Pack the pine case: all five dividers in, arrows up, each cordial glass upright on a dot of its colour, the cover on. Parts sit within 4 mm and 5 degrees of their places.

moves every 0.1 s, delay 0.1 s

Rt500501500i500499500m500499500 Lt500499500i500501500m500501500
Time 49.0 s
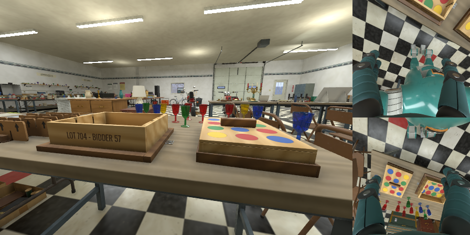C510 R520453281500600499402500481126t500425646i512574647m488574647e589418297 L450455282500600501598500520126t500575645i512426647m488426647e387421252

R500501500t500509500i500491500m500491500 Lt500491500i500509500m500509500
Rt500512500i500488500m500488500 L500502500t500488500i500512500m500512500
R500501500t500511500i500489500m500489500 Lt500489500i500511500m500511500
R500501500t500508499i500490499m500490499 Lt500492500i500511500m500511500
Rt500507500i500489500m500489500 Lt500493500i500511500m500511500
Rt500506500i500489500m500489500 Lt500494500i500511500m500511500
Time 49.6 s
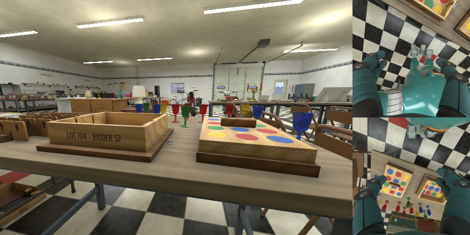C510 R520453281500600499402500481105t500438646i512560647m488560647e589418297 L450455282500600501598500520105t500562646i512440647m488440647e386421252

Rt500506500i500488500m500488500 Lt500494500i500511500m500511500
Rt500507500i500489500m500489500 Lt500494500i500511500m500511500
Rt500508500i500489500m500489500 Lt500493500i500511500m500511500
Rt500508500i500495500m500495500 Lt500492500i500511500m500511500
Rt500508500i500496500m500496500 Lt500491500i500512500m500512500 B503503499
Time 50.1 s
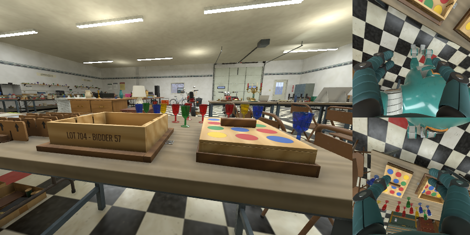C510 R520453281500600499402500481078t500448646i512543647m488543647e590418297 L450455282500600501598500520079t500553646i512456647m488456647e386421252

Rt500509500 Lt500491500i500512500m500512500 B507509497
Rt500502500i500495500m500495500 Lt500491500i500512500m500512500 B511514494
Ri500499500m500499500 Lt500491500i500513500m500513500 B515519492
Rt500503500i500497500m500497500 Lt500489500i500507500m500507500 B519524491
Rt500515498i500491499m500491499 Lt500488500i500506500m500506500 B522528490
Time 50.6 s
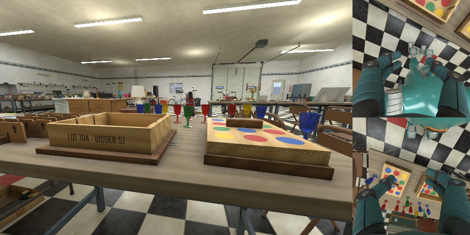C510 R520453281500600499402500481065t500456646i512538647m488538647e589418297 L450455282500600501598500520049t500540646i512473647m488473647e386421252

Rt500504500i500501500m500501500 Lt500487500i500504500m500504500 B525531488
Lt500493499i500502499m500502499 B527533487
Lt500490497i500510497m500510497 B528535487
Rt500497500 Lt500495500i500501500m500501500 B529536486
Lt500492498i500505499m500505499 B530536486
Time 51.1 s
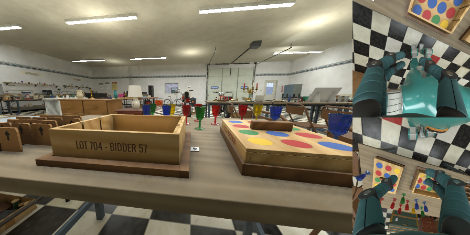C510 R520453281500600499402500481060t500461646i512538647m488538647e590418297 L450455282500600501598500520027t500524645i512481646m488481646e386421252

Lt500502501i500497501m500497501 B529536486
Lt500500501 B528535487
B527533487
B524530488
B521526490
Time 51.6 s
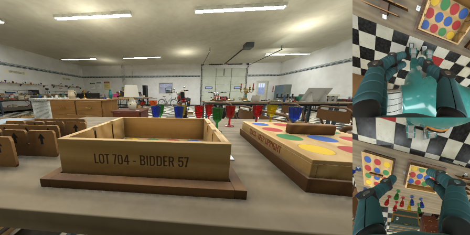C510 R520453281500600499402500481062t500460646i512539647m488539647e590418297 L450455282500600501598500520023t500521646i512482646m488482646e387421252

B518522491
B515518493
B511514495
B507508497
hold
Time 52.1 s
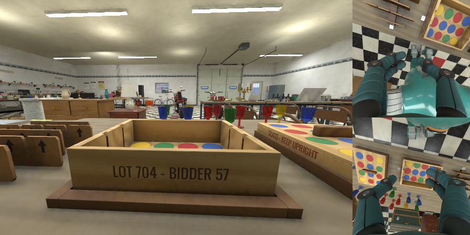C510 R520453281500600499402500481062t500460646i512539647m488539647e590418297 L450455282500600501598500520022t500520646i512481646m488481646e387421252

hold
hold
hold
hold
hold
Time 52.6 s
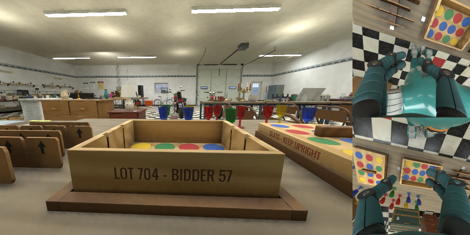C510 R520453281500600499402500481062t500460646i512539647m488539647e589418297 L450455282500600501598500520022t500520646i512481646m488481646e386421252

hold
L496494506500496500500
L490491513500490500500
L487503519500485501500
L486519521499482501500
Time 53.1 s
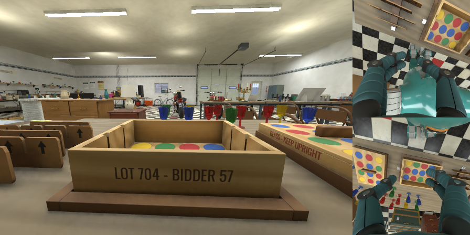C510 R520453281500600499402500481062t500460646i512539647m488539647e589418297 L448453284500600501596499526022t500520646i512481646m488481646e387421252

L485529522499481501500
L484534522500481501500
L485536521500481501500e493511501
L486536521500480501500
L486535521500480501500
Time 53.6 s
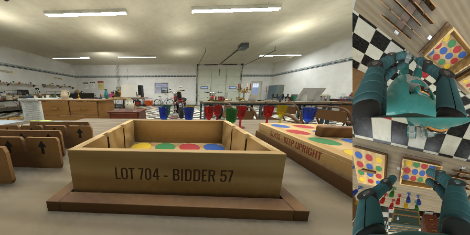C510 R520453281500600499402500481062t500460646i512539647m488539647e590418297 L440468296499600499582502558022t500520646i512481646m488481646e383427254

L485535521500481501500
L485535522500481501500
L485536522500480501500
L486536521499480500500e499510507
L486536521499481500500
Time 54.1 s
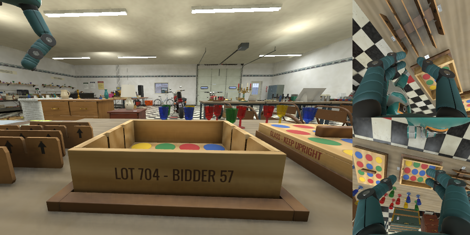C510 R520453281500600499402500481062t500460646i512539647m488539647e590418297 L432487307498600497555503583022t500520646i512481646m488481646e381434257

L485534522500481501500
L484532523500481501500
L482530525500481500500
L481527526500481500500
L484523523499484500500
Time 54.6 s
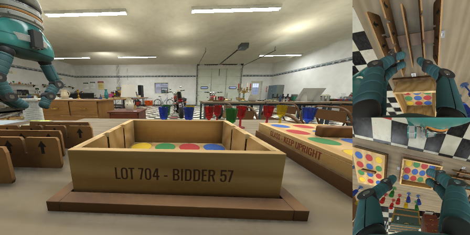C510 R520453281500600499402500481062t500460646i512539647m488539647e590418297 L424505320499600495522505597022t500520646i512481646m488481646e382440263

L489517517500489500500
L494510509500494501500
hold
hold
hold
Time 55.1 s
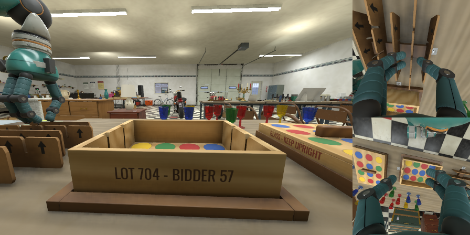C510 R520453281500600499402500481062t500460646i512539647m488539647e590418297 L419513327499600494504506600022t500520646i512481646m488481646e383444267

hold
L500503500t500495499i500503500m500503500
L501507500t500494499i500504500m500504500
L501512500t500494500i500504500m500504500
L500514500t500495500i500504500m500504500e500502501
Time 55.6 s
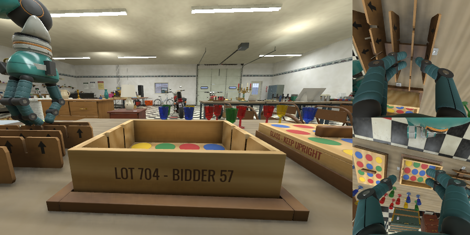C510 R520453281500600499402500481062t500460646i512539647m488539647e589418297 L419514327499600494504506600016t500516645i512484646m488484646e383445267

L500512500t500496500i500504500m500504500
L501508500t500495500i500504500m500504500
L500505499t500495500i500504500m500504500
L500502500t500496500i500504500m500504500
Lt500495500i500505500m500505500
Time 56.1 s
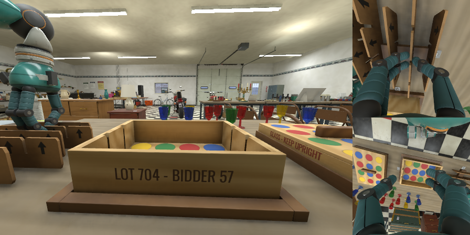C510 R520454281500600499402500481062t500460646i512539647m488539647e590418297 L419519327499600494504506600003t500509645i512489646m488489646e383446268

L500498500t500501500i500505500m500505500
L500488500t500496498i500503499m500503499
L503477500t500488494i500508496m500508496
L517470498t500479489i500512493m500512493
L532468497t500479488i500514493m500514493
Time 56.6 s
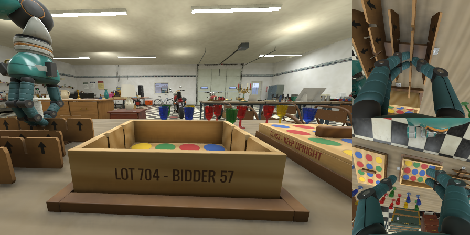C510 R520453281500600499402500481062t500460646i512539647m488539647e590418297 L420513327499600494504506600000t500508645i512492646m488492646e384445268

L542468496t500480489i500515493m500515493
L545470495e520482511
L548475494e523482513
L550481494e525486515
L552491495500500499500e527491518
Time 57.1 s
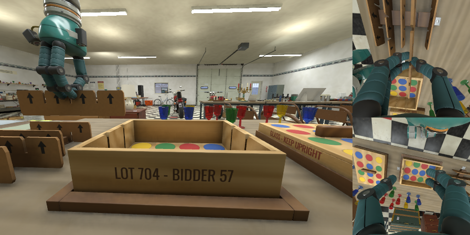C510 R520453281500600499402500481062t500460646i512539647m488539647e589418297 L443498325499600494504506600000t500507645i512491646m488492646e393436273

L554500495e529494519
L555503494
L554504494
L554504494
L554504494
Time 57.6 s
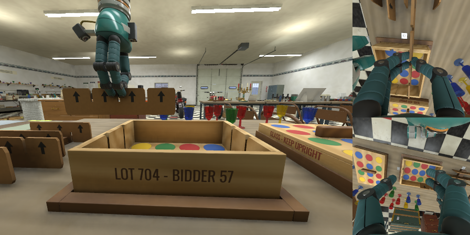C510 R520453281500600499402500481062t500460646i512539647m488539647e590418297 L472498321499600494504506600000t500507645i512491646m488492646e409433283

L554504494
L552504494e543498512
L543505495
L531506496
L516504498
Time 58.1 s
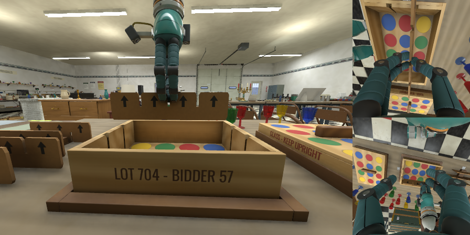C510 R520453281500600499402500481062t500460646i512539647m488539647e589418297 L498500319499600494504506600000t500507645i512491646m488492646e431432290

L505501500
hold
hold
L499502501498501497500
L499504503497502495500
L499508502
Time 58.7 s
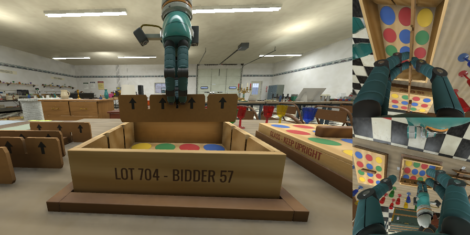C510 R520453281500600499402500481062t500460646i512539647m488539647e589418297 L501501318501600493505507600000t500507645i512491646m488492646e434434291

L499510501499500499500
L499509500
L498505500500500501500
L499505500500500502500
L501507500500500503500
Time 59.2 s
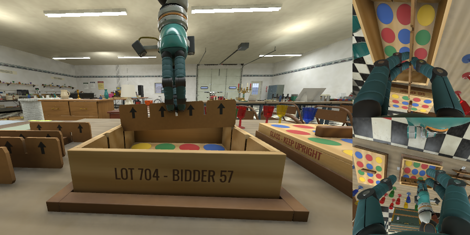C510 R520453281500600499402500481062t500460646i512539647m488539647e590418297 L500505319504600491506509599000t500507645i512491646m488492646e432437292

L502514500500500503500
L502520500
L501523500
L500522500
L500518500
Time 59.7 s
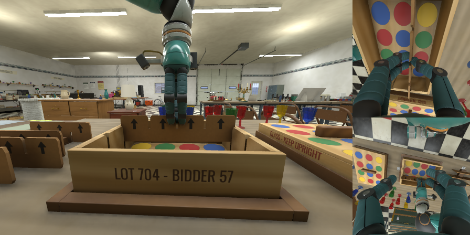C510 R520453281500600499402500481062t500460646i512539647m488539647e590418297 L501513319500600491506509599000t500507645i512491646m488492646e435440294

L500512500
L501506500
hold
L500500500
hold
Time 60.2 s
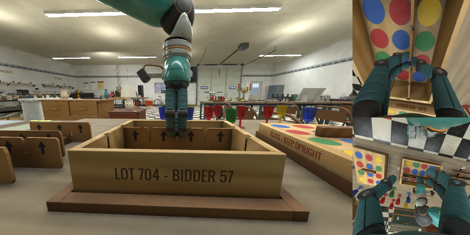C510 R520453281500600499402500481062t500460646i512539647m488539647e590418297 L501519319500600491506509599000t500506645i512491646m488492646e435443295

Lt500486493i500512495m500512495
Lt500495498i500504499m500504499
L500501500t500501500i500499500m500499500
Lt500502500i500498500m500498500
Lt500503500i500497500m500497500
Lt500504500i500496500m500496500
L500499500t500512500i500491500m500491500
L499490500t500510500i500493500
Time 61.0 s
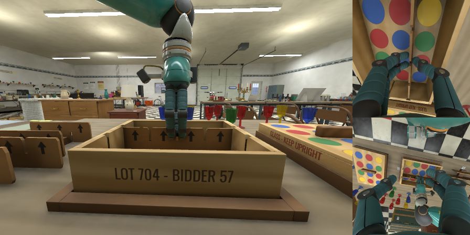C510 R520453281500600499402500481062t500460646i512539647m488539647e590418297 L501519319500600491506509599007t500511645i512487646m488487646e435443295

L496480500
L484473498
L470470495i500499500
L458474494501500500500e463480483
L451483493
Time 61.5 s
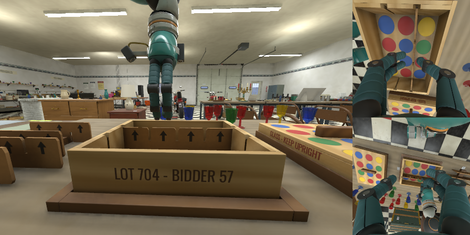C510 R520453281500600499402500481062t500460646i512539647m488539647e590418297 L492507318500600492506508599023t500520645i512481647m488480647e428438292

L448494492500500501500
L446502492
L446506492
L446506492501500500500
L446506492e460504471
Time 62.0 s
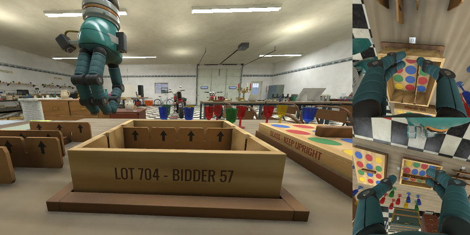C510 R520453281500600499402500481062t500460646i512539647m488539647e590418297 L464506313500600492505508600023t500520645i512481647m488480647e404435281

L446506492e463504469
L446505492500499501500e465506468
L447505492e468507467
L447506492e471508466
L448507492e474509466
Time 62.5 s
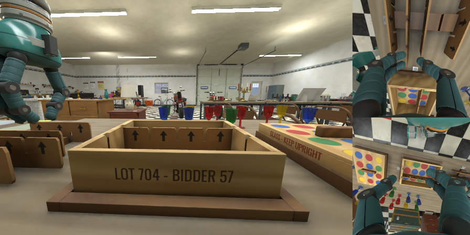C510 R520453281500600499402500481062t500460646i512539647m488539647e590418297 L435509309500600493505507600023t500520645i512481647m488480647e384438264

L457507493501500500500
L469506495
L484504498
hold
hold
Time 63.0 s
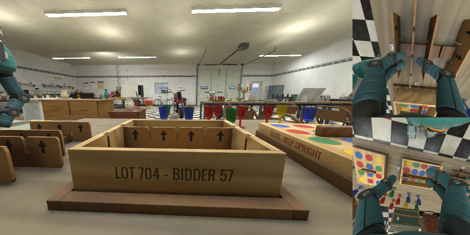C510 R520453281500600499402500481062t500460646i512539647m488539647e590418297 L418512306500600494505506600023t500520645i512481647m488480647e374442251

hold
L501504500t500497500i500504500m500504500
L501508500t500496500i500505500m500505500
L501513500t500496500
L500515500t500496500i500505500m500505500
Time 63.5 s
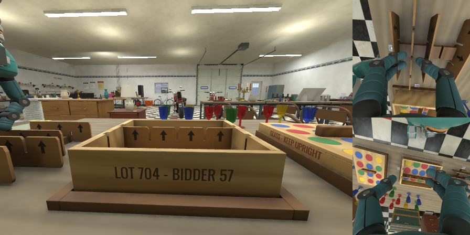C510 R520453281500600499402500481062t500460646i512539647m488539647e589418297 L418514306500600494505506600017t500517645i512484647m488484647e374442251

L500515499t500496500i500505500m500505500
L500511500t500496500i500505500m500505500
L500506500t500496500i500505500m500505500
L500502500t500496500i500505500m500505500
Lt500496500i500505500m500505500
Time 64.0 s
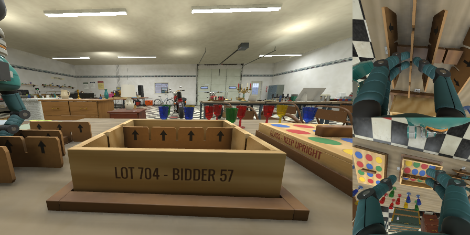C510 R520453281500600499402500481062t500460646i512539647m488539647e589418297 L418519306500600494505506600004t500512645i512491647m488490647e374444253

Lt500496500i500505500m500505500
Lt500496498i500503498m500503498
L500498500t500489494i500509495m500509495
L501488500t500481489i500514492m500514492
L503476500t500481489i500515492m500515492
L513467500i500515492e506486502
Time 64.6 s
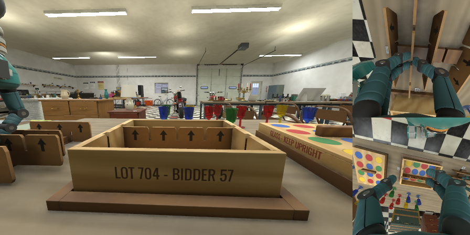C510 R520453281500600499402500481062t500460646i512539647m488539647e590418297 L418517306500600494505506600000t500509644i512493646m488493646e374444252

L526462500t500482491m500515493e511483509
L538465499e516482516
L545473498e520483521
L550484498e524485526
L553493498e528489530
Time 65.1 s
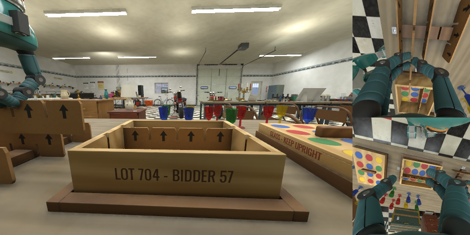C510 R520454281500600499402500481062t500460646i512539647m488539647e590418297 L433500306500600494505506600000t500508644i512494646m488493646e380436258

L555499499e531490531
L555501499e536490531
L555501498
L555500498
L554500498
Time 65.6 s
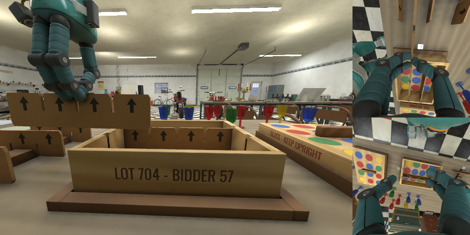C510 R520453281500600499402500481062t500460646i512539647m488539647e589418297 L462499305499600494505506600000t500508644i512494646m488493646e398430274

L555501498
L555501498e547495520
L553501498e547495516
L543502499
L531504499
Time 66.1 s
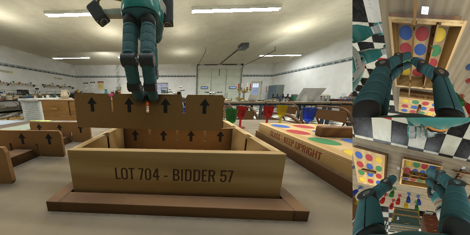C510 R520453281500600499402500481062t500460646i512539647m488539647e589418297 L492499304499600494505506600000t500508644i512494646m488493646e423427285

L516503499
L505501500
hold
hold
L500502500499499498500
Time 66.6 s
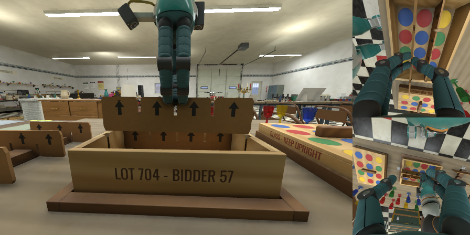C510 R520453281500600499402500481062t500460646i512539647m488539647e590418297 L500500304500600495505505600000t500508644i512494646m488493646e430428288

L500504499498499496500
L499508499499500496500
L499511500
L499509500500500500500
L499506500500500501500
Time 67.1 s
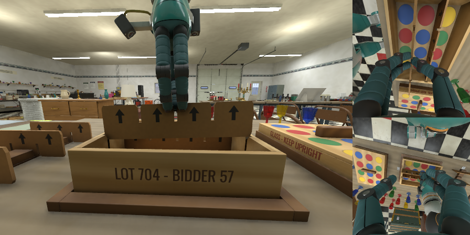C510 R520453281500600499402500481062t500460646i512539647m488539647e590418297 L500503303504600493504507600000t500508644i512494646m488493646e428430289

L499505500500500502500
L501508500500500503500
L502514500500500503500
L502519500
L501522500
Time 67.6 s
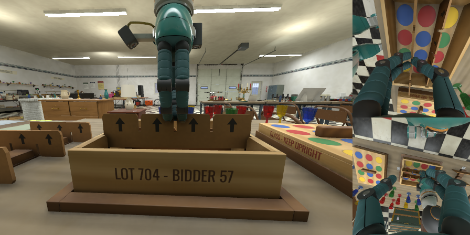C510 R520453281500600499402500481062t500460646i512539647m488539647e590418297 L500508303501600493504507600000t500508644i512494646m488493646e430432290

L500523500
L500518500
L500512500
hold
L500505500
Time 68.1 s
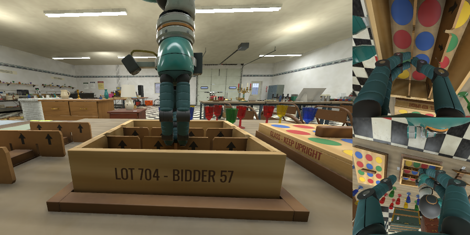C510 R520453281500600499402500481062t500460646i512539647m488539647e590418297 L500517304500600493504507600000t500508644i512493646m488493646e432437292

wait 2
Lt500488494i500512494m500512494
L500506500t500496498i500504498m500504498
Lt500501500i500499500m500499500
Lt500502500i500498500m500498500
Lt500503500i500497500m500497500
L500500499t500504500i500496500m500496500
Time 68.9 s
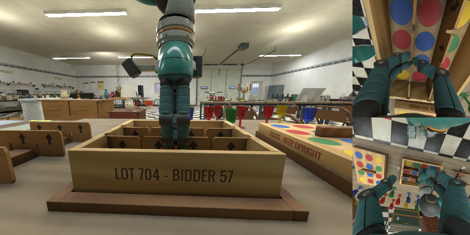C510 R520453281500600499402500481062t500460646i512539647m488539647e590418297 L500518304500600493504507600002t500510644i512491646m488491646e432437292

L499491499t500511501i500490500m500490500
L496481500t500509501
L483475499e483484489
L468475497t500502501
L456480496500500501500
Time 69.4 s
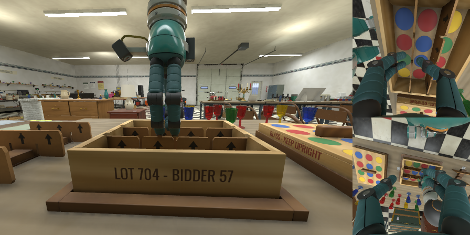C510 R520453281500600499402500481062t500460646i512539647m488539647e589418297 L495510303500600493504507600022t500520645i512481646m488481646e428433290

L450487496
L447495496
L447501495500500500500
L446503495t500501500e457503472
L446503495
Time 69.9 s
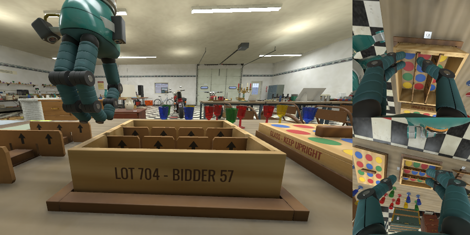C510 R520453281500600499402500481062t500460646i512539647m488539647e590418297 L468506300500600494504506600023t500520646i512481646m488480646e404431279

L447503495
L447504495
L447504495500500501500
L447505495e469510462
L447506495e474509462
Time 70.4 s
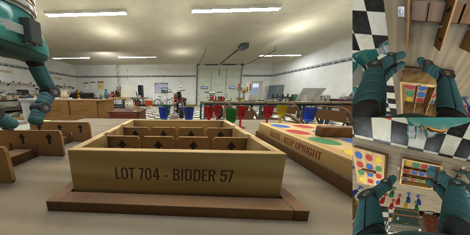C510 R520453281500600499402500481062t500460646i512539647m488539647e590418297 L440508298500600494504506600024t500521646i512481646m488480646e382436261

L449506496
L458507497
L470507497
L484504499
hold
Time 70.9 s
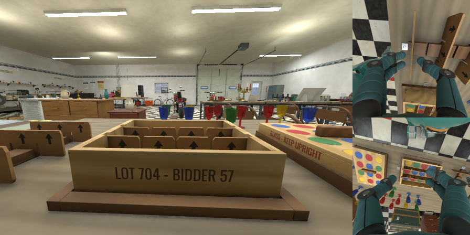C510 R520453281500600499402500481062t500460646i512539647m488539647e590418297 L418512296500600494504506600024t500521646i512481646m488480646e371442244

L500500500
hold
L501501500t500495500i500503501m500503501
L501504500i500504501m500504501
L501508500t500495500m500505500
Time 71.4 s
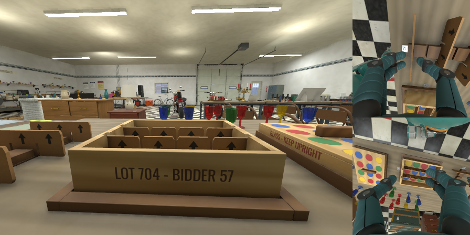C510 R520453281500600499402500481062t500460646i512539647m488539647e590418297 L418512296500600494504506600021t500519646i512481647m488481647e371442243

L501512500501500500500t500495500i500506500m500506500
L500515500t500495500i500506500m500506500
L500513500t500495500i500506500m500506500
L500510500t500495500i500506500m500506500
L500506500t500495500i500506500m500506500
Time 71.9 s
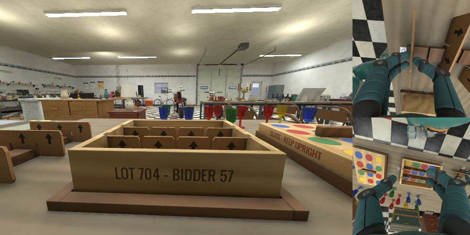C510 R520453281500600499402500481062t500460646i512539647m488539647e590418297 L418519296500600494504506600005t500511646i512489647m488489647e371444244

Lt500495500i500506500m500506500
Lt500496498i500504498m500504498
Lt500488494i500509495m500510495
Lt500481489i500515492m500515492
L500498500t500479488i500516492m500516492
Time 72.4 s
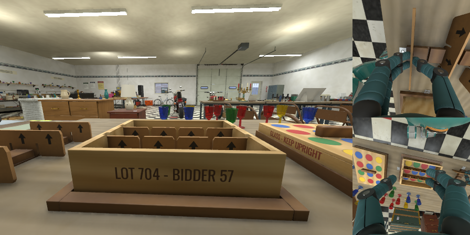C510 R520453281500600499402500481062t500460646i512539647m488539647e590418297 L418520296500600494504506600000t500509646i512492647m488493647e371444245

L500488500i500517492m500517492
L501476500500502500500
L507466501500507500500e505487500
L514459503500512500500
L519455504499516500500
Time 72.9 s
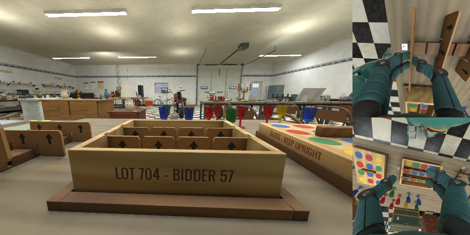C510 R520453281500600499402500481062t500460646i512539647m488539647e590418297 L420508296499600495511505599000t500508645i512493647m488493647e371441244

L521456503499518500500
L525462503500519500500
L529468504500519500500
L535478506500518500500e521483523
L540487507500518500500e524484526
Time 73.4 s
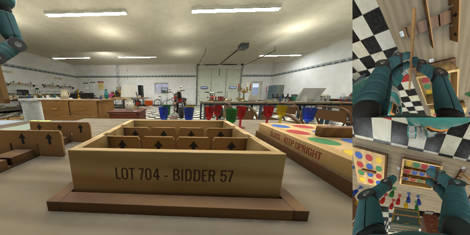C510 R520453281500600499402500481062t500460646i512539647m488539647e590418297 L433488298497600495543506590000t500508645i512493647m488493647e378433251

L545495507500518500500e527487530
L548500507499518499500e530491533
L549504507499519499500e532494533
L549504507500519499500e535495531
L549504507501518500500
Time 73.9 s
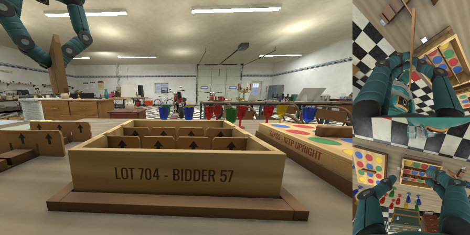C510 R520453281500600499402500481062t500460646i512539647m488539647e589418297 L458487302495600495571507570000t500508645i512493647m488493647e394427267

L550503508501518500500
L550504508500519499500
L549504507500519499500e542501523
L549504507500518499500e544501520
L550503507500518499500e545503518
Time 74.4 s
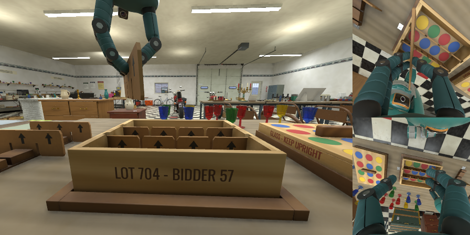C510 R520453281500600499402500481062t500460646i512539647m488539647e589418297 L484488306494600497591506541000t500508645i512493647m488493647e416426282

L549504507500518499500e545506516
L548505507500518500500e545508513
L544512507501518500500e542511511
L538518505501518499500e535514509
L527523503500515499500e524516508
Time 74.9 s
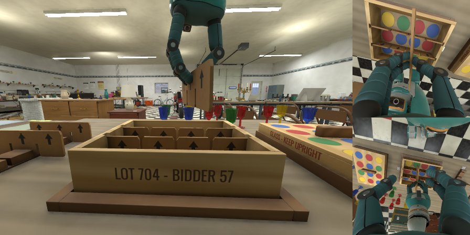C510 R520453281500600499402500481062t500460646i512539647m488539647e589418297 L510493310493600499599507509000t500508645i512493647m488493647e440430290

L516523502500510499500e515513506
L507515502500505499500e506507503
Le502502501
hold
L499499499501500500500
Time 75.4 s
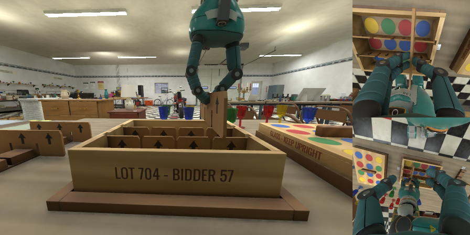C510 R520453281500600499402500481062t500460646i512539647m488539647e589418297 L516500311494600500600506496000t500508645i512493647m488493647e448435292

hold
L500500500
L500501500499500500500
L500503501497500502500
L500505501495500503500
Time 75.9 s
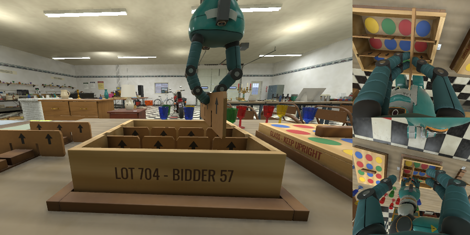C510 R520453281500600499402500481062t500460646i512539647m488539647e590418297 L516500310494600500600506495000t500508645i512493647m488493647e448435292

L501508500496501503500
L500511500
L500509501501500500500
L500505502
L500504501503500500500
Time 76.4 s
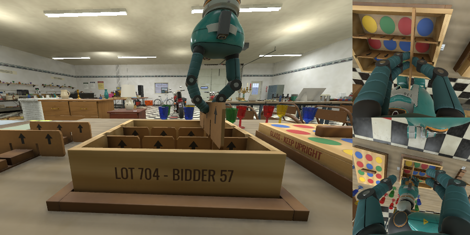C510 R520453281500600499402500481062t500460646i512539647m488539647e590418297 L516504311491599496599509495000t500508645i512493647m488493647e450438294

L500507498504500500500
L500513498504500500500
L500520498
L500524499501500500500
L500523499
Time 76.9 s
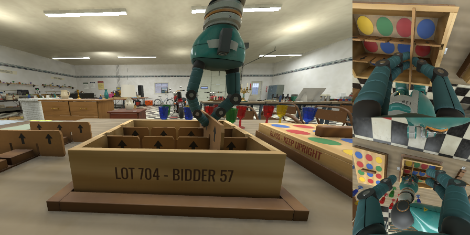C510 R520453281500600499402500481062t500460646i512539647m488539647e590418297 L516511310491600501599509495000t500508645i512493647m488493647e450439294

L500518500
L500511500
L500505500
hold
hold
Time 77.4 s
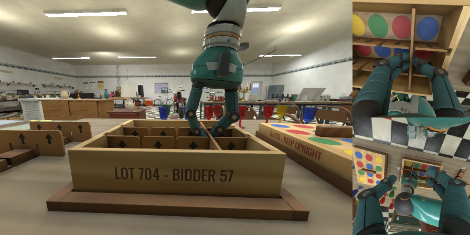C510 R520453281500600499402500481062t500460646i512539647m488539647e589418297 L516518310491600501599509495000t500508645i512493647m488493647e450444295

L500500500
Lt500485493i500512495m500513494
L500501500t500495498i500504498m500505498
Lt500501500i500499500m500499500
Lt500502500i500498500m500498500
Lt500503500i500497500m500497500
Lt500504500i500496500m500496500
L500499500t500511500i500490500m500489500
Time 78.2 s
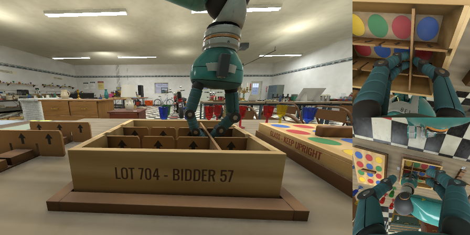C510 R520453281500600499402500481062t500460646i512539647m488539647e590418297 L516518310491600501599509495004t500511645i512490647m488490647e450444295

L500491500t500509500m500491500
L499481500500502500500t500506500
L495470501500507500500
L490464501500512499500
L483464501500516499500
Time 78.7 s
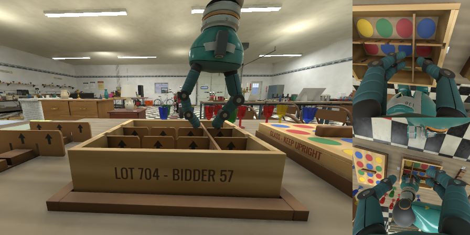C510 R520453281500600499402500481062t500460646i512539647m488539647e589418297 L514509311491600502599509488023t500520646i512481647m488481647e449440294

L477469502500518500500
L469479503500519500500
L463489502499518500500e462495494
L457496503499518500500
L455499503500518500500
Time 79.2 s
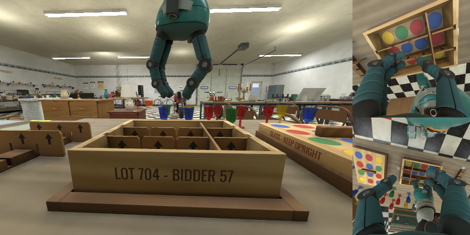C510 R520453281500600499402500481062t500460646i512539647m488539647e590418297 L499497311493600505590508456023t500520646i512480647m488481647e433435292

L454500503500518500500
L454500503499518500500
L453500503499519500500
L454500503499519500500e459504480
L454500503500518500500
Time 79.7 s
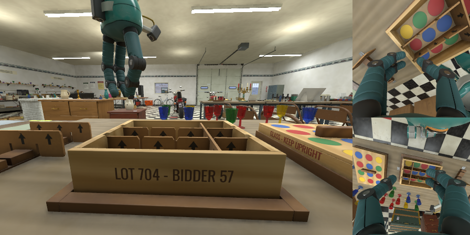C510 R520453281500600499402500481062t500460646i512539647m488539647e590418297 L474497313495600506569508428023t500520646i512480647m488481647e409438285

L454500503500518500500
L454501504499519500500
L455502504499519500500
L456505503500518501500
L457509502500518501500
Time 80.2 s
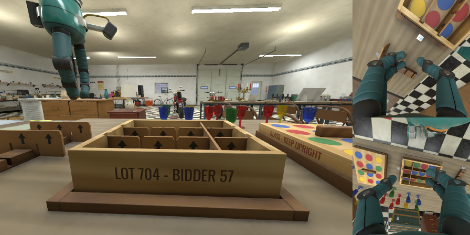C510 R520453281500600499402500481062t500460646i512539647m488539647e590418297 L449498315498600507541507409023t500520646i512480647m488481647e389443273

L457514503500519500500e476508474
L458518503500519500500
L459520503499518500500
L461521503499518500500
L469519502500515500500
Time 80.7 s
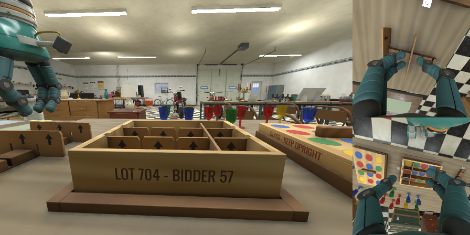C510 R520454281500600499402500481062t500460646i512539647m488539647e590418297 L427507316500600506509506401023t500520646i512480647m488481647e377448260

L478516501500511501500
L488509501
hold
hold
hold
hold
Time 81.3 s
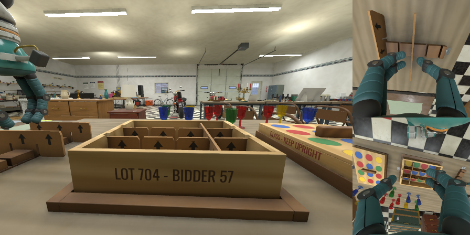C510 R520453281500600499402500481062t500460646i512539647m488539647e590418297 L418512317500600506496506400023t500520646i512480647m488481647e373452255

L500504500t500496500i500505500m500505500
L500509500t500495500i500506500m500506500
L500513500t500495500i500506500m500506500
L500514501t500495500i500506500m500506500
L500513500t500495500i500506500m500506500
L500510500t500495500i500506500m500506500
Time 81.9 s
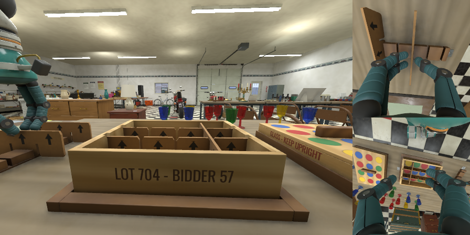C510 R520453281500600499402500481062t500460646i512539647m488539647e590418297 L418517317500600506496506400011t500515646i512487647m488487647e373453256

L500506500t500495500i500506499m500507499
Lt500495500i500506499
Lt500497499i500503499
L500498500t500489494i500508496m500509496
L500489500t500482490i500514493m500515493
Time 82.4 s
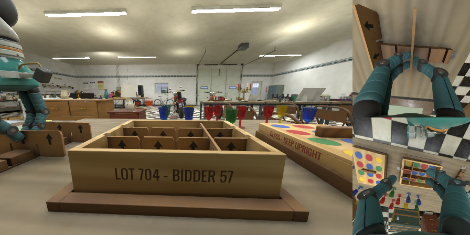C510 R520453281500600499402500481062t500460646i512539647m488539647e590418297 L418520317500600506496506400001t500510646i512492647m488492647e373454256

L502478500501499500500t500480488i500516492m500516491
L512474499501493500500t500480489m500517491e505487503
L524477498500487500500m500516492
L531481499499484500500i500516492
L533484498499482500500
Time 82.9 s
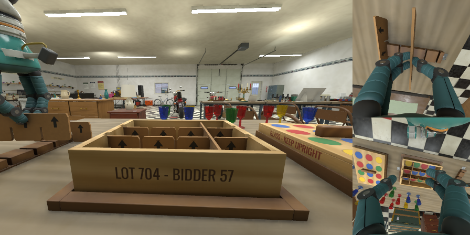C510 R520453281500600499402500481062t500460646i512539647m488539647e590418297 L423510317499600507506507400000t500509645i512493646m488494646e375450258

L533486498500481500500
L534485498500481500500
L535485498500482500500
L534486498500482500500e520486518
L534486497500481500500
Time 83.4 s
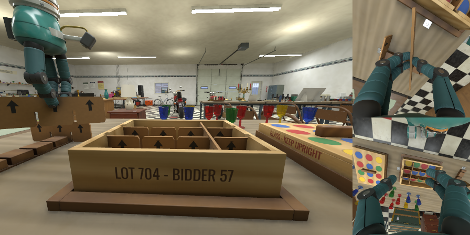C510 R520453281500600499402500481062t500460646i512539647m488539647e589418297 L441501316497600506538506408000t500509645i512493646m488493646e384446268

L534486497500481500500
L534486498500482499500
L534486499500482499500
L534486498500481500500
L533487497500481500500
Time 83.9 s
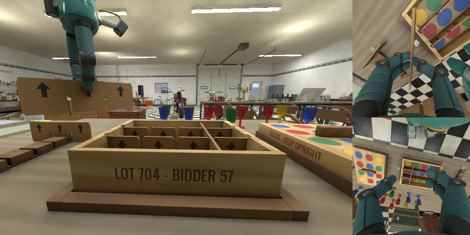C510 R520453281500600499402500481062t500460646i512539647m488539647e590418297 L460494314496600505567506426000t500509645i512493646m488493646e396439278

L533490497500482500500
L533494498500482500500e529488511
L533500498500481500500
L533505498500481500500
L534510498500482500500
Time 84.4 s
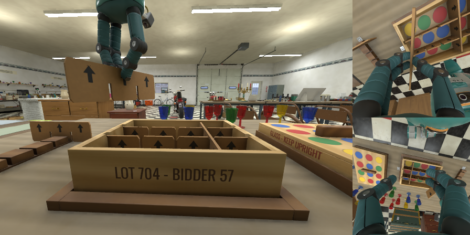C510 R520453281500600499402500481062t500460646i512539647m488539647e589418297 L478490313494600503588506454000t500509645i512493646m488493646e412433284

L533514498500482500500
L533516497500482500500
L532515497500482499500
L526514498500485499500
L518513499500489500500e518501504
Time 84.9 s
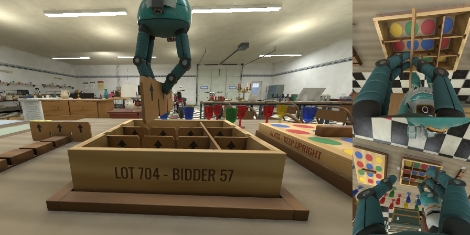C510 R520453281500600499402500481062t500460646i512539647m488539647e589418297 L495496312494600501599506485000t500509645i512493646m488493646e428434290

L509508500
L503502500
L500500500501500499500
hold
L500499500500500500500
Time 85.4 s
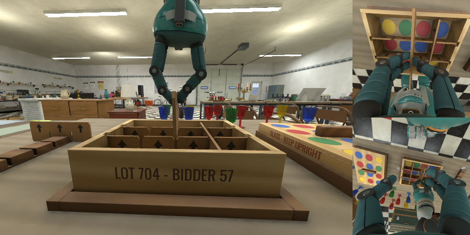C510 R520453281500600499402500481062t500460646i512539647m488539647e589418297 L501500311494600500600506495000t500509645i512493646m488493646e433434291

hold
hold
L500503500497500503500
L501506500495501504500
L501509500496501503500
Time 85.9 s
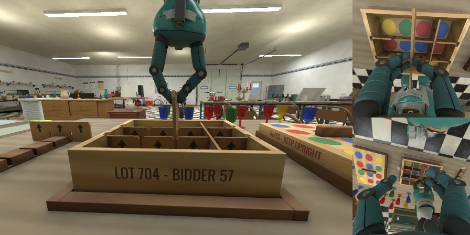C510 R520453281500600499402500481062t500460646i512539647m488539647e590418297 L501500311493600499600507495000t500509645i512493646m488493646e434435292

L500511500
L500509501
L500505502502500500500
L500505501503500500500
L500508498504500500500
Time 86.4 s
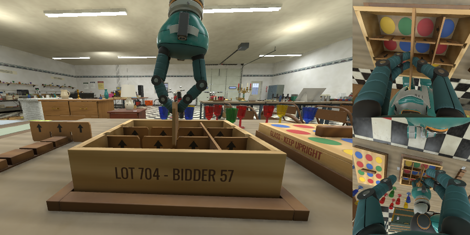C510 R520453281500600499402500481062t500460646i512539647m488539647e590418297 L501505312490599496599510494000t500509645i512493646m488493646e436437293

L500514498504500500500
L500519498
L500523499501500500500
L500523499
L500518500
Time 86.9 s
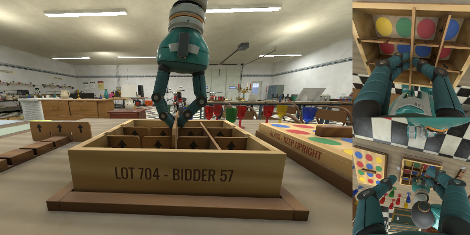C510 R520453281500600499402500481062t500460646i512539647m488539647e589418297 L501513311490599501599510495000t500509645i512493646m488493646e436440294

L500511500
L500506500
hold
hold
hold
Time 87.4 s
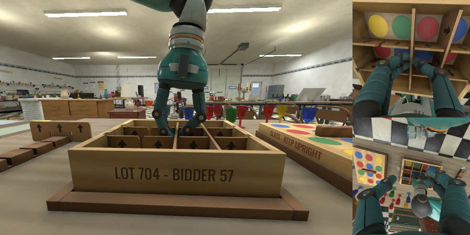C510 R520453281500600499402500481062t500460646i512539647m488539647e589418297 L501518311490599501599510495000t500509645i512493646m488493646e436443295

L500500500t500490495i500508496m500508496
Lt500499500i500501500m500501500
L500501500t500502500i500499500m500499500
Lt500503500i500497500m500497500
Lt500503500i500496500m500496500
L500499500t500508500i500491500m500490500
L500491500t500509500i500490500m500490500
L499481501500498500500t500507500e498486495
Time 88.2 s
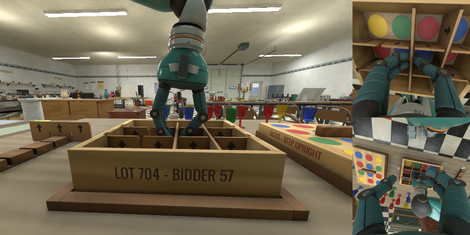C510 R520453281500600499402500481062t500460646i512539647m488539647e589418297 L501518311490599501599510495012t500515645i512487647m488486647e436443295

L496476502500493500500
L492476503500487500500
L481484506500483499500
L470492510500482499500
L464498512500482500500
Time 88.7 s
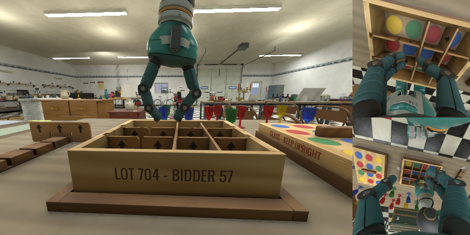C510 R520453281500600499402500481062t500460646i512539647m488539647e589418297 L495508313491600500598509515023t500520645i512481647m488481647e432437292

L464499512500482500500
L465499512500481500500
L465499512500481500500
L464498512500482500500
L464498512500482500500e477498489
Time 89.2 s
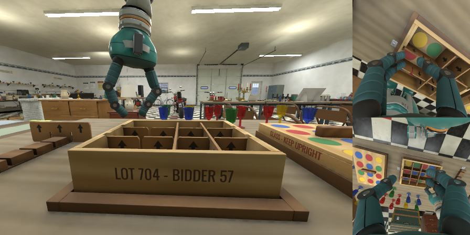C510 R520453281500600499402500481062t500460646i512539647m488539647e590418297 L476507319492600497588508548023t500520645i512481647m488481647e417437288

L465498512500481500500e479497488
L465498512500481500500
L464498511500482500500
L464498512501482500500
L465499512501482500500
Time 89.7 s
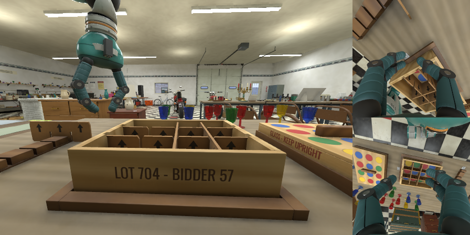C510 R520453281500600499402500481062t500460646i512539647m488539647e590418297 L456506325495600494566508574023t500520645i512481647m488481647e405437282

L465500512500482500500
L465502511500482500500
L465504511500481500500
L465505511501481500500e489503493
L465506512501482500500e490501492
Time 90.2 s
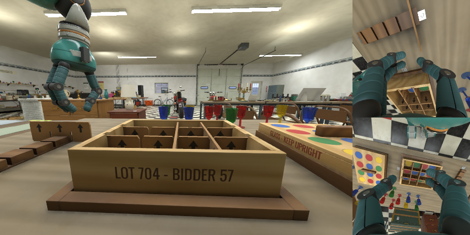C510 R520453281500600499402500481062t500460646i512539647m488539647e590418297 L438507332498600493537507593023t500520645i512481647m488481647e396439277

L465507512501482500500e491504494
L467508511500483500500
L473509508500486501500
L480508506501489501500
L490505504
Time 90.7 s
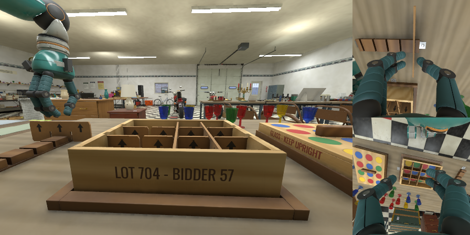C510 R520453281500600499402500481062t500460646i512539647m488539647e590418297 L421511337500600494508506599023t500520645i512481647m488481647e391441274

L496502501500498500500
L500500500
hold
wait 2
L500504500t500496500i500505500m500505500
L500508500
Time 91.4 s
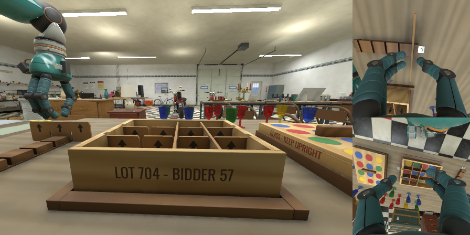C510 R520453281500600499402500481062t500460646i512539647m488539647e589418297 L419512338500600494504506600023t500520645i512481647m488481647e390442274

L500513500t500496500i500505500m500505500
L500515501t500496500i500505500m500505500
L500513500t500496500i500505500m500505500
L500510500t500496500i500505500m500505500
Lt500496500i500505500m500506500
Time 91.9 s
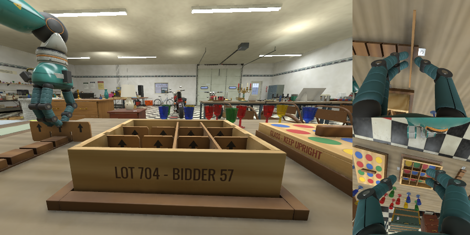C510 R520453281500600499402500481062t500460646i512539647m488539647e589418297 L419518338500600494504506600010t500515645i512487647m488487647e390445275

L500502500t500496500i500505500m500506500
Lt500496501i500505500m500506500
Lt500499500i500501499m500501499
Lt500493496i500506497m500506497
L500499500t500485492i500511494m500512494
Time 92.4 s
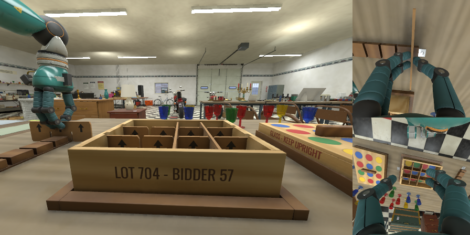C510 R520453281500600499402500481062t500460646i512539647m488539647e589418297 L419519338500600494504506600002t500511646i512492647m488493648e390445275

L500489500t500480489i500516492m500516492
L502478499500501500500i500515493
L511476496500507500500i500515493m500516492
L519481493500513500500
L525486491500517500500
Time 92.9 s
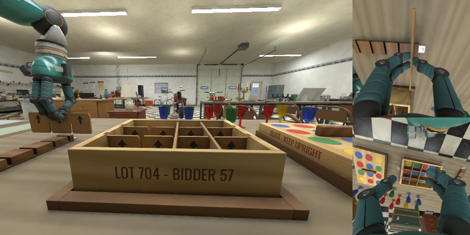C510 R520453281500600499402500481062t500460646i512539647m488539647e589418297 L421512337499600494508506599000t500509644i512493646m488494646e390443274

L526489490500518500500
L527490490500519500500e508489502
L527489490500519500500e508491503
L527490489499518499500e508492503
L526491489499518499500e508494504
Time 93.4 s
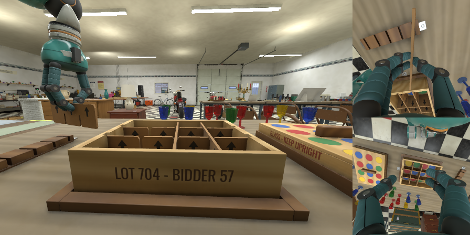C510 R520453281500600499402500481062t500460646i512539647m488539647e589418297 L435506332497600495541506591000t500509644i512494646m488494646e394438275

L526490490500518500500
L526490490500518500500
L527490490500518500500
L527490490500518499500
L527490490500519499500
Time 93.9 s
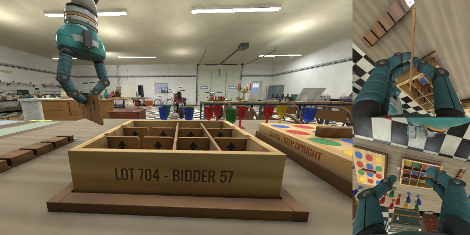C510 R520454281500600499402500481062t500460646i512539647m488539647e590418297 L449501326496600496569506572000t500509644i512494646m488494646e399435277

L526491489500519500500
L526493489500518500500
L527496489500518500500
L527499490499518500500
L528501490500518500500e517497508
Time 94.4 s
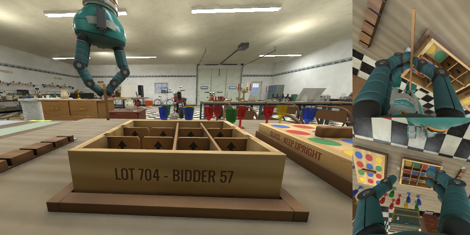C510 R520454281500600499402500481062t500460646i512539647m488539647e590418297 L463497320495600498589506545000t500509644i512494646m488494646e405433281

L528503489500518499500e517497507
L528504488500518499500
L527504489500518500500
L527505490500518500500
L522506491500514499500
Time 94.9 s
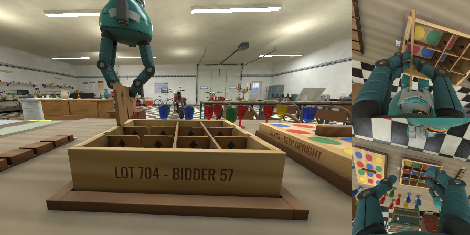C510 R520453281500600499402500481062t500460646i512539647m488539647e589418297 L478497315494600500599506512000t500509644i512494646m488494646e415432285

L516506494500510499500
L508503497500506500500
L502501499
hold
hold
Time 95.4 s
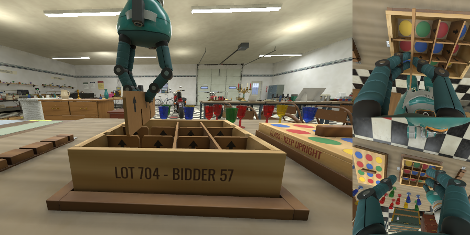C510 R520453281500600499402500481062t500460646i512539647m488539647e589418297 L486500312494600501600506495000t500509644i512494646m488494646e419433288

L500503500497500501500
L501506500494501502500
L501509500
L500511501
L500509501
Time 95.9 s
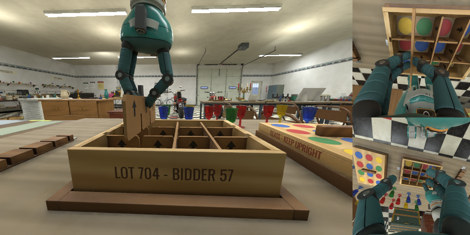C510 R520453281500600499402500481062t500460646i512539647m488539647e589418297 L486503312492600495600508494000t500509644i512494646m488494646e421435289

L500505502501500500500
L500504501503500500500
L500507498504500500500
L500514498504500500500
L500520498
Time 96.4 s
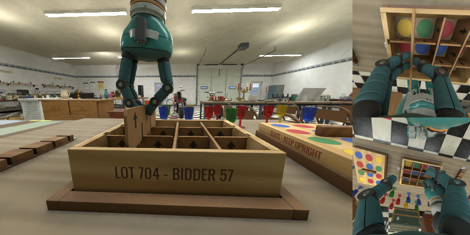C510 R520453281500600499402500481062t500460646i512539647m488539647e589418297 L486506312492600500600508494000t500509644i512494646m488494646e421437290

L500523499501500500500e502508504
L500522500e502508504
L500518499e501507503
L500512500
L500506500
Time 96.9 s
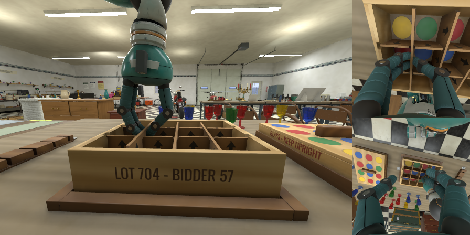C510 R520453281500600499402500481062t500460646i512539647m488539647e590418297 L486517312492600501600508494000t500509644i512494646m488494646e421441292

hold
hold
hold
hold
R510504503 Lt500490495i500507497m500508496
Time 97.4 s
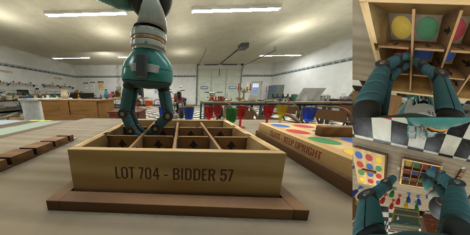C510 R520453281500600499402500481062t500460646i512539647m488539647e589418297 L486518312492600501600508494000t500509644i512494646m488494646e421441292

R522509507 Lt500499500i500501500m500501500
R535515512 L500501500t500502500i500499500m500499500
R542519515 Lt500503500i500497500m500497500
R546521515e547526479 Lt500503500i500496500m500496500
R546522515e547526472 L500499500t500508500i500491500m500489500
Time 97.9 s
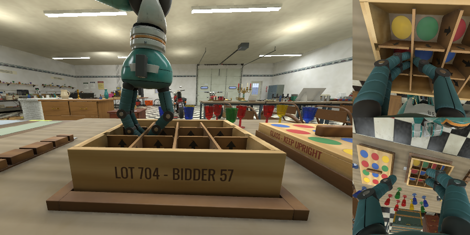C510 R536460286500600499402500481062t500460646i512539647m488539647e603426294 L486518312492600501600508494004t500512645i512491646m488492647e421442292

R546522515 L500490501t500516500i500483500m500482500
R546522516 L497480503t500521500i500479500m500478500
R546521515 L485472511t500515500i500483500
R546521515501499499500 L473471519
R546521515 L463474526
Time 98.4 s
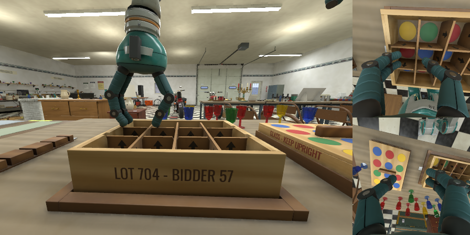C510 R561472294500600499402499480062t500460646i512539647m488539647e625441276 L481510315492600501600508494046t500533645i512470646m488469647e419439290

R545522515 L458478529
R545522516 L457481531
R546521516e511513466 L457481531e484497490
R546521515 L457481531
R546521515 L457481530
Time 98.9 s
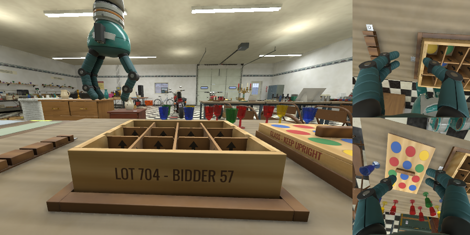C510 R586484302500600499402500480062t500460646i512539647m488539647e635449254 L459498331493600501600507494050t500534645i512467646m488467647e407437284

R545521515 L457482530
R545521516 L458482530
R546522516e501505488 L465487525
R546522516 L474492518
R545521516501499500500 L486496510
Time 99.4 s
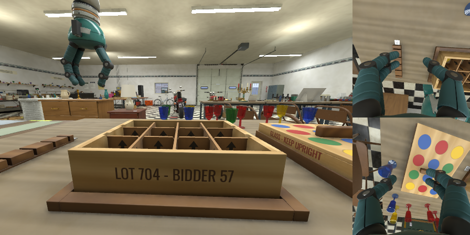C510 R611496310500600499402500480062t500460646i512539647m488539647e637452242 L438489345493600501600507495050t500534645i512467646m488467647e403438282

R544520515
R536519512
R525515508
R512508504
R504503502500500499500
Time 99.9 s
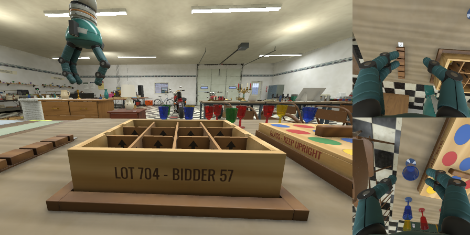C510 R630505316499600500402499479062t500460646i512539647m488539647e637452242 L436489347492600501600508494050t500534645i512467646m488467647e404438282

R500500501
hold
hold
hold
R499504499t500505500i500495500m500495500e501504499
R498508499
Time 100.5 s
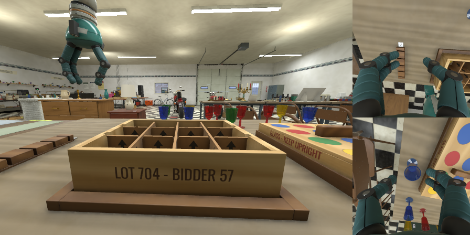C510 R630506317500600500402500479062t500460646i512539647m488539647e637451242 L436489347492600501600508494050t500534645i512467646m488467647e404438282

R498512499t500505500i500495500m500495500
R500515500t500505500i500495500m500495500
R500514500t500505500i500495500m500495500
R500510500t500505500i500495500m500495500
R500505500t500505500i500494500m500494500
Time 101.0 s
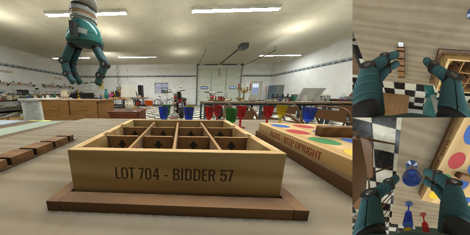C510 R630512316500600500402500479048t500467646i512532647m488532647e637452242 L436489347492600501600508494050t500534645i512467646m488467647e404438282

Rt500505500i500494500m500494500
R500500500t500505500i500494500m500494500
Rt500505500i500494500m500494500
Rt500505500i500494500m500494500
R500498500t500501500i500494500m500499500
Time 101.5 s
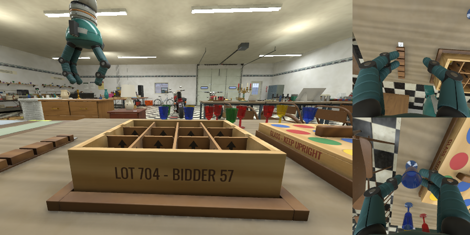C510 R630513316500600500402500479034t500473646i512524647m488525647e637452242 L436489347492600501600508494050t500534645i512467646m488467647e404438282

R497489500t500504499i500498499m500497499
R493478500t500508497i500496498m500495498
R485466501
R476458501i500495498m500494498e500500509
R467459502t500508498i500494498m500493498e499499516
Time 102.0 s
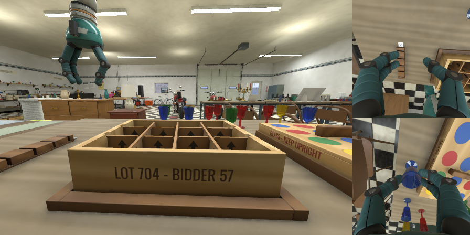C510 R626504317500600500402500479032t500475645i512523647m488524647e637452243 L436489347492600501600508494050t500534645i512467646m488467647e404438282

R461465503i500493498e498496519
R454477503t500509498m500492498e497496522
R448489503
R446498504
R445501504
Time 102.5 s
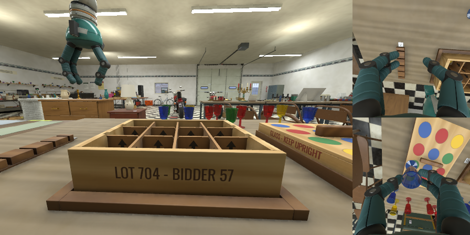C510 R604489318501600500402501479031t500475645i512522646m488523647e635450253 L436489347492600501600508494050t500534645i512467646m488467647e404438282

R444502504
R445502504
R445502503
R445503503
R445503504e476490540
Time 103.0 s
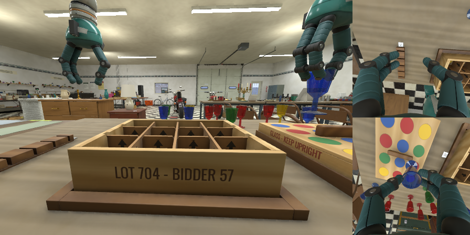C510 R574490320501600500402501479031t500475646i512522646m488523647e629446272 L436488347492600501600508494050t500534645i512467646m488467647e404438282

R445502504
R445501504
R445502504
R446502504
R447503503e461493531
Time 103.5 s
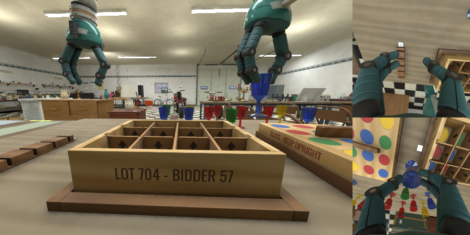C510 R545491322501600499402501479031t500475646i512522646m488523647e613442294 L436489347492600501600508494050t500534645i512467646m488467647e404438282

R457505502e467494523
R470506502 L500500500
R485504501
hold
R500500500
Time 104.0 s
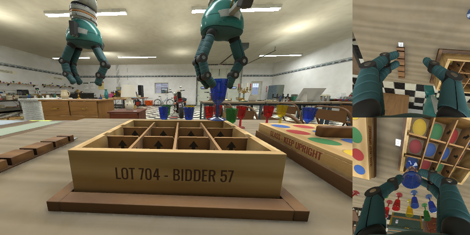C510 R525494324501600499402501479031t500475646i512522646m488523647e597440306 L436489347492600501600508494050t500534645i512467646m488467647e404438282

hold
R500501500
R500510501
R500521501
R500531500
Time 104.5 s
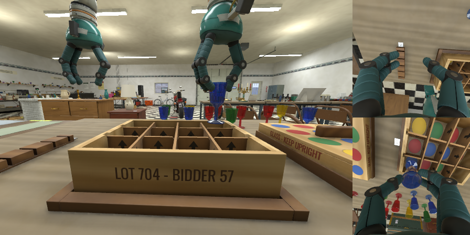C510 R525497324501600500402500479031t500475646i512522646m488523647e597441306 L436489347492600501600508494050t500534645i512467646m488467647e404438282

R500535500
R500530500
R500520500e501504501
R500510500e501501500
R500503500
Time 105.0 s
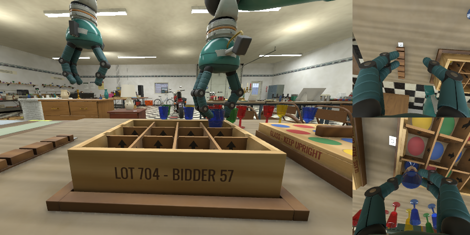C510 R525511324501600500402501479031t500475646i512522646m488523647e598446308 L436489347492600501600508494050t500534645i512467646m488467647e404438282

hold
hold
hold
hold
Rt500507498i500495499m500494499
R500501500t500502500i500498500m500498500
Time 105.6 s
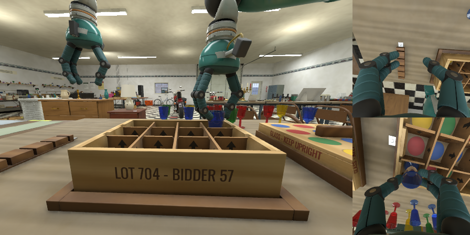C510 R525511324501600500402500479031t500475646i512523646m488523647e598447308 L436489347492600501600508494050t500534645i512467646m488467647e404438282

Rt500499500i500501500m500501500
Rt500498500i500502500m500502500
Rt500497500i500504500m500504500
R500499500t500496500i500505500m500504500
R500491500t500489500i500512500m500512500
R500481500t500488500i500513500m500512500
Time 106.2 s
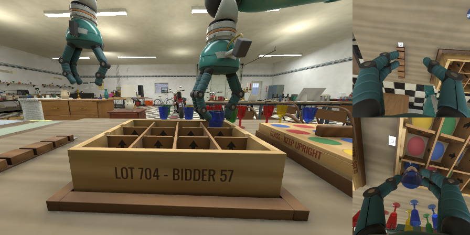C510 R525511324501600500402501479040t500471646i512527647m488528647e598447308 L436489347492600501600508494050t500534645i512467646m488467647e404438282

R501469502
R504463505
R515475518
R525490532e513500492
R531501539e513504493
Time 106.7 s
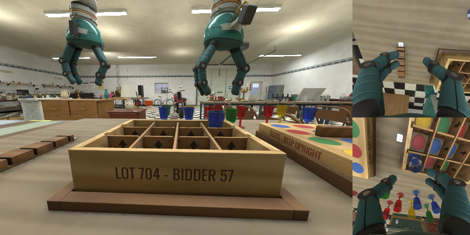C510 R529497329500600500402500479062t500460646i512539647m488539647e599443306 L436489347492600501600508494050t500534645i512467646m488467647e404438283

R532505540e510505495
R532507540
R531507541
R531507540
R531507540
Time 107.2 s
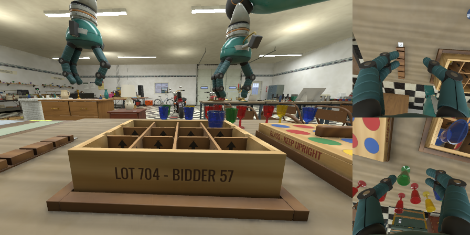C510 R546500351500600499402500479062t500460646i512539647m488539647e604446304 L436489347492600501600508494050t500534645i512467646m488467647e404438282

R531507540
R531507540
R531507540501500500500e490504508
R530507538
R524506531
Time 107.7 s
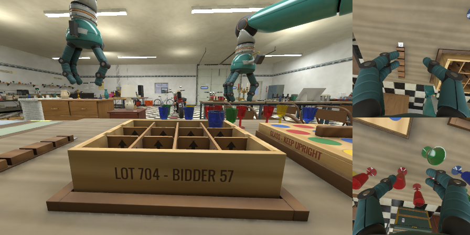C510 R564504372500600499402500479062t500460646i512539647m488539647e601450307 L436489347492600501600508494050t500534645i512467646m488467647e404438282

R517507522
R509504512
hold
hold
R499500500500500500500
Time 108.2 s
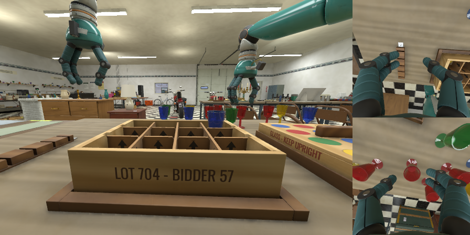C510 R570506380500600500402500479062t500460646i512539647m488539647e597452311 L436489347492600501600508494050t500534645i512467646m488467647e404438282

hold
hold
R500504500t500504500i500496500m500496500
R500508500t500505500i500495500m500495500
R500512500t500505500i500495500
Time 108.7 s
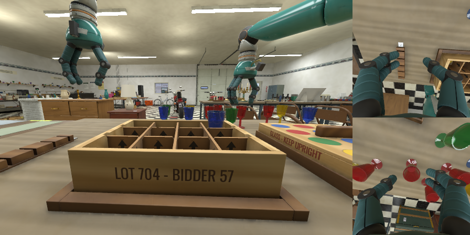C510 R570507380500600500402500479059t500461646i512538647m488537647e597453311 L436489347492600501600508494050t500534645i512467646m488467647e404438282

R500514500t500505500i500495500m500494500
R500514500t500505500i500495500m500494500
R500510500t500506500i500495500m500494500
R500505501t500506500i500495500m500494500
R500502500t500506500i500494500m500494500
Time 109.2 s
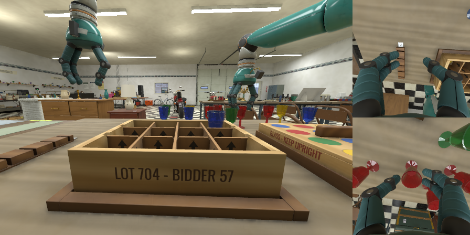C510 R570514380500600500402500479044t500469646i512530647m488529647e597455311 L436489347492600501600508494050t500534645i512467646m488467647e404438282

Rt500506500i500494500m500494500
Rt500506500i500494500m500494500
Rt500501500i500494500m500498500
R500498500i500494500m500499499
R499489498t500503499i500499500m500497499
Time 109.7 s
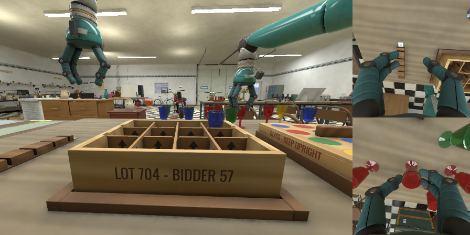C510 R570514380500600500402500479033t500474646i512523647m488525648e597455311 L436489347492600501600508494050t500534645i512467646m488467647e404438282

R496477495t500508498i500498499m500494498
R492464488t500512497i500496498m500493498e503483494
R488455481t500512497i500493498m500491498e505478491
R485454474e507478489
R481459469t500509497i500494498m500490497
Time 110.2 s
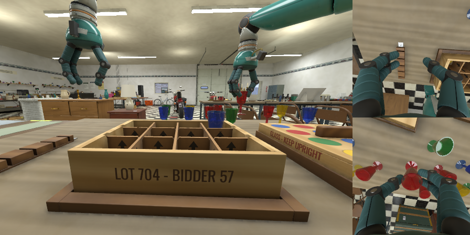C510 R566497374500600500402500479030t500476646i512521647m488524647e599449308 L436489347492600501600508494050t500534645i512467646m488467647e404438282

R477470462
R474481457
R472490454i500498499m500489497
R471495453
R470498452e506493492
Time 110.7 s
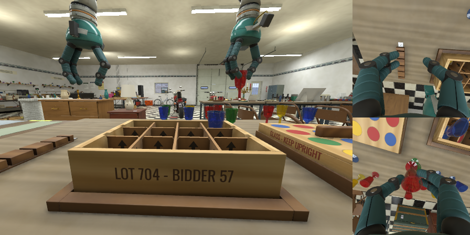C510 R552485352501600500402501479028t500477645i512520646m488524647e605442302 L436489347492600501600508494050t500534645i512467646m488467647e404438282

R470499453e503492494
R470499453e498493498
R470498452e495492500
R470498453
R470499453
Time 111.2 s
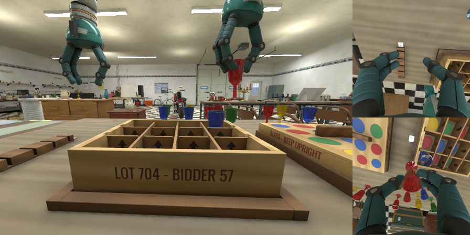C510 R536484327501600500402501479028t500477645i512520646m488524647e605438300 L436489347492600501600508494050t500534645i512467646m488467647e404438282

R472505456
R475512461
R485521477
R495527492
R500519500
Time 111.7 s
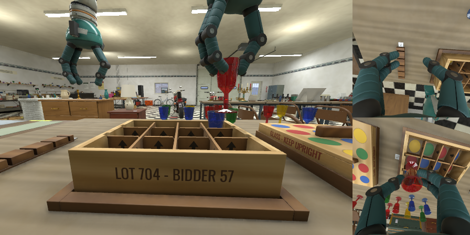C510 R524490308500600500402500479028t500477645i512520646m488524647e599436303 L436489347492600501600508494050t500534645i512467646m488467647e404438282

hold
hold
hold
R500501499503500501500e502497497
R501503497505500501500e504495495
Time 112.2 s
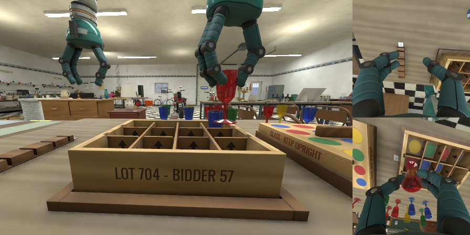C510 R524494308500600500402500479028t500477645i512520646m488524647e599438304 L436489347492600501600508494050t500534645i512467646m488467647e404438282

R501510496504500501500
R501519498503500501500
R501531500
R500538500
R500534500
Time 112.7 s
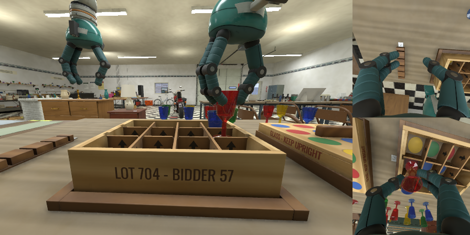C510 R525504307499600506402500479028t500477645i512520646m488524647e601440304 L436489347492600501600508494050t500534645i512467646m488467647e404438282

R500524500
R500513499
hold
hold
hold
R500500500t500504499i500499500m500495499
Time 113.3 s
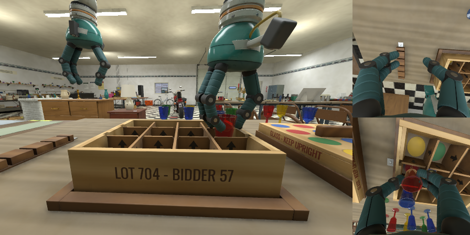C510 R525513307498600506402500479029t500477645i512520646m488524647e600445306 L436489347492600501600508494050t500534645i512467646m488467647e404438282

R500501501t500501500i500499500m500499500
Rt500498500i500502500m500502500
Rt500497500i500503500m500503500
Rt500496500i500505500m500504500
R500499500t500492500i500509501m500507500
R500490499t500486500i500516501m500513500
R500478500m500510500
R502465501e503483491
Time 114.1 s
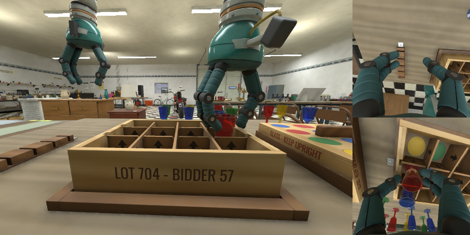C510 R525512307498600506402500479046t500468646i512529646m488532647e600444306 L436489347492600501600508494050t500534645i512467646m488467647e404438282

R507458503
R522468512499500500500i500502500
R538486522
R547497528499500499500
R549503529499500499500
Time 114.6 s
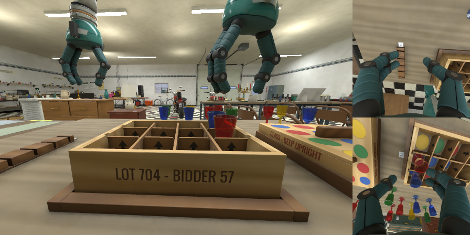C510 R534496312498600505402499479061t500460646i512538647m488539647e609440298 L436489347492600501600508494050t500534645i512467646m488467647e404438282

R548505529
R548505529
R549505529500500499500
R549506529499500499500
R548506529
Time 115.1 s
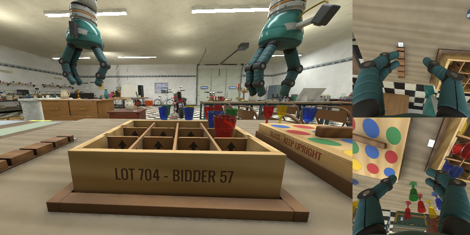C510 R560498328499600503402499479062t500460646i512538647m488539647e623446284 L436489347492600501600508494050t500534645i512467646m488467647e404438282

R547505529
R548504529500500499500
R548505529
R548505529499500499500
R548505529
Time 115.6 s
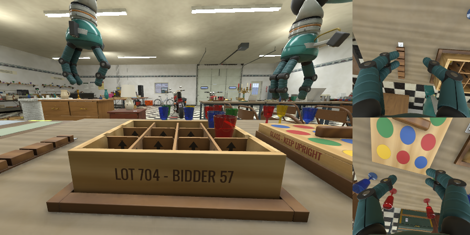C510 R586501343499600502402499479062t500460646i512538647m488539647e626448279 L436489347492600501600508494050t500534645i512467646m488467647e404438282

R547505529e495500508
R548505529
R547504529500500500500
R547506528
R538507524500500499500
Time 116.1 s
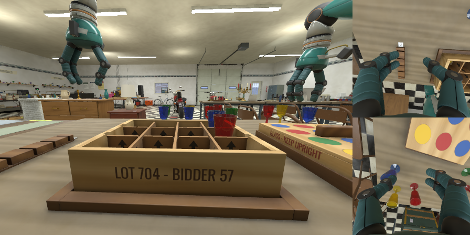C510 R613504359499600500402499479062t500460646i512538647m488539647e624449284 L436489347492600501600508494050t500534645i512467646m488467647e404438283

R528507518
R514504509
R504501503
hold
hold
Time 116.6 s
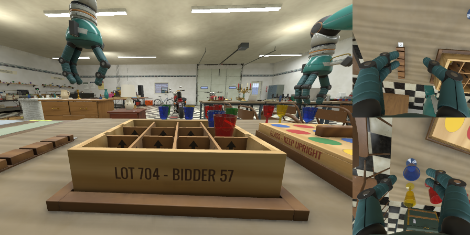C510 R625506366500600500402500479062t500460646i512538647m488539647e619452292 L436489347492600501600508494050t500534645i512467646m488467647e404438282

R500504500t500504500i500496500m500496500
R500508499t500505500i500495500m500495500
R500512498t500505500i500495500m500495500
R500514499t500505500i500495500m500494500
R500513500t500505500i500495500m500494500
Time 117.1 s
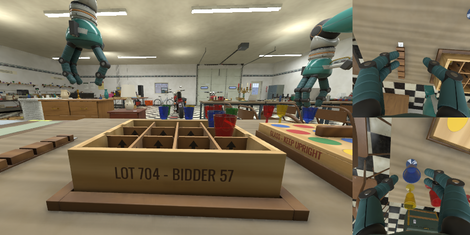C510 R625509366500600500402500479054t500464646i512535647m488535647e620452291 L436489347492600501600508494050t500534645i512467646m488467647e404438282

R500510500t500505500i500495500m500494500
R500505500t500505500i500495500m500494500
Rt500505500i500495500m500494500
Rt500505500i500495500m500494500
Rt500505500i500495500m500494500
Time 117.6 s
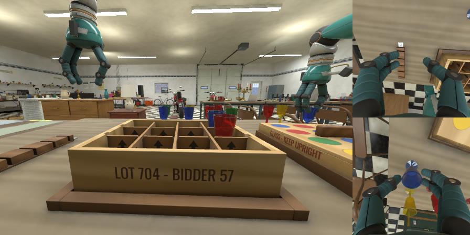C510 R625513366500600500402500479039t500471646i512528647m488527647e620454291 L436489347492600501600508494050t500534645i512467646m488467647e404438282

Rt500505500i500495500m500497499
R499499500t500500499i500495500m500499499
R495491498500499500500i500494500
R488482494500498500500t500504499i500498499m500496499
R475476487500497500500t500509499i500498499m500494499
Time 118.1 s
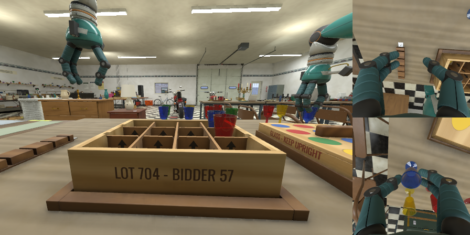C510 R624512365500600500402500478034t500473646i512522647m488525647e620453290 L436489347492600501600508494050t500534645i512467646m488467647e404438282

R463474482500495500500t500510498i500498499m500494499e507487486
R456474478500494500500i500496499m500493499
R454477477499494500500t500509498i500494498m500492498
R453481476499494500500i500493498m500491498
R452484476499494500500t500509497m500490497
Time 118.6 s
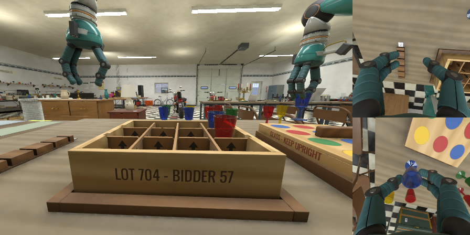C510 R605499356501600500405501470032t500475646i512523647m488524647e624448284 L436489347492600501600508494050t500534645i512467646m488467647e404438282

R450487476500494501500
R449490476500494501500t500510497
R451491476499495500500m500491498
R450491475499494500500e491492509
R450491475500494501500
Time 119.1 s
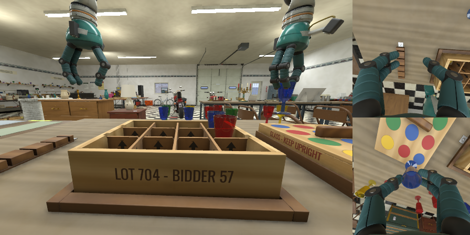C510 R578493343501600500408501460031t500475646i512522647m488524647e623446284 L436489347492600501600508494050t500534645i512467646m488467647e404438282

R449491475500494501500
R450492476499494501500
R450491476499494500500
R451491475499494500500e476489520
R450491475500494501500e473487520
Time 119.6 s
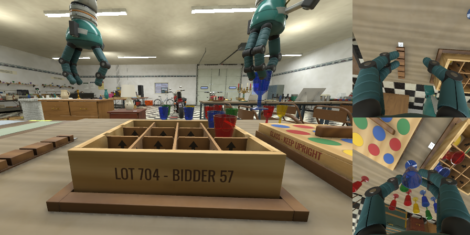C510 R551488330501600500414501450031t500475646i512522647m488524647e615442292 L436489347492600501600508494050t500534645i512467646m488467647e404438282

R450491475500494501500e469487521
R450491476499494501500e465487521
R450492476499494500500e462487520
R451493476500494500500e459487518
R456504478500494501500
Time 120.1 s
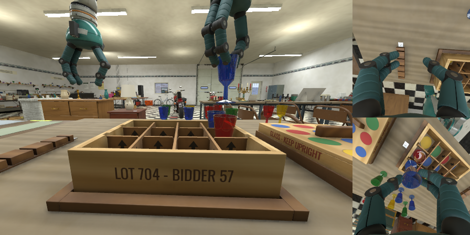C510 R524483317501600500420500440031t500475646i512522647m488524647e597435304 L436489347492600501600508494050t500534645i512467646m488467647e404438282

R465517482500494501500
R480527490500495501500
R493529497500497500500
R500519501499498500500
R501506501
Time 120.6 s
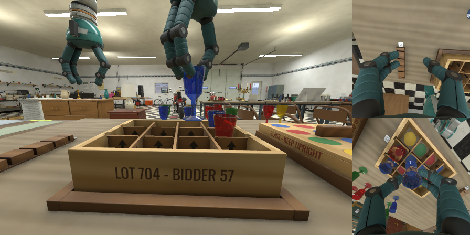C510 R509492309501600500426501433031t500475646i512522647m488524647e584436311 L436489347492600501600508494050t500534645i512467646m488467647e404438282

R501500500500500501500
hold
hold
R499510501
R498522501e498505503
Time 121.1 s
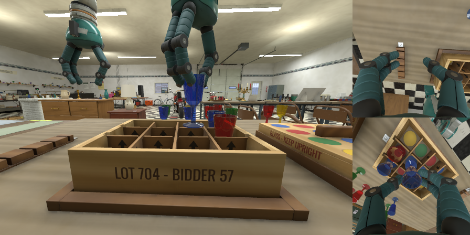C510 R509494309500600500426500433031t500475646i512522647m488524647e584437311 L436489347492600501600508494050t500534645i512467646m488467647e404438282

R499532501
R500534501
R500529500
R499521500
R500511500
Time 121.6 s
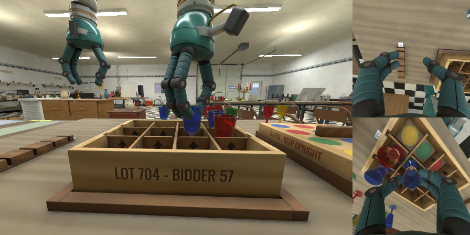C510 R509509310500600500426500433031t500475646i512522647m488524647e584443314 L436489347492600501600508494050t500534645i512467646m488467647e404438282

hold
R500500500
hold
Rt500507498i500495498m500493498
Rt500502500i500498500m500498500
R500501500t500499500i500501500m500501500
Rt500498500i500502500m500502500
Rt500497500i500504500m500504500
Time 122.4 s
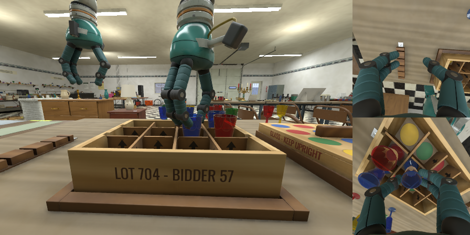C510 R509511310500600500426500433033t500474646i512523647m488524647e583444314 L436489347492600501600508494050t500534645i512467646m488467647e404438282

Rt500496500i500505500m500505500
R500499500t500489500i500512500m500511500
R500491500t500488500i500513500m500512500
R500482501
R501472504
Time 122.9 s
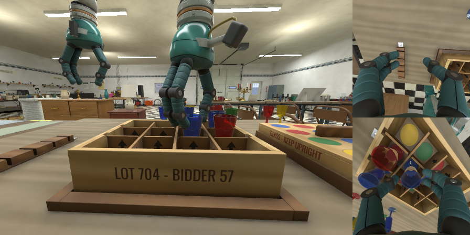C510 R509510310500600500426500433053t500464646i512533647m488534647e583444314 L436489347492600501600508494050t500534645i512467646m488467647e404438282

R501468510m500502499
R502478526e500491496
R503494542
R504503549
R504505550
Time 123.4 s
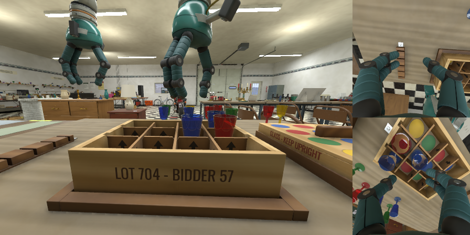C510 R510499320500600500426500433062t500460646i512538647m488539647e585440313 L436489347492600501600508494050t500534645i512467646m488467647e404438283

R504504550
R504504550e491506505
R504506550e487506506
R504507550e485509507
R504508549e481510508
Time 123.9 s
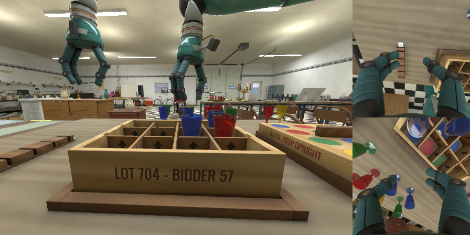C510 R512502347500600499426499433062t500460646i512538647m488539646e580445316 L436489347492600501600508494050t500534645i512467646m488467647e404438282

R504508546e480509507
R503508537
R502507527
R501505514
hold
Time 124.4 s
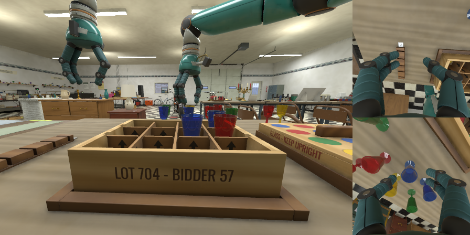C510 R514506369500600499426500433062t500460646i512538647m488539646e570450319 L436489347492600501600508494050t500534645i512467646m488467647e404438282

R500500500
hold
Rt500504500i500496500m500496500
R500504500t500505500i500495500m500495500
R500508499i500495500m500495500
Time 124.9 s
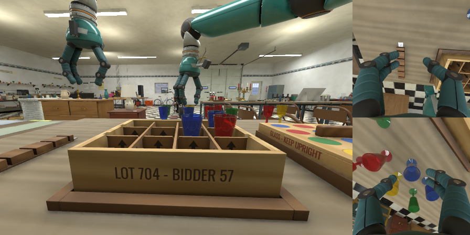C510 R514507370500600500426500433059t500461646i512537647m488538646e570451320 L436489347492600501600508494050t500534645i512467646m488467647e404438282

R500512499t500505500i500495500m500495500
R500513500t500505500i500495500m500495500
R500513500t500506500i500495500m500495500
R499510499t500506500i500495500m500495500
R499505500t500506500i500495500m500495500
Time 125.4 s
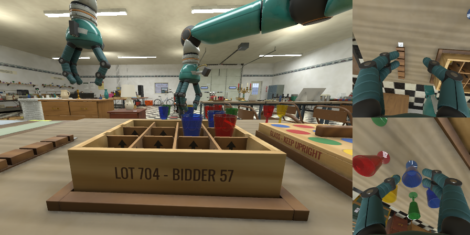C510 R514513370500600500426500433045t500469646i512530647m488531647e571453320 L436489347492600501600508494050t500534645i512467646m488467647e404438282

R500502500t500506500i500495500m500495500
Rt500506500i500495500m500495500
Rt500506500i500495500m500495500
Rt500501500i500498500m500499500
R500498499t500504498i500497499m500498499
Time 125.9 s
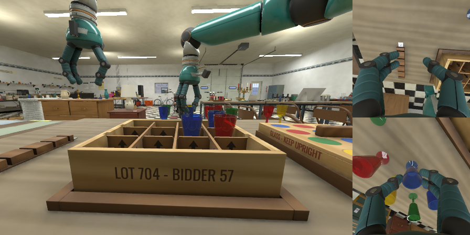C510 R514514370500600500426500433033t500475646i512525647m488526647e571454320 L436489347492600501600508494050t500534645i512467646m488467647e404438282

R498491495t500508497i500495498m500495498
R496482488t500511496i500493498m500493498
R492476475e507483495
R488473462e509478493
R486472455
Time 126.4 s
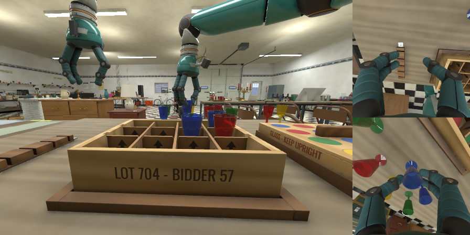C510 R512506362500600500426500433031t500476645i512524647m488525646e572450319 L436489347492600501600508494050t500534645i512467646m488467647e404438282

R485472454
R485473454
R485474454
R484481452e497485495
R484489450e495487496
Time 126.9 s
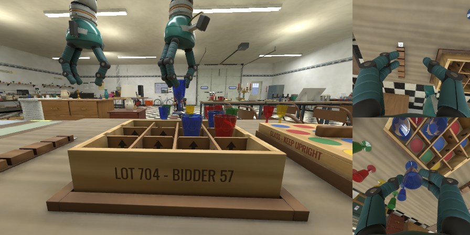C510 R503492337500600501426500433031t500477645i512524647m488525646e575441315 L436489347492600501600508494050t500534645i512467646m488467647e404438282

R484499449e492489497
R484505450
R486509459
R490510470
R495506485
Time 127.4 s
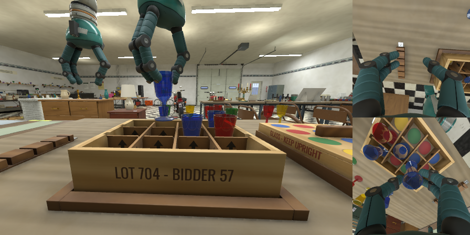C510 R495493313500600500426500433031t500477645i512524647m488525646e571436314 L436489347492600501600508494050t500534645i512467646m488467647e404438283

hold
R500500500
hold
R500502500
R500511501
R500522501
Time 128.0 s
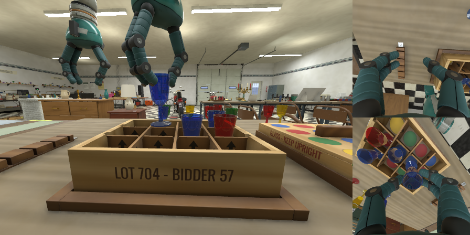C510 R495494310500600500426500433031t500477645i512524647m488525646e569436315 L436489347492600501600508494050t500534645i512467646m488467647e404438282

R499531500e498511505
R499535500
R500530500
R501522500t500508498i500493498m500493498
R500511500
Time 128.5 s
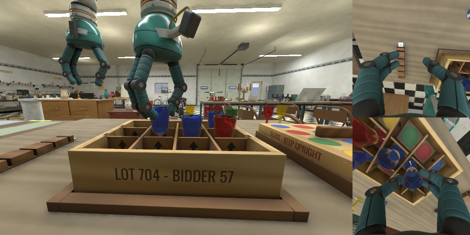C510 R495509310500600500426500433031t500477645i512524647m488525646e569443317 L436489347492600501600508495050t500534645i512467646m488467647e404438282

hold
hold
Rt500506498i500495499m500495499
R500501500t500502500i500498500m500498500
Rt500499500i500501500m500501500
Rt500498500i500502500m500502500
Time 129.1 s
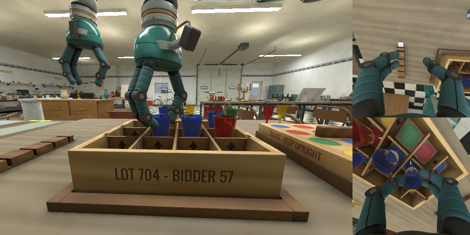C510 R495512310500600500426500433032t500475646i512524646m488525646e569444318 L436489347492600501600508494050t500534645i512467646m488467647e404438282

Rt500497500i500504500m500504500
R500499501t500496500i500505500m500505500
R500490500t500488500i500512500m500512500
R500479500500502500500t500487500i500512500
R502467503500508500500t500490500i500509500e503482493
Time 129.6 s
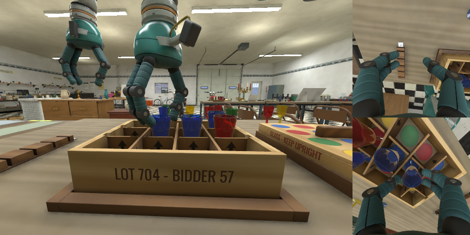C510 R495510310500600500426500433049t500467646i512532647m488533646e569444318 L436489347492600501600508494050t500534645i512467646m488467647e404438282

R505463508500514500500e507479491
R513475522500517500500
R522492537500518500500
R528503546500519500500
R529506548500519500500
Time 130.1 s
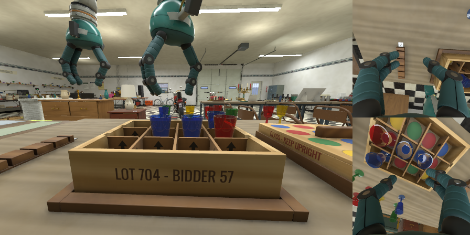C510 R501498322500600500410500456062t500460646i512538647m488539646e575438314 L436489347492600501600508494050t500534645i512467646m488467647e404438282

R529507549500519500500e517506497
R528507549500519500500
R528506548500518500500
R529506548500518499500
R529506548501519499500
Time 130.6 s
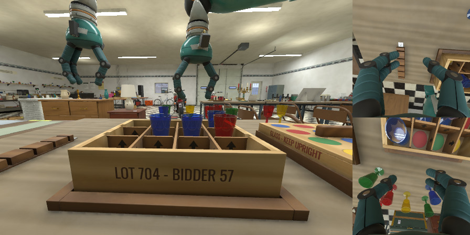C510 R517501348500600499401500489062t500460646i512538647m488539646e584442314 L436489347492600501600508494050t500534645i512467646m488467647e404438282

R528507548501519500500
R528507548500518500500e494507504
R527507546500517500500e489507506
R522507538501515500500e488508507
R516508528501511499500e490507504
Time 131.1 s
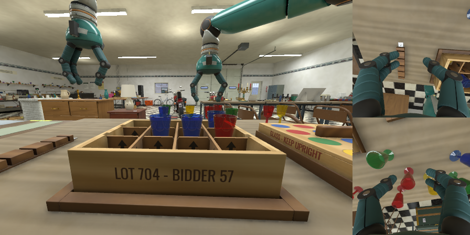C510 R532505373500600499403500523062t500460646i512538647m488539646e582447316 L436489347492600501600508494050t500534645i512467646m488467647e404438282

R508504515501506500500
R502501505501502500500
hold
hold
R501503501t500504500i500496500m500496500
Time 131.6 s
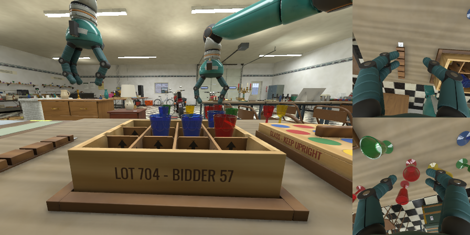C510 R536506378500600500405500531062t500460646i512538647m488539646e579449317 L436489347492600501600508494050t500534645i512467646m488467647e404438282

R502508501t500505500i500495500m500495500
R501513500t500505500i500495500
R500514500t500505500i500495500m500495500
R500513500t500505500i500495500m500495500
R500510500t500505500i500495500m500495500
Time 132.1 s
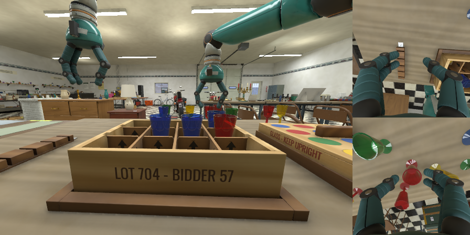C510 R536512379500600500405500531050t500466646i512533647m488533646e579451318 L436489347492600501600508494050t500534645i512467646m488467647e404438282

R500506500t500505500i500495500m500495500
Rt500505500i500495500m500495500
Rt500506500i500495500m500495500
Rt500506500i500495500m500496500
Rt500506500i500495500m500496500
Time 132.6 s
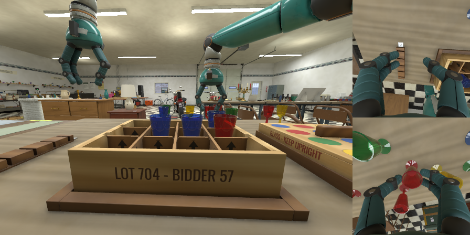C510 R536514379500600500405500530035t500474646i512526647m488526646e580453318 L436489347492600501600508494050t500534645i512467646m488467647e404438282

R500498499t500501500i500495500m500501500
R499489497500501500500t500504498i500498499m500498499
R497477493500503500500t500507498i500496499m500495499
R492466484500507500500t500509497i500495498m500494499
R488460475500510500500t500506498m500496499e506477492
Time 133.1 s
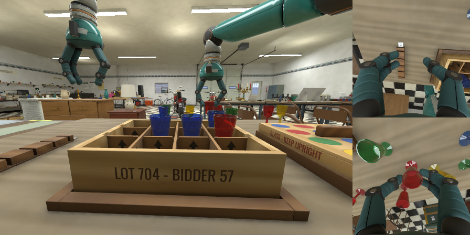C510 R535507376500600500406500534032t500476646i512524647m488525646e580450317 L436489347492600501600508494050t500534645i512467646m488467647e404438282

R484462467500512500500t500506498m500495499e508474489
R482469460500513500500t500507498i500494498m500494499
R479482455499513500500t500508498
R477492451499512500500t500509497i500493498m500493498
R476499449499512500500
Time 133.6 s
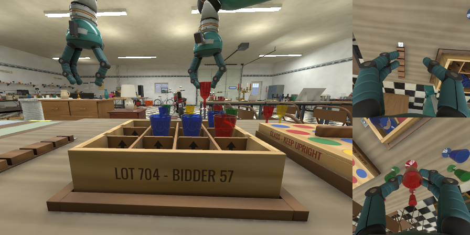C510 R525492356500600500416500554032t500476645i512524646m488525646e585439312 L436489347492600501600508494050t500534645i512467646m488467647e404438282

R476501449499512500500e502489494
R476501450499512500500t500509498m500494499e498488495
R478501452500512500500e495489497
R482504460500510500500e494493499
R486505472499507501500e494496500
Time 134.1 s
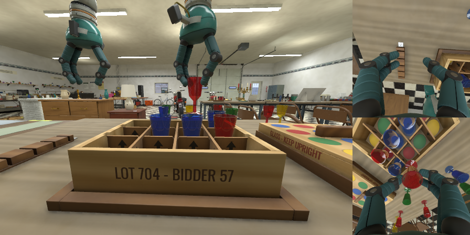C510 R513492330501600501429500571031t500476645i512524646m488525646e585434309 L436489347492600501600508494050t500534645i512467646m488467647e404438282

R493505486
R498501496
hold
R500500500500501500500
hold
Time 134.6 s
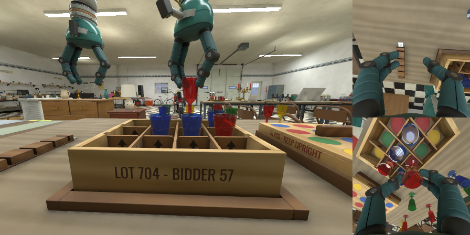C510 R510494324500600500432500574031t500476646i512524646m488525647e583433309 L436488347492600501600508494050t500534645i512467646m488467647e404438282

hold
R500510501
R501522502
R501533502
R500535501
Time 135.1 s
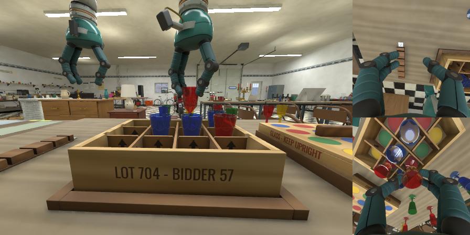C510 R510500325500600500433500574031t500476646i512524646m488525647e584435310 L436489347492600501600508494050t500534645i512467646m488467647e404438282

R500530500
R500522500e498505503
R500512500e499501501
hold
hold
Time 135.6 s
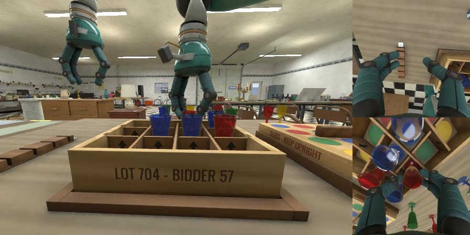C510 R510512325500600500433500574031t500476646i512524646m488525647e583440313 L436489347492600501600508494050t500534645i512467646m488467647e404438282

hold
R500501500t500506498i500495499m500495499
R500502500t500502500i500498500m500498500
Rt500499500i500501500m500501500
Rt500498500i500502500m500502500
Rt500497500i500504500m500504500
R500499501t500496500i500505500m500505500
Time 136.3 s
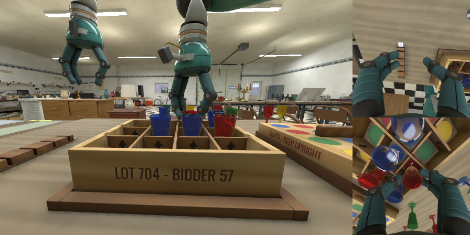C510 R510512325500600500433500574034t500475646i512525647m488526647e583440313 L436489347492600501600508494050t500534645i512467646m488467647e404438282

R500491500t500488500i500512500m500512500
R500481500t500487500i500511500
R504471503i500509500
R509468508
R521480518
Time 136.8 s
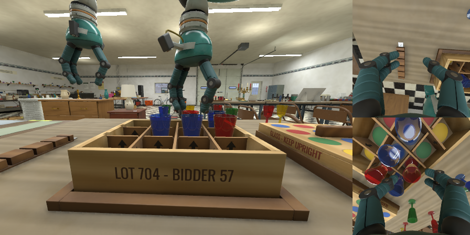C510 R511505325500600500433500574059t500462646i512537647m488538647e584437311 L436489347492600501600508494050t500534645i512467646m488467647e404438282

R532497527
R538505533e524507492
R539506534e521506492
R539506533e518507493
R538507533
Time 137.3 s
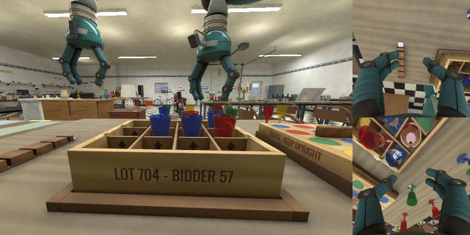C510 R527502339500600500433500574062t500460646i512539647m488539647e595439307 L436489347492600501600508494050t500534645i512467646m488467647e404438282

R538506533
R536506531
R530507525
R521507518
R511504510
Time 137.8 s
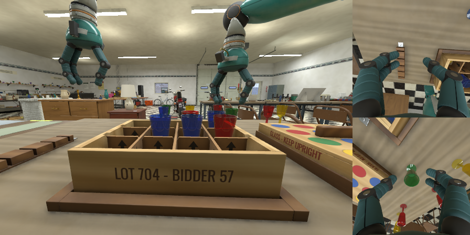C510 R546505355500600499433500574062t500460646i512539647m488539647e602444305 L436489347492600501600508494050t500534645i512467646m488467647e404438282

hold
hold
hold
hold
R500504500t500504500i500496500m500496500
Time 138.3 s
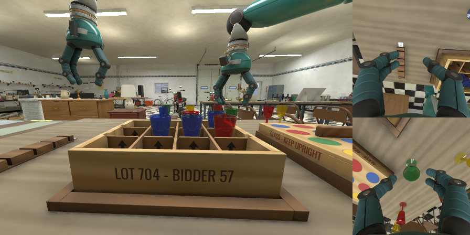C510 R549506358500600500433500574062t500460646i512539647m488539647e602445305 L436489347492600501600508494050t500534645i512467646m488467647e404438282

R501508501t500505500i500495500m500495500
R501513501t500505500i500495500m500495500
R501515500t500505500i500495500m500495500e500503501
R500514499t500505500i500495500m500495500e499501501
R500509500t500506500i500495500m500495500
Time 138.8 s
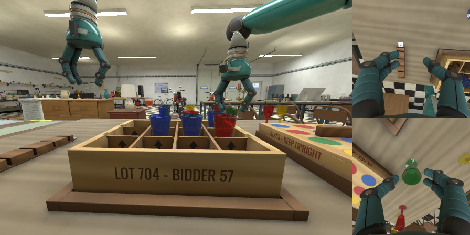C510 R550512358500600500433500574050t500466646i512533647m488533647e602446305 L436489347492600501600508494050t500534645i512467646m488467647e404438282

R500505500t500506500i500495500m500495500
R500502500t500506500i500495500m500495500
Rt500506500i500495500m500495500
Rt500506500i500495500m500495500
Rt500506500i500495500m500495500
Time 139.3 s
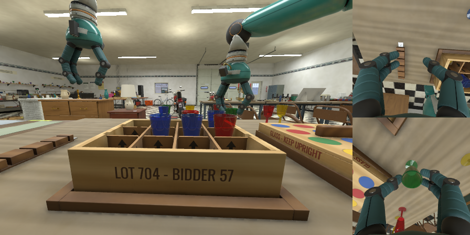C510 R550514358500600500433500574035t500474646i512526647m488526647e602446305 L436489347492600501600508494050t500534645i512467646m488467647e404438282

R499498500t500501500i500499500m500495500
R496490498t500504498i500498499m500498499
R491480495t500507497i500495498m500496498
R482470488t500511496i500493498m500494498
R473464482i500492498
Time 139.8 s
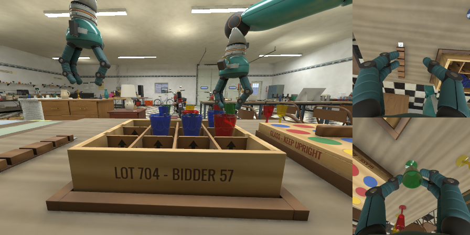C510 R547508356500600500433500574032t500476645i512525647m488524646e602445305 L436489347492600501600508494050t500534645i512467646m488467647e404438282

R467462479
R465464479m500493498e481480503
R462468477
R459473474
R456481473
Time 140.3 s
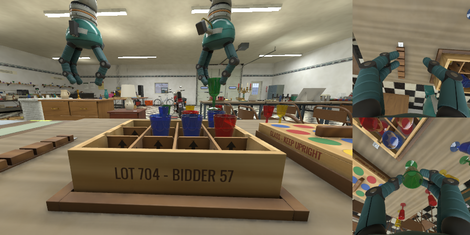C510 R528489345500600500433500574031t500477645i512525647m488524646e594436306 L436489347492600501600508494050t500534645i512467646m488467647e404438282

R454488472
R453493471e467487506
R454496472e466488505
R456503474e467493505
R462512477e470499506
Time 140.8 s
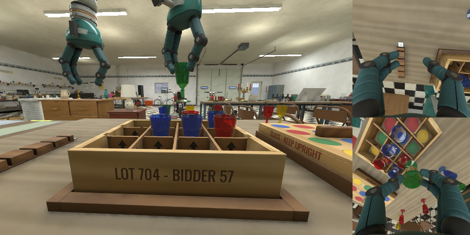C510 R503485330501600500433500574031t500477645i512525646m488524646e577430310 L436489347492600501600508494050t500534645i512467646m488467647e404438282

R478522486e483505506
R492526495e495508505
R500518500
hold
hold
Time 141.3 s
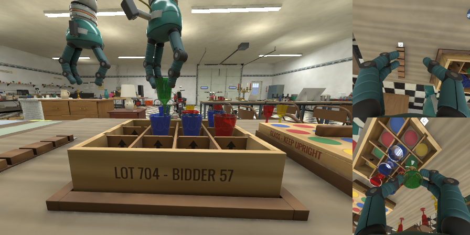C510 R495494325500600500433500574031t500477645i512525646m488524646e569431313 L436489347492600501600508494050t500534645i512467646m488467647e404438282

R500500500
R500502500
R499511501
R499521501
R499531501
R500535501
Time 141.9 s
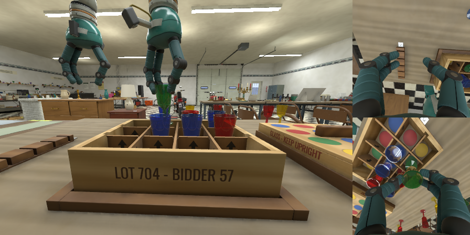C510 R495498325500600500433500574031t500477645i512525646m488524646e569434314 L436489347492600501600508494050t500534645i512467646m488467647e404438282

R500531500
R500522500e498507503
R500511499
hold
hold
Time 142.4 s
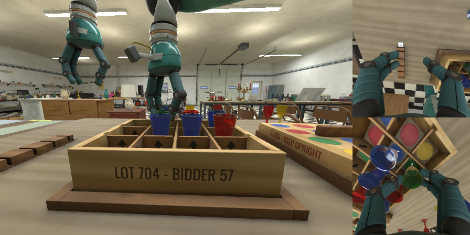C510 R495512325500600500433500574031t500477645i512525646m488524646e568439316 L436489347492600501600508494050t500534645i512467646m488467647e404438282

hold
R500501501t500504499i500496499m500497499
Rt500500501i500499500m500499500
Rt500498500i500502500m500501500
R499501500t500498500i500503500m500503500
Rt500497499i500505500m500505500
R500499500t500491500i500508500m500509500
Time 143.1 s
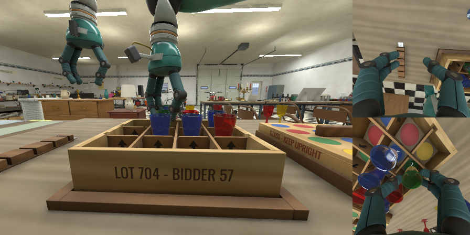C510 R495512325500600500433500574034t500474646i512526647m488525646e568439316 L436489347492600501600508494050t500534645i512467646m488467647e404438282

R501490500t500486500i500512500m500512500
R502479502499501501500i500509500
R507469508498506503500
R514464517496512504500m500503500
R523473528495515506500e525496493
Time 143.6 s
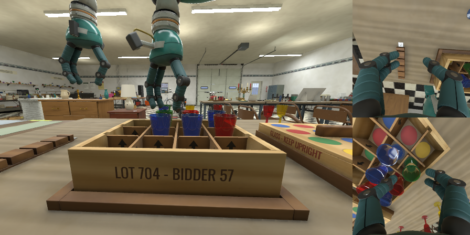C510 R496504327498600499436500577060t500461645i512538647m488537646e571437315 L436489347492600501600508494050t500534645i512467646m488467647e404438282

R529487538495516507500e529503494
R534497543496517507500
R535501544496517507500
R536502544497517507500
R535502544498516508500
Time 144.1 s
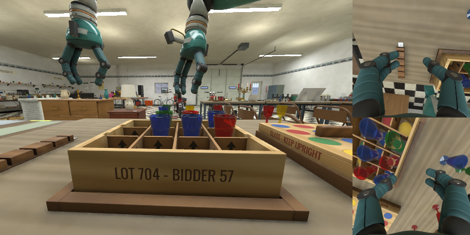C510 R511497346484598493462501592061t500460645i512538647m488538646e585440312 L436489347492600501600508494050t500534645i512467646m488467647e404438282

R535502544498516508500e515510497
R535502544499516508500e511508498
R535502544500517508500e508509500
R535503543500517508500e505511502
R535503543500517508500e501512504
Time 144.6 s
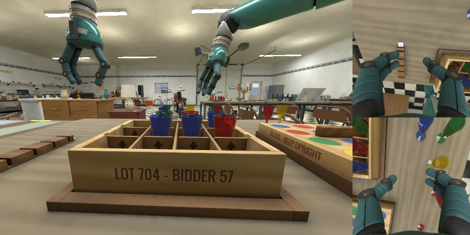C510 R530498370468595497491500600062t500460645i512538647m488538646e592445311 L436489347492600501600508494050t500534645i512467646m488467647e404438282

R534503543501516508500e497513506
R534506543501516508500e492513507
R531509540501516508500e490515507
R524516530502514506500
R515522519502510504500
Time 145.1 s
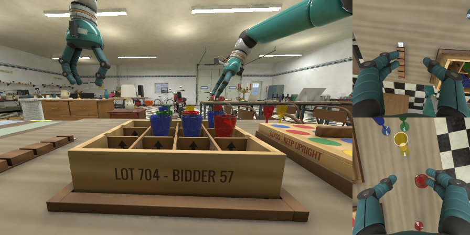C510 R548501393455589509521501598062t500460645i512538647m488538646e590453314 L436489347492600501600508494050t500534645i512467646m488467647e404438282

R507515509501505502500
hold
hold
R500500499
hold
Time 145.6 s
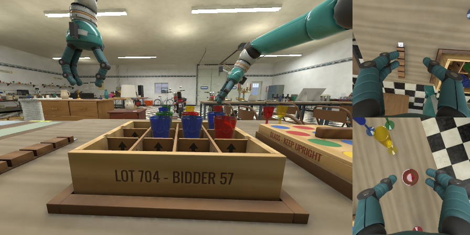C510 R552507398453587515530500595062t500460645i512538647m488538646e590458315 L436490347492600501600508494050t500534645i512467646m488467647e404439282

hold
R500504499t500504500i500496500m500496500
R499508498t500505500i500495500m500495500
R500512498t500505500i500495500
R500514499t500505500i500495500m500495500
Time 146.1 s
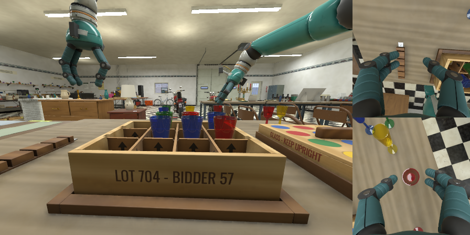C510 R552509397453587515530500595057t500463645i512536647m488536646e591458315 L436490347492600501600508494050t500534645i512467646m488467647e404439282

R500514500t500505500i500495500m500495500
R500510500t500505500i500495500m500495500
R500506500t500505500i500495500m500495500
Rt500505500i500495500m500495500
Rt500505500i500495500m500495500
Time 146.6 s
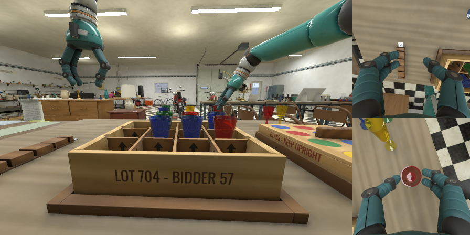C510 R552515397453587515530500595043t500470646i512529647m488530646e592461314 L436490347492600501600508494050t500534645i512467646m488467647e404439282

Rt500505500i500495500m500495500
Rt500501500i500499500m500496500
Rm500496500
Rt500499500m500496501
R499498499m500499500
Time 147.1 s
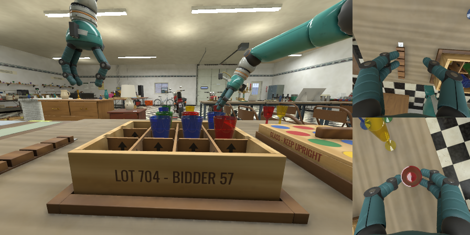C510 R552515397453587515530500595035t500473646i512527647m488523646e592461315 L436490347492600501600508494050t500534645i512467646m488467647e404439282

R497492496t500505499i500497499m500499499
R492484490t500509498i500494499m500497499
R483479479500498500500t500506498i500496499m500499499
R474478468500497500500m500497499e520480485
R470479463500497500500t500505499i500494499m500496499e519480484
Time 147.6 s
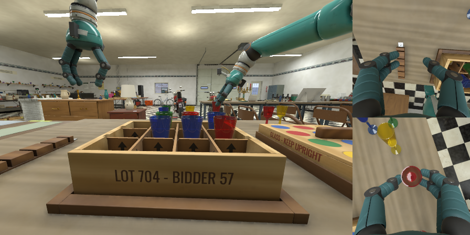C510 R548509392453587514529500596033t500474645i512526647m488523647e596457312 L436490347492600501600508494050t500534645i512467646m488467647e404439282

R468480460500497500500t500506499e516482485
R467480460500496501500m500495499e512485488
R467483460499496500500t500507498i500494498e508487490
R467484460500496500500t500508498i500493498m500495499
R467486460500497500500
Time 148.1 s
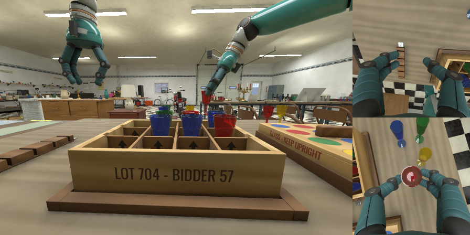C510 R531498372452587512524500597033t500474646i512526647m488522646e604447305 L436489347492600501600508495050t500534645i512467646m488467647e404438282

R467486460499497500500
R467486460499496500500m500495499
R467486459500496501500t500509497i500493498e495487498
R467486459500497501500i500492498m500494498
R467486459500497500500
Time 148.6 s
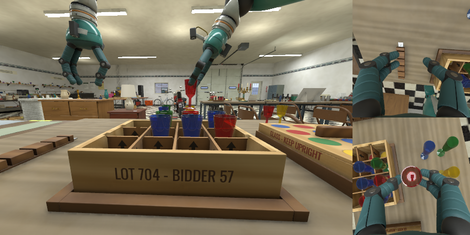C510 R513491350451587509518500598033t500474645i512526647m488522646e604441302 L436489347492600501600508494050t500534645i512467646m488467647e404438282

R466486459499496500500
R467486460499496500500
R467486460500497500500
R467487459500497500500e479482503
R467491460500496500500e476483504
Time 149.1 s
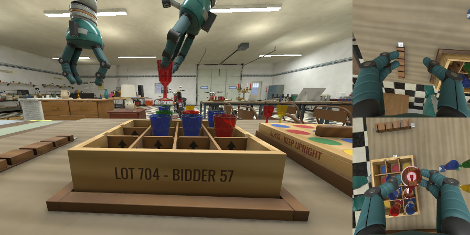C510 R495483328451587506512500599032t500475645i512526647m488522646e596435304 L436489347492600501600508494050t500534645i512467646m488467647e404438282

R471508466500496501500e478491506
R477527473499496501500
R486534483499497500500
R493529491500498500500
R497517496
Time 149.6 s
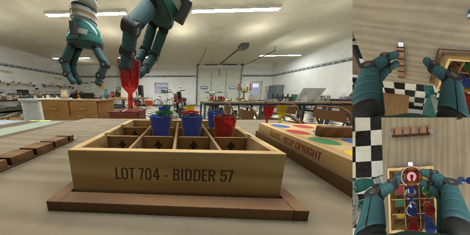C510 R481490312451587503505500600032t500475645i512526647m488522646e585431308 L436489347492600501600508494050t500534645i512467646m488467647e404438282

hold
hold
hold
hold
R500511501500500498500
R500523501500500497500
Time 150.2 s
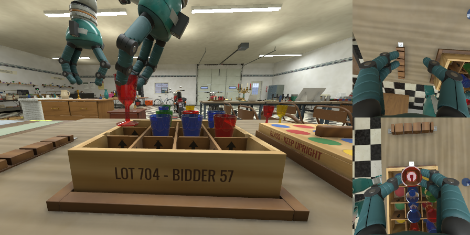C510 R480494311450587502505500600032t500475645i512526647m488522646e584433309 L436489347492600501600508494050t500534645i512467646m488467647e404438282

R500532501500500497500e491506506
R500535500
R500530500
R501522500
R501511500
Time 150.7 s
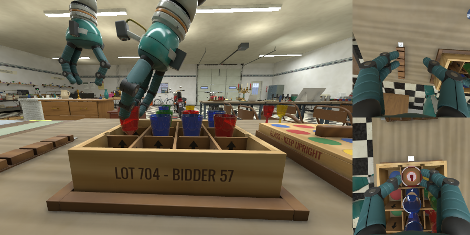C510 R480509311454589502505500600032t500475645i512526647m488522646e580437313 L436489347492600501600508494050t500534645i512467646m488467647e404438282

hold
R500500500
hold
Rt500506499i500494499m500496499
R500501500t500502500i500498500m500499500
Rt500499500i500501500m500501500
Rt500498500i500502500m500502500
Rt500497500i500503500m500503500
Rt500496500i500504500m500505500
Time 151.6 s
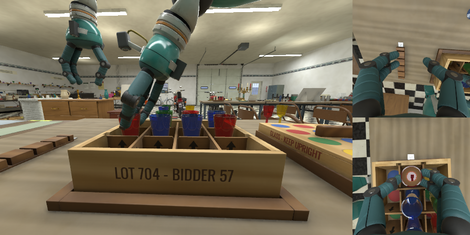C510 R481512311454589502505500600036t500473645i512527647m488523646e580439313 L436489347492600501600508494050t500534645i512467646m488467647e404438282

R500499500t500488500i500512500m500514500
R500491500i500510500m500514500
R502480502500501500500
R511471507500505499500
R523469512500509499500
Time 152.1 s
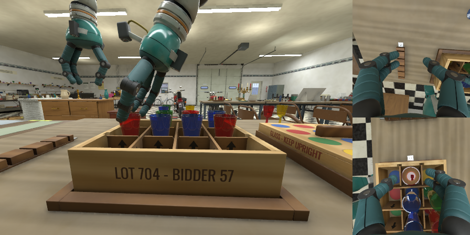C510 R482507312454589503506500600060t500461645i512538647m488538646e581437313 L436489347492600501600508494050t500534645i512467646m488467647e404438282

R535479519500511499500t500499500e533492482
R543492524499512499500e537499481
R546499527499512499500
R547501527500512498500
R547501527500512498500
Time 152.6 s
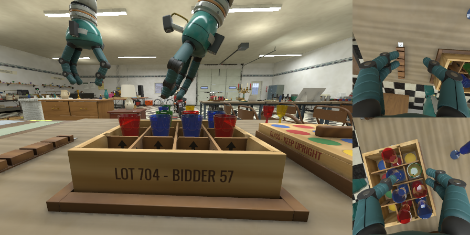C510 R502500323457589512527500596062t500460645i512538647m488539646e598435303 L436489347492600501600508494050t500534645i512467646m488467647e404438282

R547501527500513498500
R547501527499512498500
R547501527499512499500e523506479
R546501527500512499500
R546500527500512499500
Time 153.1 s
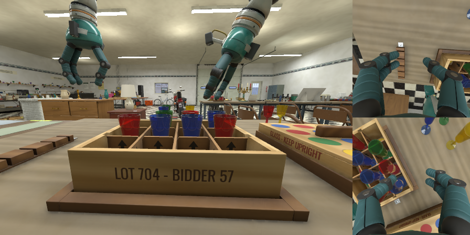C510 R528500338463591520548500588062t500460645i512538647m488539646e614440292 L436489347492600501600508494050t500534645i512467646m488467647e404438282

R547501527499512498500
R546501527499512498500
R546501527500513499500
R547501527500513499500
R547501527499512499500
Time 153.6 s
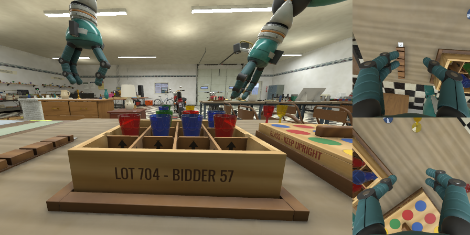C510 R553501352470591527567500575062t500460645i512538647m488539646e623444283 L436489347492600501600508494050t500534645i512467646m488467647e404438282

R546501528499512499500
R546501527499512499500
R547501527499512499500e500500500
R546501527499512499500e497498504
R545500527500512499500
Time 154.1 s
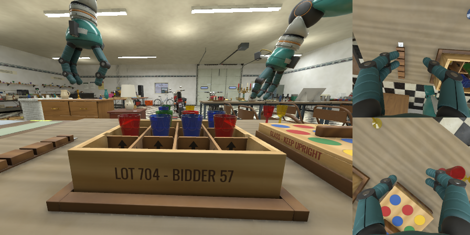C510 R579501367477593530581501558062t500460645i512538647m488539646e624446281 L436489347492600501600508494050t500534645i512467646m488467647e404438282

R546501527499512498500
R546501527499512499500
R546501528499513499500
R546501528499513499500
R546502527499512499500e483503522
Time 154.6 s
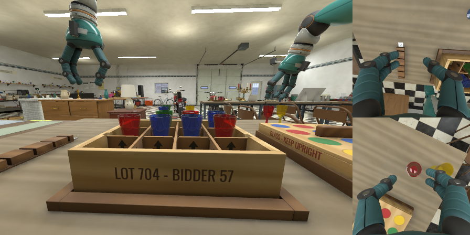C510 R604502382486594532593501538062t500460645i512538647m488539646e621447287 L436489347492600501600508494050t500534645i512467646m488467647e404438282

R544504526500512499500e480504525
R535509521500510499500
R525513515500507499500
R513510507500504499500
hold
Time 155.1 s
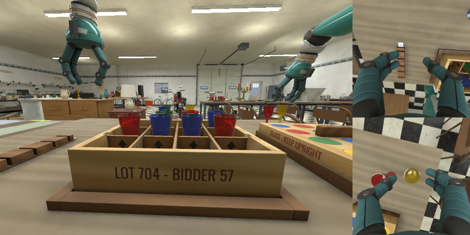C510 R623506392493594533598500522062t500460645i512538647m488539646e611450299 L436489347492600501600508494050t500534645i512467646m488467647e404438282

R501500500
hold
hold
R499503499t500504500i500496500m500496500
R499507498t500505500i500495500m500495500
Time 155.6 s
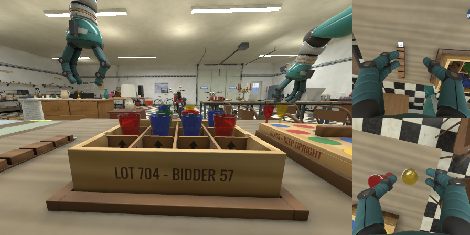C510 R623506393493594533598500521062t500460645i512538647m488539646e611451300 L436489347492600501600508494050t500534645i512467646m488467647e404438282

R500512498t500505500i500495500
R500515500t500505500i500495500m500495500
R500514500t500505500i500495500m500495500
R499510500t500505500i500495500m500495500
R500505500t500505500i500495500m500495500
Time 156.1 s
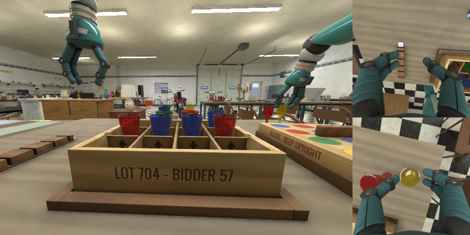C510 R623513392493594533598500521047t500468646i512531647m488532646e612453299 L436489347492600501600508494050t500534645i512467646m488467647e404438282

Rt500505500i500495500m500495500
Rt500505500i500495500m500495500
Rt500505500i500495500m500496500
Rt500505500i500494500m500496500
Rt500500499i500499500m500496501
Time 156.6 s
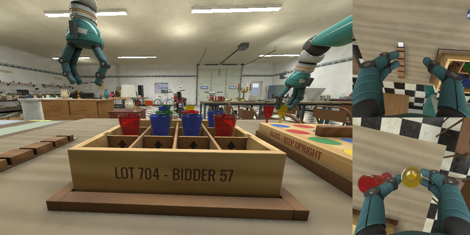C510 R623513392493594533598500521035t500474646i512526647m488525646e613453299 L436489347492600501600508494050t500534645i512467646m488467647e404438282

Rm500496500
R500498500t500503499i500497499m500499500
R499489499500498500500t500508499i500494499m500499499
R498477499500496500500t500510498i500493498m500498498
R495463497500491500500t500508498m500496498
R491453496500485501500
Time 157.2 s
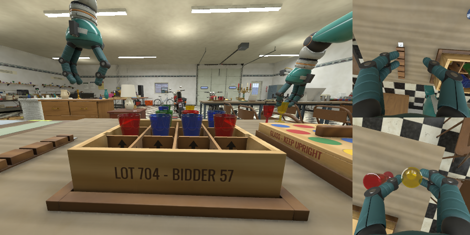C510 R623509392492594533597499524033t500475645i512525647m488524647e612452299 L436489347492600501600508494050t500534645i512467646m488467647e404438282

R487451494500482500500t500508498i500492498m500495499
R481457491500481500500m500494499e493483500
R470471486500481500500t500509498i500491498e504483489
R459486481500482500500
R454495477500482500500
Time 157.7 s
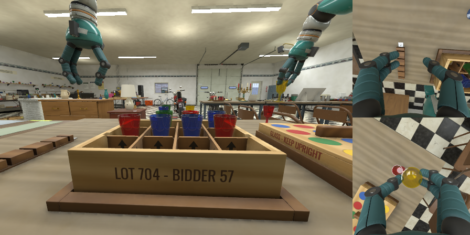C510 R613487388482594529585500553032t500475645i512525647m488523646e611444298 L436489347492600501600508494050t500534645i512467646m488467647e404438282

R451498477500482500500
R450499477500482500500
R450499477499482500500
R452498477499483501500e501495496
R451499477500482501500
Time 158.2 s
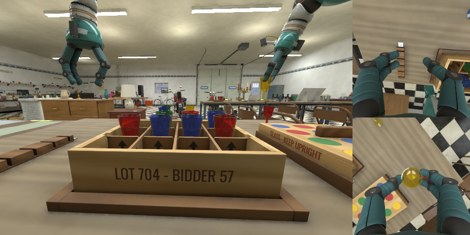C510 R587485375474594522563499578032t500475646i512525647m488523646e617443290 L436489347492600501600508494050t500534645i512467646m488467647e404438282

R451499477500482500500
R450499477499482500500
R451499478499482501500
R451499478500482501500e490494508
R451499477500482500500e487492509
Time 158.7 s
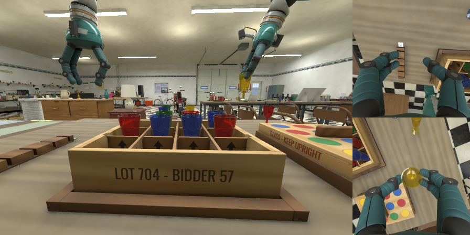C510 R560485363468594511534500594032t500475646i512525647m488523646e615441291 L436489347492600501600508494050t500534645i512467646m488467647e404438282

R451498477500483500500
R450499478500483500500
R450499478500482501500
R451499477499482501500
R451499477499482500500e474492516
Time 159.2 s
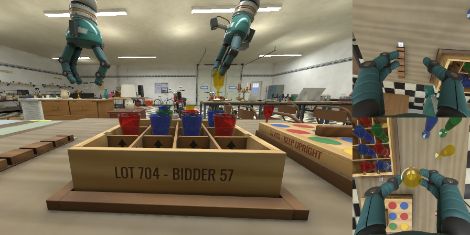C510 R533484351466594501502500600032t500475646i512525647m488523646e606437298 L436488347492600501600508494050t500534645i512467646m488467647e404438282

R450499477500482500500e470490516
R450498478500483500500
R450499478500483500500
R450499477500482501500
R451499477500482501500e460496514
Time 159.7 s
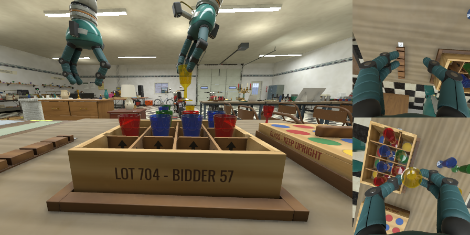C510 R506484338468594489469500595032t500475646i512525647m488523646e590434307 L436489347492600501600508494050t500534645i512467646m488467647e404438282

R452500478500482500500e459496511
R456507480500482500500e460502511
R465516484500483500500e467508510
R480523492500486501500e480513509
R493526498500491501500e491513507
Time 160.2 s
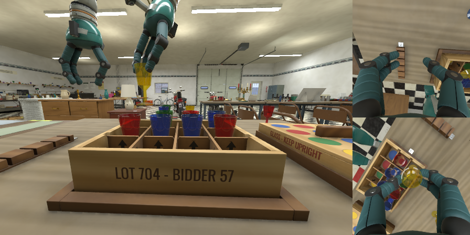C510 R483487327474594479440501580032t500475646i512525647m488523646e569435314 L436489347492600501600508494050t500534645i512467646m488467647e404438282

R500518500500496500500
hold
hold
R500500500500500501500
hold
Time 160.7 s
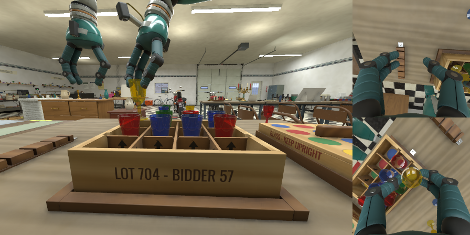C510 R481494326475594477433500574032t500475646i512525647m488523646e566438316 L436489347492600501600508494050t500534645i512467646m488467647e404438282

R501500501500500500500
hold
R500501500
R500510501
R500521502
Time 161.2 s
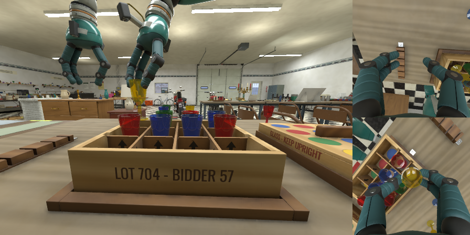C510 R481494327475594477433500574032t500475646i512525647m488523646e567438316 L436489347492600501600508494050t500534645i512467646m488467647e404438282

R500531502
R501535501
R500530501e499512504
R500521500e499506502
R500511500
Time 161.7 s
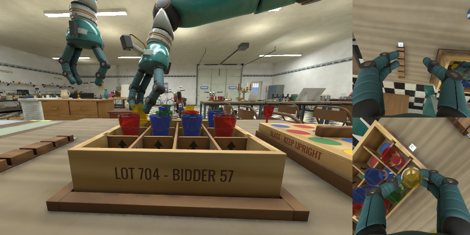C510 R481509327475594477433500574032t500475646i512525647m488523646e567445318 L436489347492600501600508494050t500534645i512467646m488467647e404438282

hold
hold
R500501500t500507498i500494499m500495499
Rt500502500i500498500m500498500
Rt500499500i500501500m500501500
Rt500498500i500502500m500502500
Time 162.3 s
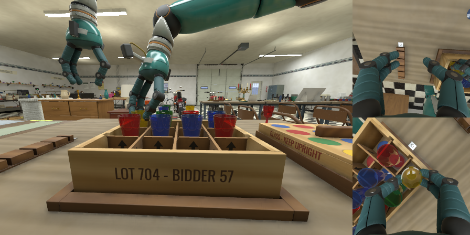C510 R481512327475594477433500574033t500475646i512525647m488524646e567446319 L436489347492600501600508494050t500534645i512467646m488467647e404438282

Rt500497500i500503500m500504500
R500500500t500496500i500504500m500505500
R500492500t500489500i500511500m500512500
R500481500500501500500t500488499i500511499m500512500
R502471503500505500500
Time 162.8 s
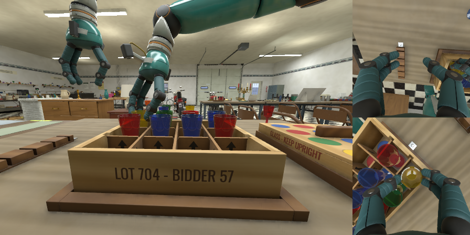C510 R481511327475594477433500574044t500469646i512530647m488529647e567446319 L436489347492600501600508494050t500534645i512467646m488467647e404438282

R506467509500510500500t500496500
R515478524500513500500i500502500e512488494
R522492537500514500500
R526501543500515500500
R527503545500515500500
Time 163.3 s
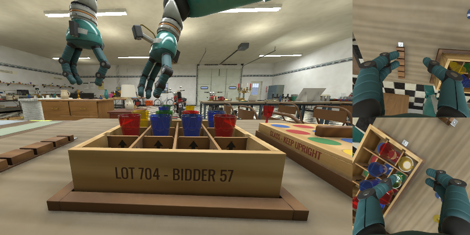C510 R487499337471594482447500585062t500460646i512539647m488538646e572440316 L436489347492600501600508494050t500534645i512467646m488467647e404438283

R526503545500514500500
R526502544500514500500
R526502544500514500500e502504501
R526502544500514500500e499503501
R525502544500514500500
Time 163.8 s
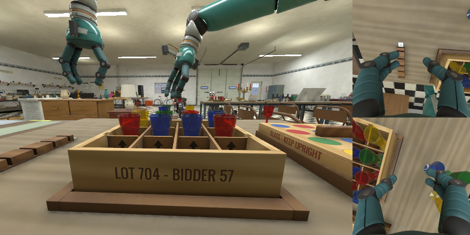C510 R501501361467594490472501596062t500460646i512539647m488539646e576444317 L436489347492600501600508494050t500534645i512467646m488467647e404438282

R526503543500514500500
R525504543501514500500
R523505541501514499500
R519511532500511499500
R512514521500508500500
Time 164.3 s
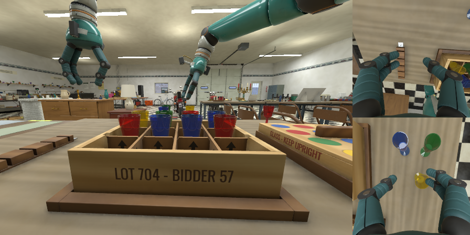C510 R515503384466594499497501600062t500460646i512539647m488539646e571450319 L436489347492600501600508494050t500534645i512467646m488467647e404438282

R506510511
R502503504501502500500
hold
hold
R500504499t500504500i500496500m500496500
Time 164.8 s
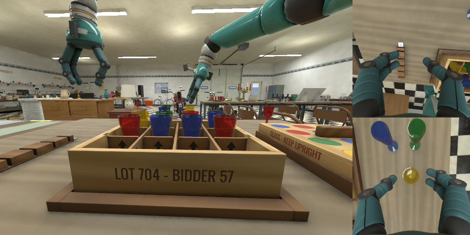C510 R518506390466594501505500600062t500460646i512539647m488539646e568453320 L436489347492600501600508494050t500534645i512467646m488467647e404438282

R500509499t500505500i500495500m500495500
R501513499t500505500i500495500m500495500
R501514500t500505500i500495500m500495500
R500513500t500505500i500495500m500495500
R499510500t500506500i500495500m500495500
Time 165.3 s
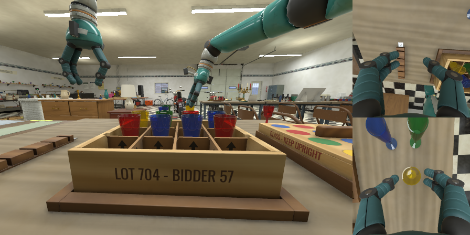C510 R519511389466594502505500600052t500465646i512534647m488534647e570455320 L436489347492600501600508494050t500534645i512467646m488467647e404438282

R500506500t500506500i500495500m500495500
Rt500506500i500495500m500495500
Rt500506500i500495500m500495500
Rt500506500i500495500m500495500
Rt500501500i500498500m500495500
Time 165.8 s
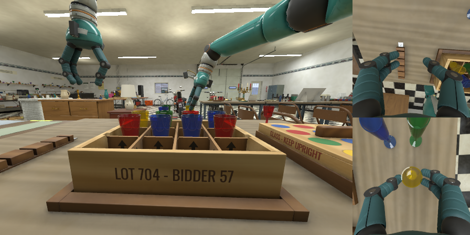C510 R518514389466594501505500600036t500474646i512527647m488527647e570457321 L436489347492600501600508494050t500534645i512467646m488467647e404438282

Ri500500499m500495500
Rt500504499i500497499m500499500
R500498499t500509498i500495499m500498499
R500490496500498500500t500510497i500494499m500497499e501490498 Le500500500
R501480491500495500500
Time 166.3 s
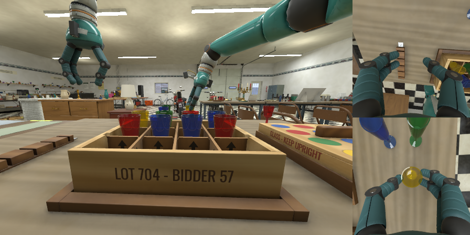C510 R518514389466594501505500600033t500475646i512527647m488524647e570456321 L436489347492600501600508494050t500534645i512467646m488467647e404438282

R501470479500490500500i500493499m500495499
R502465468500485500500i500492498
R503462463500483500500m500494498
R503464461500482500500t500508498i500491498
R503469458500481500500m500493498e521480487
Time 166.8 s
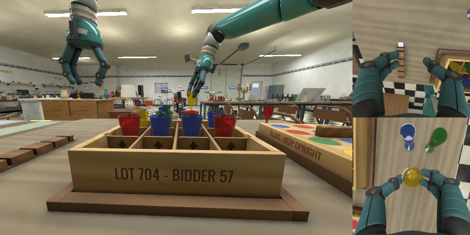C510 R519498377466594495485500599032t500477645i512527647m488524647e579446316 L436489347492600501600508494050t500534645i512467646m488467647e404438282

R503474454499481500500t500509497
R503481450499481500500
R503488449500481500500
R503494448500482499500
R503496447499482500500e521495486
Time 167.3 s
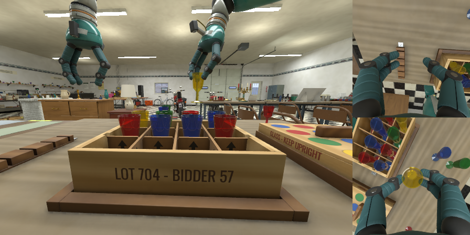C510 R521486351470594484452499588031t500477645i512526647m488523646e592439309 L436489347492600501600508494050t500534645i512467646m488467647e404438282

R503498446499482500500e518495487
R503498446499482500500e516496488
R503498447499482500500e514497489
R503498447499482500500e512497490
R503498446499482500500e509497491
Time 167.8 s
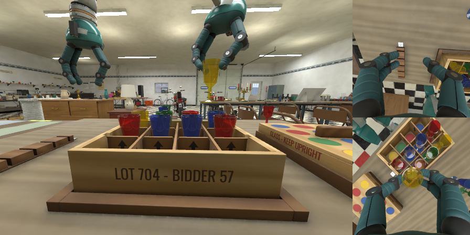C510 R522485322477594475426500567031t500477645i512526647m488523646e601437302 L436489347492600501600508494050t500534645i512467646m488467647e404438282

R503499448500482500500
R503506453500482500500
R502513462499482500500
R500522478499486499500
R499525493499491500500
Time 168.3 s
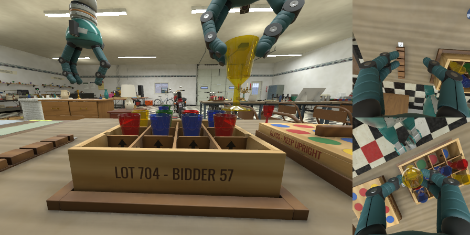C510 R524486296487594469408500539031t500477645i512526647m488523646e605436299 L436488347492600501600508494050t500534645i512467646m488467647e404438283

R500518500499495500500
hold
hold
hold
R500500501503501501500
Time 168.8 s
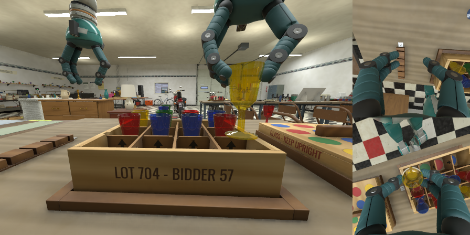C510 R524494294490594467405500530031t500477645i512526647m488523646e604439301 L436489347492600501600508494050t500534645i512467646m488467647e404438282

R500502502505501501500
R501509501505500501500e502498497
R500517501
R500528501502500500500
R500536500
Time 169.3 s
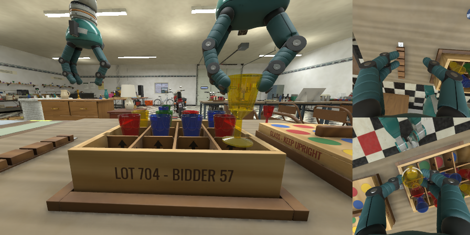C510 R524498295489596473405497530031t500477645i512526647m488523646e605439300 L436489347492600501600508495050t500534645i512467646m488467647e404438282

R500533500500500500500
R501524500
R500512500
R500504500
hold
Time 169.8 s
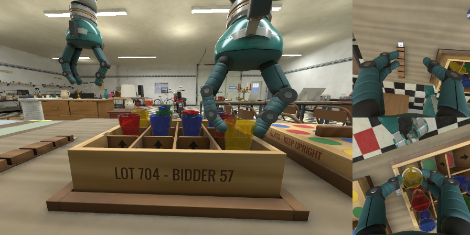C510 R524512295489596473405497530031t500477645i512526647m488523646e604444303 L436489347492600501600508494050t500534645i512467646m488467647e404438282

hold
R500501500t500504499i500496499m500497499
Rt500501500i500499500m500499500
Rt500498500i500502500m500502500
Rt500497500i500503500m500503500
Rt500496500i500504500m500504500
R500499500t500491500i500508500m500508500
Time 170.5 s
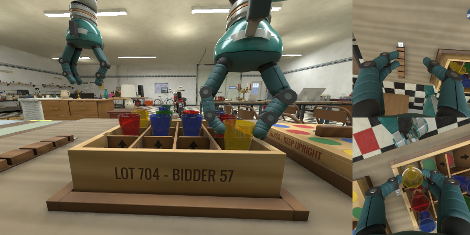C510 R524512295489596473405497530035t500475646i512528647m488525646e604444303 L436489347492600501600508494050t500534645i512467646m488467647e404438282

R500490500t500486500i500512500m500513500
R502479502500502500500i500508500m500511500e503489493
R508468508502507500500
R515464516503512499500
R524474527503516498500
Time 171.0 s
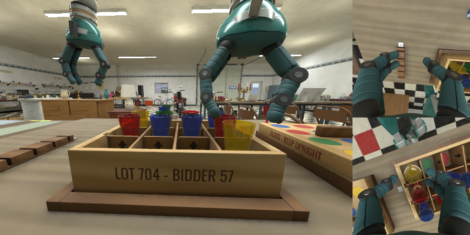C510 R526504296488596475406497535060t500461646i512538647m488538647e607441300 L436489347492600501600508494050t500534645i512467646m488467647e404438282

R531488537503517498500
R535499541502517498500
R536502542502517497500
R537503543503517497500
R536503543503516497500
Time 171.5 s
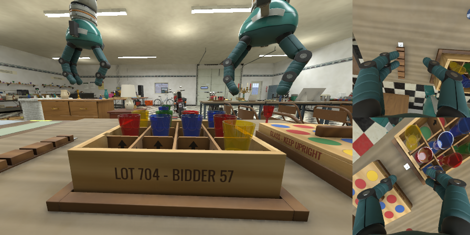C510 R542497315485598484421498561062t500460646i512539647m488539646e617443290 L436489347492600501600508494050t500534645i512467646m488467647e404438282

R536504543503517496500
R535504542503517496500e502500497
R535503542503516497500
R535502542502516497500
R536503542502517496500
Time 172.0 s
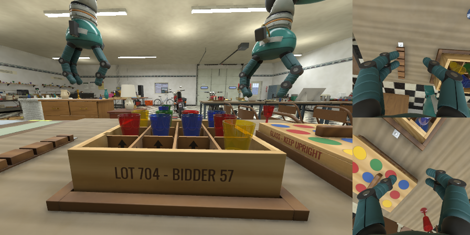C510 R561499338487599493443499582062t500460646i512539647m488539646e620444287 L436489347492600501600508494050t500534645i512467646m488467647e404438282

R536504543502517496500
R535504543502516496500
R535504542501516496500
R534504542501517496500e483501519
R534505543501517496500e478501522
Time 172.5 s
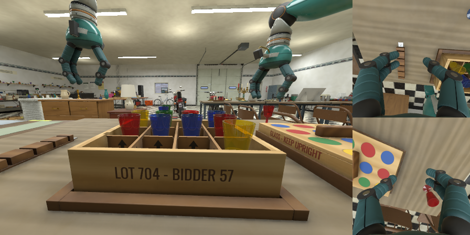C510 R581501361492600498471500596062t500460646i512539647m488539646e615446294 L436489347492600501600508494050t500534645i512467646m488467647e404438282

R533506542501516496500
R531507540501515496500
R527508533501513496500
R520508526500510497500
R512506516500506498500
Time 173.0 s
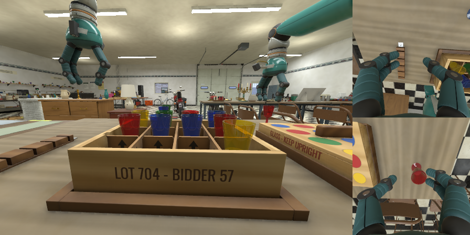C510 R599504382499600500500500600062t500460646i512539647m488539646e601450307 L436489347492600501600508494050t500534645i512467646m488467647e404438282

hold
hold
hold
R499504499t500503500i500497500m500498500
R499508499t500505500i500495500m500495500
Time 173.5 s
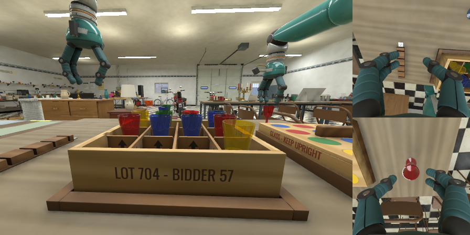C510 R602506386500600500505500600062t500460646i512539647m488539646e594453312 L436489347492600501600508494050t500534645i512467646m488467647e404438283

R500512499t500505500
R500514500t500505500i500495500m500495500
R500514500t500505500i500495500m500495500
R500510500t500505500i500495500m500495500
R500505500t500505500i500495500m500495500
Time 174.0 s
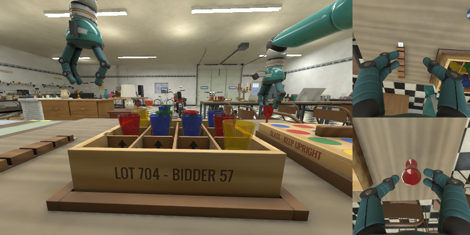C510 R602512386501600500505500600050t500466646i512533647m488533647e597455311 L436489347492600501600508494050t500534645i512467646m488467647e404438282

Rt500505500i500494500m500495500
R500500500t500505500i500494500m500495500
Rt500505500i500494500m500495500
Rt500505500i500494500m500495500
R499499499t500501500i500499500m500495500
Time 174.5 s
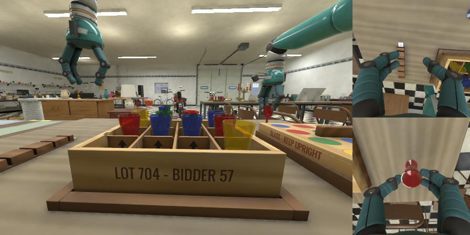C510 R602513386500600500505500600036t500473646i512525647m488526647e597456311 L436489347492600501600508494050t500534645i512467646m488467647e404438282

R496490497500499500500m500495500
R491481493500497500500t500503499i500497499m500499500
R481472484500494500500t500507498i500494498m500498499e516479483
R472468475500491500500t500509497i500493498m500497498e520475480
R467467470500489500500t500508498
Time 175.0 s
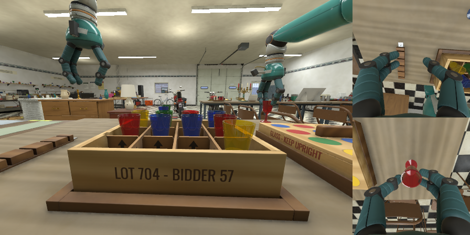C510 R598506382501600500500500600033t500474646i512524647m488523647e601451307 L436489347492600501600508494050t500534645i512467646m488467647e404438282

R465470469500489500500t500508498i500493498m500495499
R462474468500489501500t500509498i500492498
R460480466499488500500m500494499
R458486465499488500500
R457490465499489500500i500491498e503491493
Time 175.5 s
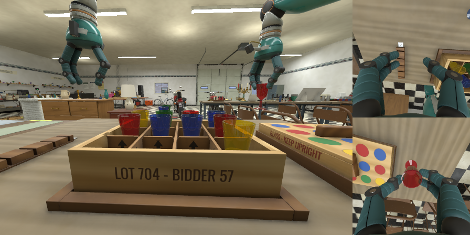C510 R578492365501600500480500598031t500475645i512524647m488523646e609442298 L436489347492600501600508494050t500534645i512467646m488467647e404438282

R458493464499490501500e501491495
R458494464500489501500e499494498
R457495464500489500500e495494501
R457495464499489500500e491492504
R457494464499489501500e489491505
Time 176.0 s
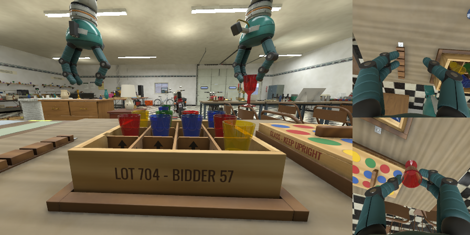C510 R555488346501600501460500592031t500475646i512524647m488523646e610438296 L436489347492600501600508494050t500534645i512467646m488467647e404438282

R457494464499489501500
R458495464499489500500
R457494464500489500500
R458495465500490500500
R458495464499490501500e473487510
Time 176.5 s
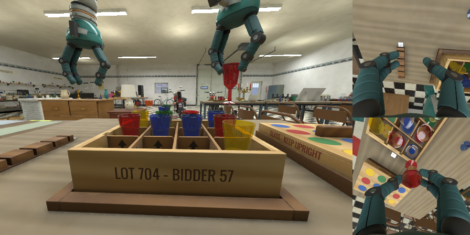C510 R532485327501600500442500582031t500475646i512524647m488523646e601433300 L436489347492600501600508494050t500534645i512467646m488467647e404438282

R457494464499489501500e469484509
R457494464500489500500e465484509
R457494464500489500500e462485508
R458497465499489501500e460488507
R462509468499488501500e462494508
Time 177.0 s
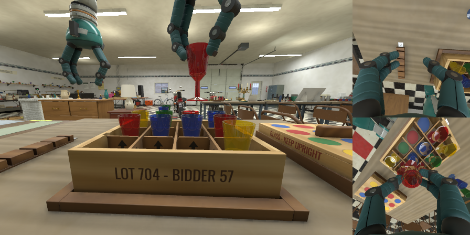C510 R509482308501600501427500569031t500475646i512524647m488523646e583425305 L436489347492600501600508494050t500534645i512467646m488467647e404438282

R468522473500488500500
R479529482500491500500
R488529490499494501500
R496518496
hold
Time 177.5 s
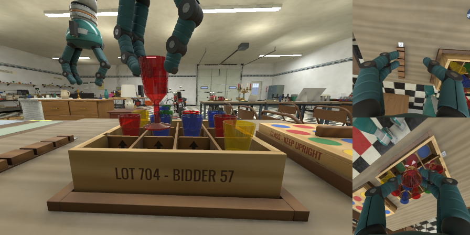C510 R494492295501600500416501555031t500475646i512524647m488523646e567426310 L436489347492600501600508494050t500534645i512467646m488467647e404438282

R500500500
hold
R500502501
R499510501
R499521502
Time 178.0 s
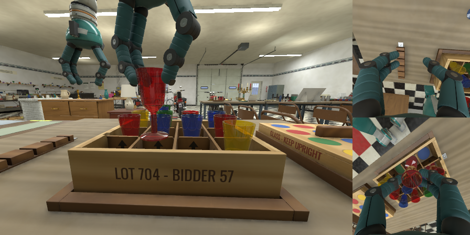C510 R494495295500600499416500554031t500475646i512524647m488523646e567427311 L436489347492600501600508494050t500534645i512467646m488467647e404438282

R499531502e494511506
R500534501
R500529500
R500521500
R500511500
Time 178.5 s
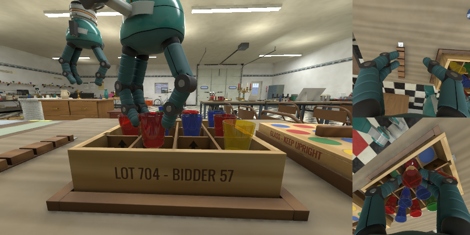C510 R493510296500600499416500554031t500475646i512524647m488523646e564433314 L436489347492600501600508494050t500534645i512467646m488467647e404438282

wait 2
R500501500t500507498i500494499m500495499
Rt500502500i500498500m500498500
R500501500t500499500i500501500m500501500
Rt500498500i500502500m500502500
Rt500497500i500504500m500504500
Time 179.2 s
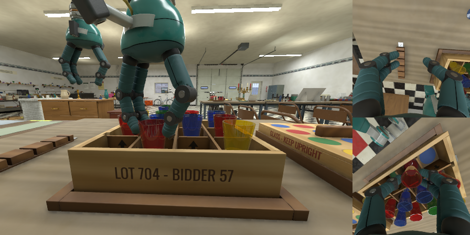C510 R494512296500600499416500554034t500474646i512525647m488524647e564435315 L436489347492600501600508494050t500534645i512467646m488467647e404438282

R500499500t500496500i500505500m500505500
R500491500t500489500i500512500m500512500
R500481501t500488500i500512500m500513500
R500471507501498500500m500510500
R499468516501496500500e507487493
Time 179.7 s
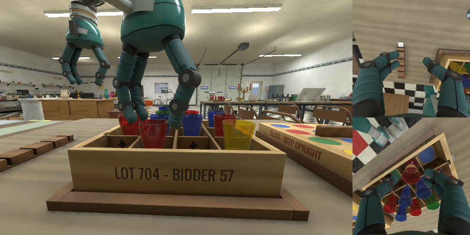C510 R494506296500600500416500554056t500463646i512536647m488536647e565433314 L436489347492600501600508494050t500534645i512467646m488467647e404438282

R498480531500495499500
R497496546500495499500
R497504554499495500500
R497505555500496500500e499513506
R497504553501496500500e495510505
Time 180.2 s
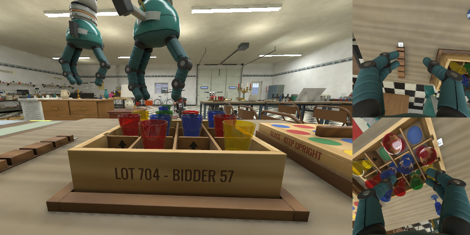C510 R492500317500600499411501546062t500460646i512539647m488539647e567435314 L436489347492600501600508494050t500534645i512467646m488467647e404438282

R497504553501495500500e491510505
R497505554501495500500
R497505553500495500500
R497504553500495500500
R497504553501496500500
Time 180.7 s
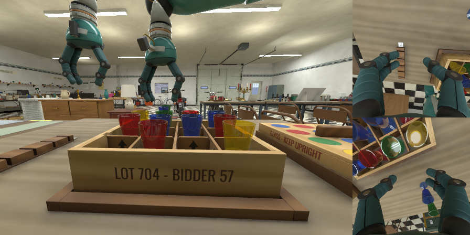C510 R491503346500600499408501538062t500460646i512539647m488539647e561442318 L436489347492600501600508494050t500534645i512467646m488467647e404438282

R497505552501496500500e471512502
R496505550501496501500
R497505542501496501500
R498506532501497500500
R499504518
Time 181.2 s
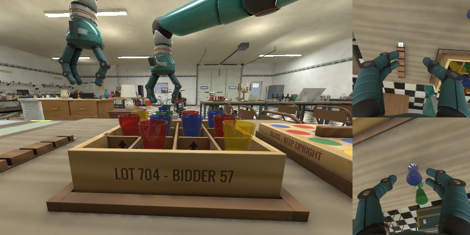C510 R490506371500600499405500531062t500460646i512539647m488539647e545450319 L436489347492600501600508494050t500534645i512467646m488467647e404438282

hold
hold
hold
R500504500t500503500i500497500m500497500
R501508500t500505500i500495500m500495500
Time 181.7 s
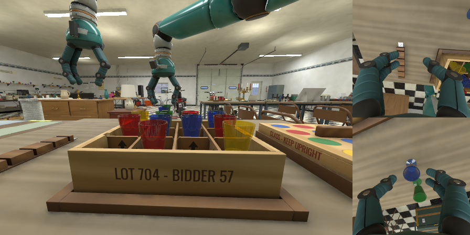C510 R490506374500600500405500531062t500460646i512539647m488539647e539452319 L436489347492600501600508494050t500534645i512467646m488467647e404438282

R501513500
R501514500t500505500i500495500m500495500
R500513500t500505500i500494500m500495500
R500510501t500506500i500494500m500495500
R499506500t500506500i500494500m500495500
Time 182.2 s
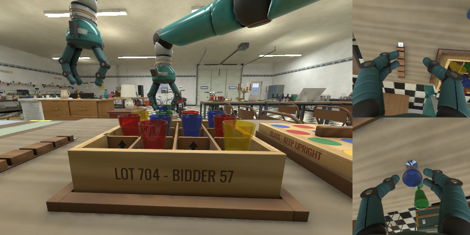C510 R490513374500600500405500531048t500467646i512532647m488532647e541455320 L436489347492600501600508494050t500534645i512467646m488467647e404438282

Rt500506500i500494500m500495500
Rt500506500i500493500m500495500
Rt500506500i500494500m500495500
Rt500506500i500494500m500495500
R500498500t500501499i500498499m500494499
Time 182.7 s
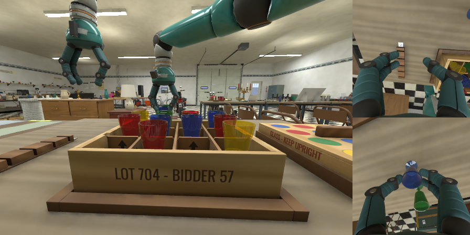C510 R490514374500600500405500531033t500475646i512524647m488526647e541456320 L436489347492600501600508494050t500534645i512467646m488467647e404438282

R500491497500498500500t500504498i500496498m500497499
R499481491500496500500t500508497i500494497m500496498
R498472480500492500500t500512497i500492498m500495498e514477498
R496466470500487500500t500511497i500493498m500494498
R496464465500484500500
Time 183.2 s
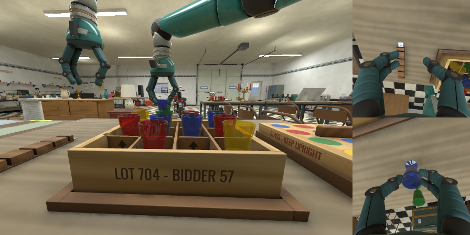C510 R489505368500600500402500522031t500476645i512523647m488525646e544451319 L436489347492600501600508494050t500534645i512467646m488467647e404438282

R495465463500484500500t500509497i500492498
R495468460500484500500
R494472456500483500500
R494479453499483500500e511483494
R493485451499483500500e509485494
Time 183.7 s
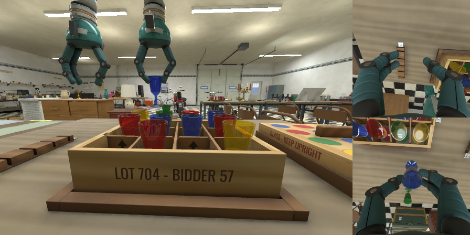C510 R486488347500600501400500491031t500476645i512523647m488525646e554439317 L436489347492600501600508494050t500534645i512467646m488467647e404438282

R493492450499484500500e507488495
R493495449500484500500
R493497449500484500500
R493498449499485500500
R493498449499485499500
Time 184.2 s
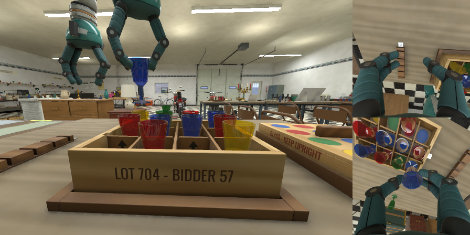C510 R482484319500600501408500462031t500476645i512523647m488525646e557433314 L436489347492600501600508494050t500534645i512467646m488467647e404438282

R493499450499484499500e491491495
R494506456500483500500
R495515464500484500500
R497523480499488500500
R499525494499492500500
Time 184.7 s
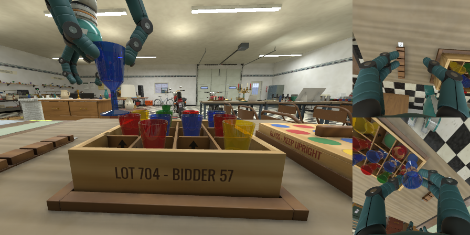C510 R479488296500600501422501437031t500476645i512523647m488525646e552430313 L436489347492600501600508494050t500534645i512467646m488467647e404438283

R500517500499496500500
hold
hold
hold
R500510502
R499522503e499509504
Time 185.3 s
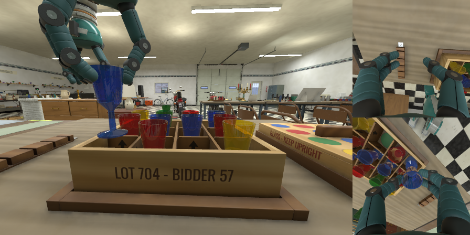C510 R479494296500600500426500433031t500476645i512523647m488525646e551435315 L436489347492600501600508494050t500534645i512467646m488467647e404438282

R499532502e497513505
R499535501e498515506
R500531500
R500522500
R500511500
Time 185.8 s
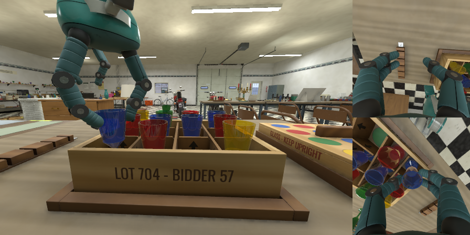C510 R479509296501600499426500433031t500476645i512523647m488525646e550441317 L436489347492600501600508494050t500534645i512467646m488467647e404438282

R500503500
hold
hold
R500501500t500504499i500496499m500497499 L509502508503499499500t500507500i500494500m500494500
Rt500501500i500499500m500499500 L520504518507497499500
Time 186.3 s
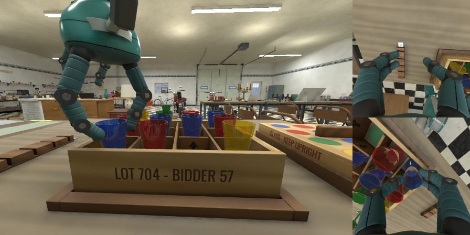C510 R479512296500600500426500433031t500476645i512523647m488525646e550443318 L436489347492600502600508495050t500534645i512467646m488467647e404438282

Rt500499500i500502500m500502500 L531507527511496499500
Rt500498500i500503500m500503500 L537510533514495499500e524501513
R500501500t500496500i500504500m500504500 L540512536516494498500
R500499500t500491500i500509500m500508500 L541512536516494498500
R500491500t500486500i500513500m500513500 L541512536516494499500
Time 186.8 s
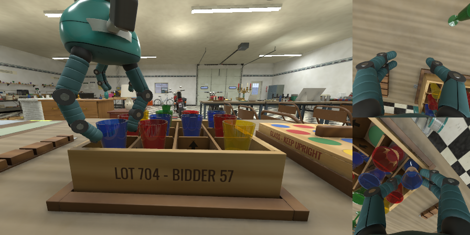C510 R479512296500600500426500433038t500472646i512527647m488528646e550443318 L454493364494597523600505505062t500540645i512462646m488461647e414440288

R500480500t500489500m500510500 L541512536516495500500
R503468501 L542512536516495500500
R508461503e512479493 L541513536516495500500
R524469509 L541513536517495501500
R540481514 L540512535516495501500
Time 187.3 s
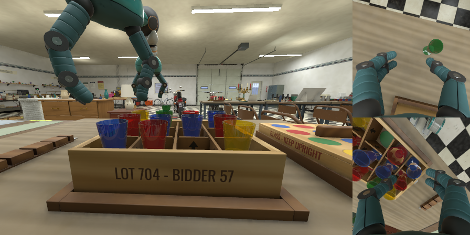C510 R481498297500600500426500433061t500460646i512538647m488539646e553437316 L476500384491587549599502516062t500540645i512462646m488461647e434446296

R549491518 L534512529513496501500
R550494518e554502493 L524511521510497501500
R550495518e554502489 L512507511
R550495518e553505486
R551495518e551505482 L500499501501500500500
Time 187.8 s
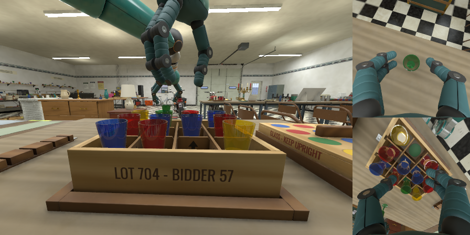C510 R507493307500600499426499433061t500460646i512538647m488539646e579437313 L489504395486577563598500521062t500540645i512462646m488461647e455455298

R550496518
R550495518501500499500
R550495519
R550495519
R550495518
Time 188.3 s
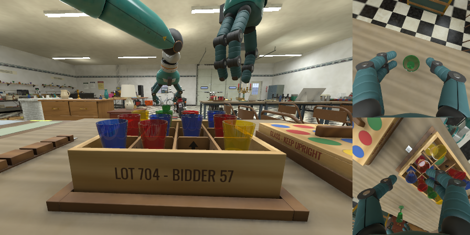C510 R534491316500600500426500433061t500460646i512538647m488539646e605441301 L489504396486576563598500521062t500540645i512462646m488461647e455455298

R550494518
R548495517
R540498514
R529501511
R515501506
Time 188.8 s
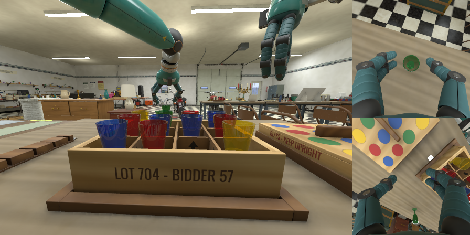C510 R559489325500600500426500433061t500460646i512538647m488539646e620445286 L489504396486576563598500521062t500540645i512462646m488461647e455455298

hold
hold
hold
hold
L501504498t500496500i500504500m500504500
L502509497t500495500i500505500m500505500
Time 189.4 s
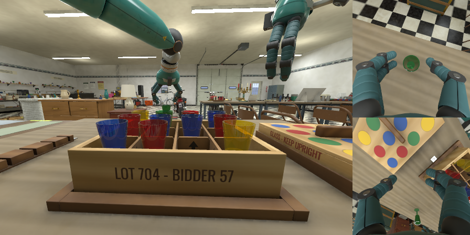C510 R561489326500600500426500433061t500460646i512538647m488539646e622445285 L489504396486576563598500521062t500540645i512462646m488461647e455455298

L501513498m500505500
L500515499t500495500i500505500m500505500
L500514499t500495500i500505500m500505500
L500511500i500505500m500505500
Lt500496500i500505500m500505500
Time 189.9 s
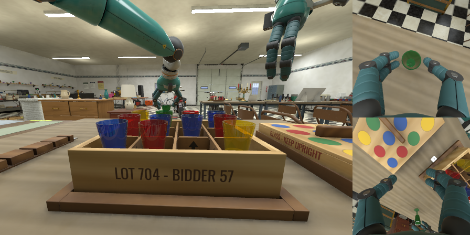C510 R561489326500600500426500433061t500460646i512538647m488539646e622445285 L490510395486576563598500521049t500534645i512468646m488468647e454458298

L500502500t500496500i500505500m500505500
Lt500496500i500505500m500505500
Lt500496500i500505500m500505500
Lt500496500i500505500m500505500
Lt500501500i500499500m500505500
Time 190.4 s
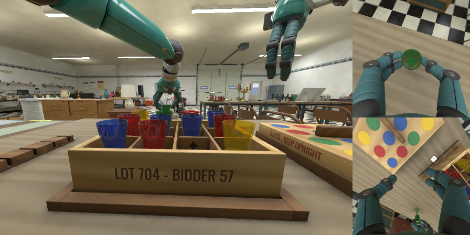C510 R561489326500600500426500433061t500460646i512538647m488539646e622445285 L490512395486576563598500521037t500528645i512474647m488475647e454458298

Lt500501500i500499500m500506500
L500498499t500498500i500502500m500501500
L501490495500499500500t500493499i500505499m500502499
L503479489500497500500t500491498i500506498m500503498
L505469478500494500500t500494499i500505499
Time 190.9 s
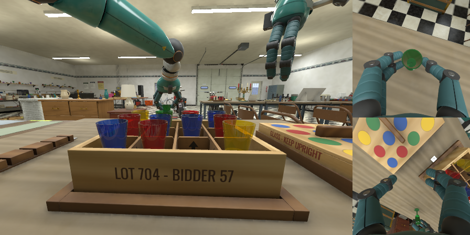C510 R561489326500600500426500433061t500460646i512538647m488539646e622445285 L490510394486577563598500522035t500528646i512475647m488477647e453457298

L507465466500491500500t500494499
L508464459500490500500t500493498i500505499m500505499
L509466456499489500500t500492498i500506499
L510471453499489500500i500507498m500506498e502467488
L510476450499489501500t500492498
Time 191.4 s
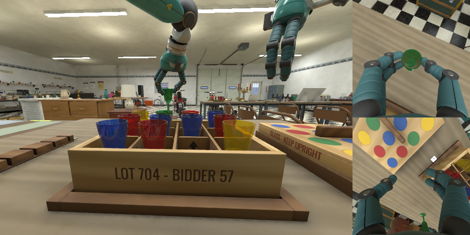C510 R561489326500600500426500433061t500460646i512538647m488539646e622445285 L493493376477576560593499536034t500527645i512475647m488477647e450440294

L510483447499488501500
L511489446499488500500
L512492445500489500500
L512493444500489500500
L512494444499489500500e514483488
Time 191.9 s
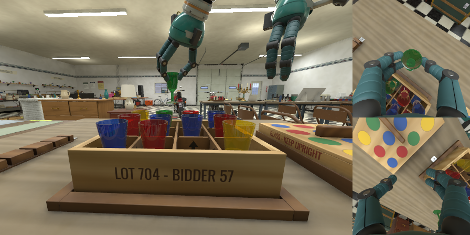C510 R561489326500600500426500433061t500460646i512538647m488539646e622445285 L499484348465576555584499554033t500527645i512476646m488478646e452427288

L512494444499489500500
L511494444499489501500
L511495444499489501500
L512495445499489500500
L512496446499489500500
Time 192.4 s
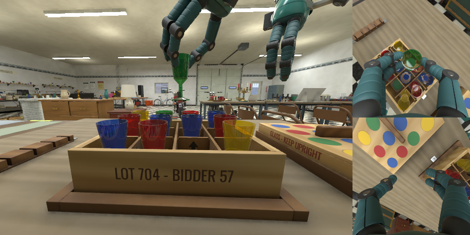C510 R561489326500600500426500433061t500460646i512538647m488539646e622445285 L504481318455576547572500570033t500527645i512476646m488478646e459419281

L510508453499488500500e522496489
Re500497499 L508522463499488500500e522503494
L505530479499490500500
L502530493499493500500
L500520499
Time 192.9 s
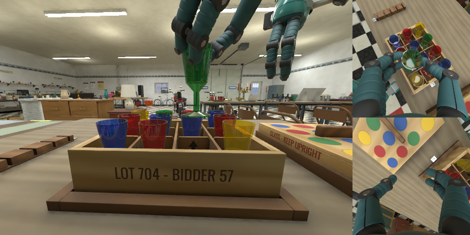C510 R561489326500600500426500433061t500460646i512538647m488539646e622444284 L509487296447576537556500583033t500527645i512476646m488478646e470418278

hold
L500500500
hold
L500502501
L499511500
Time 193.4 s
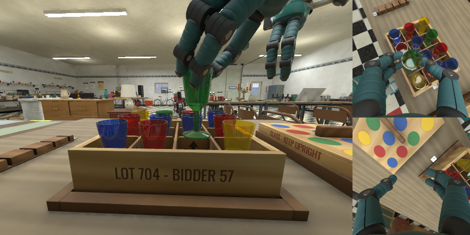C510 R561489326500600500426500433061t500460646i512538647m488539646e622444284 L509493295446576535554500584033t500527645i512476646m488478646e472421279

L499521499
L499530499
L500534499
L500529499
L500521499
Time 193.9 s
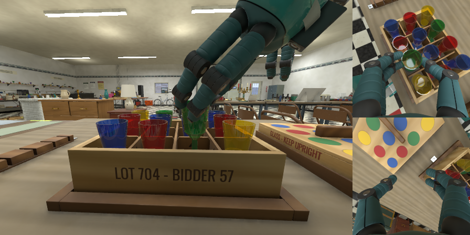C510 R561489326500600500426500433061t500460646i512538647m488539646e622444284 L508504295446576535554500584033t500527645i512476646m488478646e474427282

L500511500
hold
hold
R507502497500495500500t500504500i500496500m500496500 L500500500t500493498i500505499m500504499
R515505494499490500500t500512500i500488500m500488500 Lt500498500i500502500m500501500
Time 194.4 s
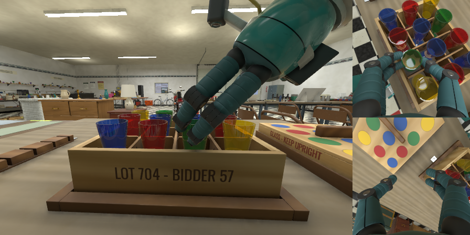C510 R561489326500600500426500433061t500460646i512538647m488539646e622444284 L508510295446576535554500584033t500527645i512476646m488478646e476430283

R523508491499486501500t500512500i500488500 L500501500t500501500i500499500m500499500
R527511488499483501500t500503500i500498500m500498500 Lt500502500i500498500m500498500
R530513487499482500500t500507498i500495499m500495499 Lt500503500i500497500m500497500
R530514487499481500500t500502500i500499500m500499500 L500498500t500504500i500496500m500496500
R529515488499481500500t500506499i500495499m500496500 L499491500t500504500i500495500m500494500
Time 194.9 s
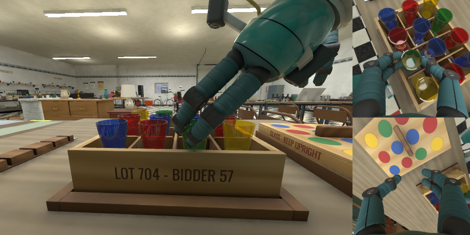C510 R573494320499600498446498416043t500470645i512530647m488530646e629446272 L508510295446576535554500584037t500529646i512474647m488476646e476430283

R526517489500481500500t500500501i500498500 L496483500500500499500m500494500
R522522491500481500500t500502500i500498500 L482479499497500495500
R517526492499481500500t500499500 L466478499494500491500
R512525495499485500500t500499500 L455480498493500489500
R507521497499489500500 L451482498492499488500e425486500
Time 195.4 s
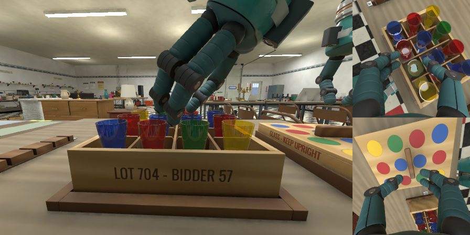C510 R586504315499600497478497402035t500474645i512526646m488526646e634448258 L501502295451582532554500584047t500533646i512469647m488469646e462424284

R504512498500494499500i500501500 L450482497492499488500e420490493
R501504499 L449483498492500488500e419497487
R500500500500500500500 L449484498492500488500
L448484498492499488500
L448484498492499489500
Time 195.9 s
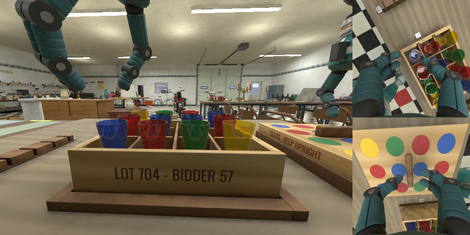C510 R588510314500600496489496401036t500473645i512526646m488526646e634448257 L475494293472594519554499584047t500533646i512469647m488469646e419421280

L449484497492500489500
L449484497492500488500e441517454
L451485498492500489500
L459490499494500491500
L471495499496500493500
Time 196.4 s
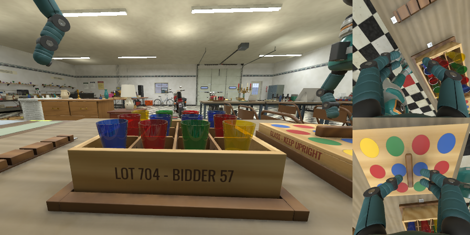C510 R588510314500600496489496401036t500473645i512526646m488526646e634448257 L448485291494600504554500584047t500533646i512469647m488469646e384430258

L485498499
L495499500499500499500
hold
hold
R501504500t500504500i500496500m500497500
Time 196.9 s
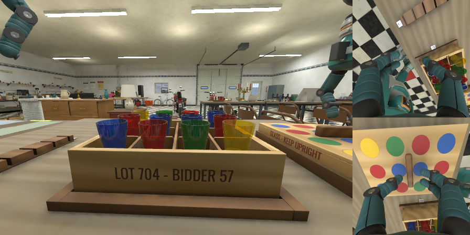C510 R588510314500600496489496401036t500473645i512526646m488526646e634448257 L440484291501600500554499584047t500533646i512469647m488469646e378434251

R502509500t500505500i500495500m500496500
R502513500m500496500
R501515500t500505500i500495500m500496500
R500514500t500505500i500495500m500496500
R500511500m500496500
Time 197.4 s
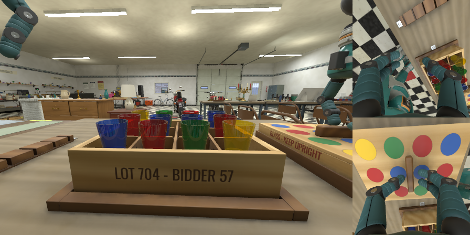C510 R589515314500600496488496401027t500478645i512521646m488522646e634448257 L440484291500600500554499584047t500533646i512469647m488469646e378434251

Rt500505500i500495500m500496500
Rt500505500i500495500m500496500
R499500500t500499500m500496500
Rt500498500i500495500m500496500
Ri500499500m500496500
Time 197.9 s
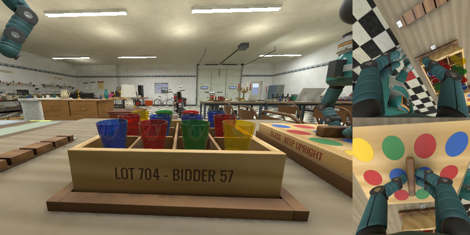C510 R589518314500600496488496401015t500484646i512515647m488516646e634448257 L440484291500600500554499584047t500533646i512469647m488469646e378434251

Ri500501500m500496500
Ri500501500m500496500
Rt500501500i500499500m500501500
Rt500509497i500492498m500494498
Rt500518493i500486495m500488495
Rt500523489i500482492m500483492
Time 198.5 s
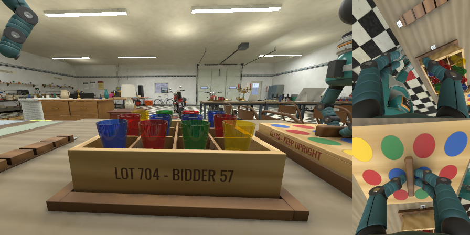C510 R589518314500600496489496401013t500483645i512512646m488512646e634448257 L440484291500600500554499584047t500533646i512469647m488469646e378434251

R500498500
R500489500500502500500t500522489i500483492m500483492
R500476500500504500500e501503498
R500462499500510500500
R500452499500515500500
R496451499500518500500
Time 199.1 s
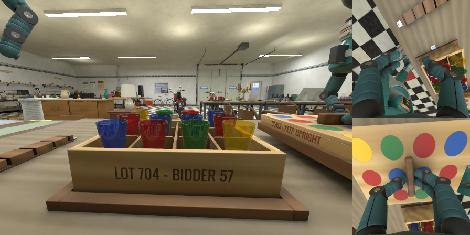C510 R589509314499600496481496402010t500484645i512511646m488512646e635448256 L440484291500600500554500584047t500533646i512469647m488469646e378434251

R489456499500519500500
R480465499500519500500
R470474499500519500500
R460485498500519500500
R453492498500519501500
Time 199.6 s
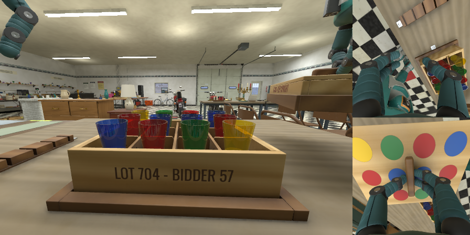C510 R580488313499600497449497414010t500484645i512512646m488512646e632447263 L440484291500600500554499584047t500533646i512469647m488469646e378434251

R449495498500519501500
R447496497499519501500e477493541
R447496497500519500500e473489540
R447496497500519500500
R447496497500519501500
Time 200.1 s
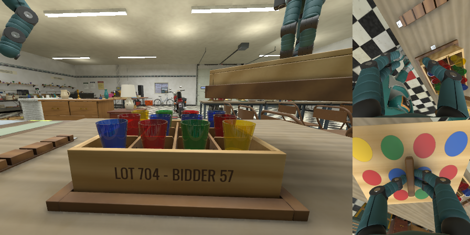C510 R554485312498600498423497437010t500484645i512512646m488512646e622443284 L440484291500600500554500584047t500533646i512469647m488469646e378433251

R447496497500520501500
R447496497500520501500
R447496497500519501500e456487528
R448496497500519501500e453485523
R448496497500519501500e453487520
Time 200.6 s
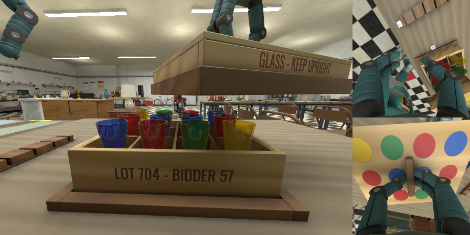C510 R525484311497600499406497467010t500484645i512512646m488512646e600437303 L440484291500600500554500584047t500533646i512469647m488469646e378434251

R451499498500519501500e455490516
R457504498500518501500e461493512
R474513498500515500500e476499508
R491520499500511500500e492504505
R500516500500506501500e501505502
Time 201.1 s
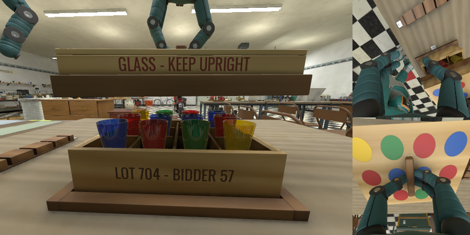C510 R502486310497600500400497500010t500484645i512512646m488512646e578433311 L440484291500600500554499584047t500533646i512469647m488469646e378433251

hold
L500500499
hold
R500500500
R500508500
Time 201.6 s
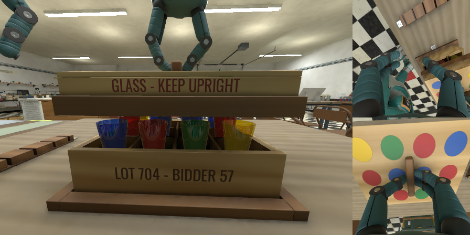C510 R502490310496600500400496505010t500484645i512512646m488512646e579434312 L440484291500600500554499584047t500533646i512469647m488469646e378434251

R499517499
R499522499
R500522500
R500516500
R500510499
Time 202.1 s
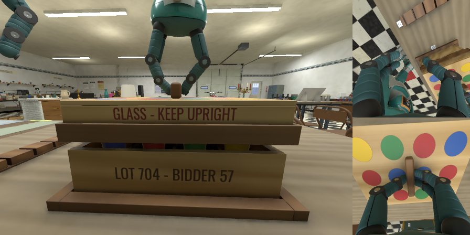C510 R501499309496600500400496505010t500484645i512512646m488512646e578438314 L440484291500600500554499584047t500533646i512469647m488469646e378434251

R500507499
R500507500
hold
R500501500
hold
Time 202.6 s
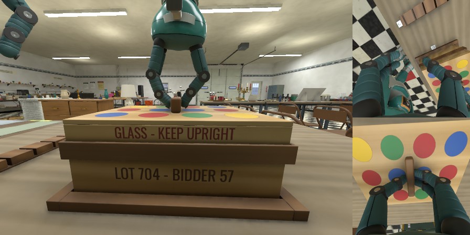C510 R501503309496600500400496505010t500484645i512512646m488512646e578440314 L440484291500600500554499584047t500533646i512469647m488469646e378434251

hold
R500501500t500511496i500491497m500491497
R500502500t500499500i500499500m500499500
Rt500498500i500501500m500501500
Rt500498500i500503500m500503500
Rt500497500i500504500m500504500
R500499500t500492500i500511500m500510500
R500492500t500484500i500518500m500518500e501493497
R500483499t500480500i500522500m500522500
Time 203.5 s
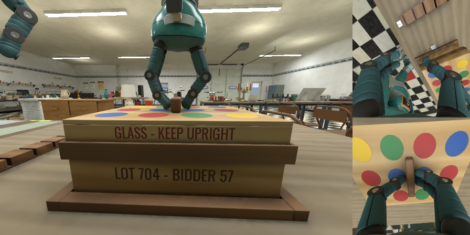C510 R501504309496600500400496505021t500479645i512517647m488517646e578441315 L440484291500600500554499584047t500533646i512469647m488469646e378434251

R501476497t500486500
R503471494t500492500m500510500
R505467489
R505466486i500502500
R505471486
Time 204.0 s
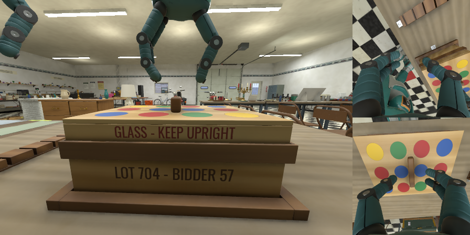C510 R502490307496600500400496505061t500461645i512538647m488538647e580434311 L440484291500600500554499584047t500533646i512469647m488469646e378433251

R504479490e503488493
R502489495e502491495
R500496498e501496498
hold
hold
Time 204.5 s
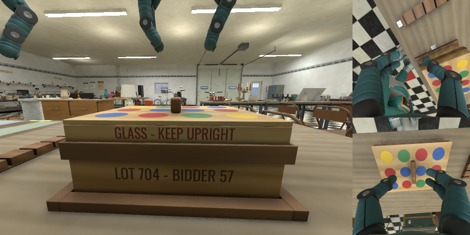C510 R504481302496600500400496505062t500460645i512539647m488538647e581429308 L440484291500600500554499584047t500533646i512469647m488469646e378434251

hold
hold
hold
hold
hold
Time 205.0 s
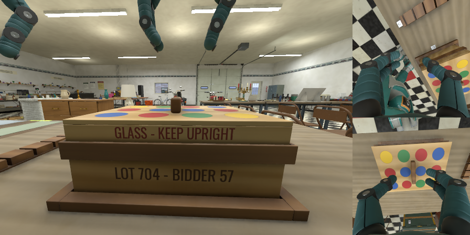C510 R504481302496600500400496505062t500460645i512539647m488538647e581429308 L440484291500600500554499584047t500533646i512469647m488469646e378434251

hold
hold
hold
hold
hold
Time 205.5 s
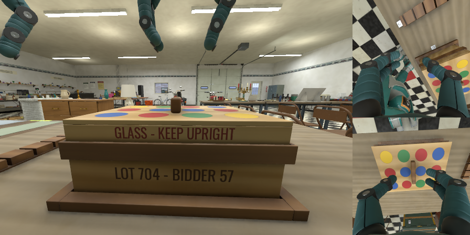C510 R504481302496600500400496505062t500460645i512539647m488538647e581429308 L440484291500600500554499584047t500533646i512469647m488469646e378434251

done
